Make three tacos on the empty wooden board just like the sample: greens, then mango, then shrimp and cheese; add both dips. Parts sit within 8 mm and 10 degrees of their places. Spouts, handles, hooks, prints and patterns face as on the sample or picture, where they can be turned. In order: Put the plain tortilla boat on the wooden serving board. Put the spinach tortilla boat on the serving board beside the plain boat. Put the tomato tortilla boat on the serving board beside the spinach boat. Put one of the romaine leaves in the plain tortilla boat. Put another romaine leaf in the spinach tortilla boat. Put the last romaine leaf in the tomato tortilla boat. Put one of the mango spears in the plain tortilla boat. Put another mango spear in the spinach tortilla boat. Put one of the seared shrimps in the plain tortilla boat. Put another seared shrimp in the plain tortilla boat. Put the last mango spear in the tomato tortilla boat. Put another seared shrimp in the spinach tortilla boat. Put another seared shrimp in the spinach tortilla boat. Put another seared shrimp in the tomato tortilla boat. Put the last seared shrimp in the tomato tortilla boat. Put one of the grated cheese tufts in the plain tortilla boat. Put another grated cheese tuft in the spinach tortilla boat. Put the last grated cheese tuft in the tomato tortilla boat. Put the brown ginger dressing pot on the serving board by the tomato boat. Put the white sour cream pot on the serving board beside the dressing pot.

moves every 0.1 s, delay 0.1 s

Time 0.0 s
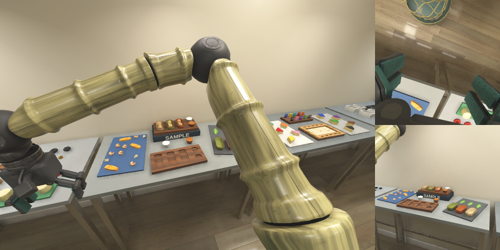C531 R407597307500600500405500467112e515513354 E482531

hold
B503500499
B511500495
B522500490
B533500486
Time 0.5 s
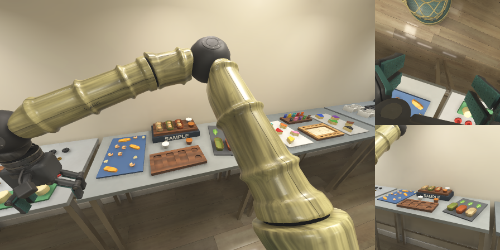C531 R407597307500600500405500467112e514513354 E482531

B542499482
B550499478
B556499477
B561499475
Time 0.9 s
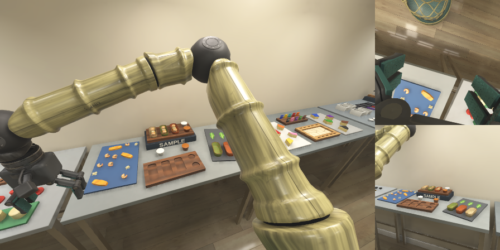C531 R407597307500600500405500467112e514513351 E482531

B563498474
B562498474
B561499476
B556499478
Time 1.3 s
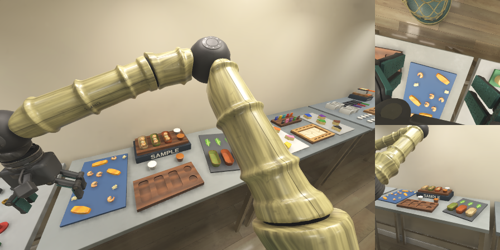C531 R407597307500600500405500467112e514513351 E482531

B550499478
B543499482
B533499487
B522500491
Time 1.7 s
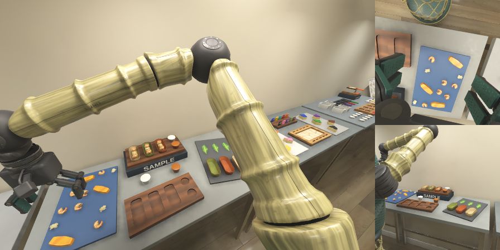C531 R407598307500600500405500467112e515513352 E482531

B511500496
hold
hold
hold
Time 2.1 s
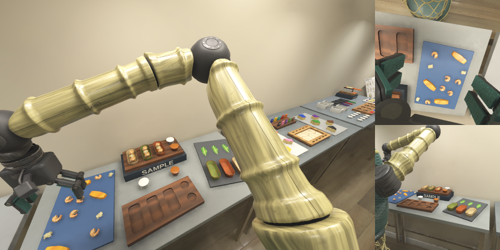C531 R407597307500600500405500467112e515513354 E482531

hold
hold
hold
hold
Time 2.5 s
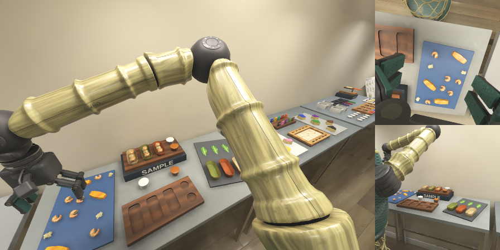C531 R407598307500600500405500467112e515513354 E482531

E512508
E538525
E569545
E589558
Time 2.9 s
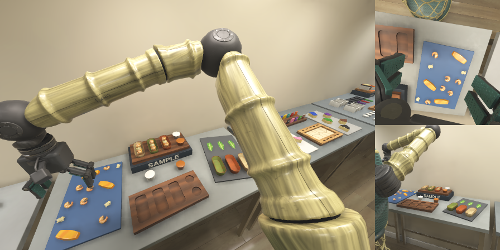C534 R414596315500600500403500476112e525512353 E487535

E588558
E566544
hold
hold
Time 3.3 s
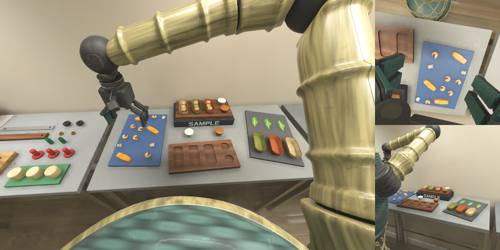C547 R449591341500600500400500510112e566507339 E506548

hold
hold
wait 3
R502500501
R506500504
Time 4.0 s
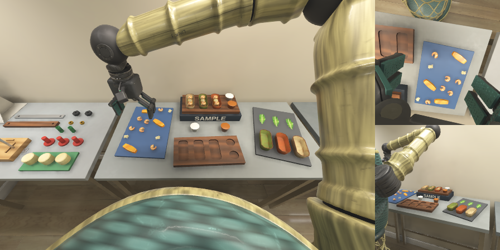C549 R452591343500600500401500513112e570506337 E508549

R515501512500499500500
R525501520
R537502529500498500500
R544502534
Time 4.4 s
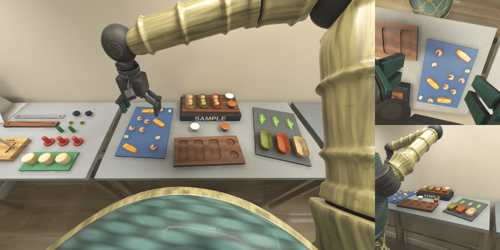C549 R458591349500600500401500512112e576508338 E508549

R548502537500498500500
R549502539500497499500
R550502539500497499500
R549502539500498500500
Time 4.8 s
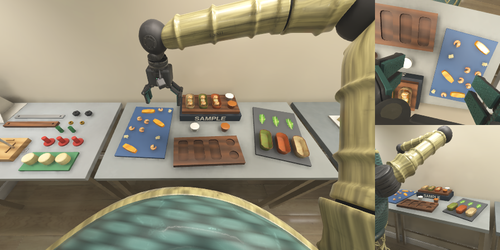C549 R478592365500600500400500508112e594514336 E508549

R549502539500498500500
R549502539501498499500
R549502539501498499500
R549502539500498499500
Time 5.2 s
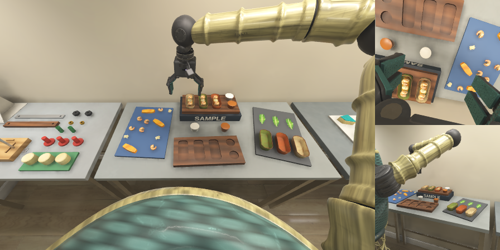C549 R500593382499600500400499505112e609521333 E508549

R548502538500498499500
R546502537501498500500
R538502531501498500500
R529501523
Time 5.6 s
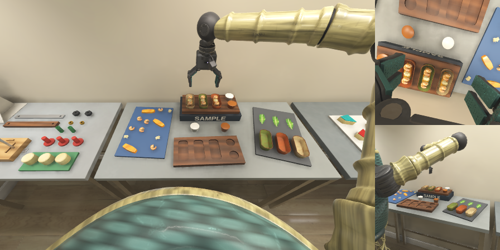C549 R521594399499600500400499502112e620527330 E508549

R517500514501499499500
R507500507
hold
hold
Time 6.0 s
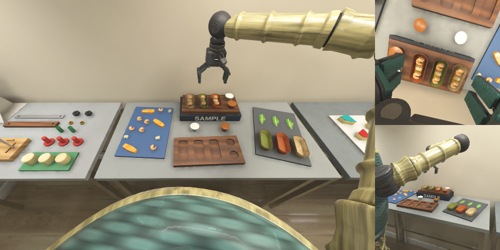C549 R530595406500600500400500500112e623529330 E508549

hold
hold
R500499500
hold
R499499500
R499499500
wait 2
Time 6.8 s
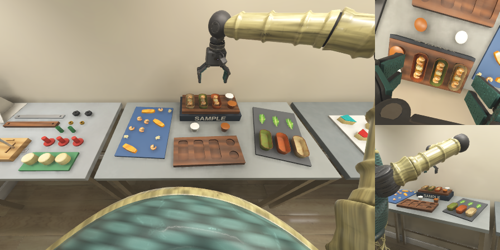C549 R530594406500600500400500500112e623528330 E508549

R502501499500502500472
R507502496500505500500
R518506491500514500500
R530511486500524500500
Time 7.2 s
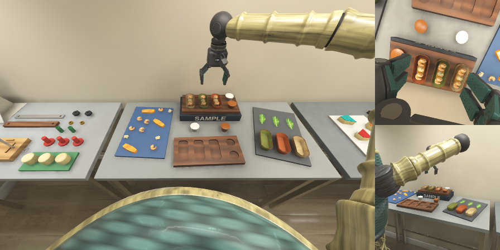C549 R532595405500600500400500506087e624528329 E508549

R543516479500535500500
R553520475500543500500
R557521472500546500500
R558521471499547500500
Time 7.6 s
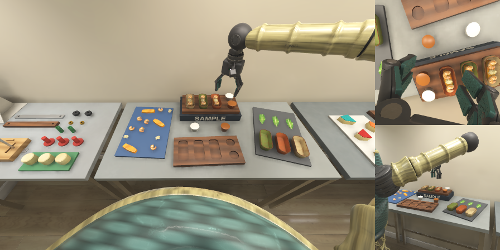C549 R552603396500600501419500558084e638528318 E508549

R558521472499548500500
R558522472500549500500
R558522472500548500500
R558522471499548500500
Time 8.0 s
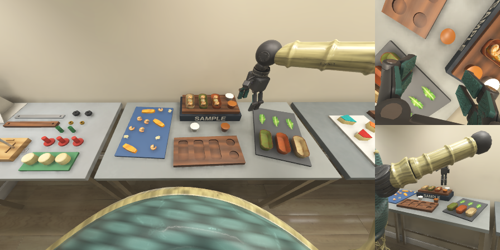C549 R578613384499600501478499597084e656531299 E508549

R558522471499548499500
R558522472499548499500
R558521472499548499500e528522452
R558521472500547499500
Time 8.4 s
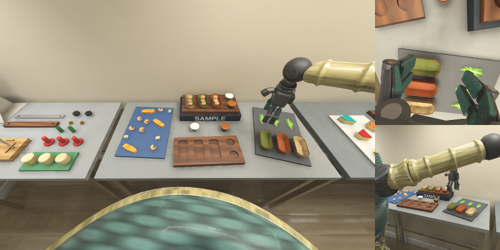C549 R604622372499600500548500588084e670537278 E508549

R558522472500548499500
R558522472499548500500
R557521473499547499500
R554520474499545499500
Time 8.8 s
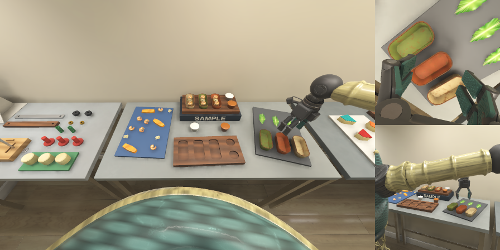C549 R629632360499600500594501534084e681548256 E508549

R546517478500538499500
R535513483500529499500
R521507490499518499500
R510503496499509499500
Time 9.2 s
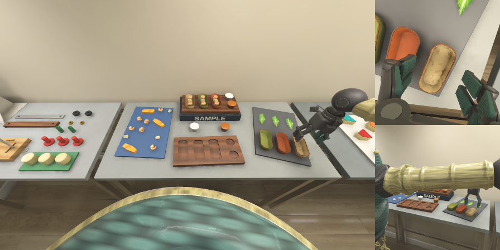C549 R647639351499600500598501482084e685560239 E508549

R502500500
R499499500
R498499500500500499500
R499499500
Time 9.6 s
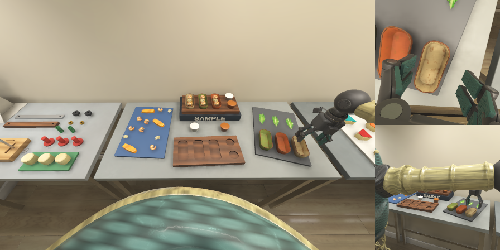C549 R649640350500600500597500478084e685561238 E508549

hold
hold
hold
R498499500
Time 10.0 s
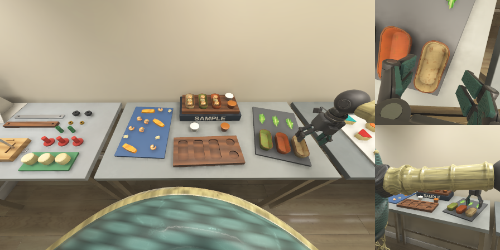C549 R649640350500600500597500477084e685561238 E508549

hold
hold
R499500500
hold
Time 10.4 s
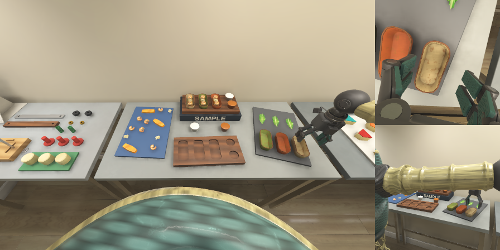C549 R649640350500600500597500477084e686561238 E508549

hold
R498504500500500500483
R496510499
R494516497500501500500
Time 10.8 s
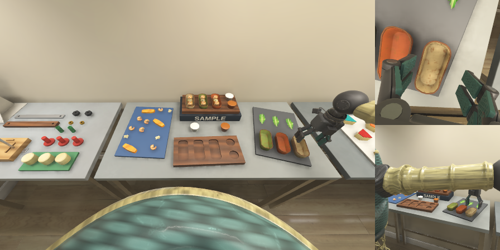C549 R649641350500600500597500477079e686561238 E508549

R492519497500502500500
R492518497
R495514498500501500500
R497508499
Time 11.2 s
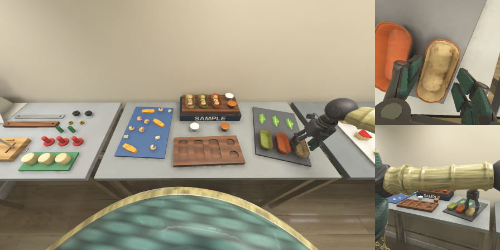C549 R646649349500600500597500476067e685561240 E508549

R499504499
hold
hold
R499499500501500500487
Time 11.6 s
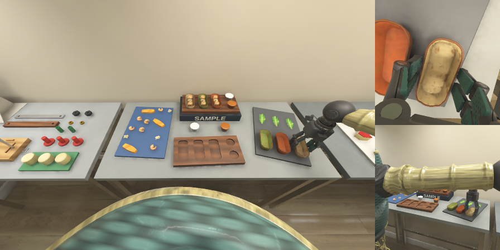C549 R646651349500600500597500475067e685561240 E508549

hold
hold
hold
hold
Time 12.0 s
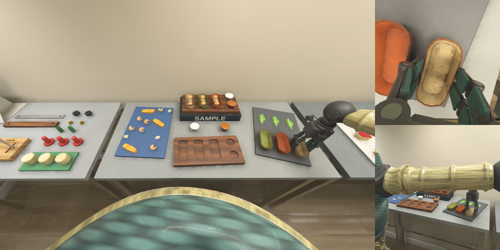C549 R646651349500600500597500475057e685562239 E508549

hold
R499496500500500500496
R499490500
R496480500
R491471500
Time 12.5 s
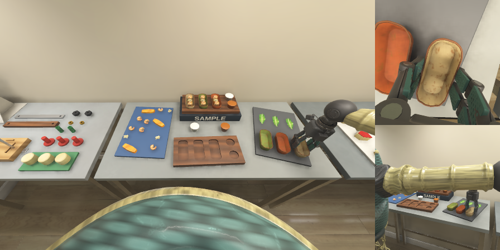C549 R646649349500600501597501475056e685562239 E508549

R479470500499499499500e499494505
R465475499499498499500e498490511
R450486499500497500500
R439494499500496501500
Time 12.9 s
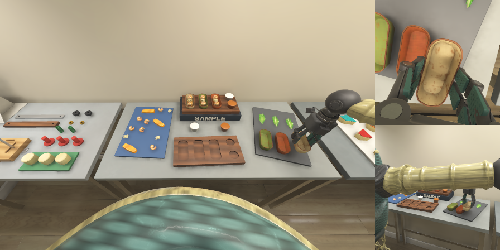C549 R637637349501600500597499476056e685559241 E508549

R434498498499496501500
R432500498500496500500
R432500498500496500500
R432499498500496501500e482478548
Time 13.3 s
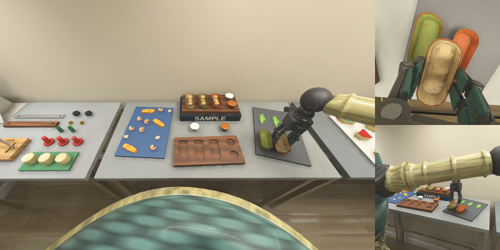C549 R610636348501600500598499482056e681548256 E508549

R432500498500497502500
R431500498500497501500
R431500498500496501500
R431500499500496501500e464482556
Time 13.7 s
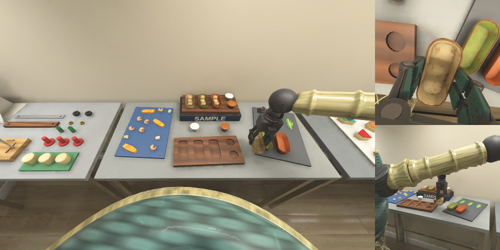C549 R580636347501600500599499487056e670538279 E508549

R431500499500496501500e460485556
R431500498500496501500e455485556
R432499499500496501500e451486553
R431499499500496501500e447489552
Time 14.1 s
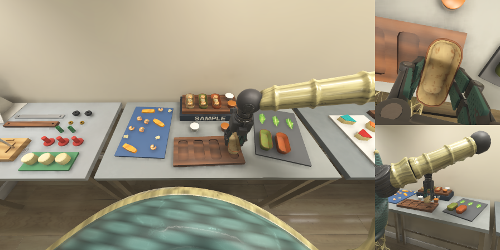C549 R551636345501600500600499493056e652529303 E508549

R430500499500496501500e445491549
R432501498500496501500e442494545
R432501498500497501500e441497541
R435502499501497501500
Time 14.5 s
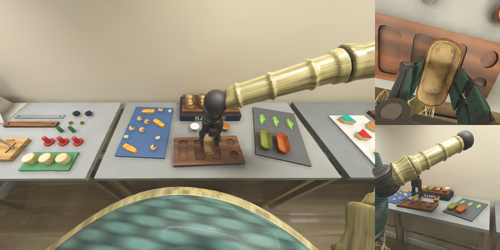C549 R522636344501600500600499499056e627525325 E508549

R445505500501497501500
R458506500500497501500
R474505500
R488503500
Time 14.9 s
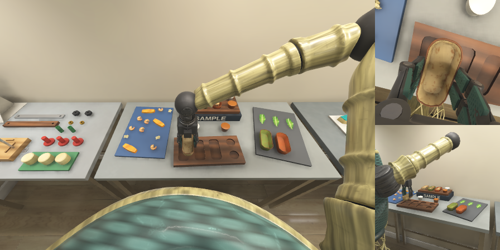C549 R498638343501600500600499504056e605525338 E508549

R496501501
hold
R499500500
hold
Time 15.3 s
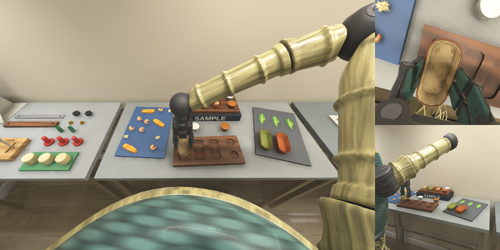C549 R495639344500600500600500504056e601525339 E508549

R500501500
R499506500
R499512499
R498518499
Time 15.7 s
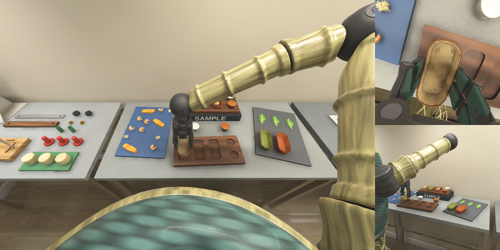C549 R495640344500600500600500504056e601526340 E508549

R498521500
R499518500
R500513499
R500508499
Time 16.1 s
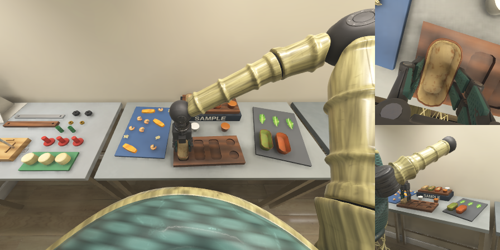C549 R494648343500600500600500504056e598530342 E508549

hold
R500502500
hold
hold
R500502500500500500511
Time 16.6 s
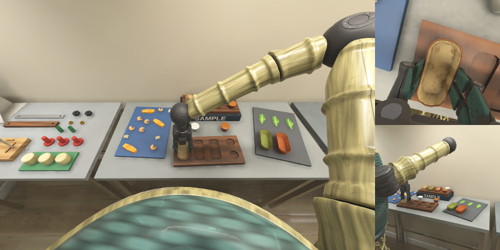C549 R494650343500600500600500504056e598531343 E508549

hold
hold
R499499500
hold
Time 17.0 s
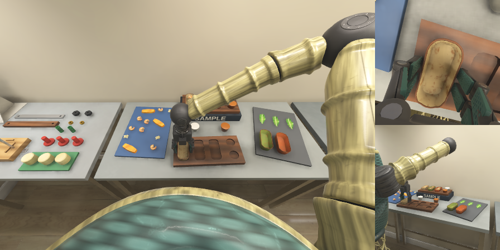C549 R494650343500600500600500504067e598531343 E508549

hold
hold
R500497500
R500493500e504500499
R503486500
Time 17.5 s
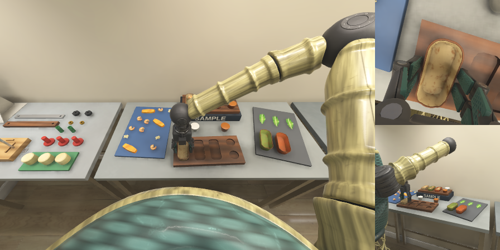C549 R494650343500600500600500504067e598531343 E508549

R507481501
R518480503500501500500
R531483504500502500500
R546491507500503500500
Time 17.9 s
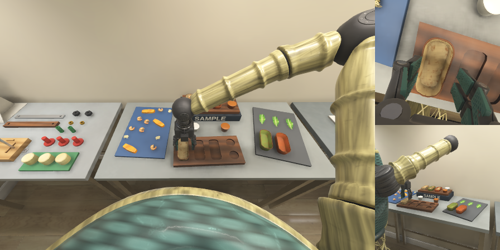C549 R498643344500600500600500504067e604528339 E508549

R556497508500504500517
R561499509500505500500e557505466
R561499509500504500500
R562500509500504499500
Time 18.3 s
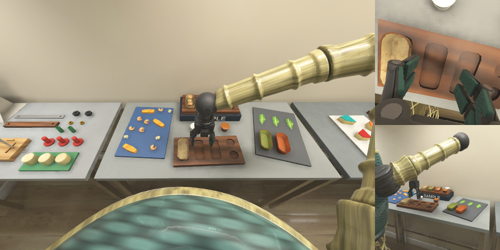C549 R521640347499600500600501498083e626527327 E508549

R561500509500504499500
R562500510500505499500e546510458
R562500510500505499500
R562500510500504499500
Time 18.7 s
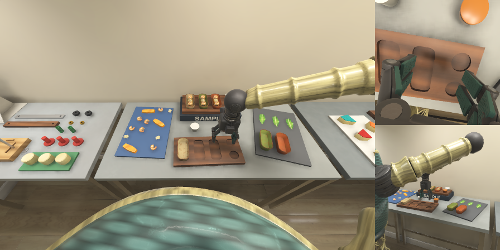C549 R548640352499600500600501492084e648531309 E508549

R561500510500504499500
R561500510500504499500
R562500510500504499500e529516459
R561500509500504499500e525516461
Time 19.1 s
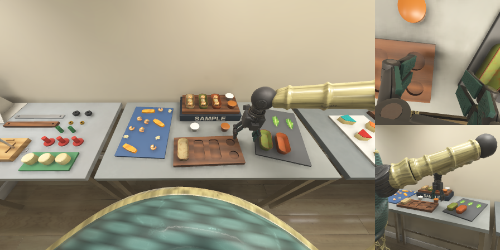C549 R575640356499600500599501485084e664536290 E508549

R559500510500505499500e521514464
R549499508500504499500e515512472
R537499506500503499500
R522499505
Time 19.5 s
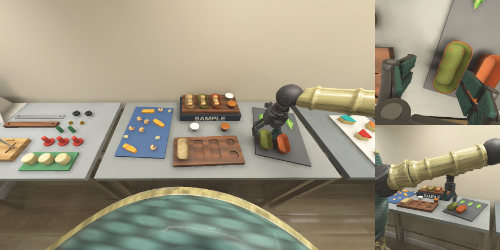C549 R599640360499600500598501479084e674543274 E508549

R511499503
R503500501
hold
hold
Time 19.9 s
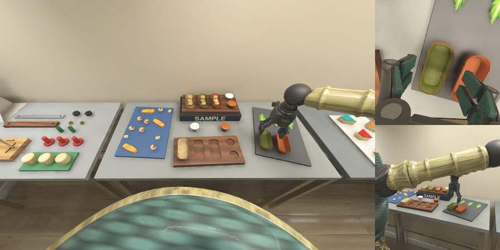C549 R606640361500600500598500478084e675544270 E508549

R499504500500500500486
R498510498500501500500
R497516496
R497519496500502500500
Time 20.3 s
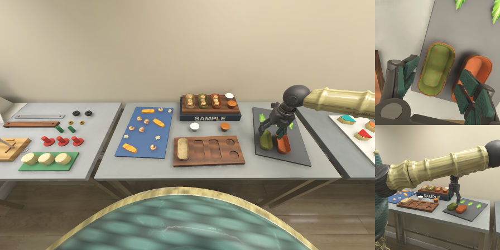C549 R606643361500600500597500477070e675544271 E508549

R497517496
R498513497500501500500
R499508499
R499504500
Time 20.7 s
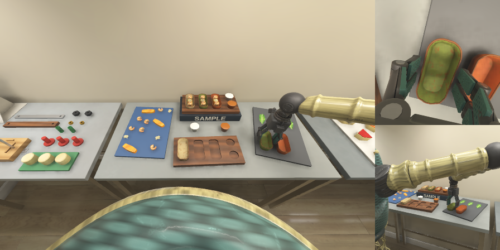C549 R605650359500600500597500475070e675546273 E508549

hold
R499500500
R499500500500500500484
hold
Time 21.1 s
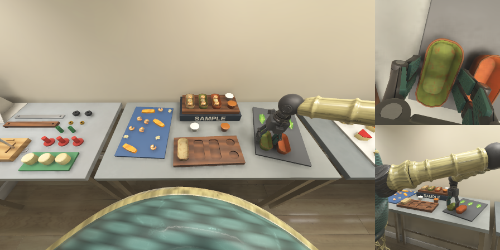C549 R605651360500600500597500475070e675547273 E508549

hold
hold
hold
R500500500500500500496
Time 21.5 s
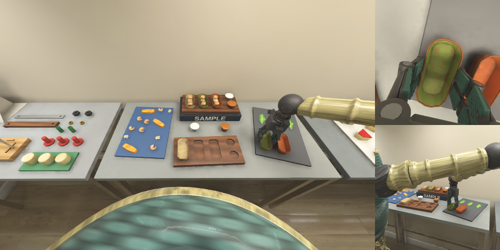C549 R605651360500600500597500475056e675547274 E508549

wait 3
R499496499
R499491499
R496480500
R491471499
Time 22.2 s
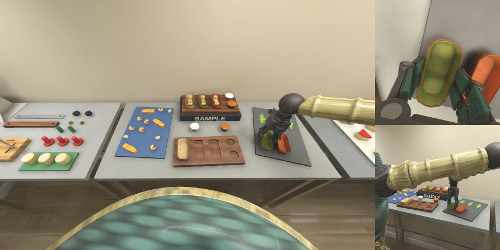C549 R605649359500600500597500475056e675546273 E508549

R480470497500498499500
R466476495500496499500
R451486493499495500500e485486526
R440495491499495500500e480487536
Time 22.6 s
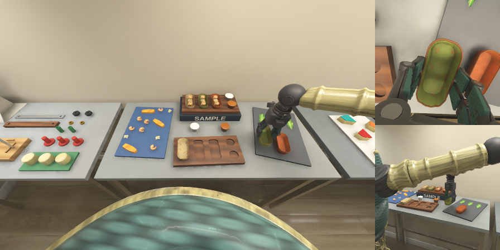C549 R596638358500600501598500478056e673540275 E508549

R436499490500494500500
R434499490500494501500
R432500489500494501500
R432500490500493501500
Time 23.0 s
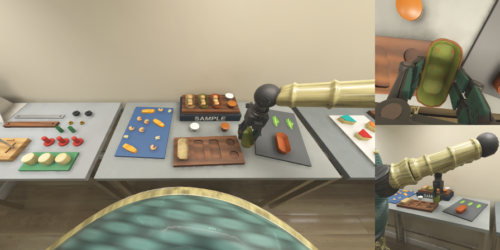C549 R570636354501600500599499486056e662533292 E508549

R433500490500493501500e458489547
R433500490500494501500e455492546
R434501490500494501500e451493545
R437502491500494501500e450495542
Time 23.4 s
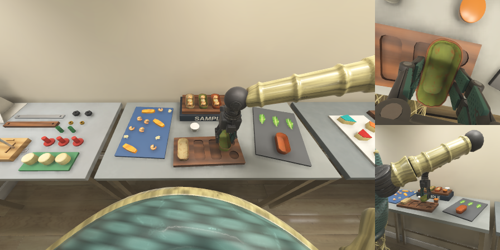C549 R541637349501600500600499496056e642527313 E508549

R446505492500495501500
R459507493500496501500
R475505496
R488503499500499501500
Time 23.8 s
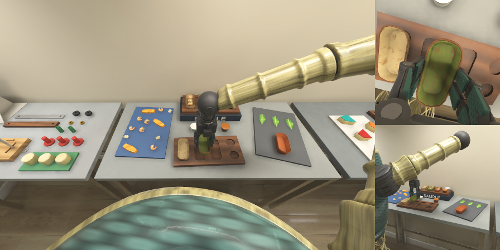C549 R518639345501600500600499504056e623525328 E508549

R496501500
hold
hold
R499506500
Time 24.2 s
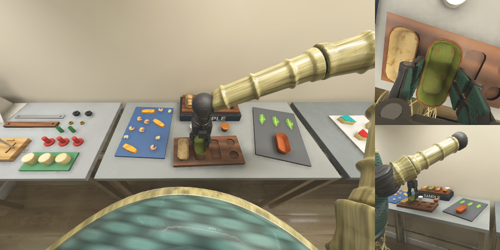C549 R514639344500600500600500505056e620526330 E508549

R500512500
R500518501
R500520501
R500518500
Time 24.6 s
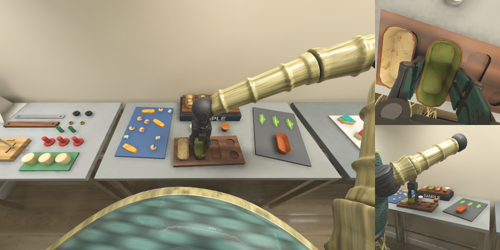C549 R514645345500600500600500505056e619528332 E508549

R500513499
R500507499
R500503500
R499501500
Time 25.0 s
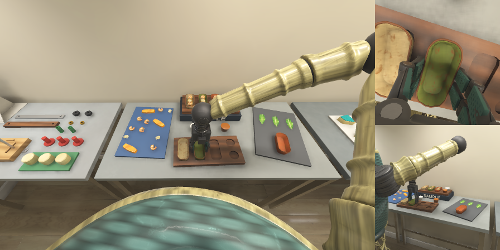C549 R515650345500600500600500505056e617531334 E508549

hold
hold
R500501500500500500511
hold
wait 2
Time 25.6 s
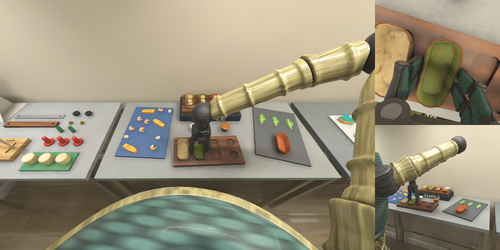C549 R515651345500600500600500505067e617531334 E508549

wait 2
R499497500
R500494500
R502486500
R507480500e512492489
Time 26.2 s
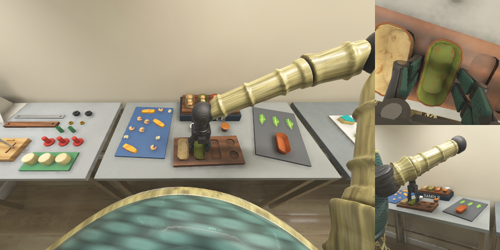C549 R515649345500600500600500505067e618531334 E508549

R518480501500502500500e523493482
R531484503500503500500
R545491504500503500500
R555496504500504500517
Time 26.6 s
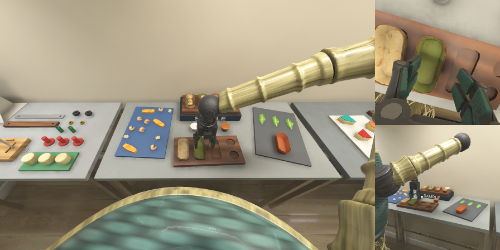C549 R522641345500600500600500503067e627527326 E508549

R560499504500504500500
R562500505500505500500e548511455
R561500505499505499500e545514455
R562500506500504499500
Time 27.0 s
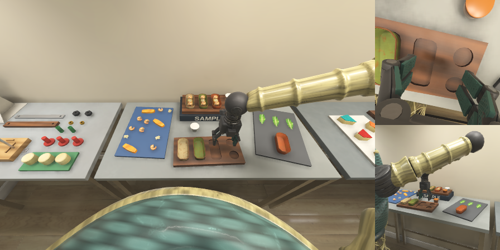C549 R548640348499600500600501496084e649530308 E508549

R561500506500504499500
R562500505500505499500
R561500505500505499500
R562500506500505499500e528519454
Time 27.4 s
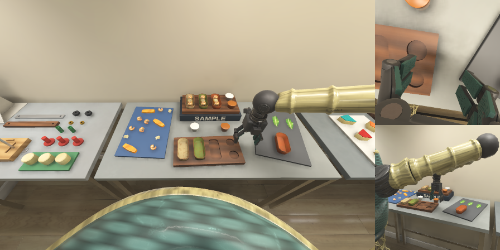C549 R574640350499600500599501490084e666536287 E508549

R562500506500504499500
R562500506500504499500
R561500506500505499500
R557499506500505499500
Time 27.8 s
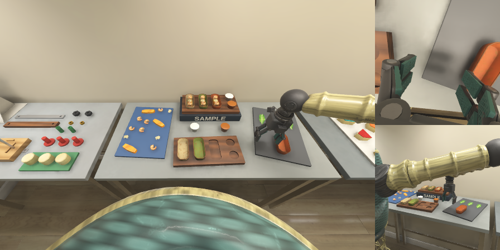C549 R602641353499600500599501483084e677544267 E508549

R549500505500504499500
R538499504
R523499503500501498500
R511500501500501498500
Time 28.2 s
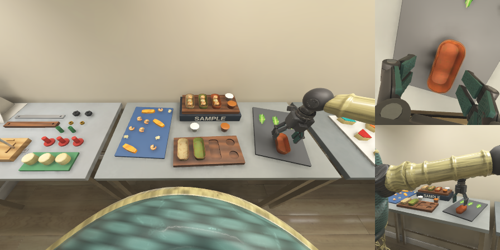C549 R623641355499600500597501478084e681550254 E508549

R503499501
hold
hold
R499500500
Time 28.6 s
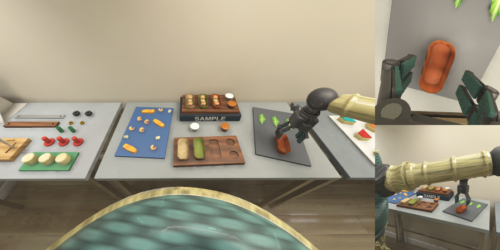C549 R626641355500600500597500477084e682550253 E508549

R499501500500500500486
R499505500
R499510499500501500500
R498515498e501507502
R498518498500501500500
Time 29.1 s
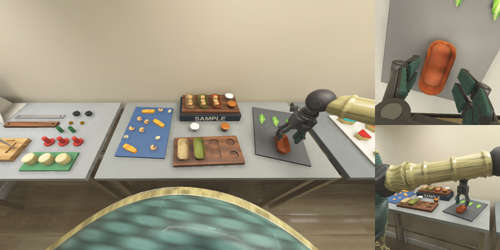C549 R626643355500600500597500476070e682551254 E508549

R498517498
R498514499
R499508500
R499503500
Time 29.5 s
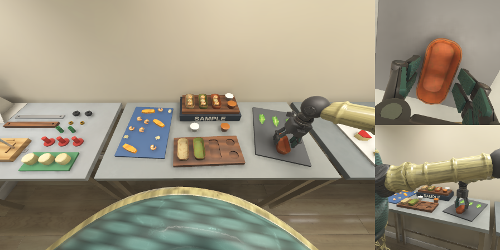C549 R625650354500600500597500475070e682553256 E508549

hold
R499500500
R500500500500500500484
hold
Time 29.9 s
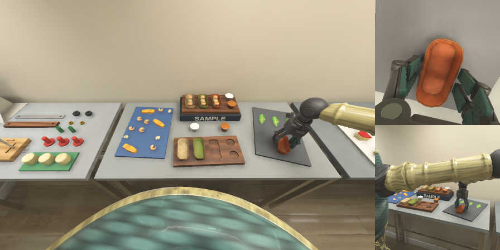C549 R625651354500600500597500475070e682553256 E508549

hold
hold
R499499500500500500494
hold
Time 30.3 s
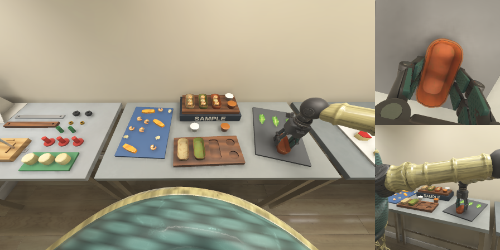C549 R625651354500600500597500475057e682553256 E508549

hold
R499496500
R499491500
R496480500500500500508
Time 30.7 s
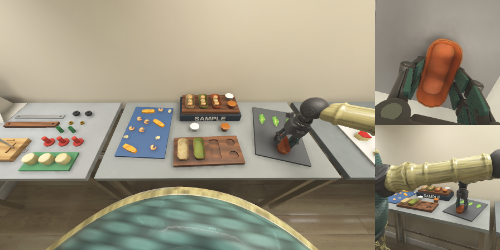C549 R625651354500600500597500475055e682553256 E508549

R491472499
R480471498500498500500
R466476497500497500500
R451486496499495499500
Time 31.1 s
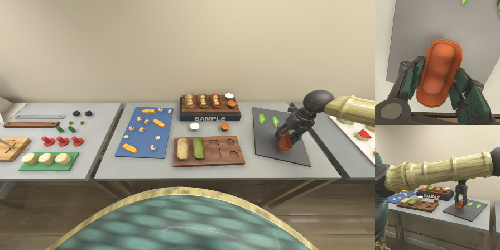C549 R621641354499600500597501476055e681550255 E508549

R440495496499494500500
R435499495500494500500e483482540
R433500494500494501500
R433500494500494501500
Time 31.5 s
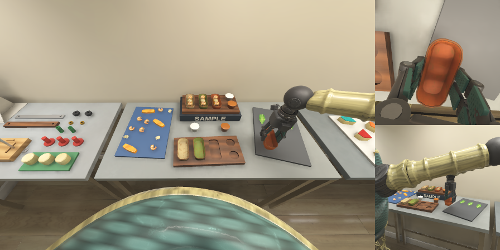C549 R597637352501600500599499484056e675541269 E508549

R433500495500494501500
R433499495500494501500e468483550
R433500494500494501500e464486551
R434501494500494501500e460487551
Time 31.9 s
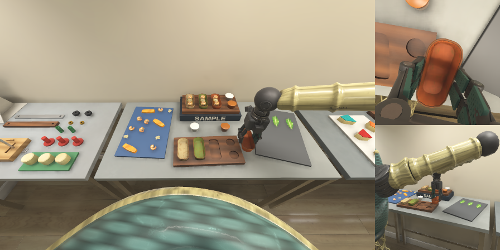C549 R569637349501600500600499493056e662532290 E508549

R436502495500494501500e457489549
R445504496500495501500
R458507496500496501500
R475505498
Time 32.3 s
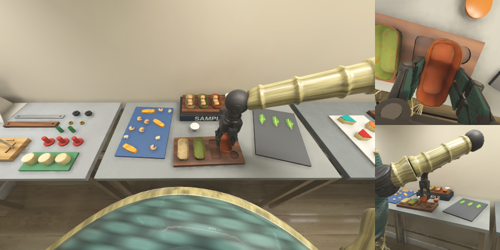C549 R542638346501600500600499502056e644527311 E508549

R488503500500499501500
hold
hold
hold
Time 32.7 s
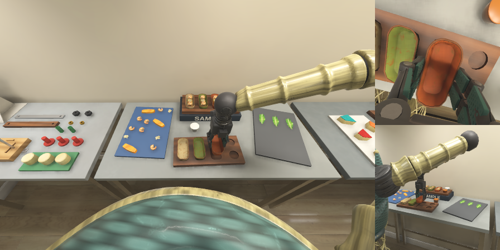C549 R535640346500600500600500504056e638527317 E508549

hold
R500506500
R500512500
R500518500
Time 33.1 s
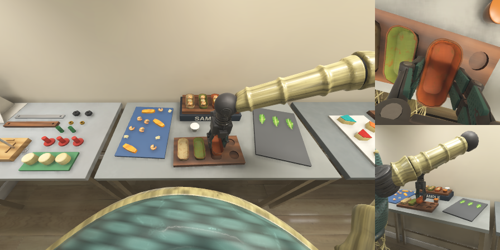C549 R535641346500600500600500504056e638527317 E508549

R500520500
R501518499
R500513499
R499507500
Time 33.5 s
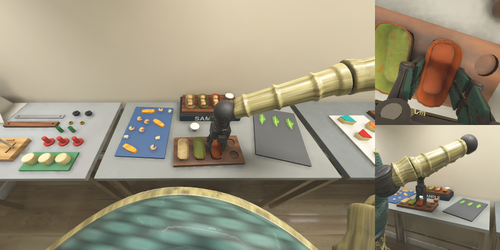C549 R535649346500600500600500504056e637531320 E508549

R499503500
R500501500
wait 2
R500501500500500500511
hold
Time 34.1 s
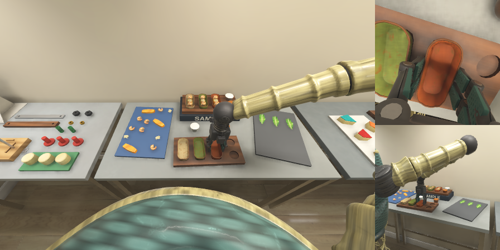C549 R535650346500600500600500504056e636532321 E508549

hold
hold
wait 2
R500498500
R500494500
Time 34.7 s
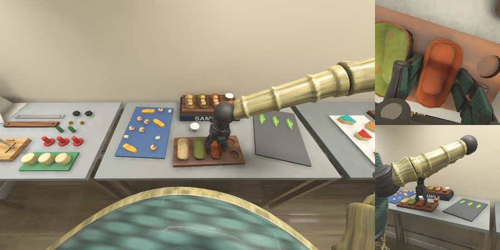C549 R535651346500600500600500504067e636532321 E508549

R502487501e506497493
R506482504500501500500
R517482511500503500500
R530485519500504500500
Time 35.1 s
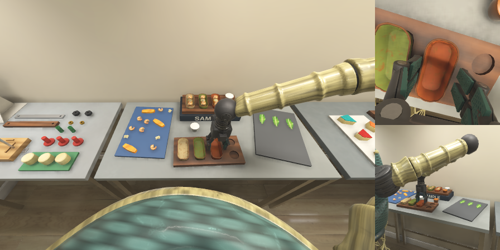C549 R537646346500600500600500503067e639530318 E508549

R542491527500506500500
R552496534500507500481
R557500536500508500500
R558501537500509500500e525513476
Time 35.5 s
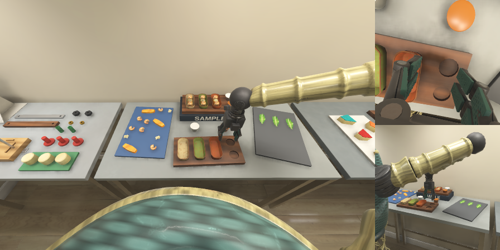C549 R554641358500600500600500495062e650531307 E508549

R558500537500509499500e520512480
R559500538501508499500e516511483
R558500539501508499500e513510486
R558500538501509499500
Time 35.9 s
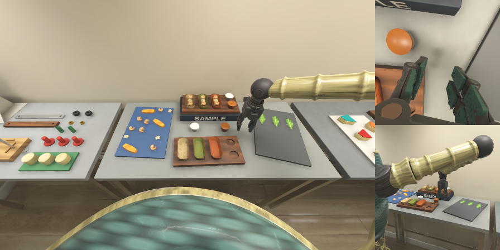C549 R579641374499600500598501482048e659536298 E508549

R557501537500509499500
R555500536500508499500
R546500531501506499500
R535501524501505499500
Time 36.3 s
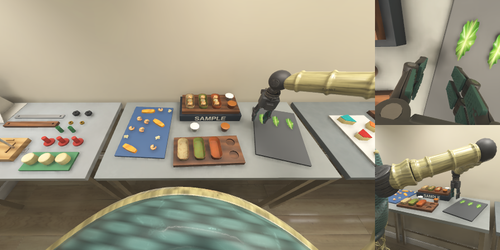C549 R604641391499600499595501470048e662540295 E508549

R521501514
R509500507501502499500
R502499503
R500499501500500499500
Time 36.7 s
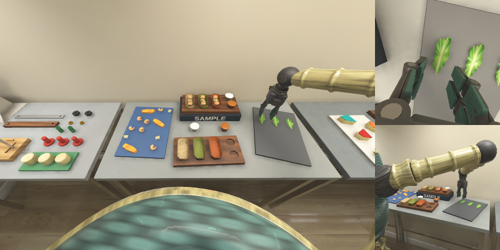C549 R615642398499600500594501465048e662542295 E508549

hold
hold
R498500498500500500492
R497501495
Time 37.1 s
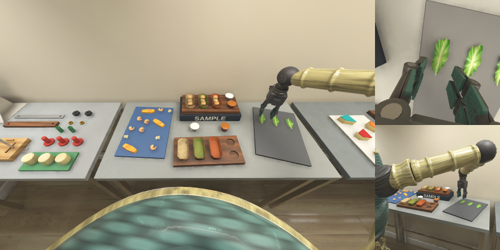C549 R615642398500600500594500465048e662542296 E508549

R495507490500499500500
R494514488
R495521490500499500500
R497524494
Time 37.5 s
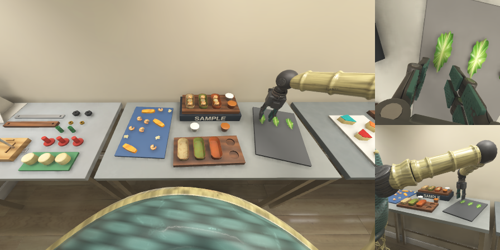C549 R614645394500600500594500466040e663542295 E508549

R499523496
R499518498
R499509500
R499503500
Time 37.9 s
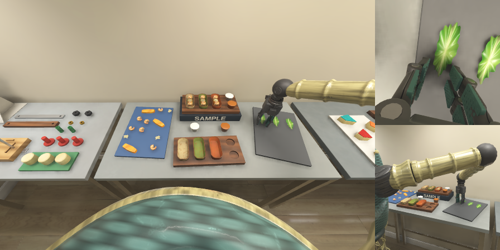C549 R613655393500600500594500466040e663546296 E508549

hold
hold
R500501500500499500490
R500500500500499500490
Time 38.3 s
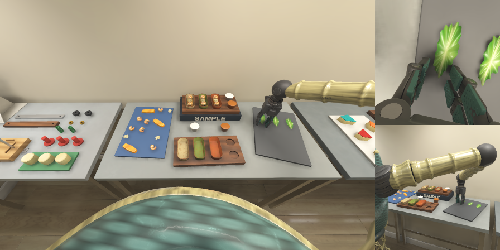C549 R613655393500600500594500466040e663546296 E508549

R499499500500500500485
R499500500
hold
R499500500500500500494
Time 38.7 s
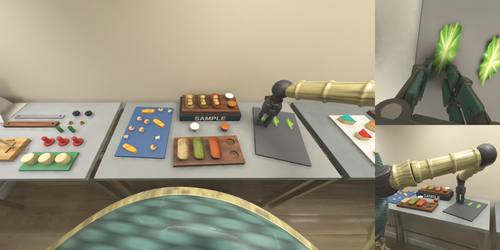C549 R613655393500600500594500466029e663546296 E508549

hold
hold
hold
hold
R500496500
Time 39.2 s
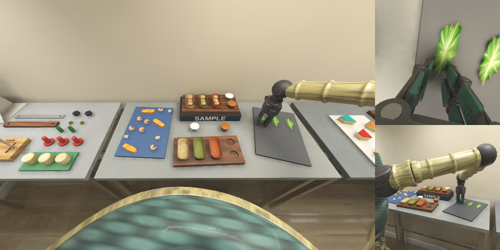C549 R613655393500600500594500466027e663546296 E508549

R499490499
R497479498e503495493
R493470496499499500500
R483469489498498500500
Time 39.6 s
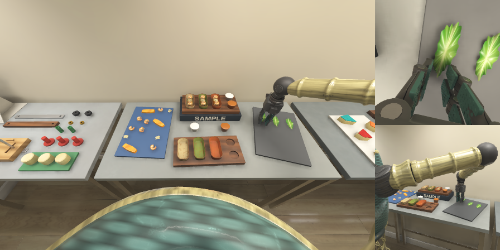C549 R612649392500600500594500467027e664545294 E508549

R471474482497497501500
R459483475496496501500
R449490469495495501500
R444495467494494502500
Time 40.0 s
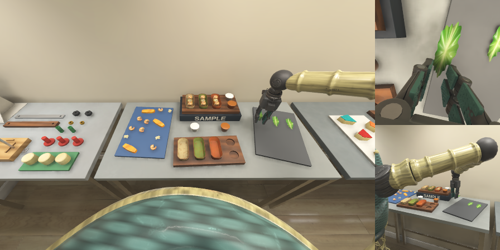C549 R598640383499600496596500471027e663539293 E508549

R442496467494494502500
R442496468494494502500e485494519
R442496469494494502500
R441496469493494502500
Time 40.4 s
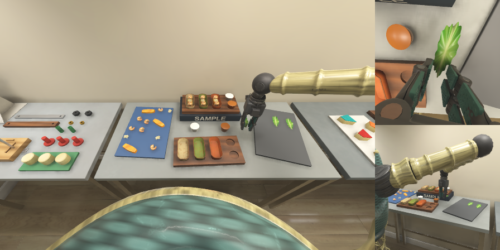C549 R574638369498599488598500480027e658535299 E508549

R440496470493494501500
R439496471494494501500
R439496473494494502500
R439496474494494502500e465498533
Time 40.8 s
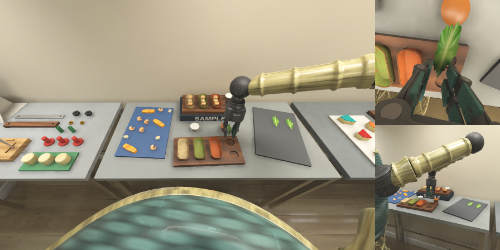C549 R549636356499598479599499490027e646530311 E508549

R439497475494494501500e460499535
R438497476494494501500e456498535
R436496477494494501500e452499535
R437498478494495501500e450502533
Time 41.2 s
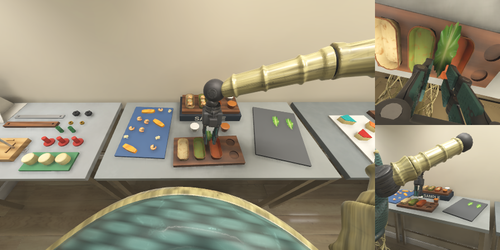C549 R523634345500596471600499499027e628528325 E508549

R441501479494495501500e450505531
R450504483495495501500e456507526
R460507488497496501500e464509521
R475507493
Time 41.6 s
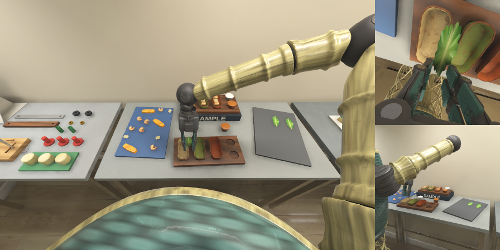C549 R500635337503593464600499507027e607529338 E508549

R487504497499499501500
R495502499
hold
hold
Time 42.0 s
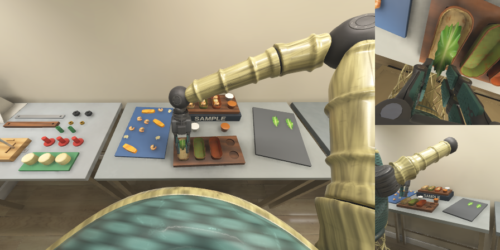C549 R494637335503593463600500508027e600532342 E508549

hold
R501504500
R501509500500501499500
R500514500
R500516500
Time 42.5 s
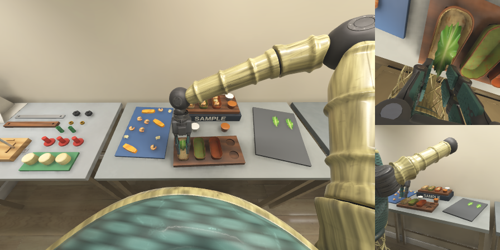C549 R495639335503593462600500508027e600532343 E508549

R500514500
R500510500
R500505500
R500503500
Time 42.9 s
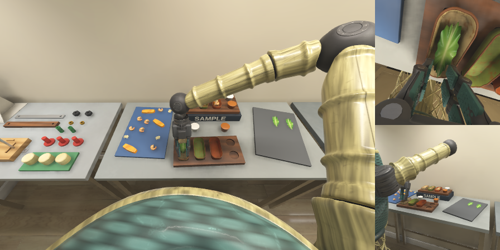C549 R495645335503593462600500507027e599535344 E508549

hold
hold
hold
hold
R500499500500500500510
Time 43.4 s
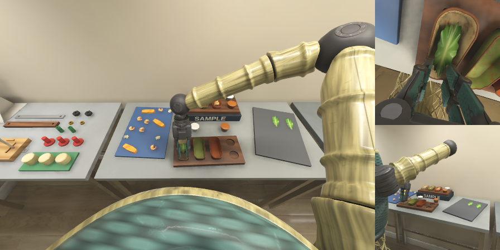C549 R495645335503593463600500507027e599536344 E508549

R500499500500500500504
hold
hold
hold
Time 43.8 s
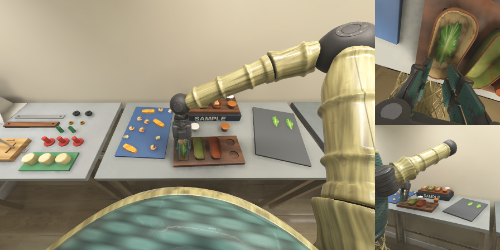C549 R495645335503593463600500507031e599536344 E508549

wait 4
R500501499
hold
hold
hold
R500499500500500500494
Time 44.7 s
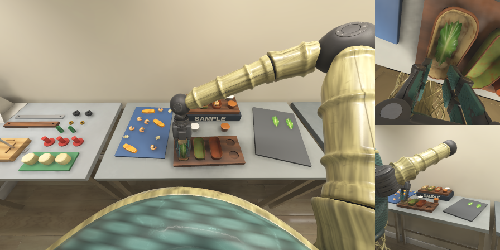C549 R495645335503593463600500507031e599536344 E508549

R500496500
R502491501
R507488503500501500500
R519488508501502500500
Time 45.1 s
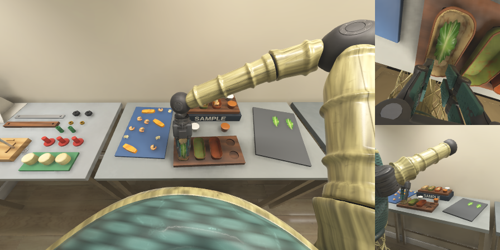C549 R496643335503593463600500507025e600535344 E508549

R531490513503502500500
R545494518504503501500
R555498521504505500523e551499472
R562500524505505500500
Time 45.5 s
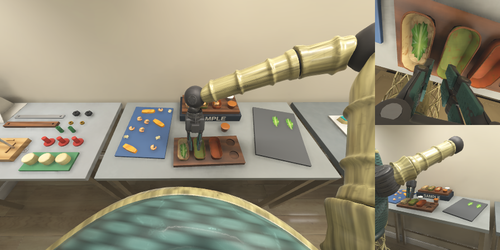C549 R511639342501594467600500503025e612531337 E508549

R562501525505505500500
R562501525505505499500
R562500525505505498500
R562500525505505499500
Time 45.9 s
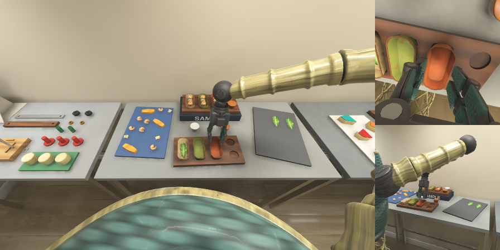C549 R538639353498596474600501495048e634531322 E508549

R563501525505505499500e537508466
R563501525505505498500e534509467
R562501526505505498500
R561501526505505498500
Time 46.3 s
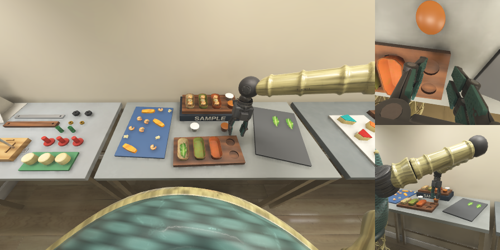C549 R565640364497598481599500487048e651534307 E508549

R562501526506505498500
R563501526506505498500
R563500526505505498500
R562501526505505498500
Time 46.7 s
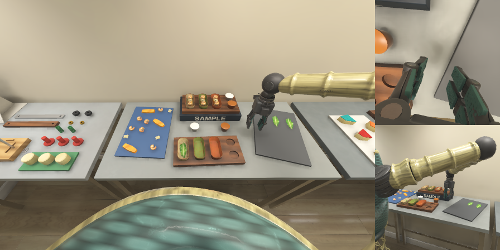C549 R593640376497599489598500479048e661538295 E508549

R562501526505505498500e514511482
R562501526505505498500e513513484
R559501524505504498500e509509488
R549502520505504498500e505505493
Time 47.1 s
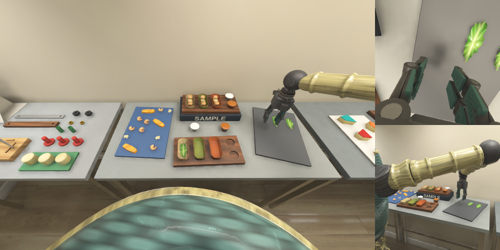C549 R620641387498600495596501472048e668543287 E508549

R537502517504503498500e503505497
R522501511502502498500e502504498
R510500506
R503500502501500499500
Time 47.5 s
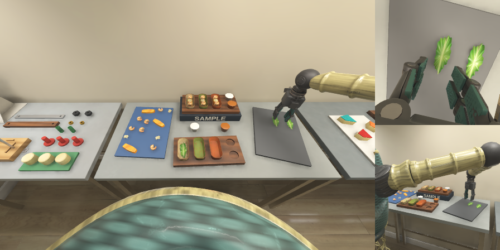C549 R634642392499600499595500468048e670545284 E508549

hold
hold
hold
hold
hold
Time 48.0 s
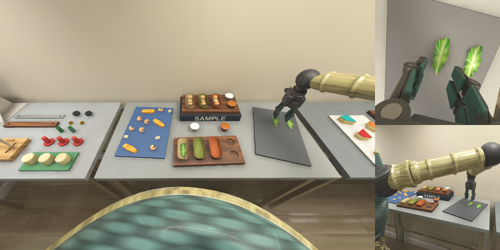C549 R635642393500600500595500468048e670545284 E508549

R499499500
R498499500
hold
R499499500
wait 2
R499506498500500500491
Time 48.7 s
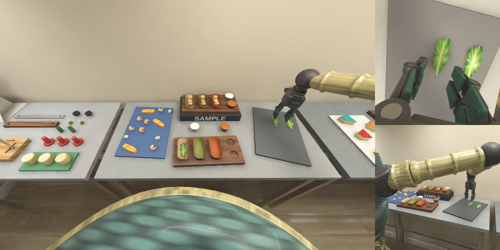C549 R634642393500600500595500468048e670545284 E508549

R498513495500499500500
R498519490500497500500
R497522487500497500500
R497521489500497500500
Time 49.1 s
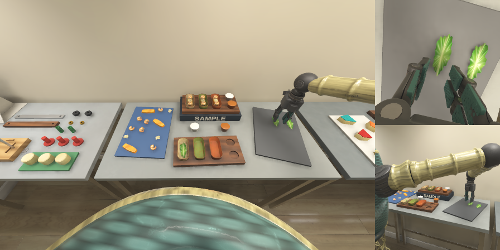C549 R634647391500600500595500470039e670547284 E508549

R498516493
R498510497
R498505499
R499501500
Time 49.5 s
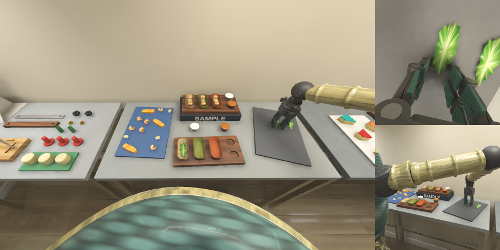C549 R633654387500600500596500473039e671549283 E508549

hold
R499499500500500500486
hold
hold
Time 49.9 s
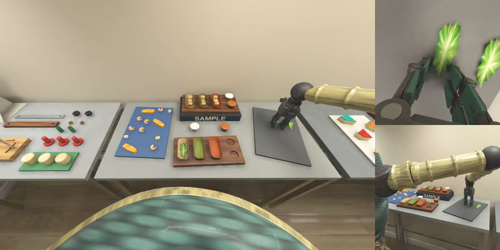C549 R633655387500600500596500473036e671550283 E508549

hold
hold
R500499500500500500495
hold
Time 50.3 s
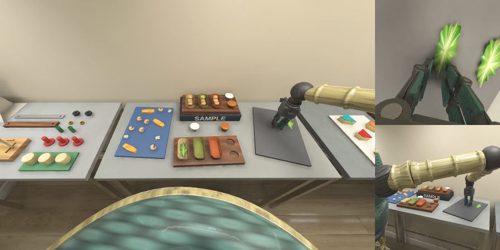C549 R633655387500600500596500473028e671550283 E508549

hold
R499500499
R499499499
R499496500
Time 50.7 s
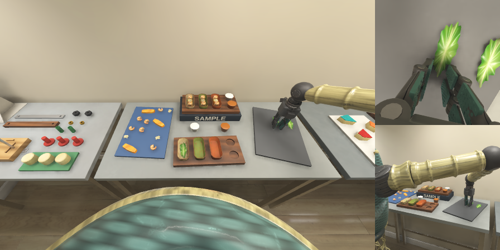C549 R633655387500600500596500473027e671550283 E508549

R499491500
R497480499
R492470497499499500500
R482469493498498500500
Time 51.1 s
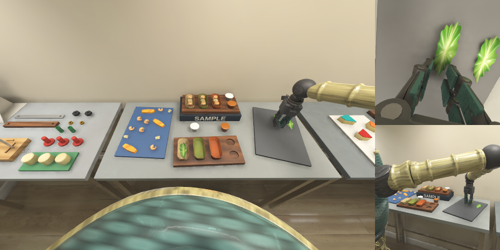C549 R632649387500600500596500473027e671548282 E508549

R470474488497497500500
R456483483496496501500
R447491480495494501500
R443495478495494501500
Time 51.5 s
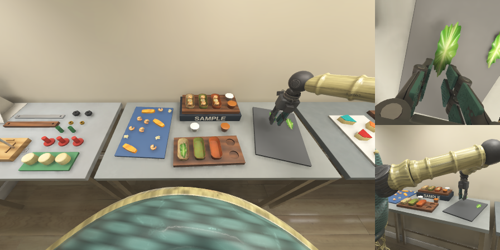C549 R618639381499600496598500478027e670542282 E508549

R441497476495494502500e490494516
R440497476495494502500e487494520
R441497476494494501500e484491523
R440497476494494501500
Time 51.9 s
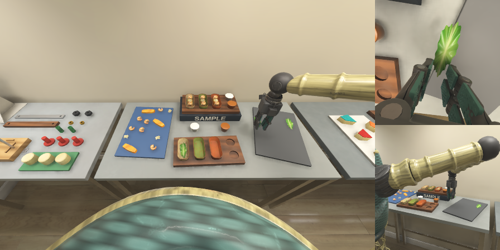C549 R593637371499599489599500487027e665538289 E508549

R440497477494494501500
R440497477495494501500
R440497476495494501500
R440497476494494501500
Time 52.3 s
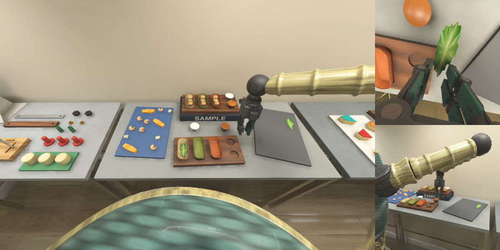C549 R568636360500598481600499497027e656533301 E508549

R440496477494494501500e469495534
R440497477495494501500
R441498477495494501500
R441499477495494500500
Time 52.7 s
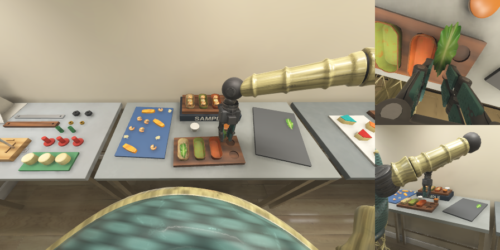C549 R542635350502596474600499506027e641529315 E508549

R443501478495494500500
R452505481495495500500
R463508485496497501500
R477507491498498501500
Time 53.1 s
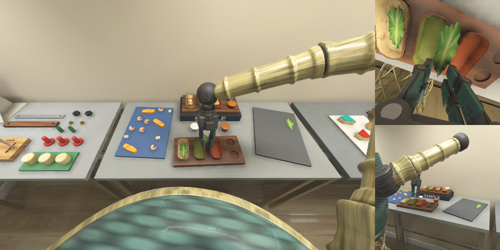C549 R521636340506594467599499514027e623527329 E508549

R489504496e493507507
R496502499e500507503
Re500503501
hold
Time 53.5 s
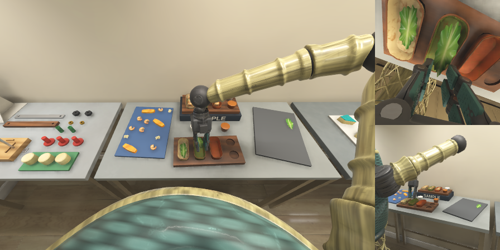C549 R516638339506594466599500516027e617530333 E508549

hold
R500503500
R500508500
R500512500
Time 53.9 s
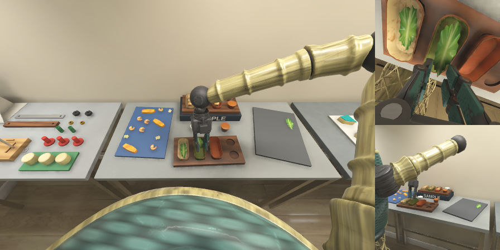C549 R516639339506594466599500515027e617530333 E508549

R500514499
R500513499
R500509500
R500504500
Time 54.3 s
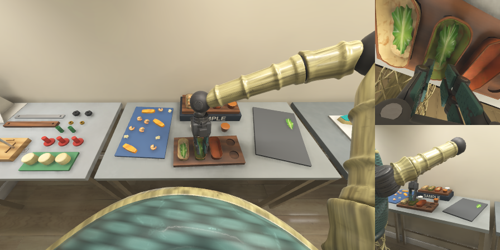C549 R516644339506594466599500515023e617533335 E508549

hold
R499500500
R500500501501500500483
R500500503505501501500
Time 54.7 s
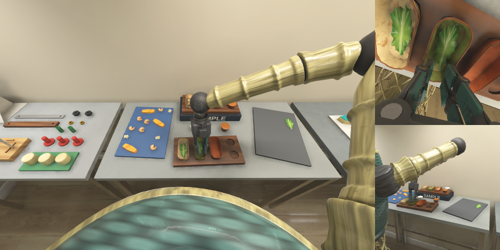C549 R516645339505594467599500515023e616533335 E508549

R499500506509501502500
R498500509513502502500
R498502510515502502500
R498504510515502501500
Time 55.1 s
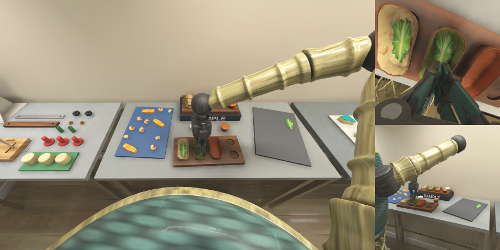C549 R516645342502598481599500513002e617530334 E508549

R499506509513502501500
R499509507510501501500
R499511504507500501500
R500511502
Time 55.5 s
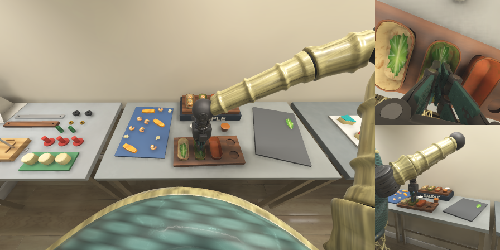C549 R515649345500600498599500511002e615525333 E508549

R500510500
R500507500
R500504500
R500502500
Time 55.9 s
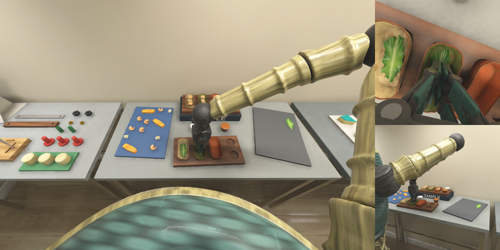C549 R515652346500600500599500511002e614527334 E508549

hold
hold
hold
R499501499500502500497
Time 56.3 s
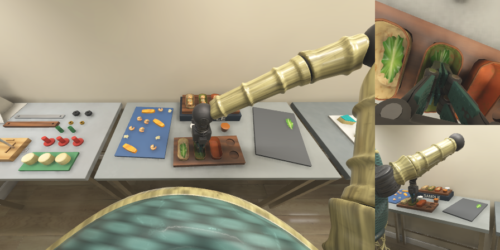C549 R515652346500600500599500511001e614527334 E508549

R498501498500504500500
R498501497500505500506
R498501496500506500500
R498501496500506500500
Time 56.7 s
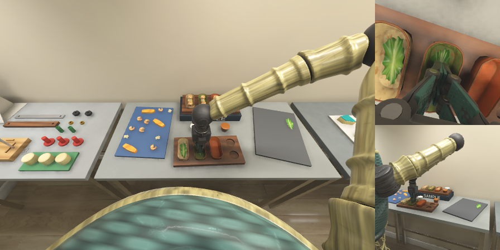C549 R515652345500600500600500505001e613527334 E508549

R498501497500505500500
R499501498
hold
hold
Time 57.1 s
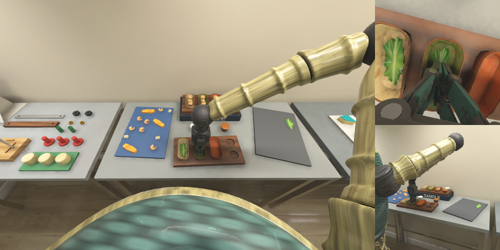C549 R514652344500600500600500500000e613526334 E508549

R499497500
R499493500
R499489500
R500486500
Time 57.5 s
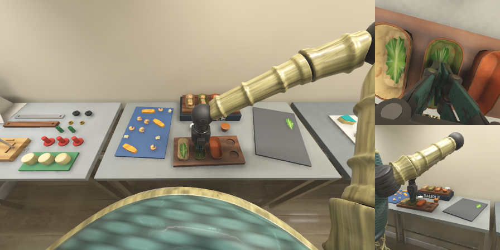C549 R514651344500600500600500500002e613525334 E508549

R503484501
R508483502e513493489
R519484506499501500500e523496484
R531487509499502500500e531499479
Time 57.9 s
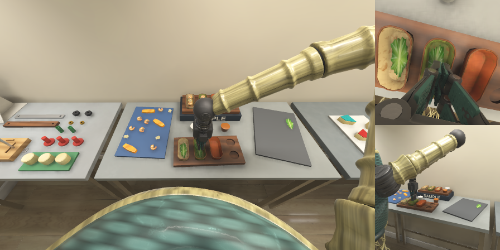C549 R517644345500600500600500500002e616522330 E508549

R545493513500502500500e541502472
R555497517500503500540e546506467
R561499519500503500540e547508464
R563500519500503499540e545510463
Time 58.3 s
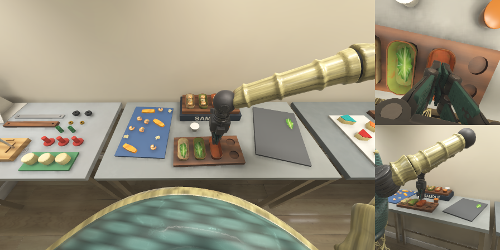C549 R537641351499600500600501496005e633523319 E508549

R562500518500503499534
R561500519500503499500
R563500519500503499500
R563500519500503499500
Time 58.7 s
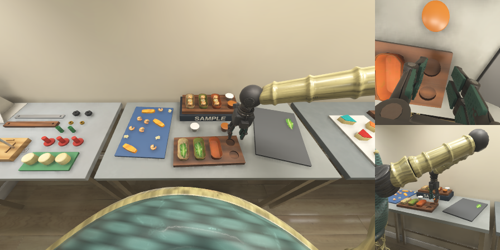C549 R564641360499600500600500491047e652527302 E508549

R563500519501503499500
R563500520501503499500e524516470
R562500519500504499500
R562500519500504499500
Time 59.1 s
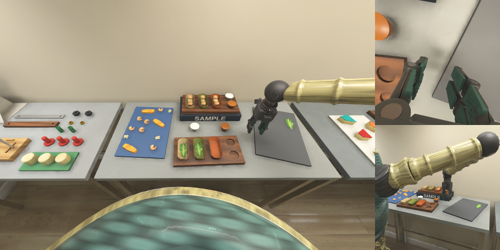C549 R592641368499600500599501486047e664533288 E508549

R562500520500503499500
R562500520500503499500
R562499520500503499500
R562500519501503499500
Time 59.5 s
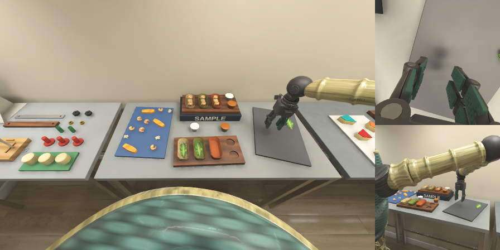C549 R619641377499600499598501481047e671539278 E508549

R561500519501503499500
R558500518500503499500
R549501516500502499500
R537502513501502499500
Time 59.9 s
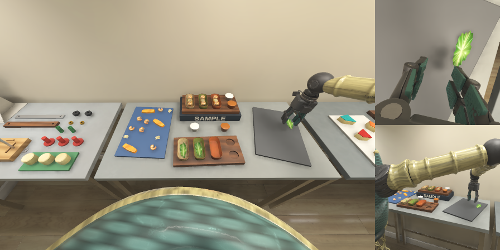C549 R645641385499600499597501477047e673543275 E508549

R522501508
R510500504
R502499502
R500499501500500499500
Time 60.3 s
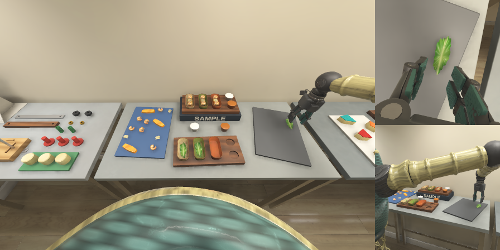C549 R654642387499600500597501476047e673544275 E508549

hold
hold
R498505498500500500492
R498512496
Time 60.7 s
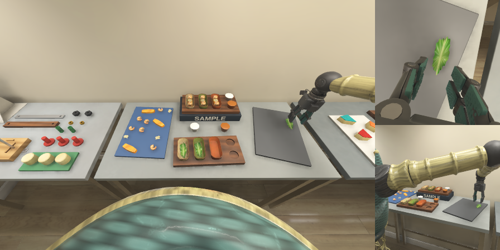C549 R654642388500600500597500476047e673544276 E508549

R498519491500498500500
R498522487500497499500e506512492
R498521488500497499500e505511494
R498516493
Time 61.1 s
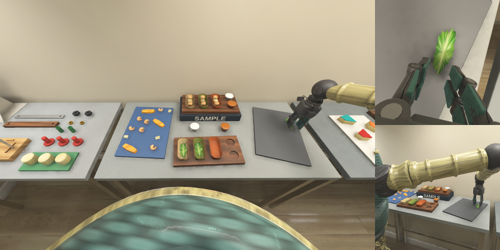C549 R654651383500600500598500479039e675547274 E508549

R498509497
R499504499
hold
hold
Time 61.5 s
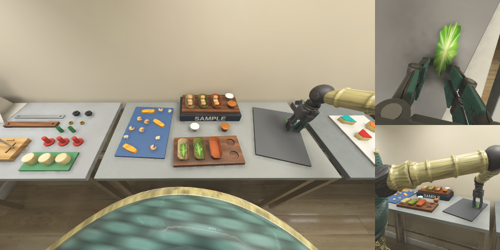C549 R653655382501600500598499480039e675549274 E508549

R499500500500500500485
hold
hold
hold
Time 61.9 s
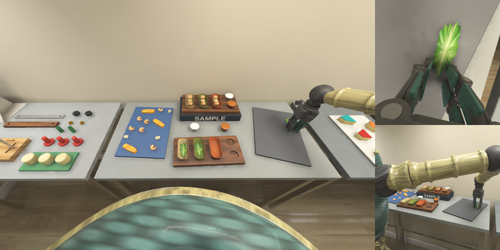C549 R653655382500600500598500480029e675549274 E508549

hold
R499499500500500500495
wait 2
R499496500
R499490499
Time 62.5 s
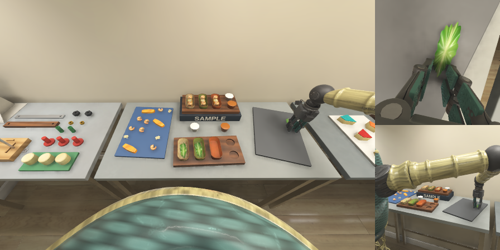C549 R653655382500600500598500480027e675549274 E508549

R497479498
R493470497499499500500
R482469494
R469474489497498501500
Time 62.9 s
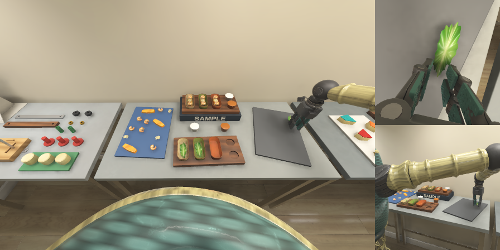C549 R652647382500600500598500480027e676547272 E508549

R456483484496497501500
R447490482495496501500
R442495480494496501500
R440495479494496501500
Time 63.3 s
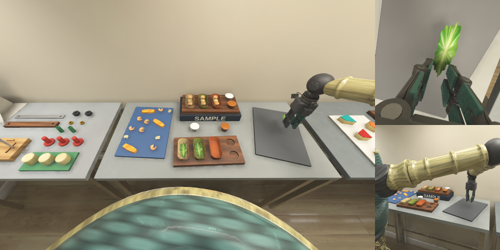C549 R635639375500600495599499484027e674542271 E508549

R440496478495496501500
R440496478495496502500
R440496478494496502500e487491522
R440497478494496501500e485489524
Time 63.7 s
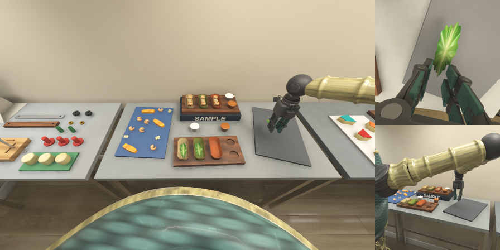C549 R609637366499599488600499490027e670536278 E508549

R440497478494496501500e482488527
R440496478494496501500e479488530
R440496478495497501500e476487531
R440497478495497501500e473488533
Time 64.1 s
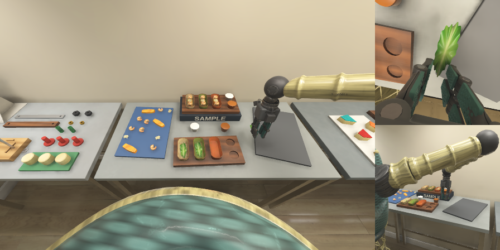C549 R584635356500598480600499497027e662531290 E508549

R439497478494496501500e470490536
R439497479494496501500e467491537
R441498479495496501500e466492536
R444500480495496501500e464495536
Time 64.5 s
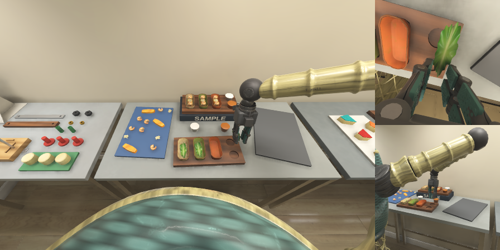C549 R558634346501596472600499502027e649525304 E508549

R452504483496497501500e467499532
R462508487496498500500e473502527
R477507491
R488505496499500501500
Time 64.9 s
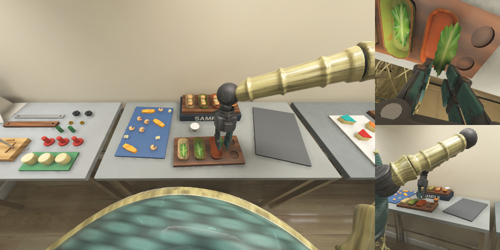C549 R538635338503594467600499507027e635523318 E508549

hold
hold
R499500500
hold
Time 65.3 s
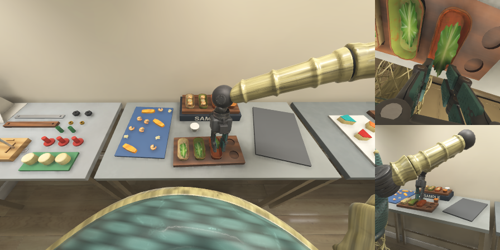C549 R535636337502594466600500507027e633524320 E508549

hold
hold
hold
R501500499
hold
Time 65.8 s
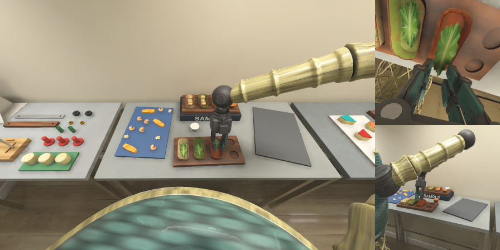C549 R535637337502594466600500507027e632524320 E508549

hold
hold
R499505500
R499510500
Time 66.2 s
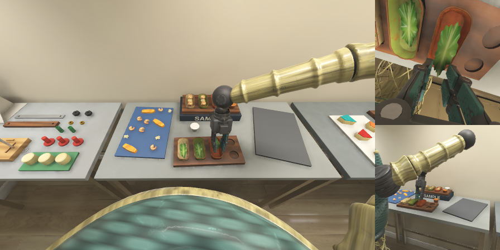C549 R535637337502594466600500507027e633524320 E508549

R500514500
R501515500
R500513500
R500510500
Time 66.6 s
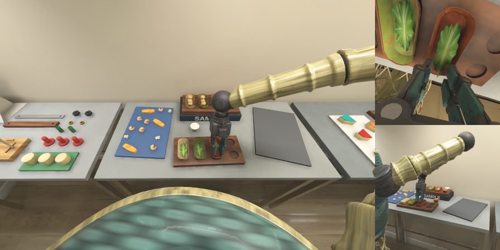C549 R536643337503594465600500507027e632527322 E508549

R500506500
R500503500
hold
hold
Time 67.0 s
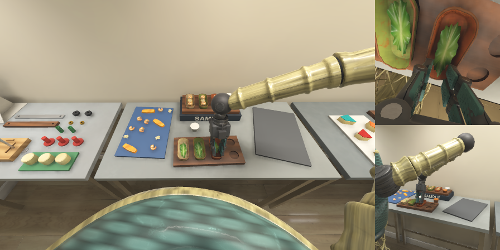C549 R536645337502594466600500507027e631528323 E508549

hold
R499500500500500500510
R499500500500500500504
hold
hold
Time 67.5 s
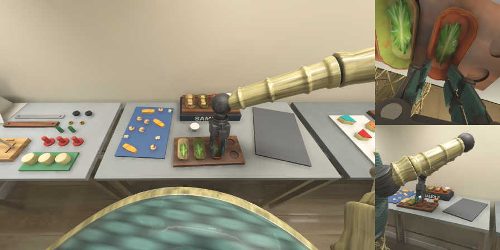C549 R535645337502594466600500507036e631528323 E508549

hold
hold
R500500500500500500490
R500500500500500500495
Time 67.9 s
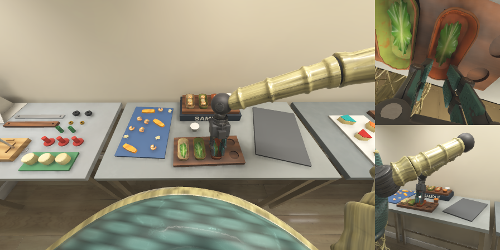C549 R535645337502594466600500507027e631529323 E508549

R500500500500500500504
hold
hold
R499498500500500500496
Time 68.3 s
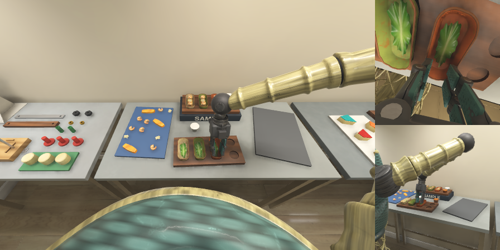C549 R536645337502594466600500507030e631529323 E508549

R499496500
R497491500500499499500
R492488500500497500500
R479488501502494500500
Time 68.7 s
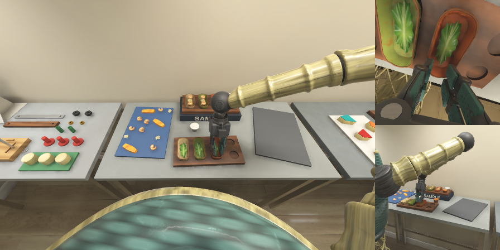C549 R535643337503594466600500508026e631527323 E508549

R465491503503491500500
R449495505505487501500
R438499506506483501521
R434500506506482502500e438501532
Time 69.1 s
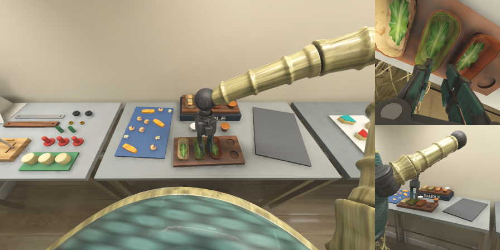C549 R517639339507596472597500525026e618524330 E508549

R432501506506482503500e439504528
R432502506506481503500e437506525
R431501506506481503500e438506521
R430501506505481504500e439506517
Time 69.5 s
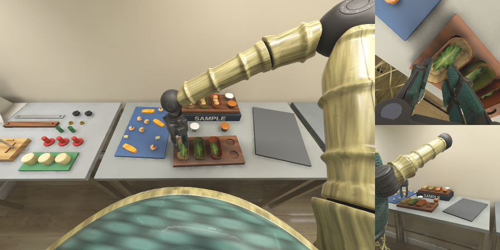C549 R488640341511598483586499551038e590524343 E508549

R431502506505481505500
R431502506505481506500
R432502506505482506500
R432502506505482506500
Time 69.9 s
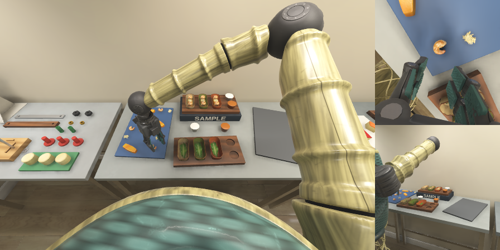C549 R458641343508599492568500573047e564528349 E508549

R434502506505482506500
R445503505504485505500
R458503505503488504500
R475502504502493503500
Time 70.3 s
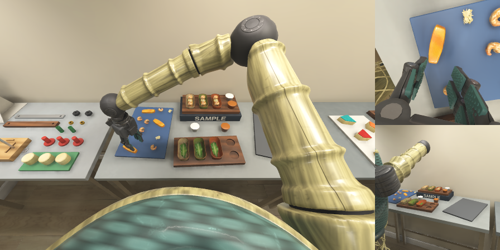C549 R432642345502600499549500587047e543534350 E508549

R487501502501497502500
hold
hold
hold
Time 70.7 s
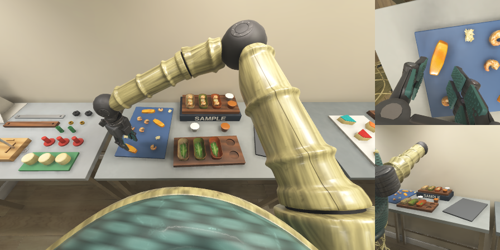C549 R427642346501600500545500589047e537536350 E508549

hold
R502500499500500500492
R504501497
R508507495
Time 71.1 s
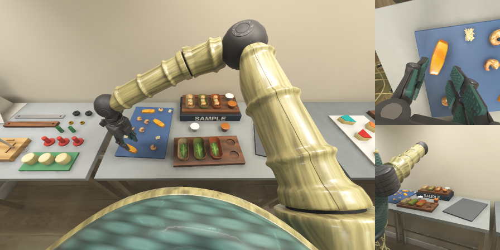C549 R428642345500600500545500589040e537536350 E508549

R510515493
R509522494
R506526496
R502522498
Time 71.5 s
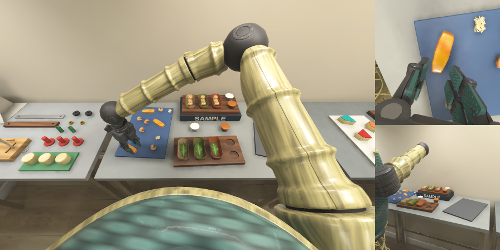C549 R431650343500600500545500589039e539538351 E508549

R501517499
R500509500
R500504500
hold
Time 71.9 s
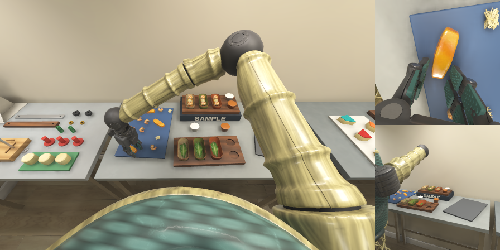C549 R431655343500600500545500589039e537542352 E508549

hold
R500501500500500500485
R500500500
hold
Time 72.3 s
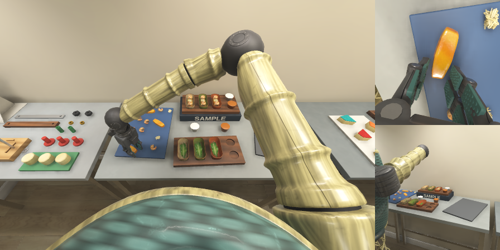C549 R432655343499600500545500589035e538542352 E508549

hold
hold
R499496500500500500494
R500491500500499500500
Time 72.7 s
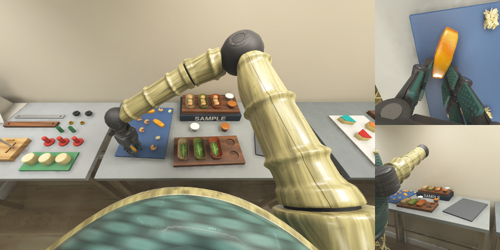C549 R432655342500600500545500589028e538542352 E508549

R502480500500498499500
R505471500500495499500
R514469501499487498500
R523474502498478497500
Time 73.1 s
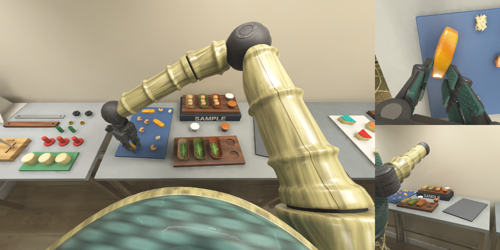C549 R433646343501600500539499592028e540537351 E508549

R534483505498469495500
R541491505499461493500
R545495505500457492500
R546495505501456492500
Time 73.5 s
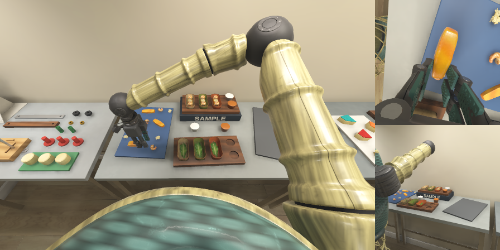C549 R448639345508600501490500599028e552534351 E508549

R547495505502456493500
R547496505504456493500
R546496505505456494500
R545496506505456495500
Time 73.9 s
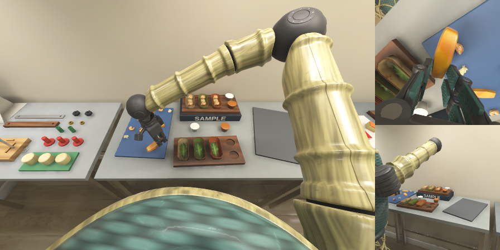C549 R469637347513598514430499572028e567530349 E508549

R545497506506456496500
R543499505506458497500
R536503503505465498500
R527506503504473499500e538503488
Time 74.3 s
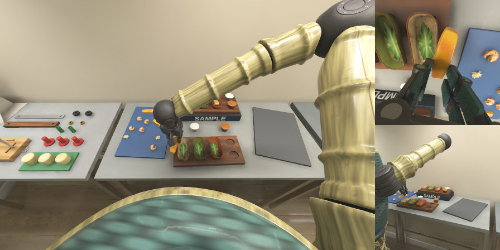C549 R487636350504596529401499516028e588525343 E508549

R515506502502483499500e524505493
R508504501501492499500
hold
R500500500
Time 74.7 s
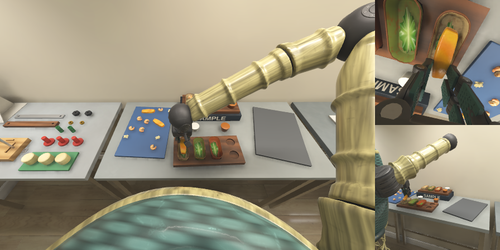C549 R494638350498594533400500494028e600526340 E508549

R499500500500500500500
hold
R500501500
R500504500
R499507501
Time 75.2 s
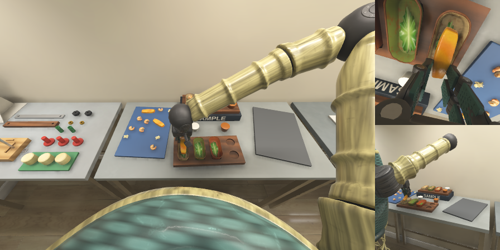C549 R494638351498594533400500494028e600526340 E508549

R499510501
R500512500
R500511499
R500508500
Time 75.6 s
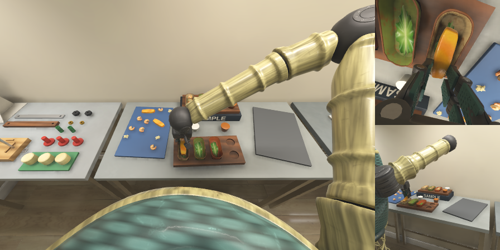C549 R494643351498594533400500494028e599528341 E508549

R500505500
hold
hold
hold
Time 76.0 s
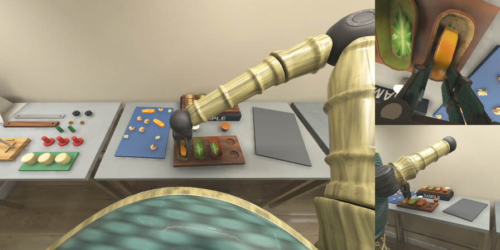C549 R494645351498594533400500494028e598530342 E508549

R499500500500500500510
R499500500500500500504
hold
hold
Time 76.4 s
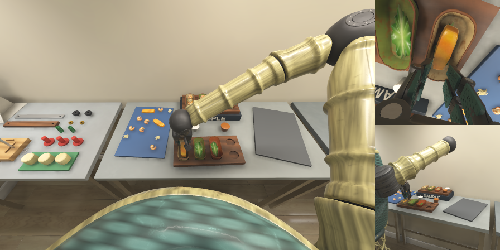C549 R494645351498594533400500494031e598530342 E508549

hold
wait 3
R500498500500500500493
R500496500
R498492501500501500500
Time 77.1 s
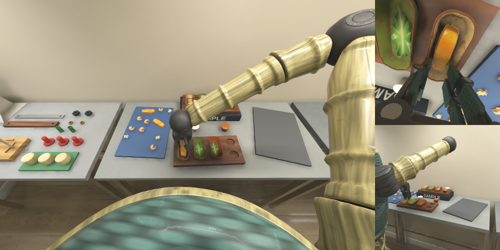C549 R494645351498594533400500494029e598530342 E508549

R495488505499504500500
R487488513498509500500e489499504
R478491522497515500500
R469496532496522500500
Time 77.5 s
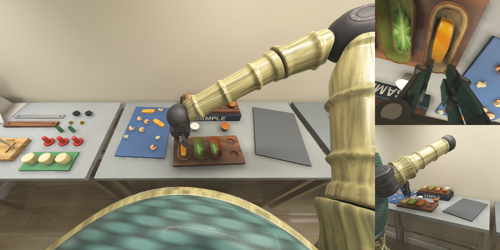C549 R491641354500595532400500501025e596528342 E508549

R462499539495527501523
R458500542495529502500
R457500543495530503500
R457501543496531503500
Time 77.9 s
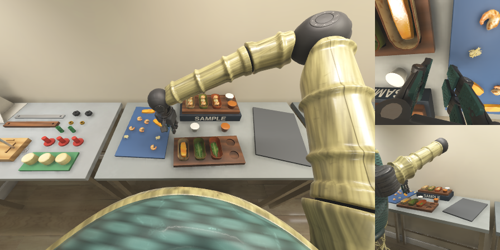C549 R476640369509597522407500538041e579532348 E508549

R456502543496531504500
R456501543497530505500
R457501544498530505500
R458501544498530505500
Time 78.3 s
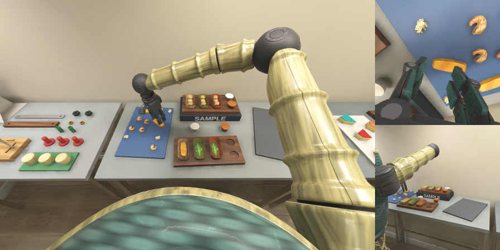C549 R456640388512599509435501576048e559542353 E508549

R457501544499530506500
R457502544500530506500
R459502541500528506500
R466503535501524505500
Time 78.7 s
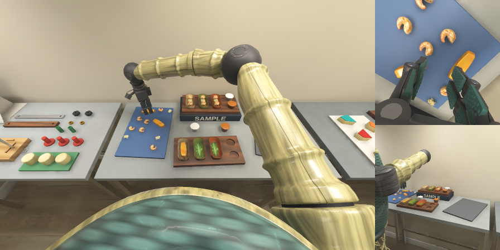C549 R438641407506600500475501597048e538553354 E508549

R474503528502518504500
R484502517502511503500
R493502509502506502500
hold
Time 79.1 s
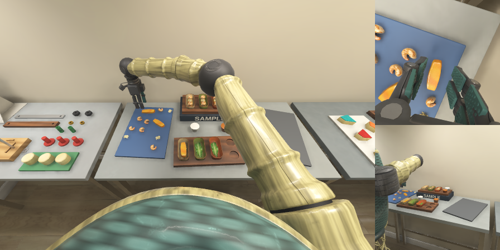C549 R425642418501600499503501600048e523561352 E508549

hold
hold
R500500500
R500501500500500500492
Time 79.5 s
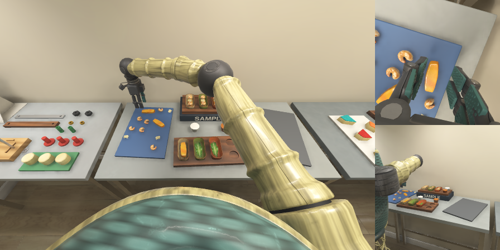C549 R425642419500600500505500600048e523562353 E508549

R500506499500499500500
R500512498500497500500
R499519496500495500500
R499523495500493500500
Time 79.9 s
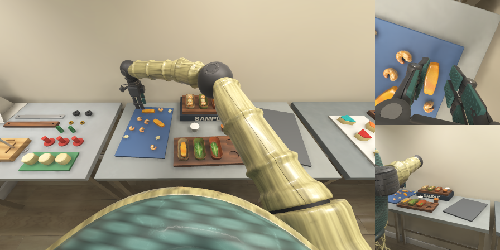C549 R425646419500600500502500600040e523563353 E508549

R499521495500494500500
R500516497500496500500
R500510498
R500505500
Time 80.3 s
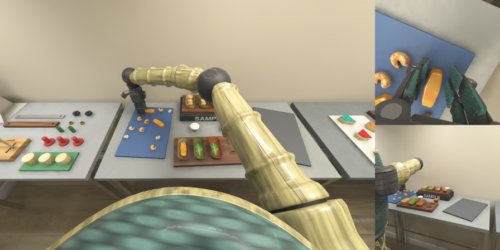C549 R425654417500600500494500600040e523568353 E508549

hold
hold
R500500499500500500485
hold
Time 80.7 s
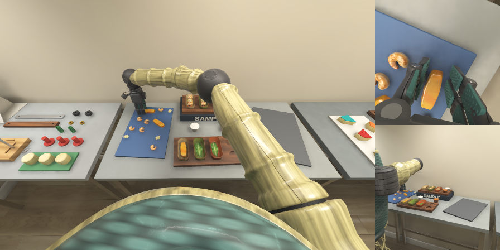C549 R425655417500600500494500600040e523569353 E508549

hold
hold
R500499500
R500499500500500500495
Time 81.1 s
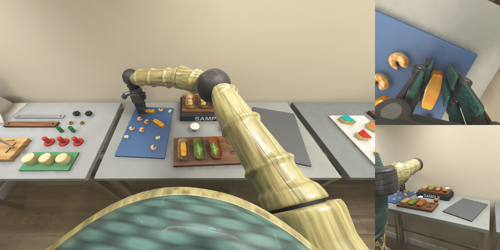C549 R425655417500600500494500600028e523569353 E508549

hold
hold
R500496500
R500491500
R502480498500501500500
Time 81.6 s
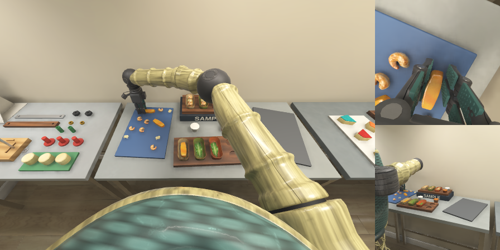C549 R425655417500600500494500600027e523568353 E508549

R506471495500503500500
R515469489500508501500
R525474481500513502500
R537484474500518504500
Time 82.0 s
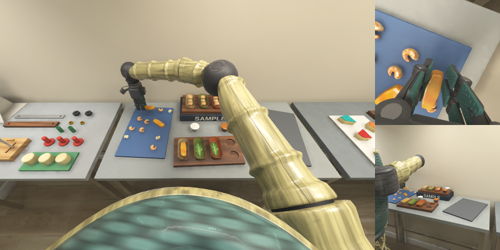C549 R428644415499600501500499600027e529560354 E508549

R545492467500522505500
R549496464500524505500
R549497463500525504500
R549497462500525504500
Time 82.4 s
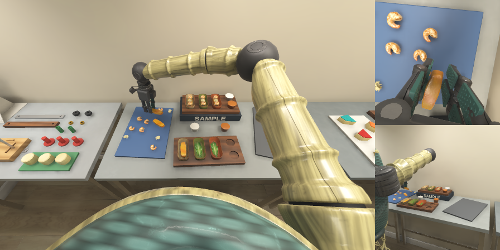C549 R445639402493600504531498595027e556547355 E508549

R550497462501525504500
R551497462502525504500
R551497462502526503500
R550497462502526503500
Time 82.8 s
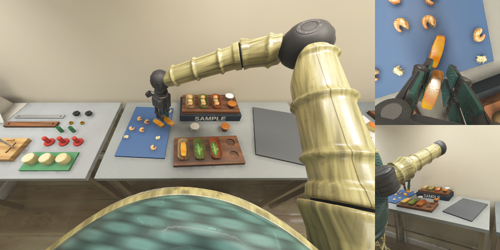C549 R467638386489599510563499577027e580534349 E508549

R550498463503526503500
R550498463503525502500
R551497463503525501500
R549498464503525501500
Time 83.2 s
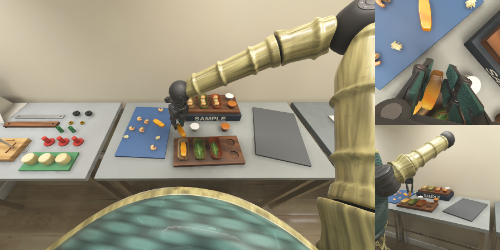C549 R489636370489597520588500548027e598520338 E508549

R546501465504524501500
R540505470503521500500
R532508477502516499500
R519508486501510499500
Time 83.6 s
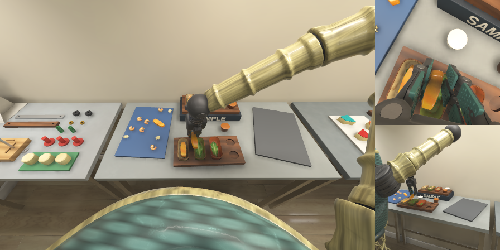C549 R509637356495596528599501516027e610513329 E508549

R509506494501505499500
R503502498
hold
hold
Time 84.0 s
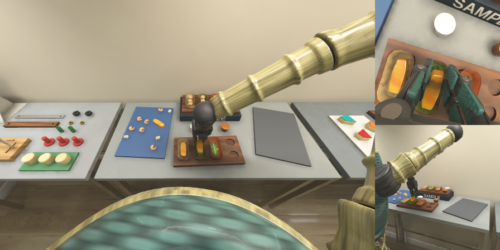C549 R514639352499595530600500506027e612513327 E508549

hold
R499504500
R499508499
R499511498
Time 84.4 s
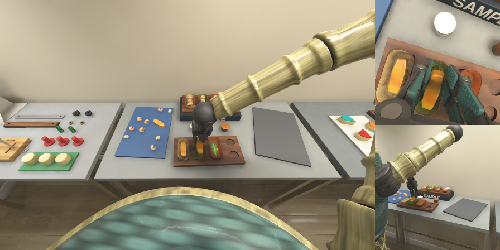C549 R514640352499595530600500506027e612513328 E508549

R500512498
R500511499
R500508500
hold
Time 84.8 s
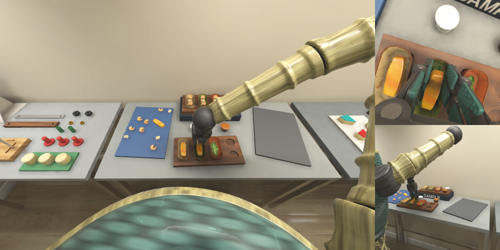C549 R514645351499595530600500506027e610516330 E508549

R499501500
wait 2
R500500500
hold
R500500500500500501510
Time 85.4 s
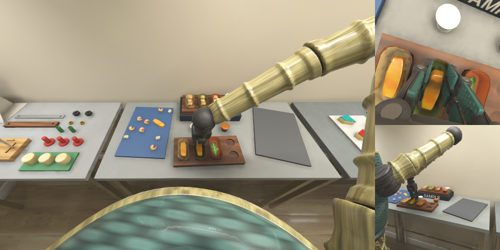C549 R514646351499595530600500506027e610517331 E508549

R500500500500500501504
R500500499500500500500
hold
hold
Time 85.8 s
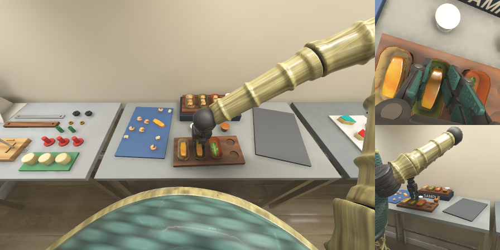C549 R514646351498595530600500506031e611517331 E508549

hold
hold
hold
hold
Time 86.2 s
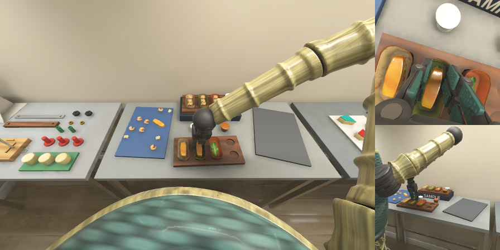C549 R514646351498595530600500506031e611517331 E508549

R500498500500500500494
R499496500
R497492501500499500500
R493488504499497500500
R482488510498494500500
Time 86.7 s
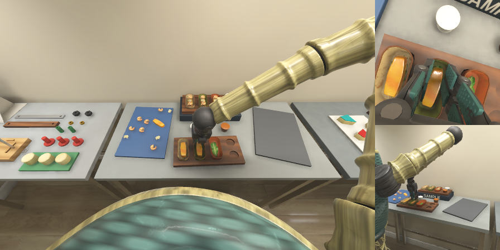C549 R514644351498595530600500507025e611516330 E508549

R470491516497490499500
R456495524496486499500e470505517
R446498530495482499525e464513522
R443501532495480499500e460517524
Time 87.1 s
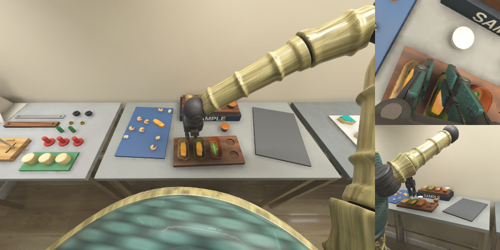C549 R501640358495597525598500521025e602515334 E508549

R442501532496480499500e458521524
R441501532496480498500e457525524
R440501532496479498500
R440501533496479498500
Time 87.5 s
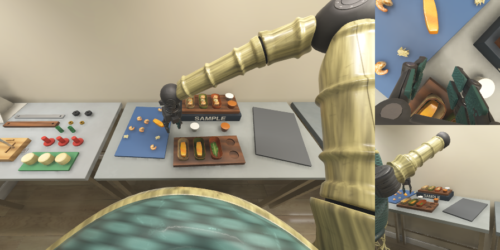C549 R476640372492598515587500549050e584523344 E508549

R440502533496479497500
R441502532497480497500
R441502532497480497500
R442501532497480496500
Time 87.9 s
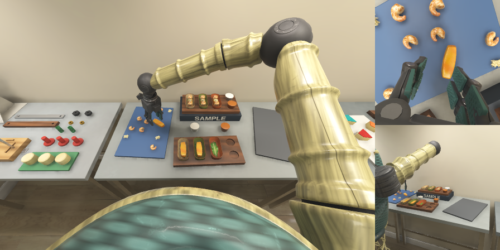C549 R450640385493600506568500573050e561537352 E508549

R444502531498481496500
R453503526499484497500
R464503520500487497500
R479502513501492498500
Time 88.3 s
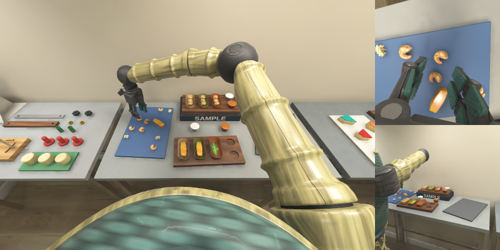C549 R427641398498600499545501589050e535551353 E508549

R490502506501496499500
R498501503
hold
hold
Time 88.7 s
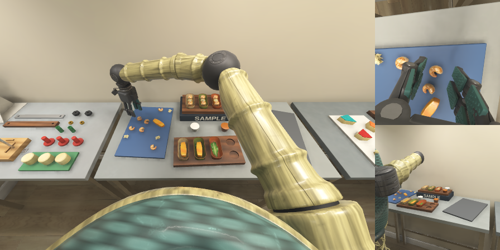C549 R420642401500600499538501593050e526555352 E508549

R500500500
R500501500500501500491
R500506500
R500512500501501500500
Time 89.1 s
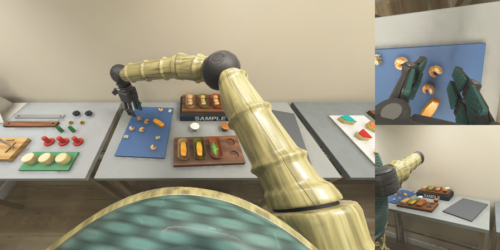C549 R421642402500600500539500592045e526555353 E508549

R500519499
R500522499500501500500
R500521499
R500516500
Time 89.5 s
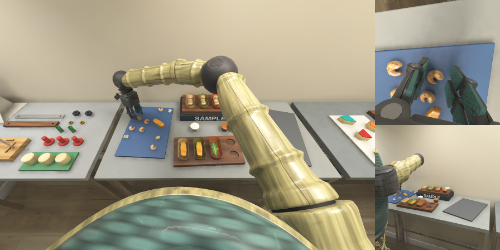C549 R421650402500600500540500592041e526559353 E508549

R500510500
R500504500
R500501499
R500500499500500500487
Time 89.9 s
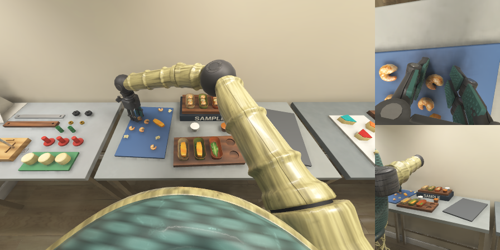C549 R421654402500600500540500592041e525562353 E508549

hold
hold
R500500500
hold
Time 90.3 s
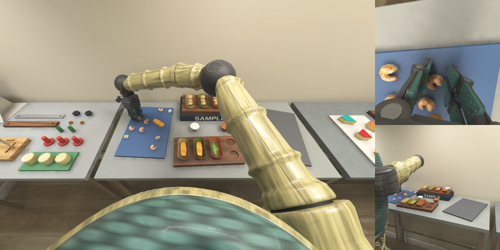C549 R421654401500600500540500592031e525562353 E508549

hold
R500496500500500500496
R500491499
R502480498500498500500
R506471496500495500500
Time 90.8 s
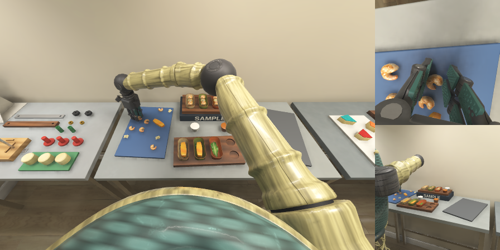C549 R421653401500600500540500592030e525561353 E508549

R515471490500487500500
R524476483500477500500
R534487475499468500500
R542495469498460500500
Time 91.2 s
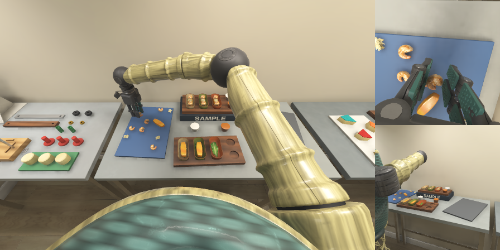C549 R427641397500600501521499598030e535552354 E508549

R546499466498456500500e554491502
R547500465499455499500
R548501464499454499500
R548501465499454499500
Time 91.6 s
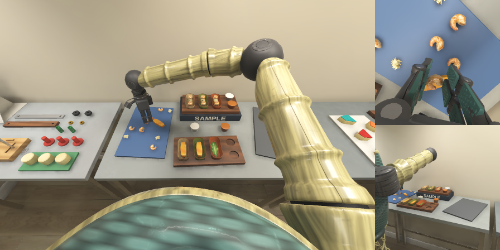C549 R445640383499600501459499591030e558547355 E508549

R548501465499454499500
R547501465499455499500
R547501464498454499500
R547500465498454499500
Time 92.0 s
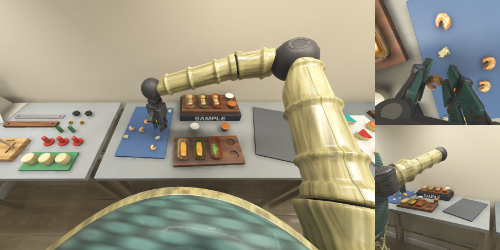C549 R466640368499600502411499545030e580546352 E508549

R547501465499455499500
R545502467499457499500
R537504472499464499500
R529506478499472499500e529507490
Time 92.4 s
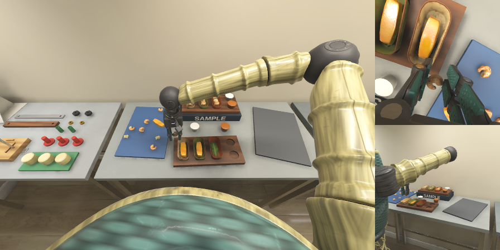C549 R486640354499600501402500480030e601546347 E508549

R518506486499482499500
R509503494499491500500
R502501498
hold
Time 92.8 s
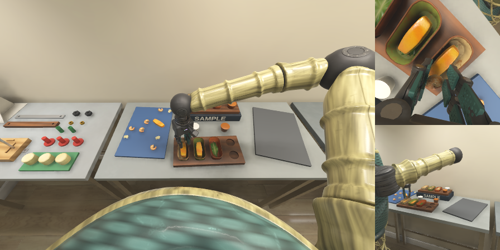C549 R495642348500600500412500452030e610549343 E508549

hold
R500500500
hold
R500502500
R500504501
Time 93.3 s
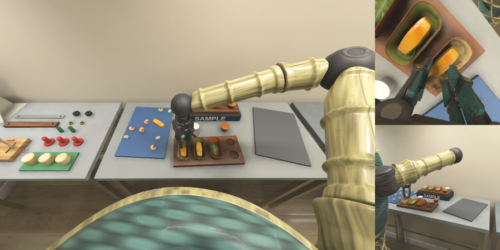C549 R495643348500600500412500452030e610549343 E508549

R500507501
R499508501500501500500
R499507500
R499504500
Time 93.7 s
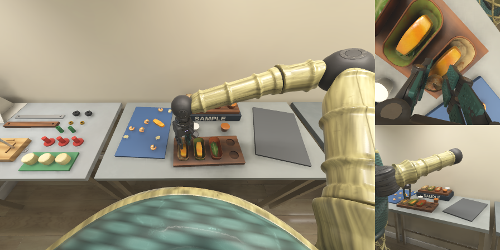C549 R495645348500600500412500453030e610550344 E508549

R500502500
R500501500
hold
hold
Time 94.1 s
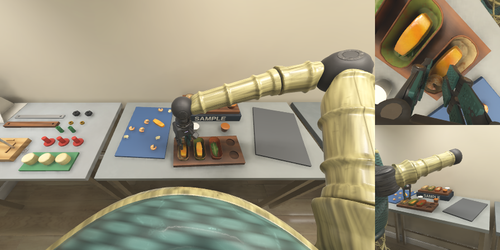C549 R495647348500600500412500453030e609551344 E508549

R500500500500500500510
R500500500500500500506
hold
hold
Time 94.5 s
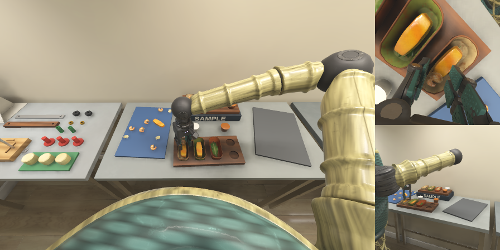C549 R495647348500600500412500453036e609551344 E508549

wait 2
R499498500
R499496500
R497493501
R494490504500499500500
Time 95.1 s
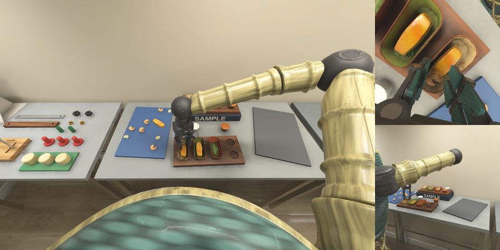C549 R495646348500600500412500453036e609550344 E508549

R484489513500497499500
R473491522500495499500
R461495531500493500500
R452498537500492500514
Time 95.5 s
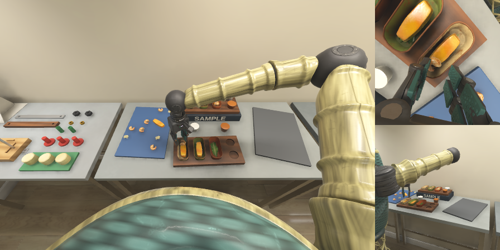C549 R488642354500600500414500449036e602548346 E508549

R448500541501491500500e451511517
R447500542501491501500
R447500543501491501500
R446500543501491500500
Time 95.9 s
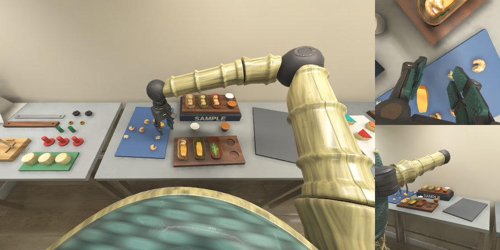C549 R467641370500600499421500439050e582552353 E508549

R447501542501491500500
R449501541501491501500
R457502534501493501500
R468502526502495501500
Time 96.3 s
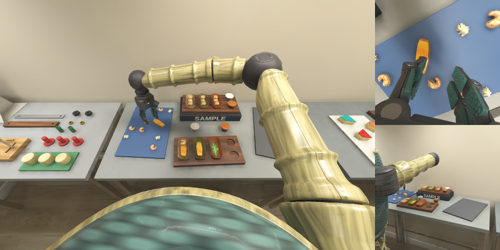C549 R444641388501600499430499428050e557558357 E508549

R481501516502496501500
R491501508
R497501503
hold
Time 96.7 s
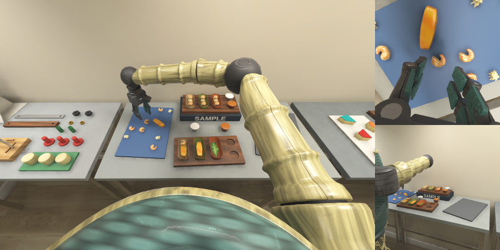C549 R434642396500600499434500424050e546562357 E508549

R500500500
hold
R500501500500500500491
R500506500500499500500
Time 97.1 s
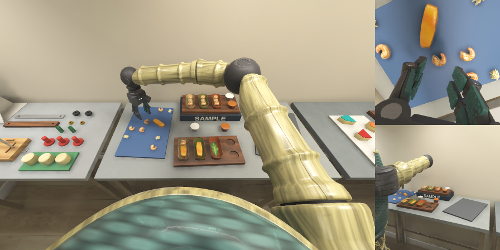C549 R434642396500600500434500424050e545562357 E508549

R500512500500498500500
R500519500500497500500
R500522499500497500500
R500521499
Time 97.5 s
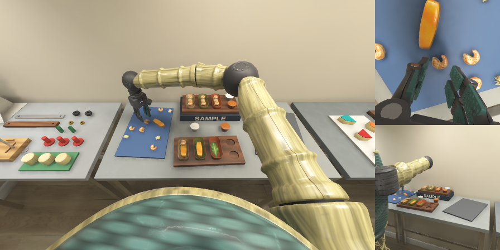C549 R434648396500600500437500422041e545564357 E508549

R500516500
R500510500
R500504500
R500501500
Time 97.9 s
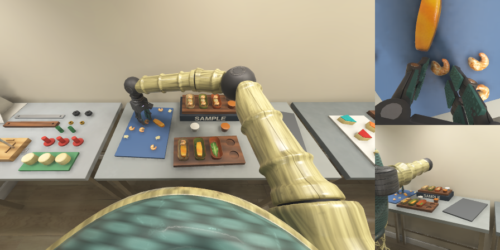C549 R434655396500600500438500422041e544569357 E508549

R500500500500500500487
hold
hold
hold
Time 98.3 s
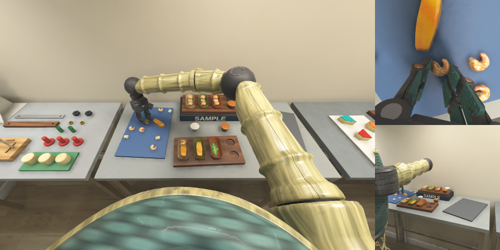C549 R434655396500600500438500422032e544569357 E508549

R500500499500500500494
hold
R500500500500500500506
hold
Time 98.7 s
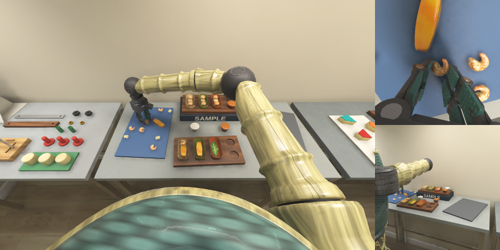C549 R434655396500600500438500422029e544569357 E508549

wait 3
R500497500
R500491499
R501480498500502500500
R504471496500505500500
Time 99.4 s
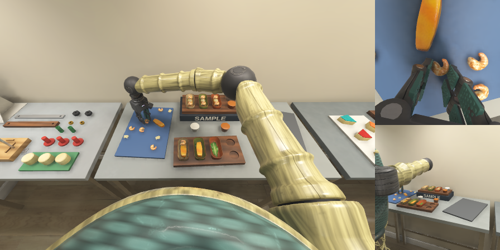C549 R434653396500600500438500422029e544568357 E508549

R510470491500513500500
R516476484500522500500
R523486477500532500500
R528495472499540500500
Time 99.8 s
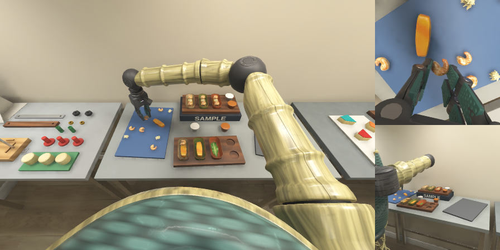C549 R438641392500600501424500435029e551559357 E508549

R530499470499543500500
R530500469499544499500
R531500468499544499500
R531500468499545500500
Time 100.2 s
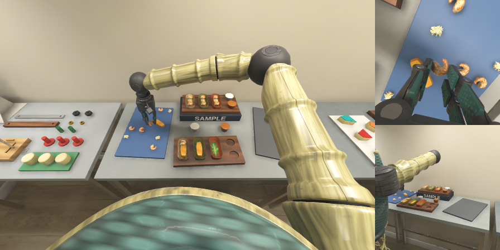C549 R450640380500600501400500492029e564551355 E508549

R532500468499546500500
R532500468499546500500
R532500468499546500500
R531500468499545499500
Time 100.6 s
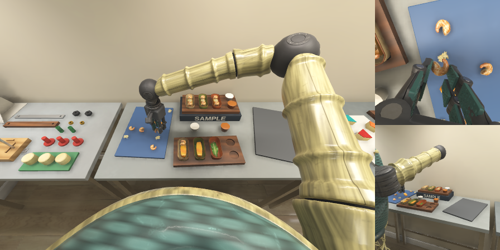C549 R464640366499600501418499557029e577542352 E508549

R531501468499545499500
R531501468500546500500e525483488
R532500468500546500500
R532500468499545500500
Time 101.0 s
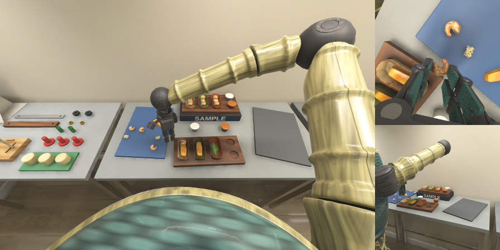C549 R478640352500600501472499596029e588534347 E508549

R531500469499544500500
R529502470499543499500
R525503474500537499500
R519504480500529500500
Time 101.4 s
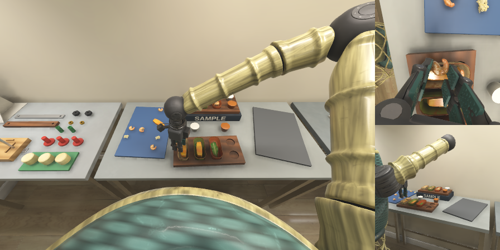C549 R491640339500600500537500593029e597526341 E508549

R512504488499519500500e509499496
R506503494499509499500e505503500
R502501498500503499500e501501500
Re500499500
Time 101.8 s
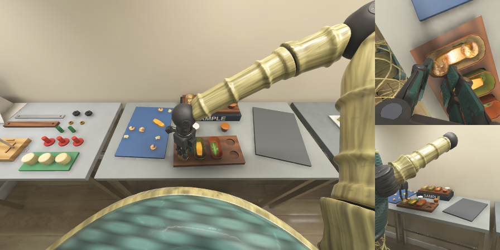C549 R497642333500600500563500577029e601524339 E508549

R499500499500500500500
R500500500
hold
hold
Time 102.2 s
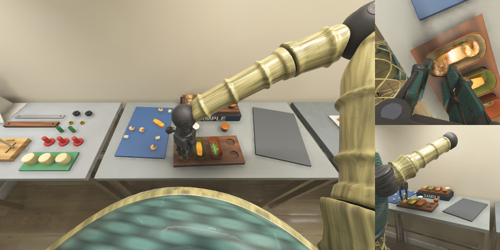C549 R497642333500600500564500577029e601524339 E508549

R499502499
R500505499
R500507499500501500500
R500507499
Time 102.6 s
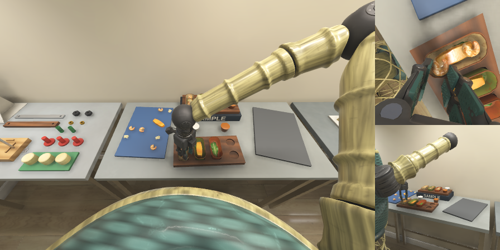C549 R497643333500600500564500577029e601525339 E508549

R500507499
R500505500
R500503500
hold
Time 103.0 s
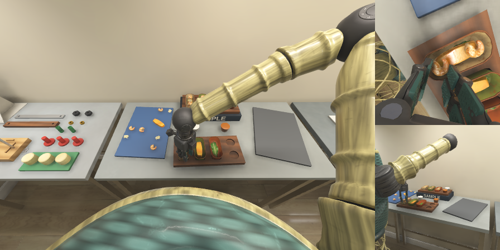C549 R498646332500600500565500576029e600526340 E508549

hold
hold
R500500500500500500510
R500500500500500500505
hold
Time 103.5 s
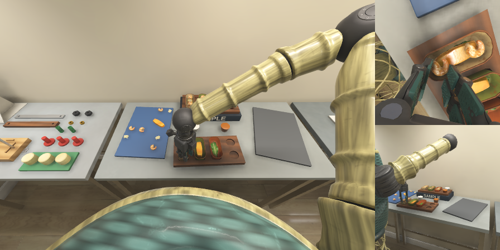C549 R498646332500600500565500576030e600526340 E508549

hold
hold
hold
R499498500
R499496500
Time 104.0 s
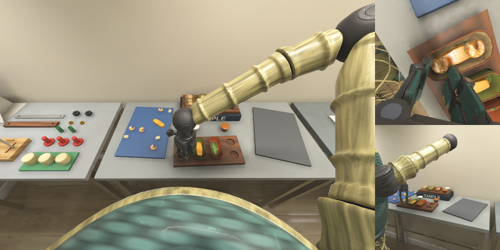C549 R498646332500600500565500576034e600526340 E508549

R498493502
R496490505
R489489514
R481491524500499500500
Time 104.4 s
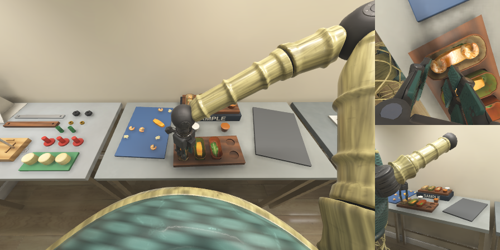C549 R496643334500600500565500576034e600525339 E508549

R473495535
R467499543500499500514
R465500547500498500500
R464500548
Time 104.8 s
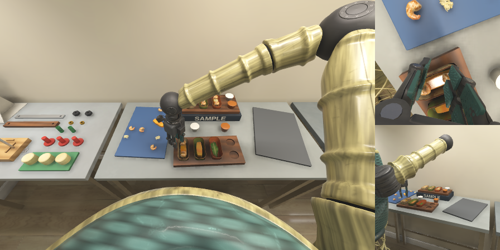C549 R484641350500600500563500577044e592527343 E508549

R463500548501499501500
R463500548501499500500
R464500548501498500500
R463500549
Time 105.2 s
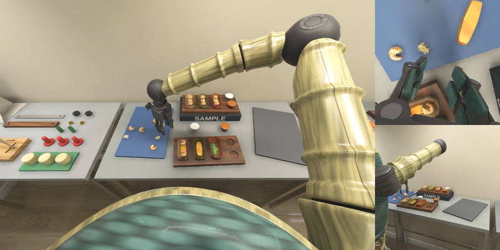C549 R468641371501600499562500579048e577533349 E508549

R464501548501499501500
R466501545
R471502538501499500500
R477502530502499500500
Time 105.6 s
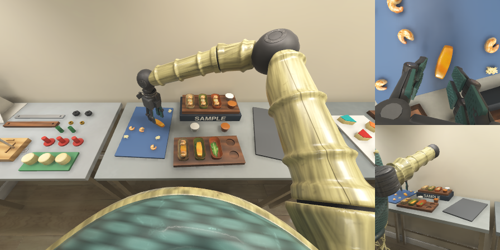C549 R453641391500600499561501580048e561541353 E508549

R486502518
R494501509
R498500503
hold
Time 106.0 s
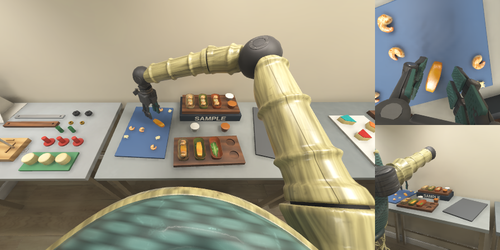C549 R447642398500600500560500580048e553546354 E508549

R500500500500499500500
hold
hold
R502499498
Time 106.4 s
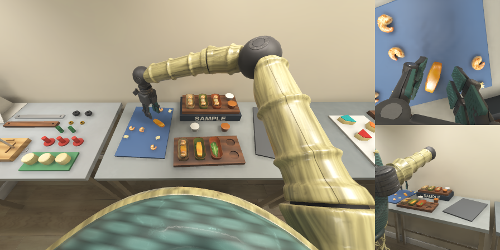C549 R447642398500600500559500581048e553546354 E508549

R504499496
R510499492
R516499487500501500500
R520499485
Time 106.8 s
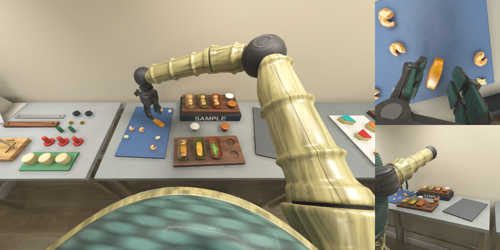C549 R451642395500600500559500581048e555545354 E508549

R518500486
R513501491
R506501495
hold
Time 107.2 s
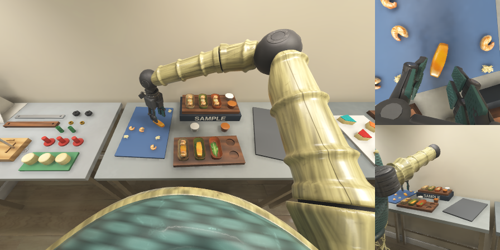C549 R457642390500600500560500580048e563542353 E508549

R501500499
hold
hold
R498499502
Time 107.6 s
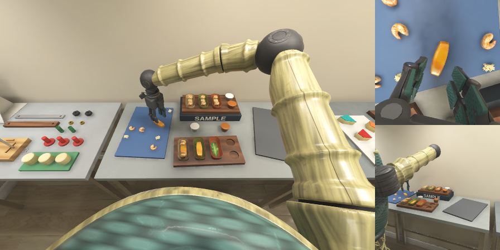C549 R458642390500600500560500580048e564541353 E508549

R495499504
R489499508
R484499512
R481500514
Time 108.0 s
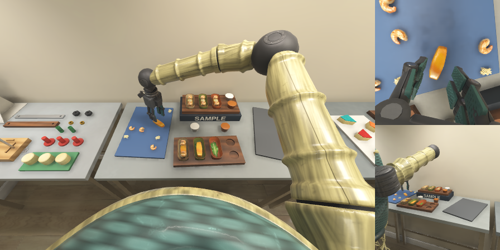C549 R454642392500600500560500580048e561542354 E508549

R481501514
R487500510
R494500505
R498500501
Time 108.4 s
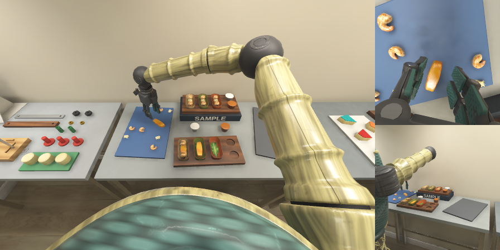C549 R448642397500600500560500580048e554546354 E508549

hold
hold
R499506500500500500491
R499513500
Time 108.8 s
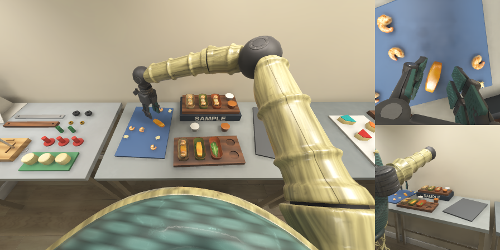C549 R447642398500600500560500580048e553546354 E508549

R499520500
R499523500
R499521500
R500517500
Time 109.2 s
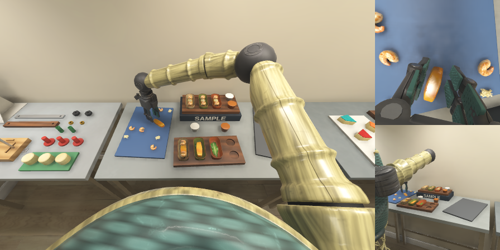C549 R447651398500600500560500580039e552550355 E508549

R500510500
R500504500
R500501500
R500500500500500500485
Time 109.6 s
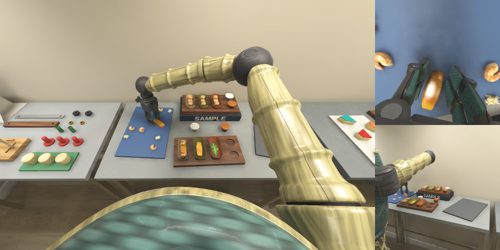C549 R447655398500600500560500580039e551553356 E508549

R500500500
hold
hold
hold
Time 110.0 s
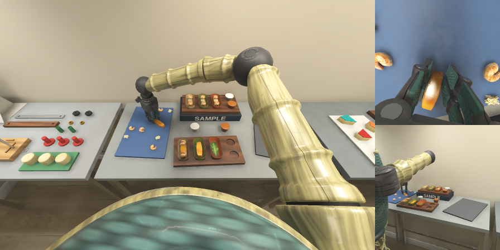C549 R447655398500600500560500580028e551553356 E508549

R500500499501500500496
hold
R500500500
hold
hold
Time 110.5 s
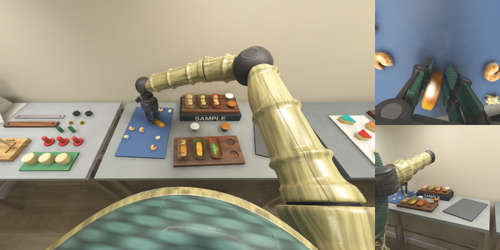C549 R447655398500600500560499580027e551553356 E508549

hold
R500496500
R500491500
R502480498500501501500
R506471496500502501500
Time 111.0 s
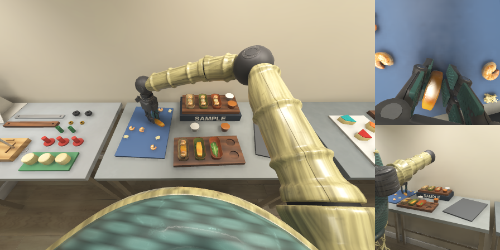C549 R447653398500600501560499580027e551552355 E508549

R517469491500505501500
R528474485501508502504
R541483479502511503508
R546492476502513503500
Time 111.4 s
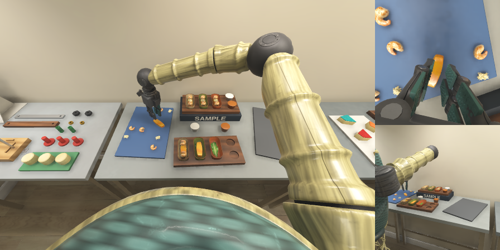C549 R454641394498600502566500575022e561542353 E508549

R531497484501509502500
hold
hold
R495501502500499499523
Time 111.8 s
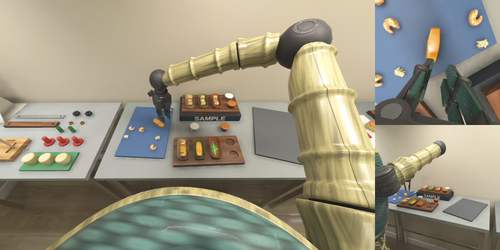C549 R466639388495600505574500567025e575536350 E508549

R493500504500498499500
R482502511499496499500
R469505517497494498500
R463507520497493497500
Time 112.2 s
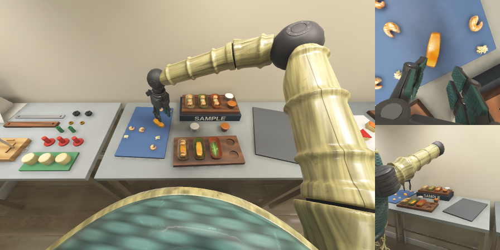C549 R462639390496600504572500569048e570538352 E508549

R466507519498493497500
R477505513499495498500
R488503506
R496501502500499500500
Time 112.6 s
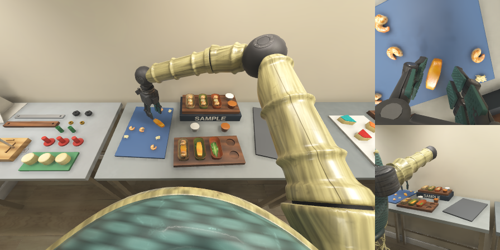C549 R449642397500600500565500576048e555545354 E508549

R499500500
R499499500
hold
R500500500
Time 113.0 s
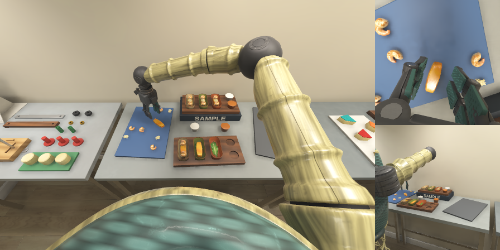C549 R448642398500600500565500576048e553546354 E508549

R502500498
R505499496
R510498491
R515498487
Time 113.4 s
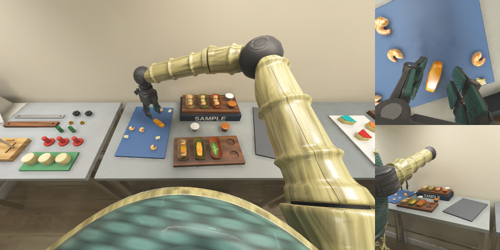C549 R449642397500600500565500576048e554545354 E508549

R518499485
R517500485
R512501489
R506501494
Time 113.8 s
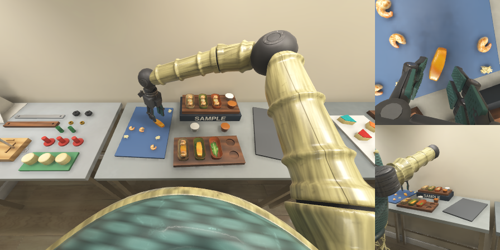C549 R456642391500600500565500576048e562542353 E508549

hold
hold
R500500500
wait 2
R498500501
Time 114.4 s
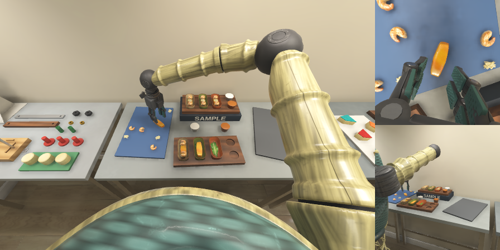C549 R457642390500600500565500576048e564542353 E508549

R496499504500499500500
R490499509
R485499513
R482500515
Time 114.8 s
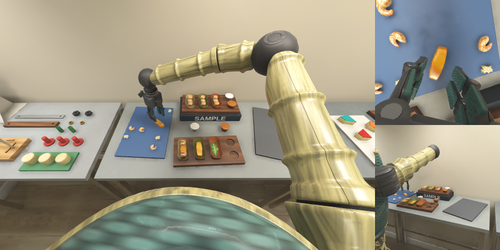C549 R454642393500600500564500577048e561543354 E508549

R483500514
R488500510
R494500505
R498500502
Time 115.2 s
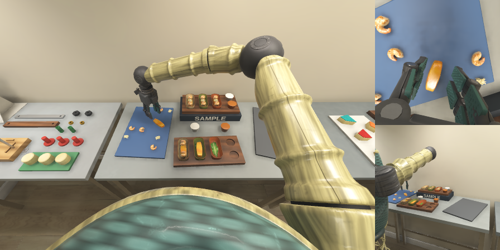C549 R448642398500600499564500577048e554546354 E508549

R499500500
hold
hold
R502500499
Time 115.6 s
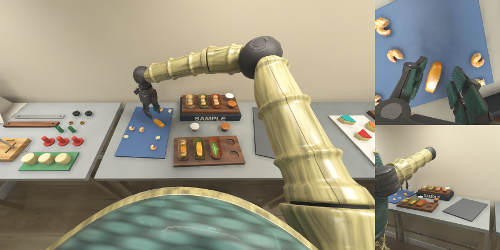C549 R448642398500600500564500577048e553546354 E508549

R505499496
R510499491
R515498486
R518499485
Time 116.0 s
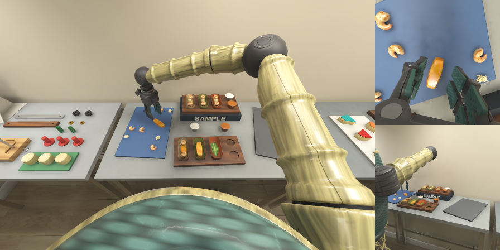C549 R451642395500600500564500577048e556545354 E508549

R517500485
R512501490
R506501494
hold
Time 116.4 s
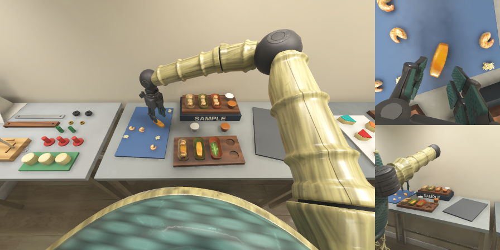C549 R457642390500600500564500577048e563542353 E508549

hold
hold
R498500501500500500492
R496501504
R490506509
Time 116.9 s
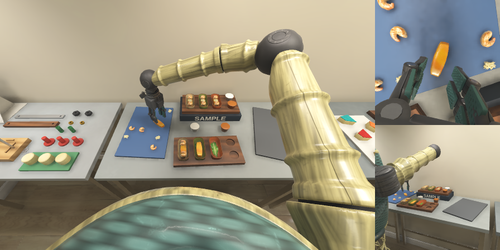C549 R457642390500600500564500577046e563542353 E508549

R485513513
R482520515
R483523515
R488522510
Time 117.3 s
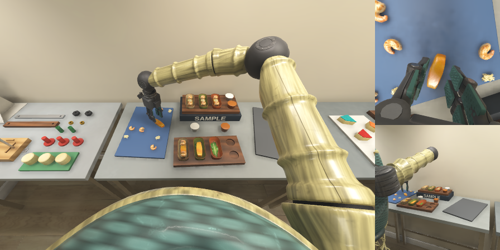C549 R451647395500600499564500577040e557547355 E508549

R494517506501501500500
R498510502
R499504500
hold
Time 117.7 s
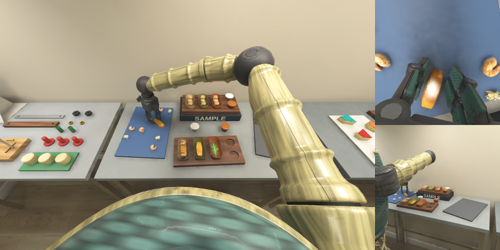C549 R448655398500600500565500576040e551553356 E508549

R500501500
hold
R500500500500500500485
hold
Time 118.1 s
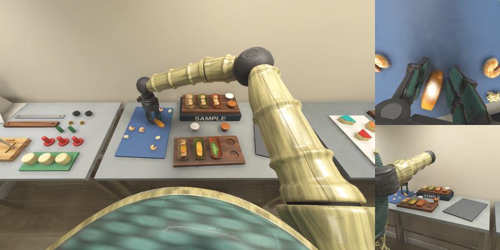C549 R448655398500600500565500576040e551553356 E508549

hold
R500500500500500500493
hold
hold
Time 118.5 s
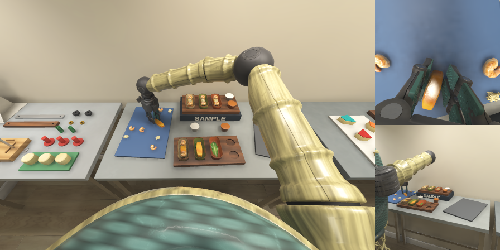C549 R448655398500600500565500576028e551553356 E508549

R500496500
R500490499
R502479498
R506471496501501500500
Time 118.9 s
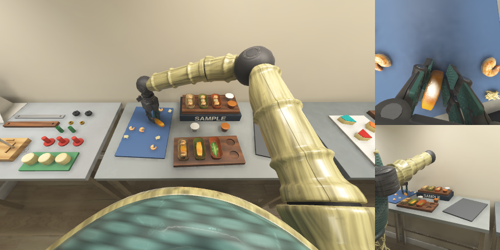C549 R448654398500600500565500576028e552552356 E508549

R517469491501505501500
R528474485502508502500
R540483479503510503500
R549491474503513504500
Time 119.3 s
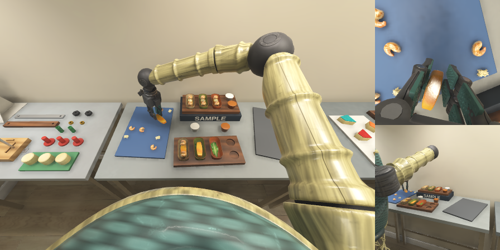C549 R455642394499600503570499572028e562542353 E508549

R554495471503514504500
R555496470504514503500
R555496470504515503500
R554496471504515503500
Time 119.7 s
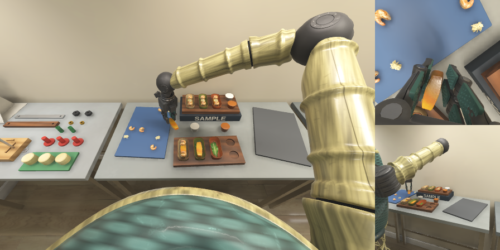C549 R477639383494599510582499557028e585530346 E508549

R555496471505515502500
R556496470505515502500
R556496470505515501500
R555497470505515501500
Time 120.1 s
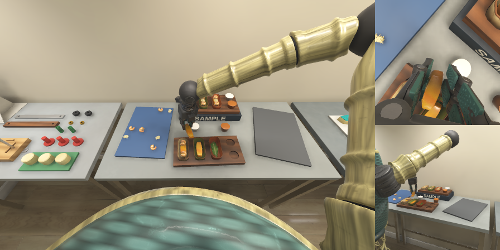C549 R501637370492598520593500537028e607520334 E508549

R554498471505515501500e545493467
R552500472505514500500e544498468
R544504477504512500500
R533507482503509500500
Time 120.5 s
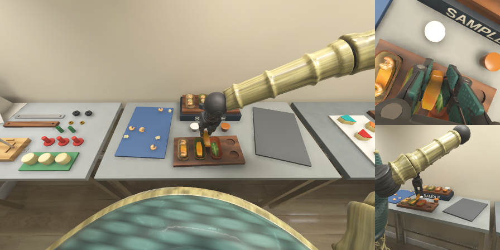C549 R524636358495596529599500516028e627517320 E508549

R520507490502506499500
R510505495
hold
hold
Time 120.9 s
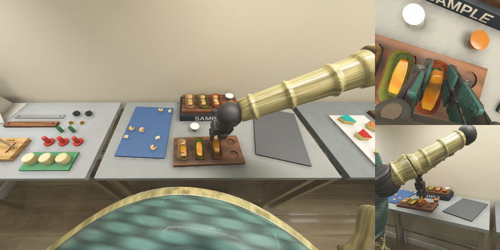C549 R535638353498595533600500507028e635518314 E508549

R500500500
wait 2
R499503501
R499507501
R499511500
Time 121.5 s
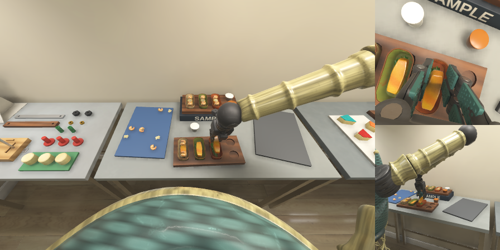C549 R535639353498595532600500507028e635519315 E508549

R499513500
R500511500
R500508500
R500504500
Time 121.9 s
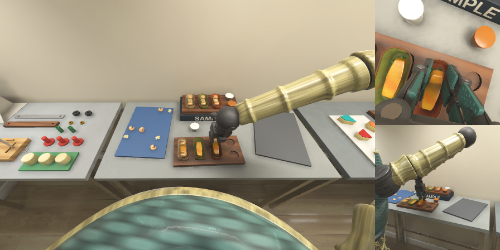C549 R535644353498595532600500507028e634522318 E508549

R499502500
hold
hold
hold
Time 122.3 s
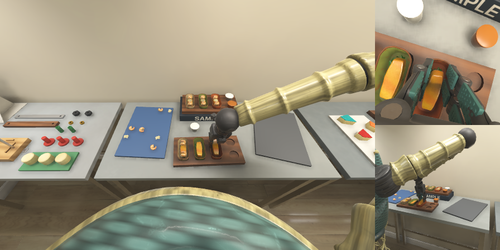C549 R535645353498595532600500507028e634523318 E508549

R500500500500500500510
R500500500500500500504
hold
hold
hold
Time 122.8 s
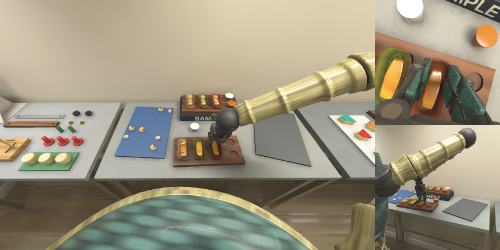C549 R535645353498595532600500507032e634523318 E508549

hold
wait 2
R499498500500500500493
R499496500
R497492499500498500500
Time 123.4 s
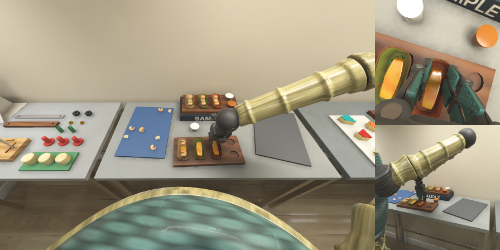C549 R535645353498595532600500507027e634522318 E508549

R492488499499495500500
R480488499497488500500
R465491499496479499500
R450495499494469498500e465492522
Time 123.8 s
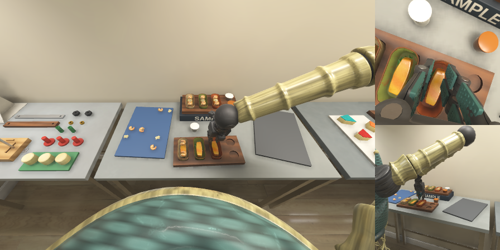C549 R530641353495595530599500516024e631519318 E508549

R440499498493463497525e456497529
R435501498493459496500e449502533
R434502498493458495500e446507534
R432502497494458495500e443513534
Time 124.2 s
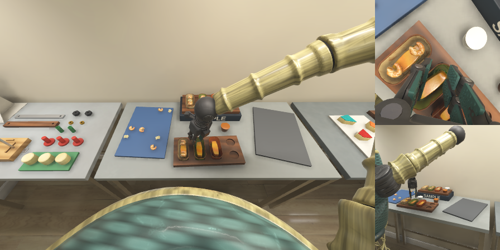C549 R506640351488598516577499563043e613517329 E508549

R432502497495457494500e440517533
R435502498497458493500e438519529
R438502498498460493500
R447503498499466494500
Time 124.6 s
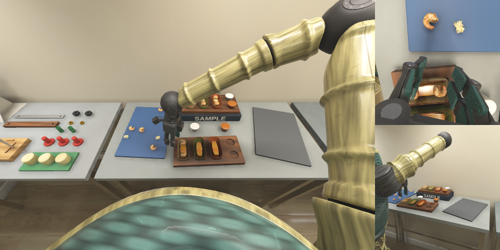C549 R478641350493600502524500597049e586523343 E508549

R459503498500474496500
R476503499501484498500
R489501500501492499500
R497500500
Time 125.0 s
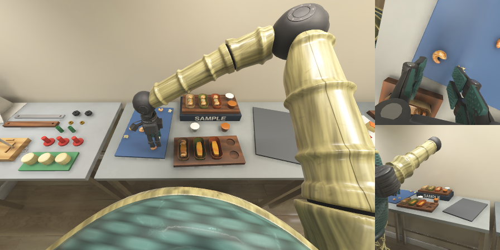C549 R459642349500600500485500599049e567528349 E508549

R499500500
hold
hold
R501506500500501500491
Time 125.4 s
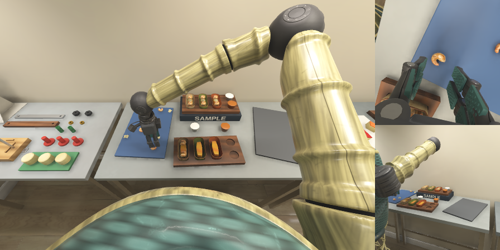C549 R458642349500600500482500598049e565529349 E508549

R500513499500502500500
R499519498500504500500
R499522498500506500500
R499521498500506500500
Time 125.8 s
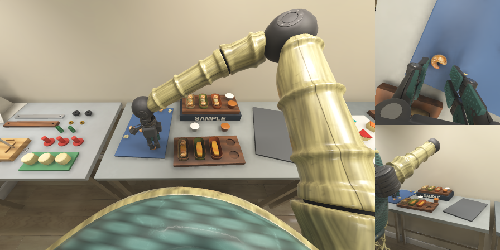C549 R458648349500600500487500599040e564531350 E508549

R500517499500504500500
R500510500
R500504500
R500501499
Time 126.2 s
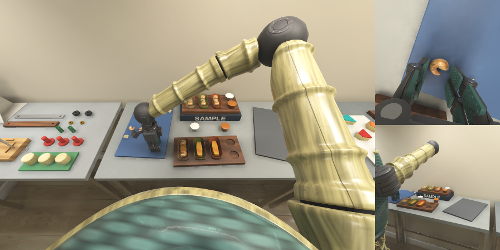C549 R458654348500600500492500600040e561535351 E508549

R500501499500500500488
hold
hold
R500500500500500500494
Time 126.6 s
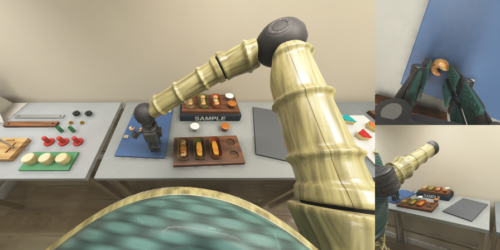C549 R458655348500600500492500600032e561535351 E508549

hold
hold
R500496500
R500491500
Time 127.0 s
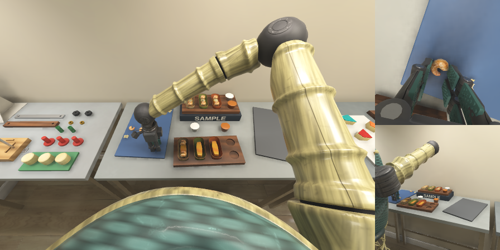C549 R458655348500600500492500600030e561535351 E508549

R502480500500498500500
R505471500500494500500
R514470502500485500500
R524477503500475500500
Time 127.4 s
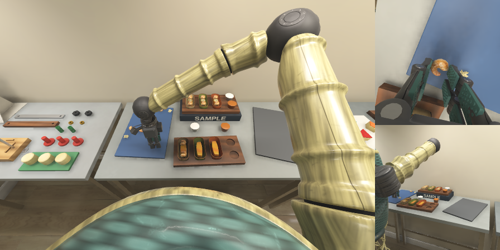C549 R460645349500600500485500599030e565531350 E508549

R535487504499465500500
R542495505499457500500
R544499505500454500500
R543500505500454499500
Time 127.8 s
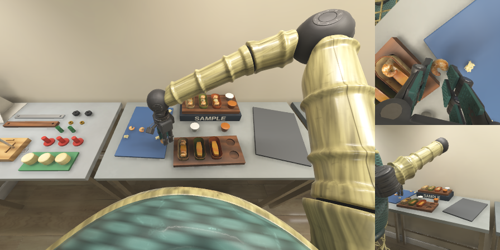C549 R475640351499600500435499576030e582531347 E508549

R542500505500454499500
R542500505499455499500
R543500505499455500500
R543501505500455500500
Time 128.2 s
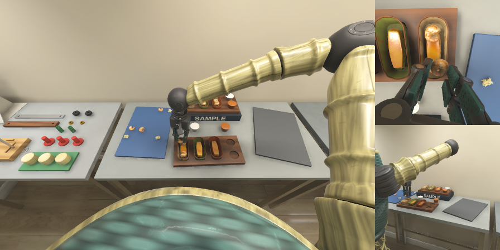C549 R494640353500600500401500517030e602535343 E508549

R539503504500458499500
R532505504500465499500
R522504503500475500500
R512503501500486500500
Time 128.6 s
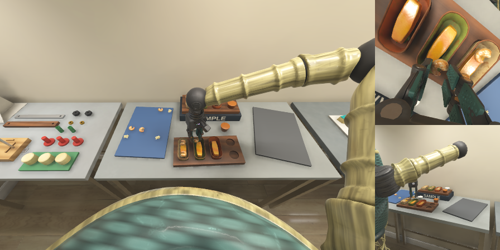C549 R510642355500600500408500461030e619539336 E508549

R505501500500494499500
hold
hold
hold
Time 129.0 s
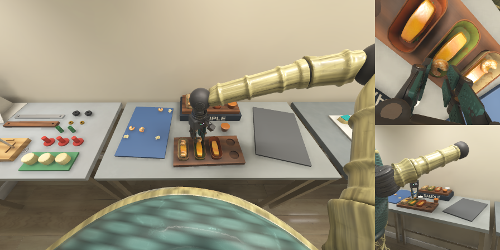C549 R512642355500600500412500453030e622539334 E508549

R500500500
R499501500
R499503501
R499506501
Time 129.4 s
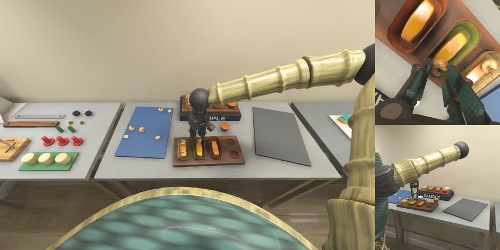C549 R512642355500600500412500453030e622540335 E508549

R500508500
R500507500
R499506500
R499504500
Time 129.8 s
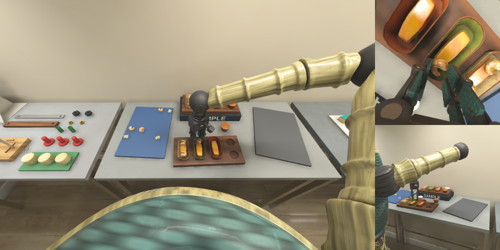C549 R512645356500600500412500453030e621541335 E508549

hold
hold
R500500499
hold
hold
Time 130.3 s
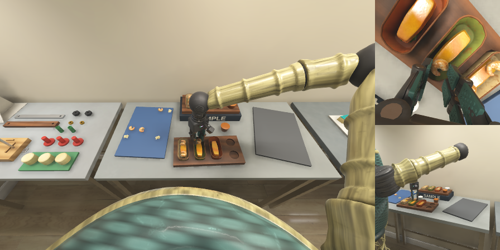C549 R512646356500600500412500453030e621542336 E508549

hold
R500500500500500500510
R500500500500500500506
hold
hold
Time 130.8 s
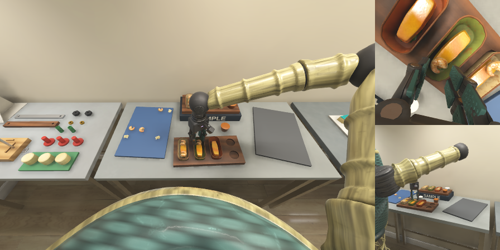C549 R512646356500600500412500453038e621542336 E508549

hold
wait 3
R499498500
R499496500
R497493501500501500500
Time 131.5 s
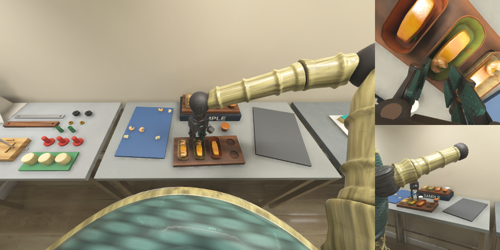C549 R512646356500600500412500453036e621542336 E508549

R493490504500503500500
R481489510500507500500
R469491518500511500500
R457495527500516500500
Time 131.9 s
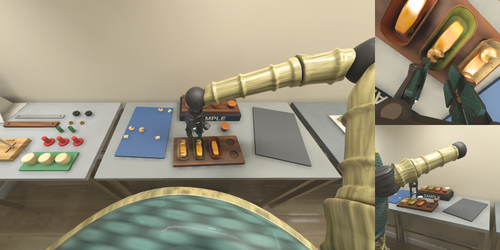C549 R506642359500600500408500460036e617539337 E508549

R450498534501520500513
R449499539501523500500e449507523
R452500543500523500500e451510520
R455500547500523501500
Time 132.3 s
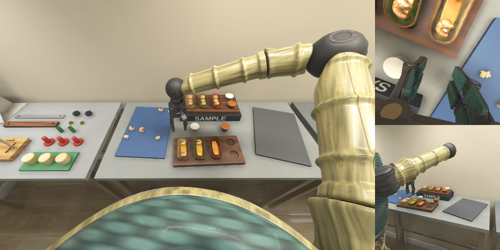C549 R486641374501600499401500490049e598540346 E508549

R458500550501523501500
R462500553502523500500
R466500556502523500500
R471501558501523500500
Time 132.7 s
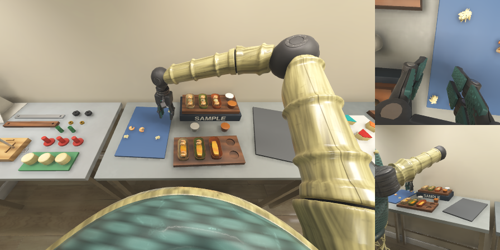C549 R468641396500600499403501524049e576545353 E508549

R475501558501522500500
R481502551502519500500
R487502540502514500500
R493502525502508501500
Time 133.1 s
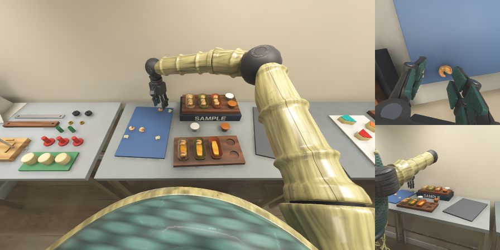C549 R457641418501600499414501552049e557552355 E508549

R498501514501504501500
R501501505501502500500
hold
R500500500
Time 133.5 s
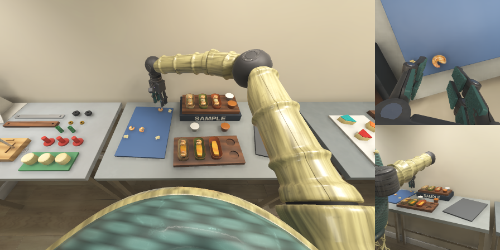C549 R456642424500600500418500557049e551555356 E508549

hold
R500501500500500500492
R501506501
R501512501500499500500
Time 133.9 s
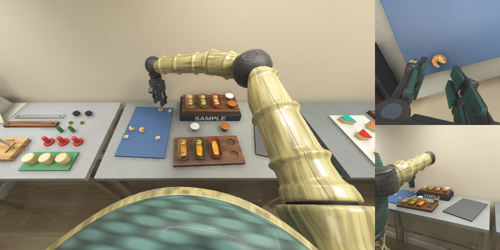C549 R456642424500600500418500557041e551555356 E508549

R500519501
R500522501
R500521500
R500516500
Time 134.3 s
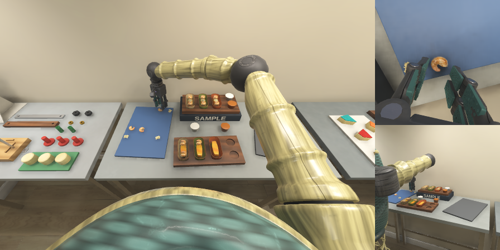C549 R456651424500600500417500556041e550559357 E508549

R500509500
R500505500
hold
hold
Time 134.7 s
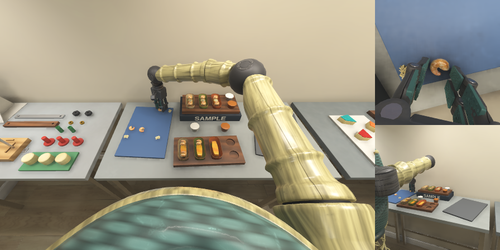C549 R456655424500600500417500556041e550562357 E508549

R500500499500500500487
hold
hold
hold
R500499500500500500494
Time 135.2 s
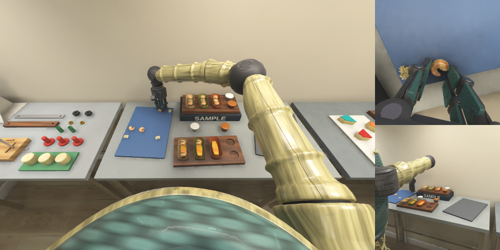C549 R456655424500600500417500556032e550563357 E508549

hold
hold
R500500500500500500507
hold
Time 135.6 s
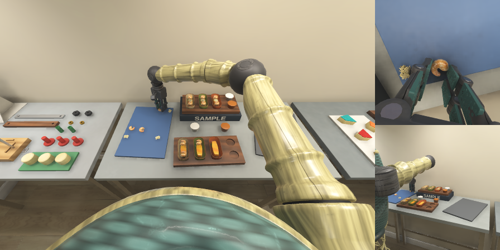C549 R456654424500600500417500556030e550562357 E508549

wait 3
R500496500
R500491499
R501480497500499500500
R503471493500497500500
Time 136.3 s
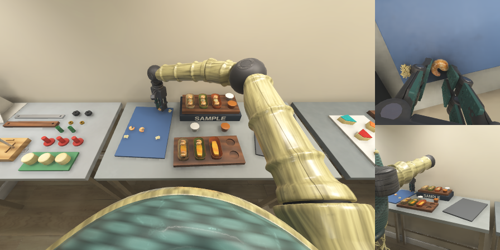C549 R456653424500600500417500556030e550561357 E508549

R508470482500494500500
R513476469500490500500e527472496
R520486457500486500500
R525495448499483500500
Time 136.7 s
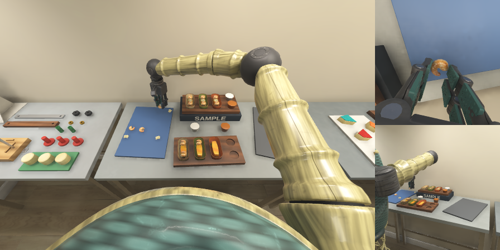C549 R459642417500600501413499549030e559551355 E508549

R530500443498481500500
R532500443498481500500
R533501443499481499500
R534500444499480499500
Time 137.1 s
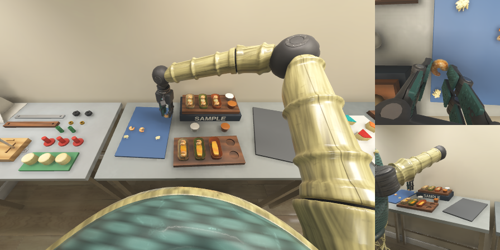C549 R472640393499600501403499524030e578544352 E508549

R535500445498480499500
R537501446498480500500
R539501447499480500500
R540500447499481499500
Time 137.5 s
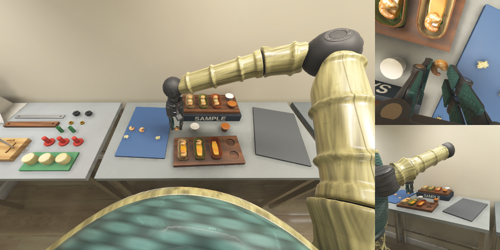C549 R487640370499600501400500494030e597539346 E508549

R540501449499481499500
R539502453499481499500
R535504461498484499500
R528505470498488500500
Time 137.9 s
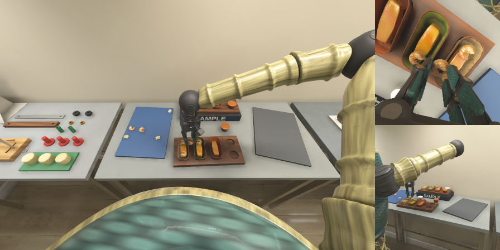C549 R504641348500600501406500466030e615536337 E508549

R517505482499493500500
R508504491500496499500
R502502497
hold
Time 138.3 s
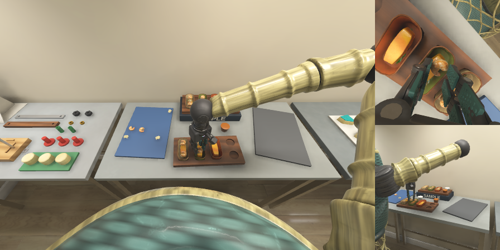C549 R513642340500600501411500454030e623537333 E508549

hold
hold
R500502500
R500504500
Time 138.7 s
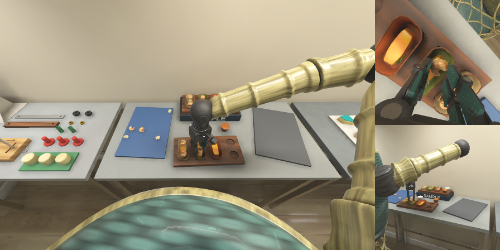C549 R513643339500600500411500454030e623537333 E508549

R500506499
R500507499
R499506500
R499505500
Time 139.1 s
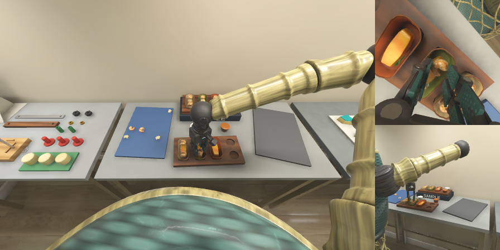C549 R513645339500600500411500454030e623538333 E508549

hold
R500501500
hold
hold
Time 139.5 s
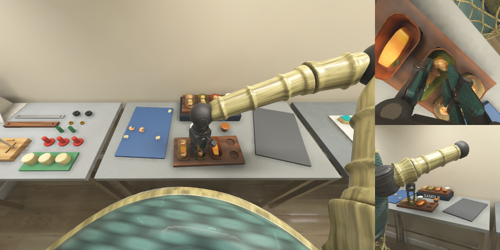C549 R513646339500600500411500454030e622539334 E508549

R500500500500500500510
R500500500500500500506
hold
hold
hold
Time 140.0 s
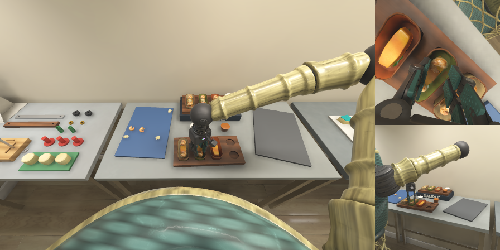C549 R513647339500600500411500454036e623539334 E508549

hold
R499498500
R499496500
R497493501
R493490503
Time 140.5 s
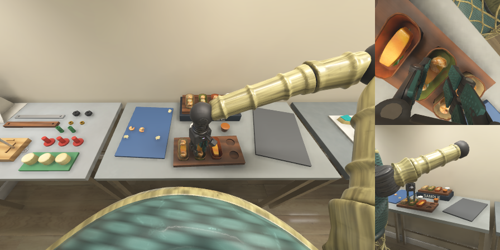C549 R513645339500600500411500454036e622539334 E508549

R483489508500498500500
R471491513500497500500e476500514
R458495519500496500500
R449498524500495500514
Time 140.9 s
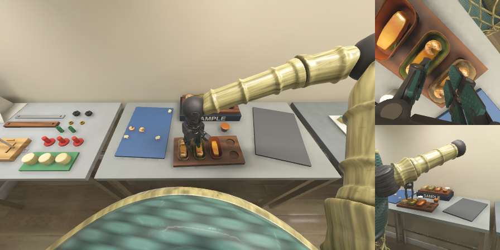C549 R504641344500600500413500452036e616537337 E508549

R445500527500495500500
R443500527500495500500
R443500527500495501500
R443500527501494501500
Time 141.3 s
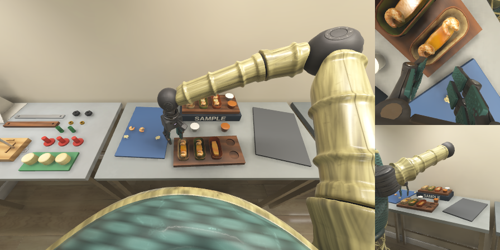C549 R480641355501600499417500445050e594539347 E508549

R443500527501494501500
R443500526501495500500
R443500527501495500500
R446501526501495501500
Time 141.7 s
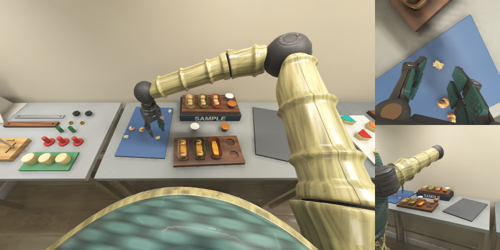C549 R455641366501600499421500438050e571543353 E508549

R455502522501496501500
R466502517501496501500
R479501510
R490501505
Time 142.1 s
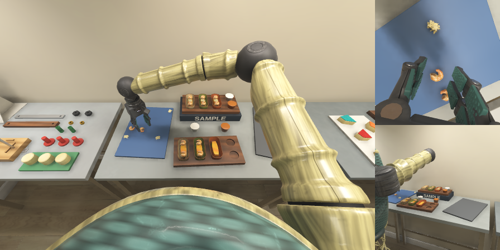C549 R437642374500600499425500433050e552549355 E508549

hold
R500500501
hold
hold
R500507500500499500491
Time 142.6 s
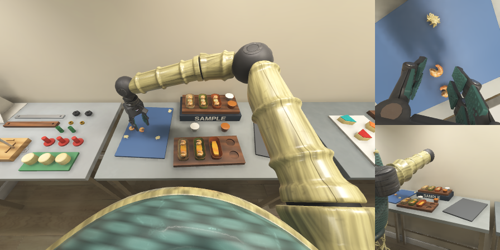C549 R435642375500600500425500433050e549550355 E508549

R500514500
R500520499
R499522499
R499521499
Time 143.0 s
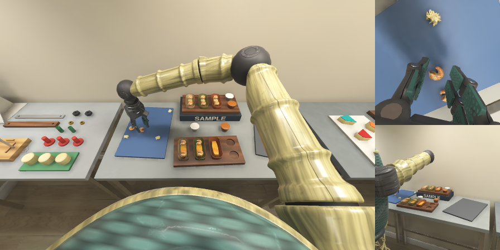C549 R435647375500600500426500433041e549553356 E508549

R500516500
R501509500
R500505500
R500502500
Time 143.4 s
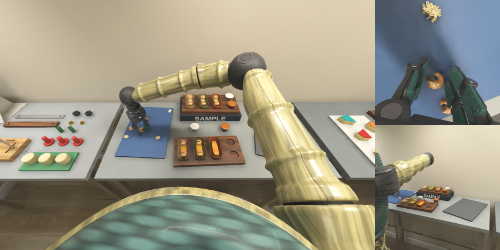C549 R435654375500600500426500433041e548557356 E508549

hold
R500500500500500500487
hold
hold
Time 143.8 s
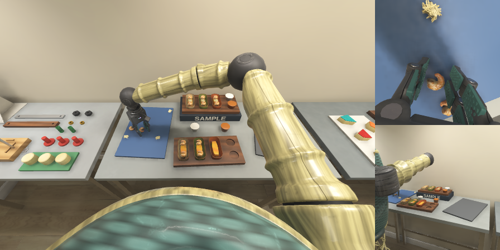C549 R435655375500600500426500433041e547558356 E508549

hold
hold
R500499500500500500495
hold
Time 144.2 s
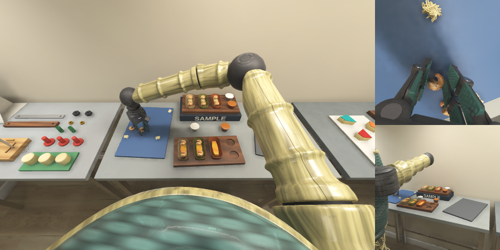C549 R435655375500600500426500433031e547558356 E508549

hold
hold
R500496500500500500507
R501491499
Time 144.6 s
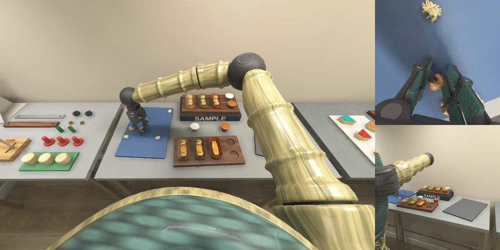C549 R435655375500600500426500433029e547558356 E508549

R502480499500502500500
R505471499500505500500
R514470497500514500500
R525477494500525500500
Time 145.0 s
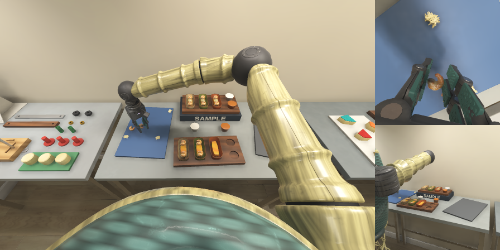C549 R437645375500600500422500437030e550553356 E508549

R536486493500535500500
R543494492500542499500
R547499491499547499500
R548500490499549500500
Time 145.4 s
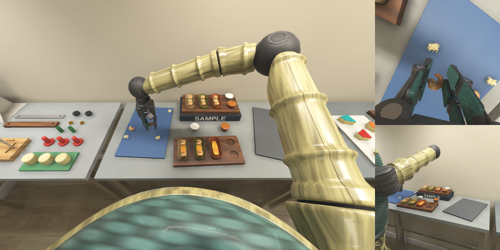C549 R453640372500600501401500488030e563543353 E508549

R549500490500549500500e538477488
R549499490500549500500e535476486
R548500490499549500500e534478485
R548500490499549500500
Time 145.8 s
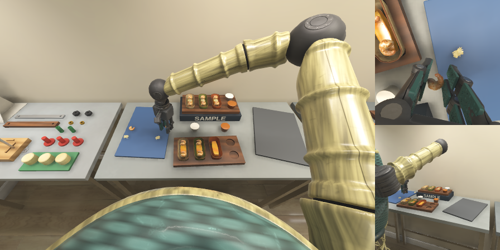C549 R474640368500600501419499558030e580533349 E508549

R549500491500549499500
R548499491500549499500
R548499490499549500500
R548500490499549500500
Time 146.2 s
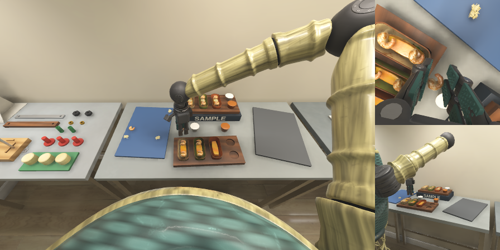C549 R495640364500600501479499598030e595523341 E508549

R548500490500549500500
R548499490500549499500
R547500490500548499500
R544501491499546499500
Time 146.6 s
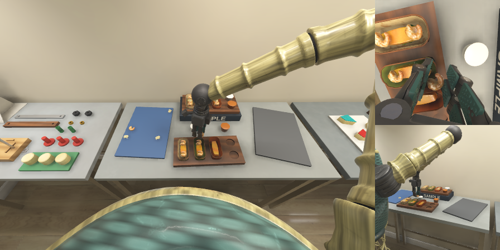C549 R516640360499600501550500587030e610515330 E508549

R537503493499538499500
R529505495500530499500
R518504497500519499500
R508502498500509500500
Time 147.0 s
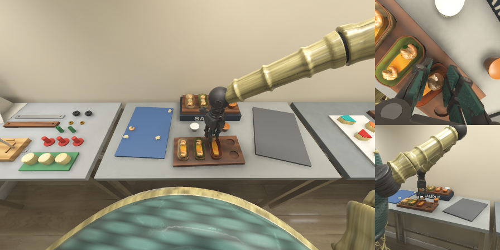C549 R531642357500600500587500549030e619510322 E508549

R502501499500503500500
hold
hold
hold
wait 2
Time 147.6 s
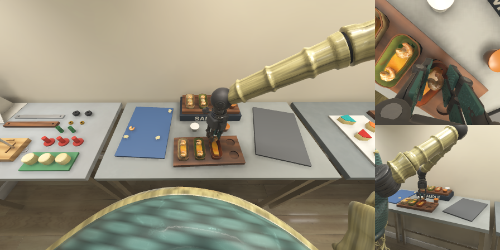C549 R533642357500600500589500545030e620510321 E508549

hold
R499502500
R499504500
R499506500
R499507500
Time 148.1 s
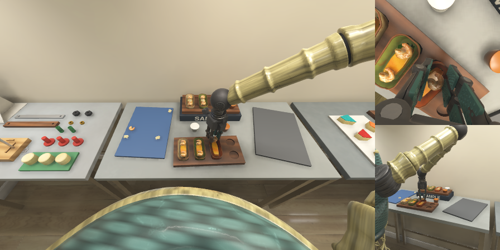C549 R533644357500600500589500545030e620510321 E508549

R499507499
R500505499
R500503500
hold
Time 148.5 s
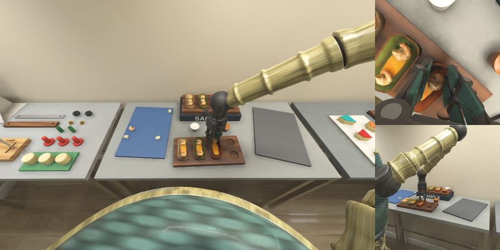C549 R532646356500600500589500545030e619512323 E508549

hold
hold
R500500500500500500510
R500500500500500500506
hold
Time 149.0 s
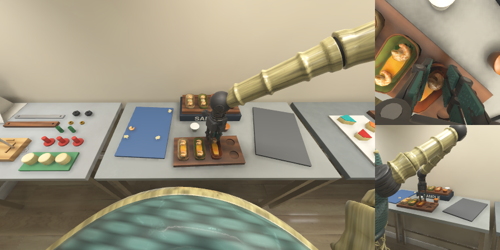C549 R532646357500600500589500545034e619512323 E508549

hold
hold
hold
R499498500
R499496500
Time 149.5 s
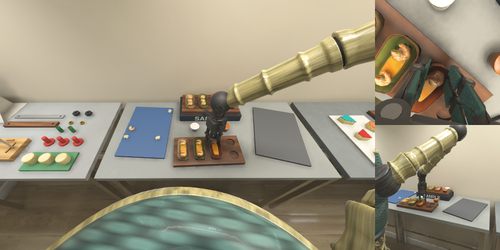C549 R532646357500600500589500545036e619512323 E508549

R497492500500499500500
R493489501500498500500
R481489504500494500500
R468491508500489500500
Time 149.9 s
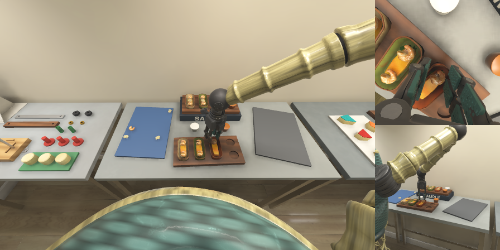C549 R530643357500600500588500547036e618510322 E508549

R454496511500484499500
R444498514500480500514
R439500514500478500500
R438500514500478500500
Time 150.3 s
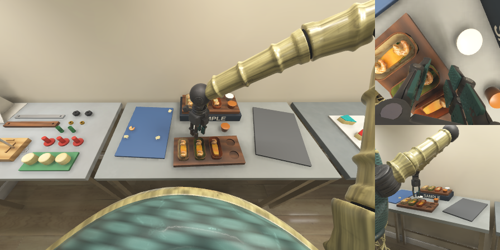C549 R509641362500600500573500569040e605512331 E508549

R438500514500477501500
R437500515500477501500
R438500515501478501500
R438500515501478501500
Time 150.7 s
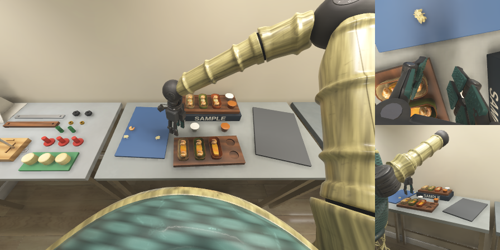C549 R482641368501600499546500589050e584519342 E508549

R437500515500478500500
R438500515500478500500
R437501515501477501500
R438501515501477501500e449522508
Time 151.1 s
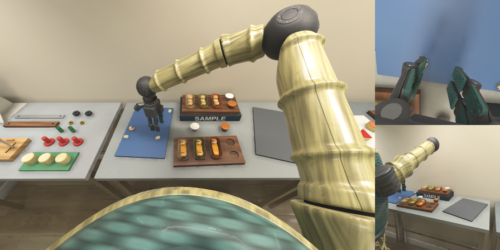C549 R455641374501600499514501599050e563529349 E508549

R439500515501478501500e448522505
R442500515501479501500e450523503
R451502512501482501500
R463503510501487501500
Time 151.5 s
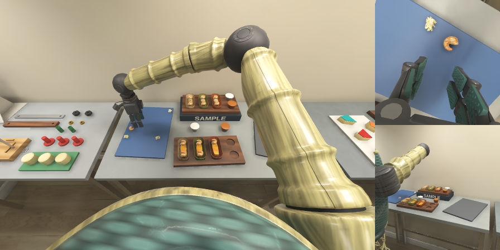C549 R429641380501600499481501598050e540539352 E508549

R477502506501492500500
R489501504501496500500
hold
hold
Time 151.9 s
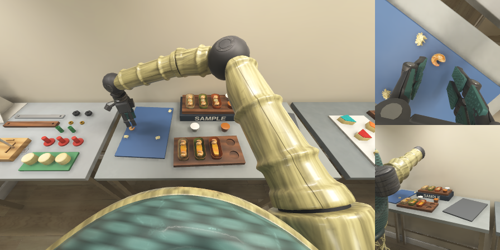C549 R420642382501600500471500596050e530545351 E508549

hold
hold
hold
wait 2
R501500500
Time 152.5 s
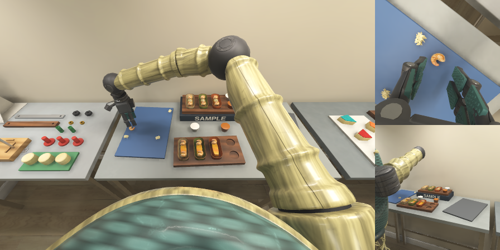C549 R420642382500600500471500596050e530545351 E508549

hold
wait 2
R500506499500499500491
R500513498
R500519498
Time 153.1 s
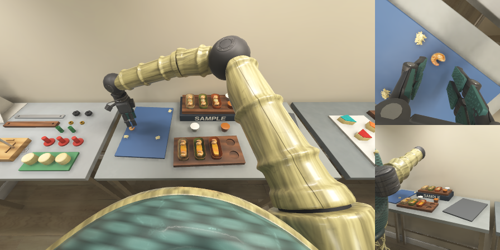C549 R421643382500600500470500595045e530545352 E508549

R500522498
R499521498
R499516499
R500510500
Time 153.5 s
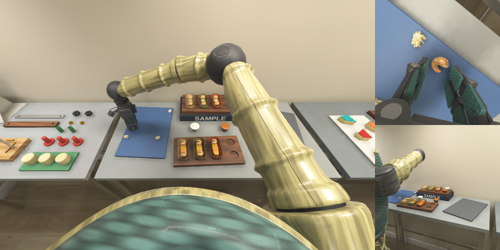C549 R420652381500600500470500595041e529550352 E508549

R500505500
hold
hold
R500500500500499500487
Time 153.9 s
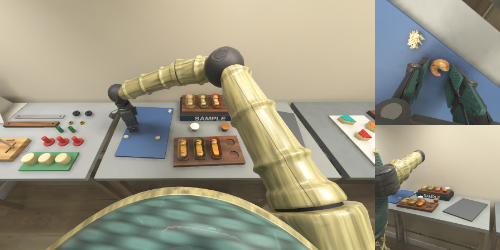C549 R420655381500600500470500595041e528552352 E508549

hold
hold
hold
hold
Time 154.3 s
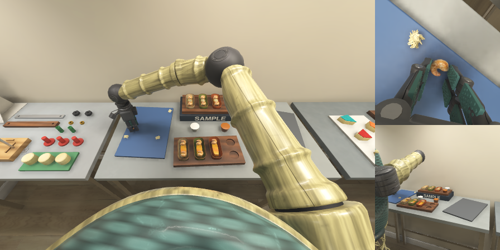C549 R420655381500600500469500595031e528552352 E508549

hold
R500496499500500500496
R501491499
R503480499500499500500
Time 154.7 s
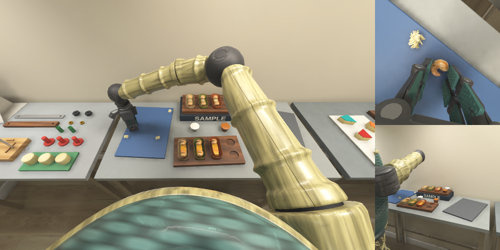C549 R420654381500600500469500595030e528552352 E508549

R507472497500497500500
R519471493500492500500e523477499
R532476488499486500500e535477500
R546486483499480500500
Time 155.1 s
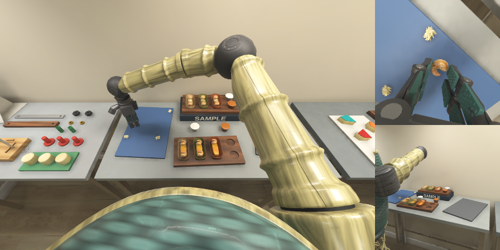C549 R426643379500600501461499592030e534545352 E508549

R557495479499476500500
R562499478499473500500
R563500477499472499500
R563500476499472499500
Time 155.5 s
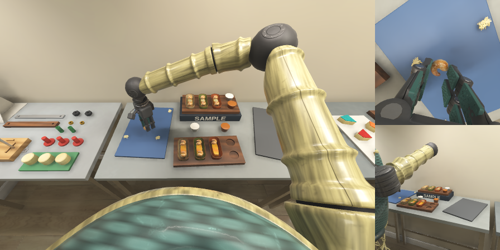C549 R450640371499600501430499572030e558538352 E508549

R563500476499472499500
R563501476499472499500
R563501476499472499500
R564501476499471499500
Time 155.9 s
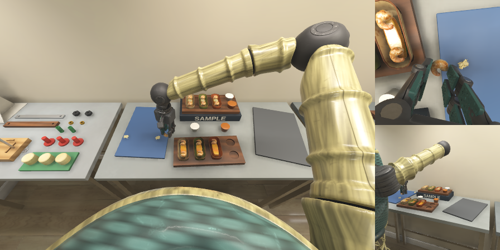C549 R477640361499600501407499537030e585536349 E508549

R564500476499471499500
R564500476499472499500
R563501476499472499500
R562502476499472499500
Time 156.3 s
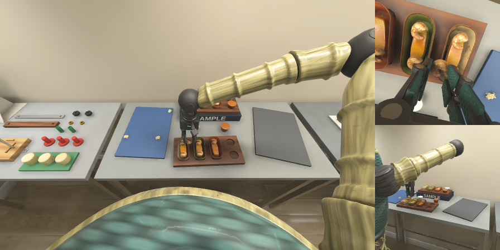C549 R505640351499600501400499495030e612536339 E508549

R560502477499473499500
R551504481500478499500
R539505485500483499500
R523505491499489499500e523507483
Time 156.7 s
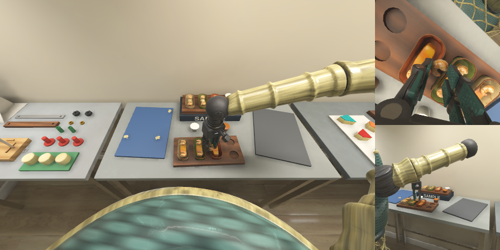C549 R528641342499600501408500460030e636537323 E508549

R511503496499494499500
R504502499
hold
hold
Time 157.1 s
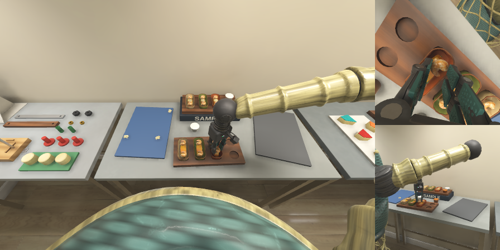C549 R533642340500600500412500453030e643539318 E508549

R499502500
R499504500
R499507500
R499508501
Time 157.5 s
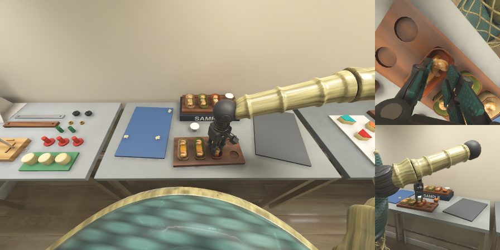C549 R533644340500600500412500453030e642540319 E508549

R500506500
R500504500
hold
R499501500
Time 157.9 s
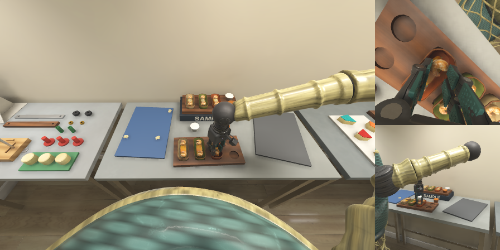C549 R533646340500600500412500453030e642541320 E508549

hold
R500500500
hold
hold
R499500500500500500510
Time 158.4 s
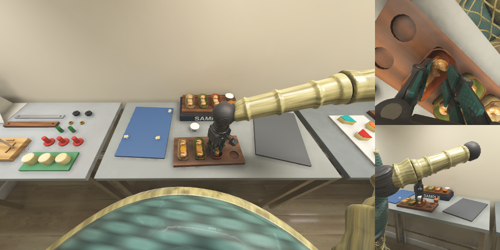C549 R533647340500600500412500453030e642541320 E508549

R499500500500500500506
hold
hold
hold
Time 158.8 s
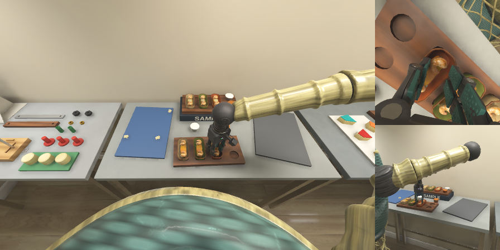C549 R533647340500600500412500453036e642541320 E508549

hold
R500498500
R500496500
R497492501
R492489502
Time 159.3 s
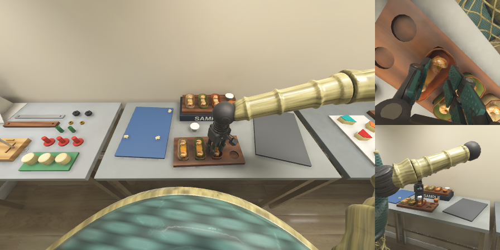C549 R533646340500600500412500453036e642541320 E508549

R480489506
R467492510
R452495515e458498533
R442498518500500500512
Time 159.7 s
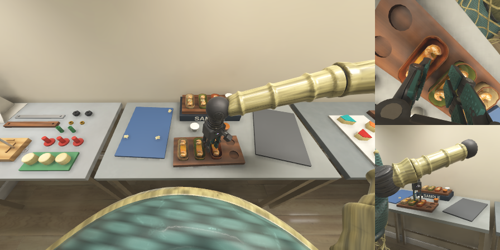C549 R525641343500600500412500453036e634537325 E508549

R437500519
R435500520
R435500520
R435500520
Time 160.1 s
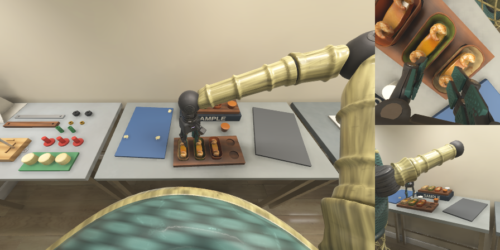C549 R499641351501600499412500453048e609538340 E508549

R437500520
R440501519
R449502516
R460502513
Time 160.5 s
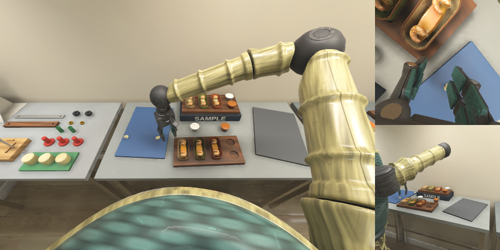C549 R472641359501600499412500453048e583540350 E508549

R476502508
R489501504
hold
R500500500
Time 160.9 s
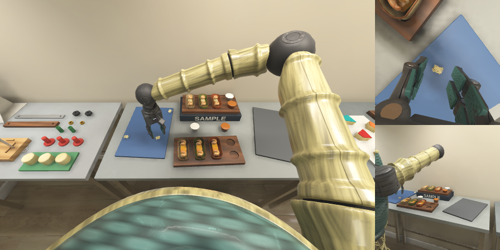C549 R459642363501600499412500453048e572542353 E508549

hold
hold
R499506502501499500491
R498513503501497500500
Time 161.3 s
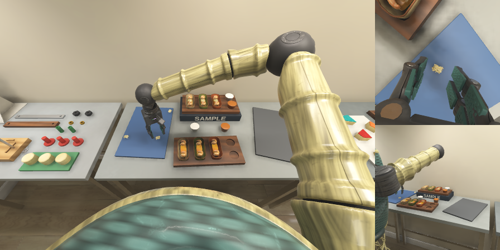C549 R459642363500600500412500453048e572542353 E508549

R495519505500495500500
R494522507500493500500
R494521506500493500500
R496516504500496500500
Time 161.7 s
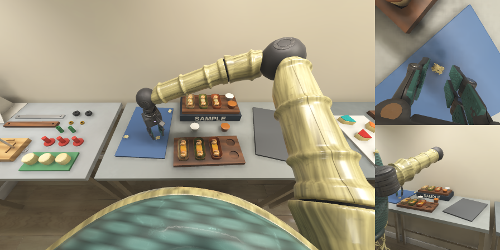C549 R458650365500600500415500447039e569547354 E508549

R498510502500498500500
R500505500
hold
R500500500
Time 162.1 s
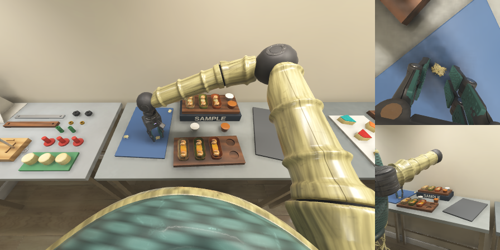C549 R456655366500600500418500443039e567551355 E508549

R500500500500500500486
R500500500
hold
hold
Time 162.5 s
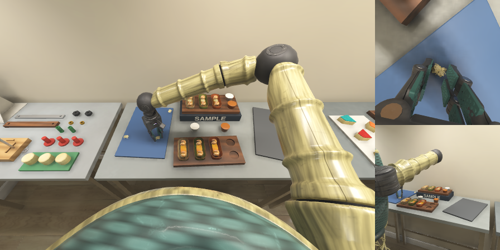C549 R456655366500600500418500443028e567551355 E508549

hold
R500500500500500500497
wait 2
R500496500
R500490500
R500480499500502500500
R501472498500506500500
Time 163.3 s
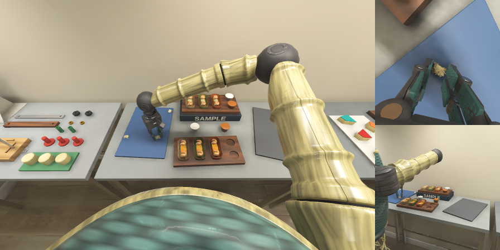C549 R457653366500600500418500443027e568550355 E508549

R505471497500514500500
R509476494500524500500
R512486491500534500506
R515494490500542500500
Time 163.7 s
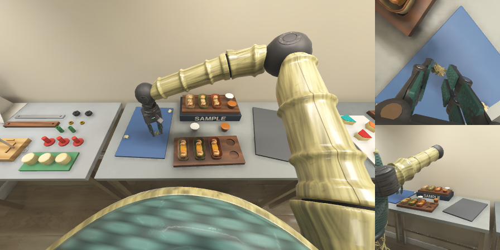C549 R459642364500600500408500462028e571542353 E508549

R516499489500546500500
R516500489500547500500
R517500489500547500500
R517500489500548500500
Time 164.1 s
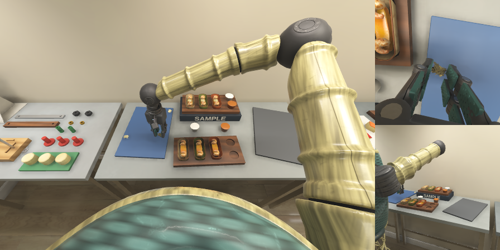C549 R465640360500600501404500527027e575534350 E508549

R517499489500548500500
R516500489499547500500
R516500489499548500500
R517500489500548500500
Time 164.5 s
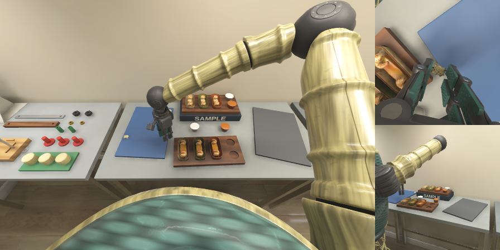C549 R473640355500600500445499584027e579526346 E508549

R517499489500548500500
R516499489500548500500
R516500489500547499500
R516500489500547499500
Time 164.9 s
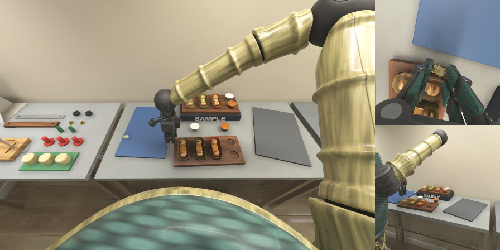C549 R480640351499600500515500599027e581517341 E508549

R517499489500548500500
R517499489500548500500
R516500489500547500500
R515502490500545500500
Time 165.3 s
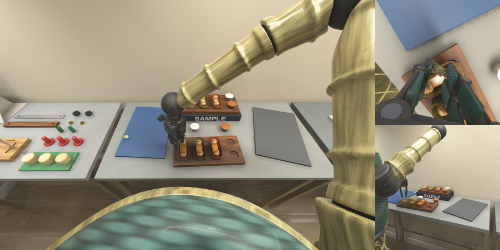C549 R488640346500600500576500565027e581507336 E508549

R513503491500538500500
R510504493500529500500
R506503496500518500500
R503502498500509500500
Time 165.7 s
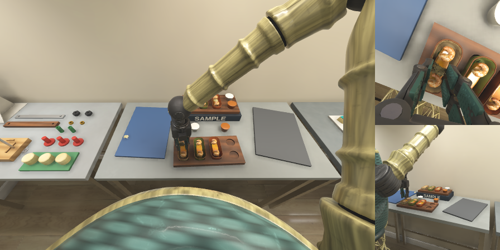C549 R493642342500600501599500514027e578499331 E508549

R501501499
R500500500500501500500
hold
hold
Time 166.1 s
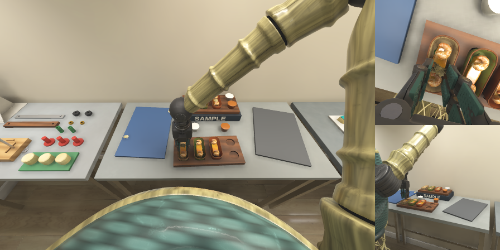C549 R494642342500600501600500505027e578498330 E508549

R500503499
R500505498
R500507498
R500508498
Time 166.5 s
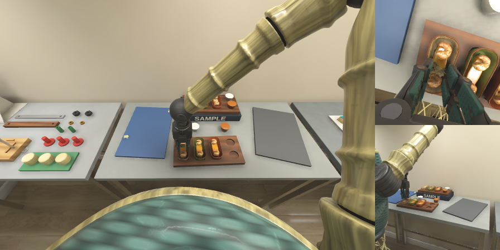C549 R494643341500600501600500505027e577499331 E508549

R501508498
R501506499
R500503500
hold
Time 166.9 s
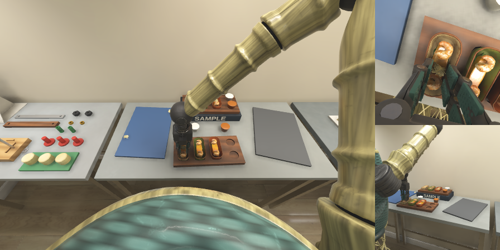C549 R495647341500600501600500505027e576500332 E508549

hold
R500500500499500500510
R500500500499500500504
hold
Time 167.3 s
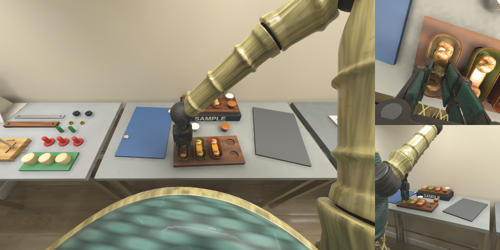C549 R495647341500600500600500505031e576500332 E508549

hold
hold
hold
R500499500
R499497500
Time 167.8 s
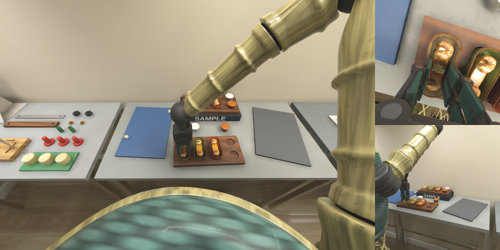C549 R495647341500600500600500505031e576501333 E508549

R498492501501498500500
R495488505501496500500
R487488515500492500500
R479491526499487500500
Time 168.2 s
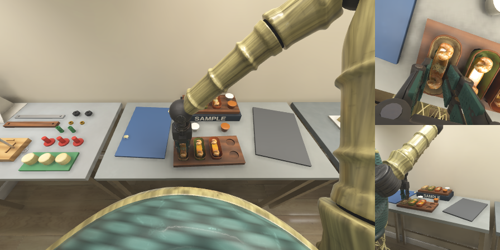C549 R494644342500600501600500508031e577499332 E508549

R473496538499481499500
R469499546500476500516
R470500551501474500500
R474500553501474500500
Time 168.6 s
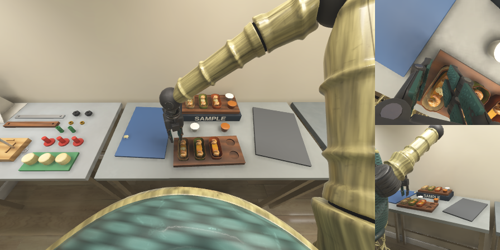C549 R482641357500600499594500535032e575509338 E508549

R478500556500473501500
R482500557500473501500
R488501559501473500500
R491500559501473500500
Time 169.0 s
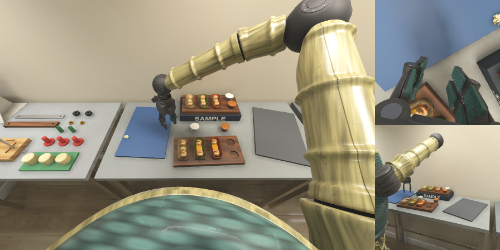C549 R472641381500600499573501568047e572525347 E508549

R496501560501474501500
R500501558501475501500
R504502550502479500500
R504502540502483500500
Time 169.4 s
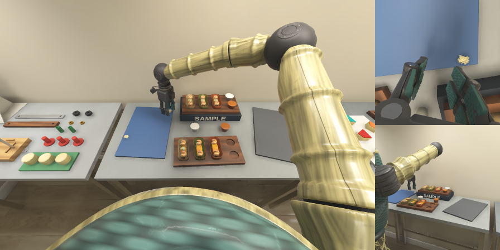C549 R470641406500600498541501591047e568539352 E508549

R503502525501489500500
R502501512501495500500
R501500504
hold
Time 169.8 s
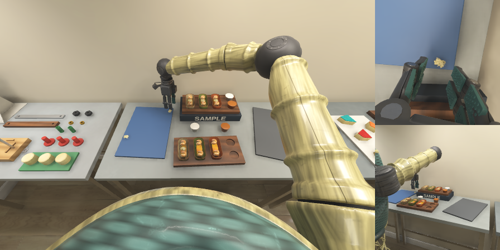C549 R472642418500600499525501597047e566546354 E508549

hold
hold
hold
R500506500500499500491e498500500
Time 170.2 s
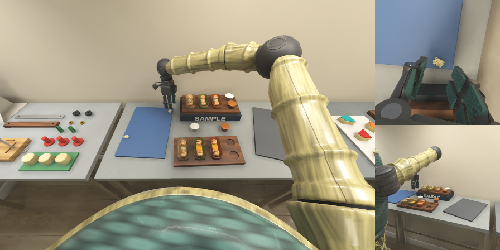C549 R472642418500600500525500597047e566546354 E508549

R500513500500498500500
R499519500500497500500
R500522501500496500500
R501521501
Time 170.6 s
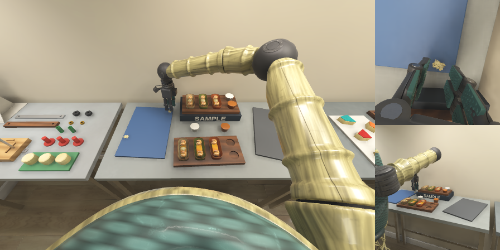C549 R471649418500600500521500598038e565548355 E508549

R501516500500498500500
R500510499
R499505500
hold
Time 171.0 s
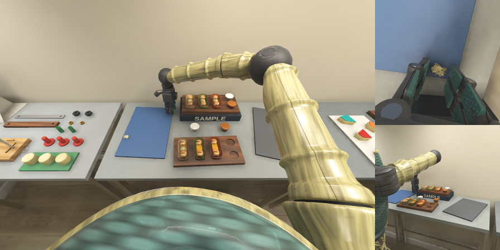C549 R472655419500600500519500598038e564552356 E508549

hold
R501499500501500500487
hold
hold
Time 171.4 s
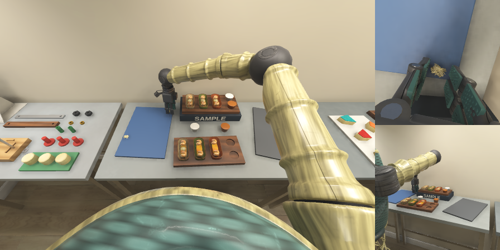C549 R472655419500600500519500598034e564552356 E508549

hold
hold
R500500499500500500497
hold
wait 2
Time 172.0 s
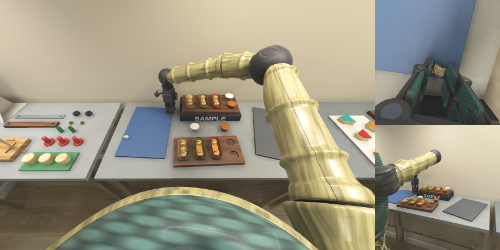C549 R472655418500600500519500598027e564552356 E508549

R499496500
R499491500
R500480497500501500500
R500471491500503500500
R499470477500509500500
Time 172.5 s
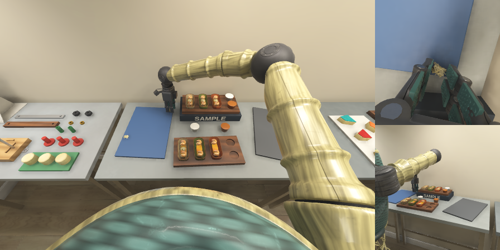C549 R472651418500600500519500598027e565550355 E508549

R498476462499514500500
R501486448499520500500
R506495438500525500500e516464486
R512499434500527500500e516462484
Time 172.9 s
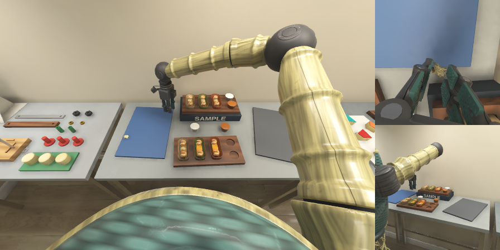C549 R472640403500600500538500592027e570537351 E508549

R518500435499528500500
R524500438499528500500
R531500442499528500500
R537500446499528500500
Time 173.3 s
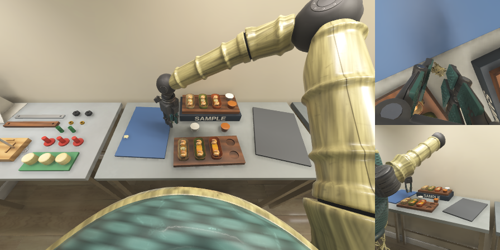C549 R479640375500600501572499569027e578520344 E508549

R542500449499528500500
R548501453499528500500
R551502458499527500500
R547504467499522500500
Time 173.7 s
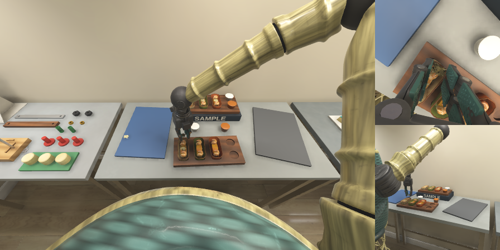C549 R497640353500600501594500534027e589506333 E508549

R539505476499517500500
R524504486499511499500
R512503493499506499500
R504501498
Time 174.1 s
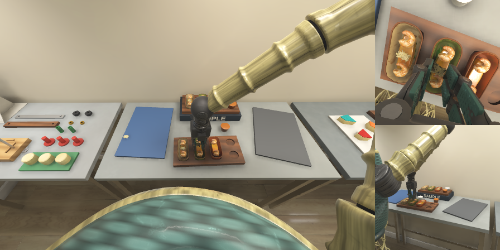C549 R514642343499600501600501508027e598500325 E508549

hold
hold
hold
hold
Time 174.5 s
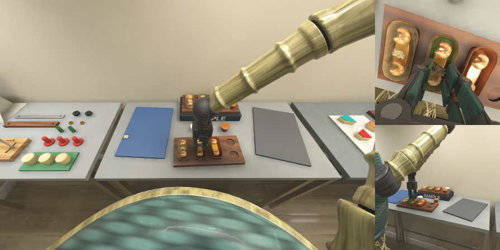C549 R515642342500600500600500506027e599500325 E508549

hold
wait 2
R499500500
hold
hold
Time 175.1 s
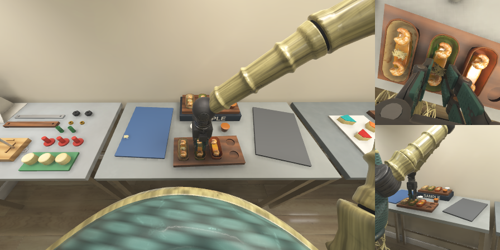C549 R515642342500600500600500507027e599500325 E508549

hold
R500502500
R500505499
R500508499
R500508499
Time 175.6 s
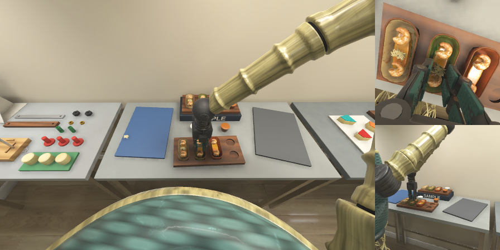C549 R515644342500600500600500507027e599501326 E508549

R500507500
R500505500
R500503500
hold
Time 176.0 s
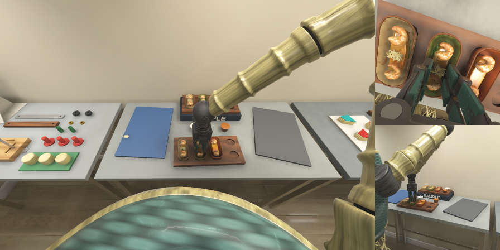C549 R515647342500600500600500506027e597502327 E508549

hold
hold
R499500500500500500504
hold
hold
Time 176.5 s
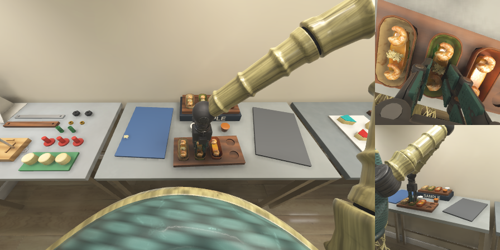C549 R515647342500600500600500506031e597502327 E508549

R500500499
hold
R500500500
hold
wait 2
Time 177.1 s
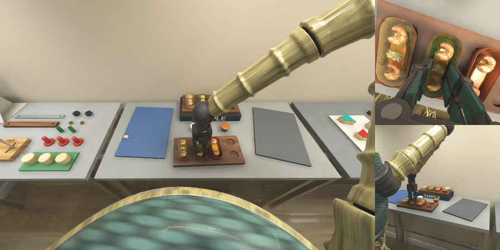C549 R515647342500600500600500506031e597502328 E508549

R500498500
R499496500
R497492500
R492489501
R480489505500499500500
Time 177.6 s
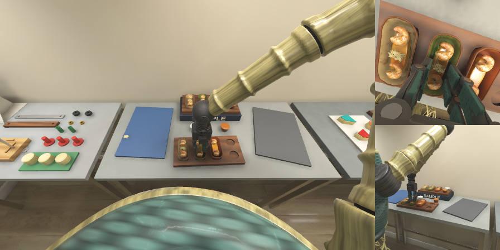C549 R514645342500600500600500507031e597501327 E508549

R467491509500498500500
R453495513500497500500
R442498515500496500517
R437500516500496500500
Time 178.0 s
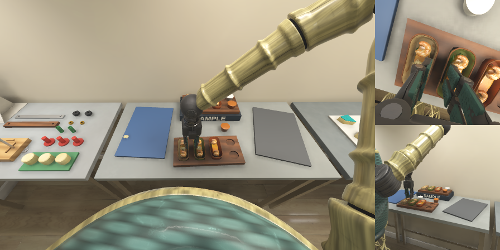C549 R501641345500600500600500509031e588502330 E508549

R436500517500496500500e448513518
R435500517500496501500e448515516
R435500517500497501500
R436500517501497501500
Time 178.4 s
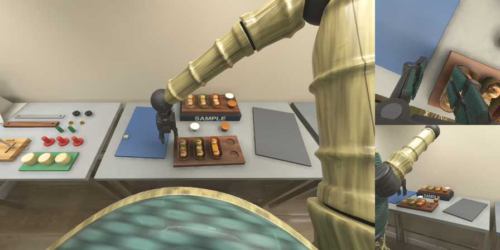C549 R473641352501600500599500515048e565508338 E508549

R436500517501496500500
R435500517501496500500
R435501517500496501500
R436501517501496501500
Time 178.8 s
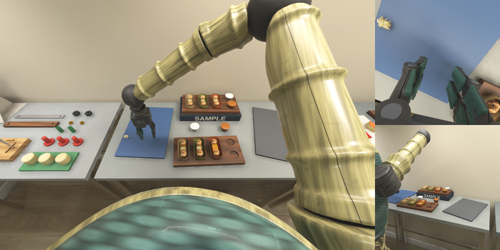C549 R445641359501600500598499521048e544517343 E508549

R440501517501497501500
R449501514501497501500
R461502511e471522501
R477502507501499501500e486520504
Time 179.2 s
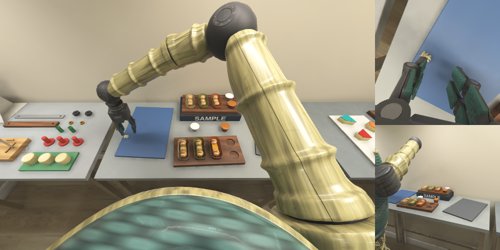C549 R419641366501600499597500526048e524528345 E508549

R489501504501499501500e497516505
hold
hold
R500500500
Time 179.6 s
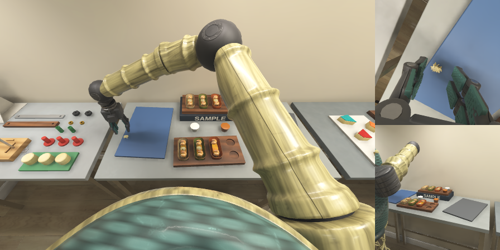C549 R412642367500600500596500527048e520535346 E508549

hold
R500501500500500500490
R500506500
R500512500
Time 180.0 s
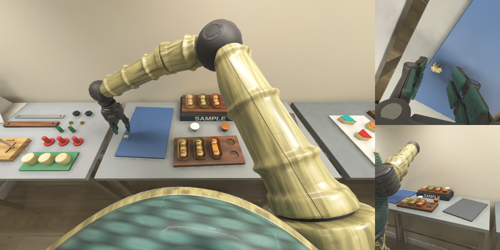C549 R412642367500600500596500527048e520535346 E508549

R500519499e501518506
R500523499e504527509
R500522500e503523507
R500516500
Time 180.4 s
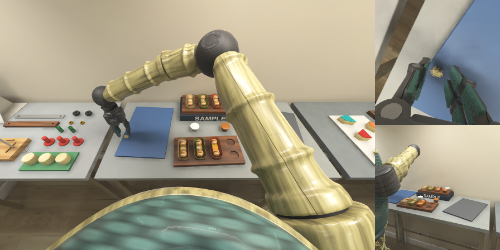C549 R412650367500600500596500527038e520542348 E508549

R500509499
R500505499
hold
R500501501500501500500
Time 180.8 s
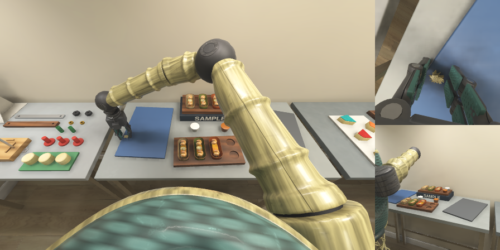C549 R412655367500600500596500527038e520546349 E508549

R500500500500501500487
hold
hold
hold
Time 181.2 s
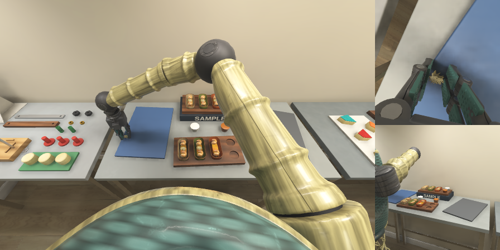C549 R412655367500600500597500526028e520546349 E508549

hold
R500499500500500500496
hold
R500500500
hold
R500500500
R500496500
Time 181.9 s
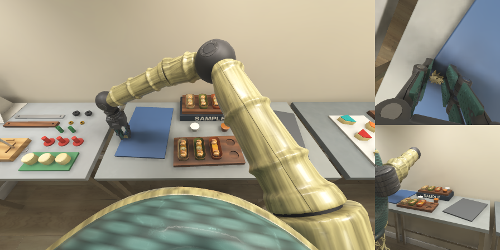C549 R412655367500600500597500526027e520546349 E508549

R501491500
R503480499500498500500
R507471498500495500500
R518470496500487500500
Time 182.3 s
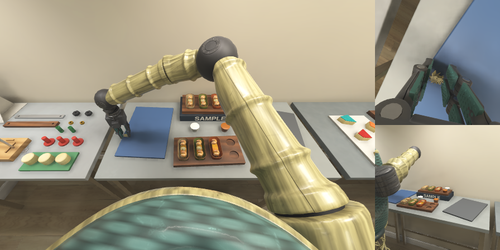C549 R413651367500600500596500527027e521544349 E508549

R531476494500479500500
R545486491499470500500
R555495489499463499500
R559500487499460499500
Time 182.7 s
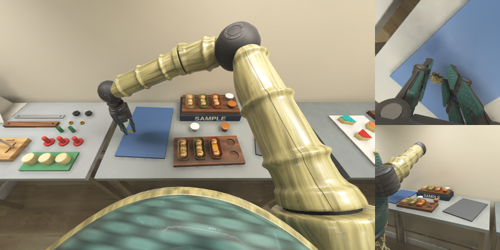C549 R426640365500600501584500555027e536537350 E508549

R560500487499459499500
R561500487499458500500
R562500487499458500500
R563501487499457499500
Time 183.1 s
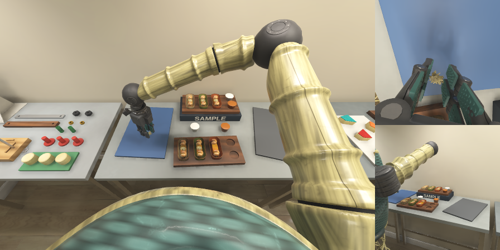C549 R451640360499600501537500593027e563536352 E508549

R561501487499458499500
R561501487499458499500
R562501487499458499500
R562500487500458499500
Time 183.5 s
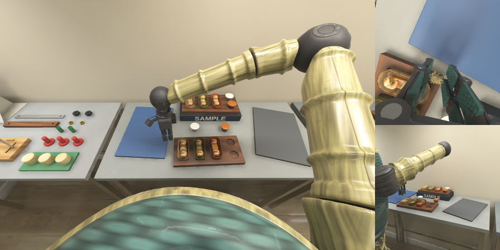C549 R478640354499600500475499597027e590538348 E508549

R561500486499458499500
R561501487499458499500
R561501487499458499500
R561501488500458499500e558508465
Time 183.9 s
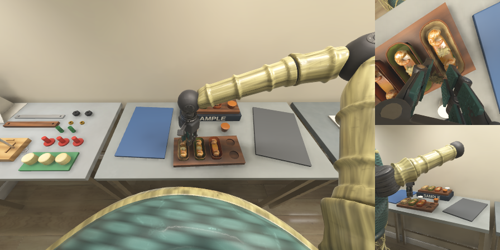C549 R505640349499600500422499563027e617539337 E508549

R558502488500460499500
R548504489499467499500
R537505492499474499500
R523505496500484499500
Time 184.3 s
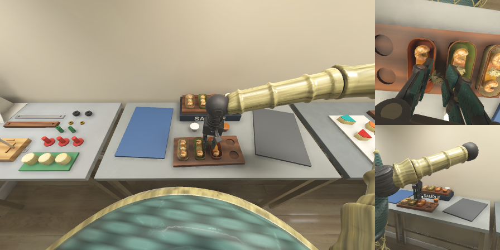C549 R528641344499600500401499510027e640542322 E508549

R511503498500492499500
R504501499
hold
R499500500500500500500
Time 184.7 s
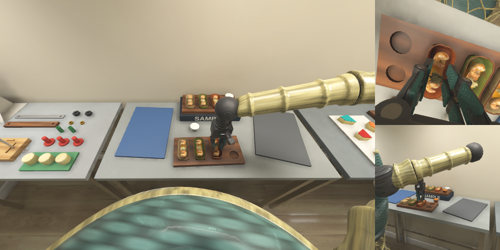C549 R535642343500600500400500494027e645543317 E508549

hold
hold
R500502501
R500505502
R499508502
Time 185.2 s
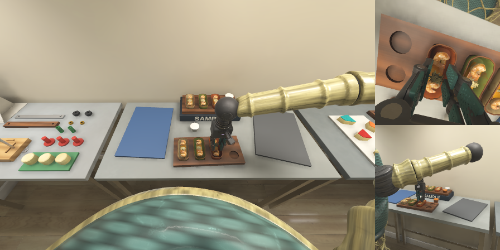C549 R535643343500600500400500494027e645543317 E508549

R499508501
R499507501
R499505500
R500503500
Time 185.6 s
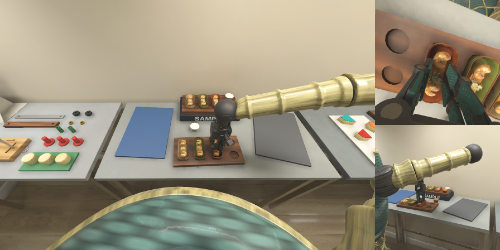C549 R535646344500600500400500494027e645545319 E508549

R500501500
hold
hold
R499500500500500500510
R500500500500500500504
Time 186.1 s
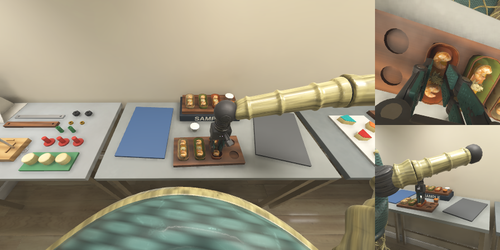C549 R535647344500600500400500494027e645545319 E508549

hold
hold
R499500500
hold
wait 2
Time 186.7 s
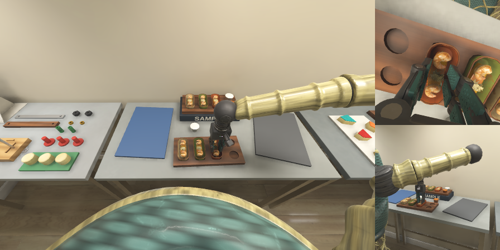C549 R535647344500600500400500494032e644545319 E508549

R500498500e502503499
R500495500
R501491502
R503487506
R508486516
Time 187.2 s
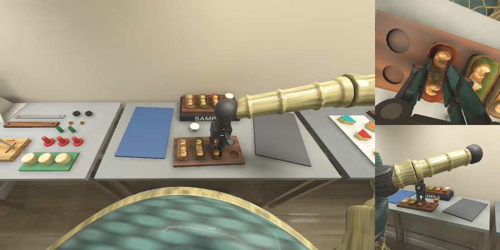C549 R535645344500600500400500495032e645545318 E508549

R513488528
R520493540
R525498549500499500540e507507495
R526500552
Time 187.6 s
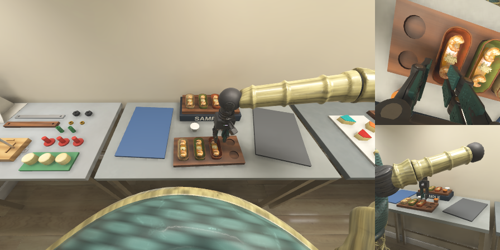C549 R541640356500600500400500494032e647543315 E508549

R525500551500499500500
R522500544
R517500534
R510500521
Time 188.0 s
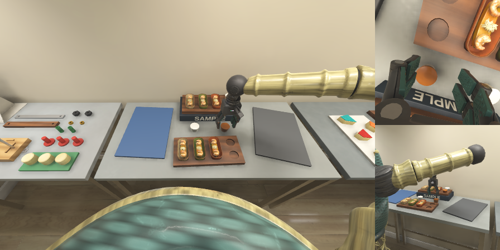C549 R552640377499600499400499493072e648546315 E508549

R504500510
R501500503
hold
hold
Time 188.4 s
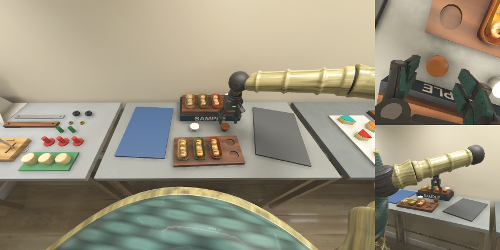C549 R555640383500600500400500493072e648546316 E508549

R499506500500499500492
R499514500
R500522500
R500525501
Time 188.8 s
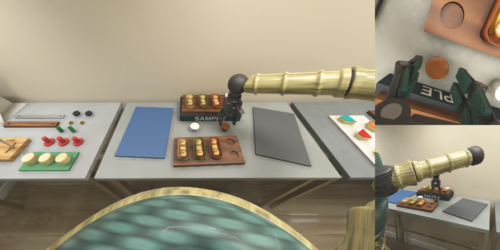C549 R555644383500600500400500492064e648548317 E508549

R500522500
R500518500e500511503
R499511500e500508502
R499505500e500504501
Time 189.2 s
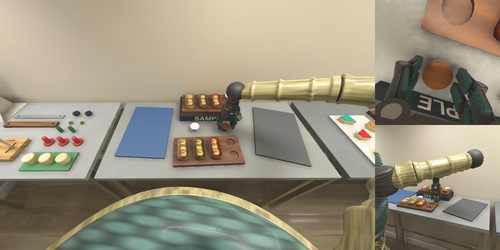C549 R555653383500600499400500492064e647552319 E508549

hold
hold
R500500500501500500484
hold
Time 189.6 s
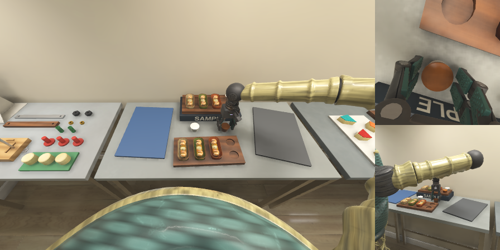C549 R555654384500600500400500492064e647553319 E508549

hold
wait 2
R499500499500500500497
hold
R500499500
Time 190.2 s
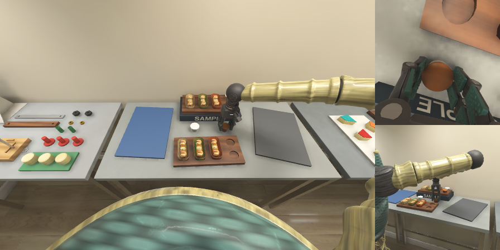C549 R555654383500600500400500492050e647553319 E508549

hold
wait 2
R499496500
R499489499
R500475497
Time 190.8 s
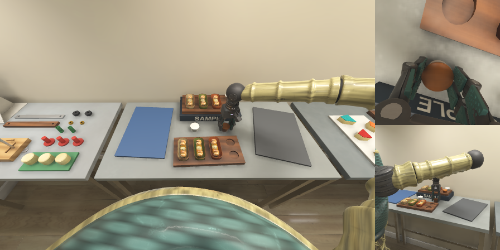C549 R555653383500600500400500492050e647553318 E508549

R500465492
R501464480
R502471467499501500500
R503483453e519493475
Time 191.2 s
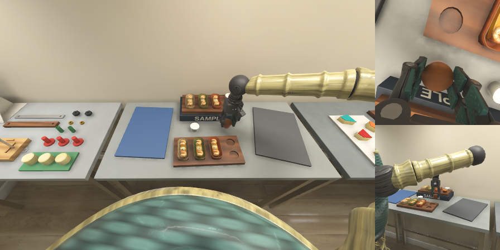C549 R555641379500600501400500492050e650547314 E508549

R503494442e522499472
R504500438500501500500e521500471
R504502439e520502472
R503505448499501500500e515504478
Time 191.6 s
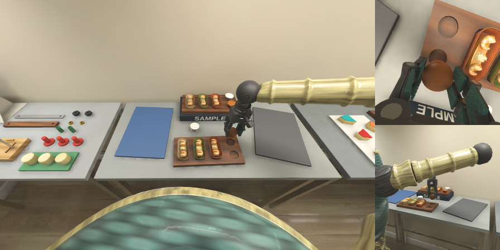C549 R557636356500600501400500494050e659544302 E508549

R502506460e512505483
R501506475e507504490
R500504488e502503497
R499502495
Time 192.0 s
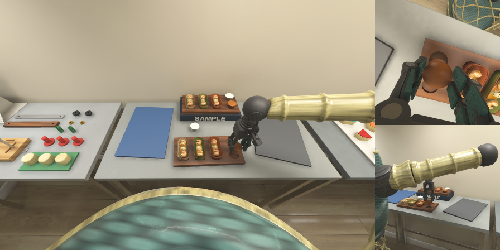C549 R558639339500600501400500495050e665546294 E508549

hold
hold
hold
R500504500
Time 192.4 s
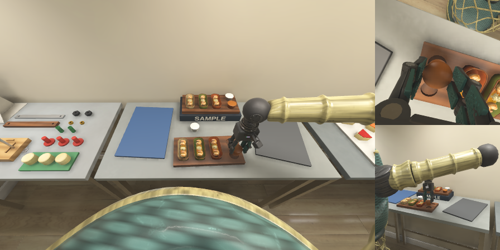C549 R558639337500600500400500494050e665547294 E508549

R500508499
R500512498
R500514498
R500513499
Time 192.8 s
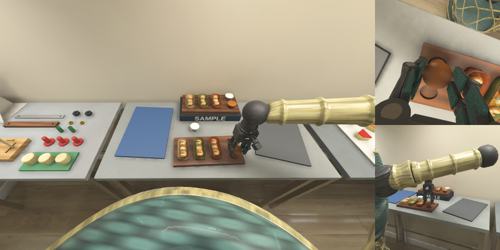C549 R558642337500600500400500494050e665548294 E508549

R500509500
R500505500
hold
hold
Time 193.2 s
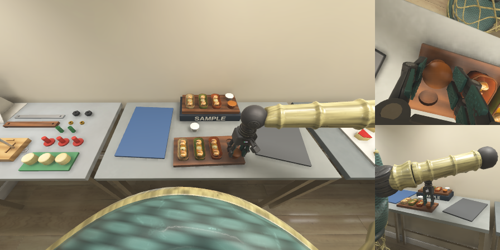C549 R559647337500600500400500495050e665550295 E508549

hold
R499500499499500499511
hold
hold
R500500500
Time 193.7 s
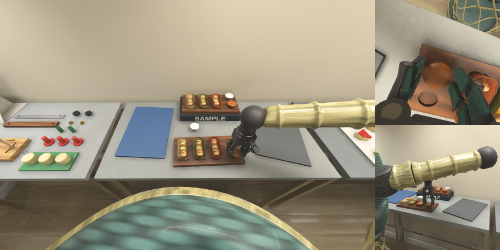C549 R559647337500600500400500494061e664550296 E508549

hold
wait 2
R499498500
R499495501
R498490502
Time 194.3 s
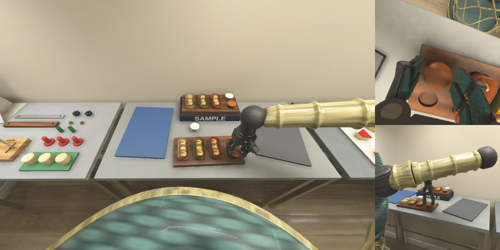C549 R559647337500600500400500495061e664549296 E508549

R495486505
R487485512
R479488520500500500500e482492523
R469493530e473494535
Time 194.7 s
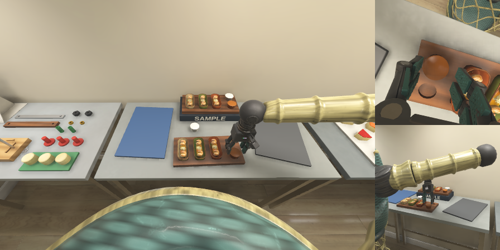C549 R556642340500600500400500495061e662546298 E508549

R463498536500500500511e466496542
R459500539
R458500540501499500500
R458500540
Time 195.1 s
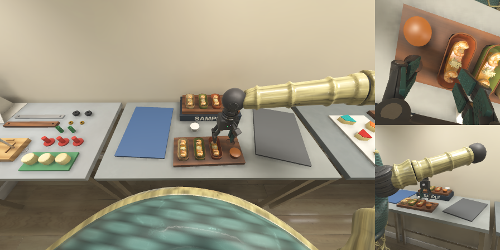C549 R541640354501600499400501494072e648544315 E508549

R459500540
R459500541501499501500
R460500539e462506529
R466500532e466507524
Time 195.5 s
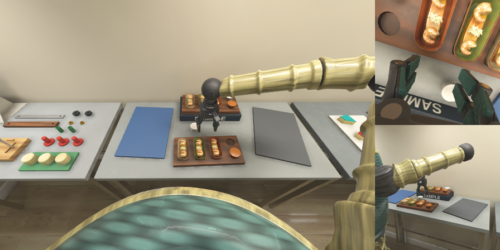C549 R523640371500600500400500493072e629543331 E508549

R475500524
R485500515
R493500507
R498500503
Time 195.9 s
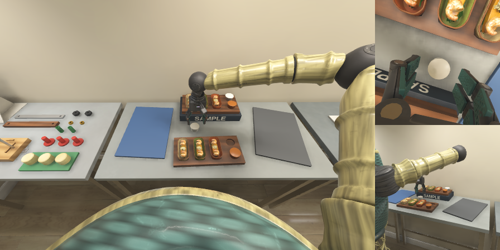C549 R511640382500600500400500493072e617545339 E508549

hold
hold
hold
R500506500500500500491
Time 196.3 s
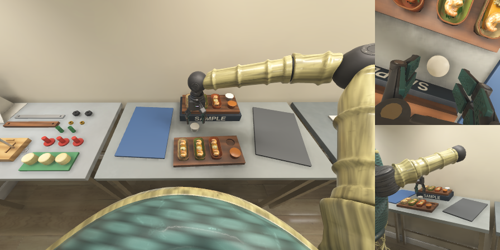C549 R510640383500600500400500493072e617545339 E508549

R499514500
R499522500
R498525500
R499523500
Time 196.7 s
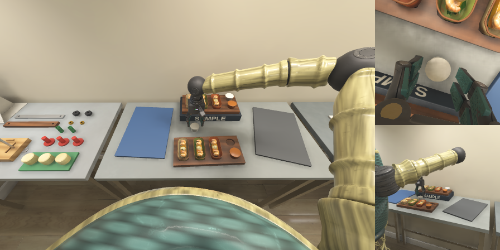C549 R510647383500600500400500493063e616548340 E508549

R500518500
R500511500
R500505500
hold
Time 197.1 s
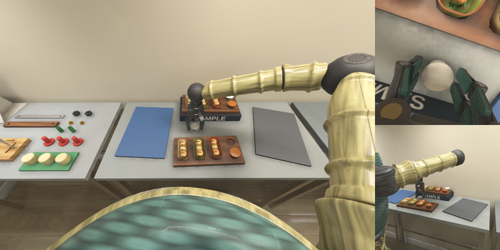C549 R510654383500600500400500493063e615552342 E508549

hold
R500500499500500500484
hold
hold
hold
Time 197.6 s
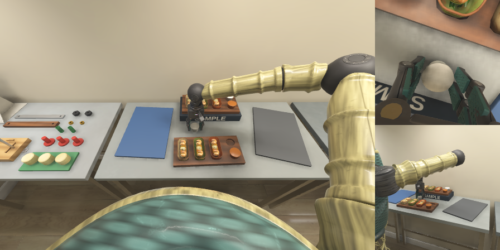C549 R510654383500600500400500493051e615552342 E508549

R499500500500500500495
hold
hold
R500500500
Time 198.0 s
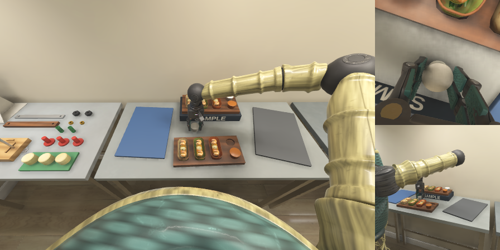C549 R510654383500600500400500493049e615552342 E508549

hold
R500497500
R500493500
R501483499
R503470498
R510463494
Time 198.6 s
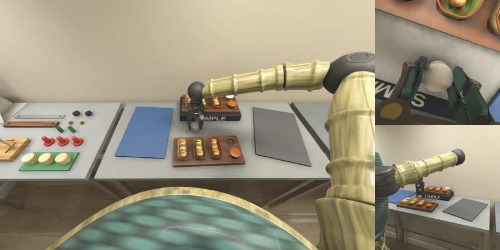C549 R510651383500600500400500493049e615550341 E508549

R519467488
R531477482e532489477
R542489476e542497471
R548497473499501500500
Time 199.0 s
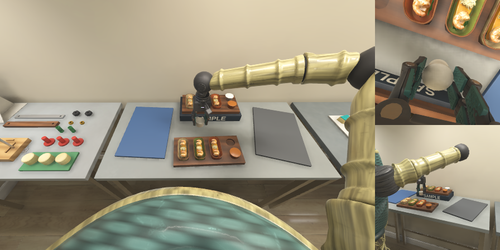C549 R519637378500600501400500493050e625543334 E508549

R550500471
R550501471499501499500
R550501472
R545503475
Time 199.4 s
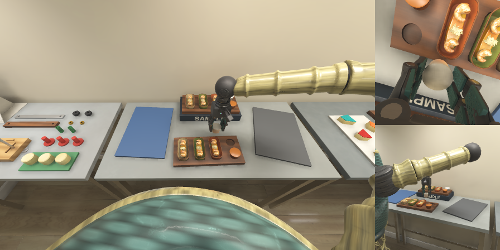C549 R540637366499600500400500494049e645543318 E508549

R537506479e531510467
R525507486
R513505492
R504502497
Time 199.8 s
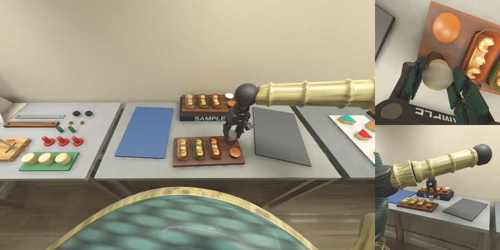C549 R556639357500600500400500494049e658546304 E508549

R500501499500501500500
R500500500
R500500500500500500500
hold
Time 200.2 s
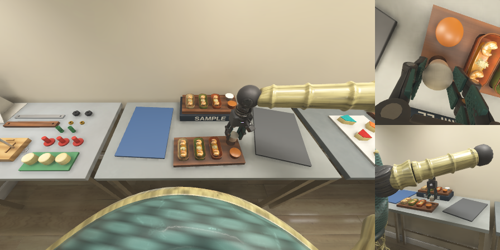C549 R558639356500600500400500495049e659547302 E508549

R499502500
R499507500
R500512500
R500517500
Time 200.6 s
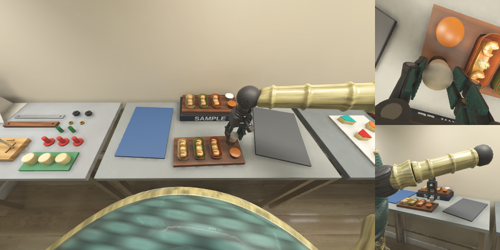C549 R558641357500600500400500495049e659547303 E508549

R499517500
R499514499
R500508499
R500504500
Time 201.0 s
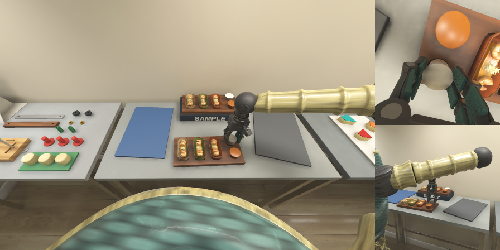C549 R558648357500600500400500495049e658550305 E508549

hold
hold
hold
R499500499500500500511
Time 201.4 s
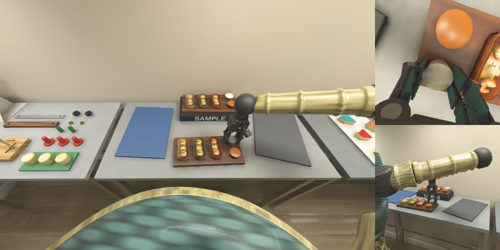C549 R558649357500600500400500495049e658550305 E508549

hold
R500500500
hold
hold
hold
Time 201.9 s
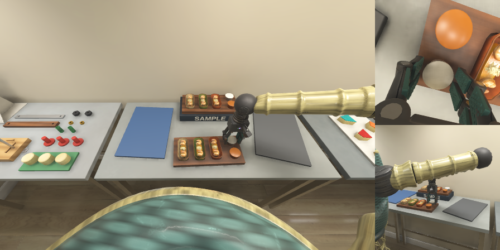C549 R558649357500600500400500495061e658550305 E508549

R499497500500500500540
R499493500500500500540
R498484499500500500540
R496478498500501500529
R491477497500503500500
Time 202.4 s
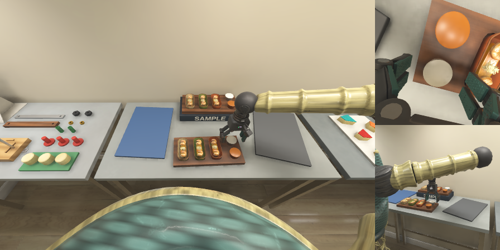C549 R557646356500600500400500495103e658549304 E508549

R485482495500504499500
R478486494500505499500e489493512
R473487492500506500500
R471480491500507500500
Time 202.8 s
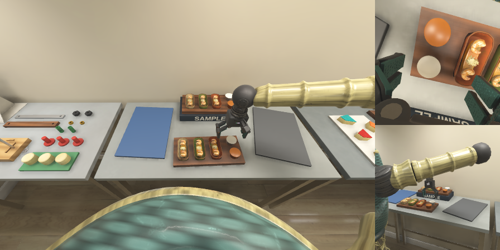C549 R551637354500600500400500500112e656544306 E508549

R470467491500508500500
R471456490500508500500
R472451491500507500500
R477456493499505501500
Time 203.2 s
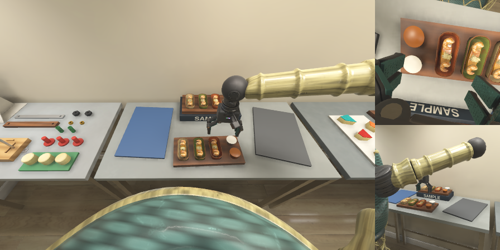C549 R539624350501600501401501512112e648535311 E508549

R482463495499504501500
R489477497499503500500
R494488498
hold
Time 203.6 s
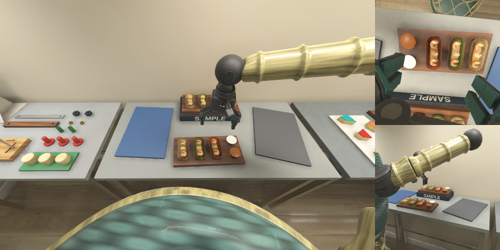C549 R531608348500600500402500519112e643525311 E508549

hold
hold
hold
hold
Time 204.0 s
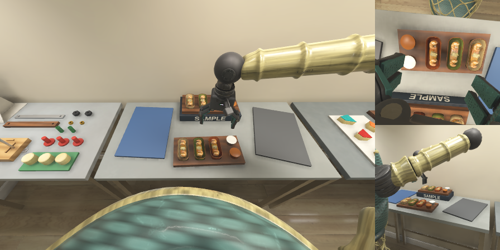C549 R531607347500600500402500519112e642525311 E508549

hold
hold
hold
hold
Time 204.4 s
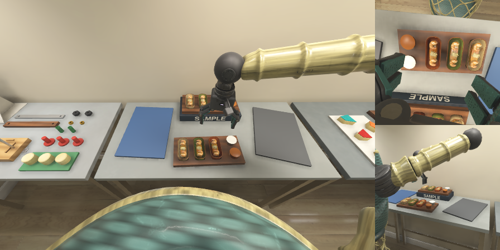C549 R531607347500600500402500519112e642525311 E508549

hold
hold
hold
hold
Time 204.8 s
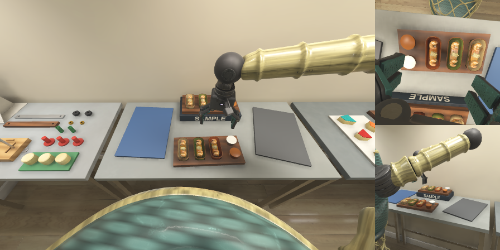C549 R531607347500600500402500519112e642525311 E508549

done
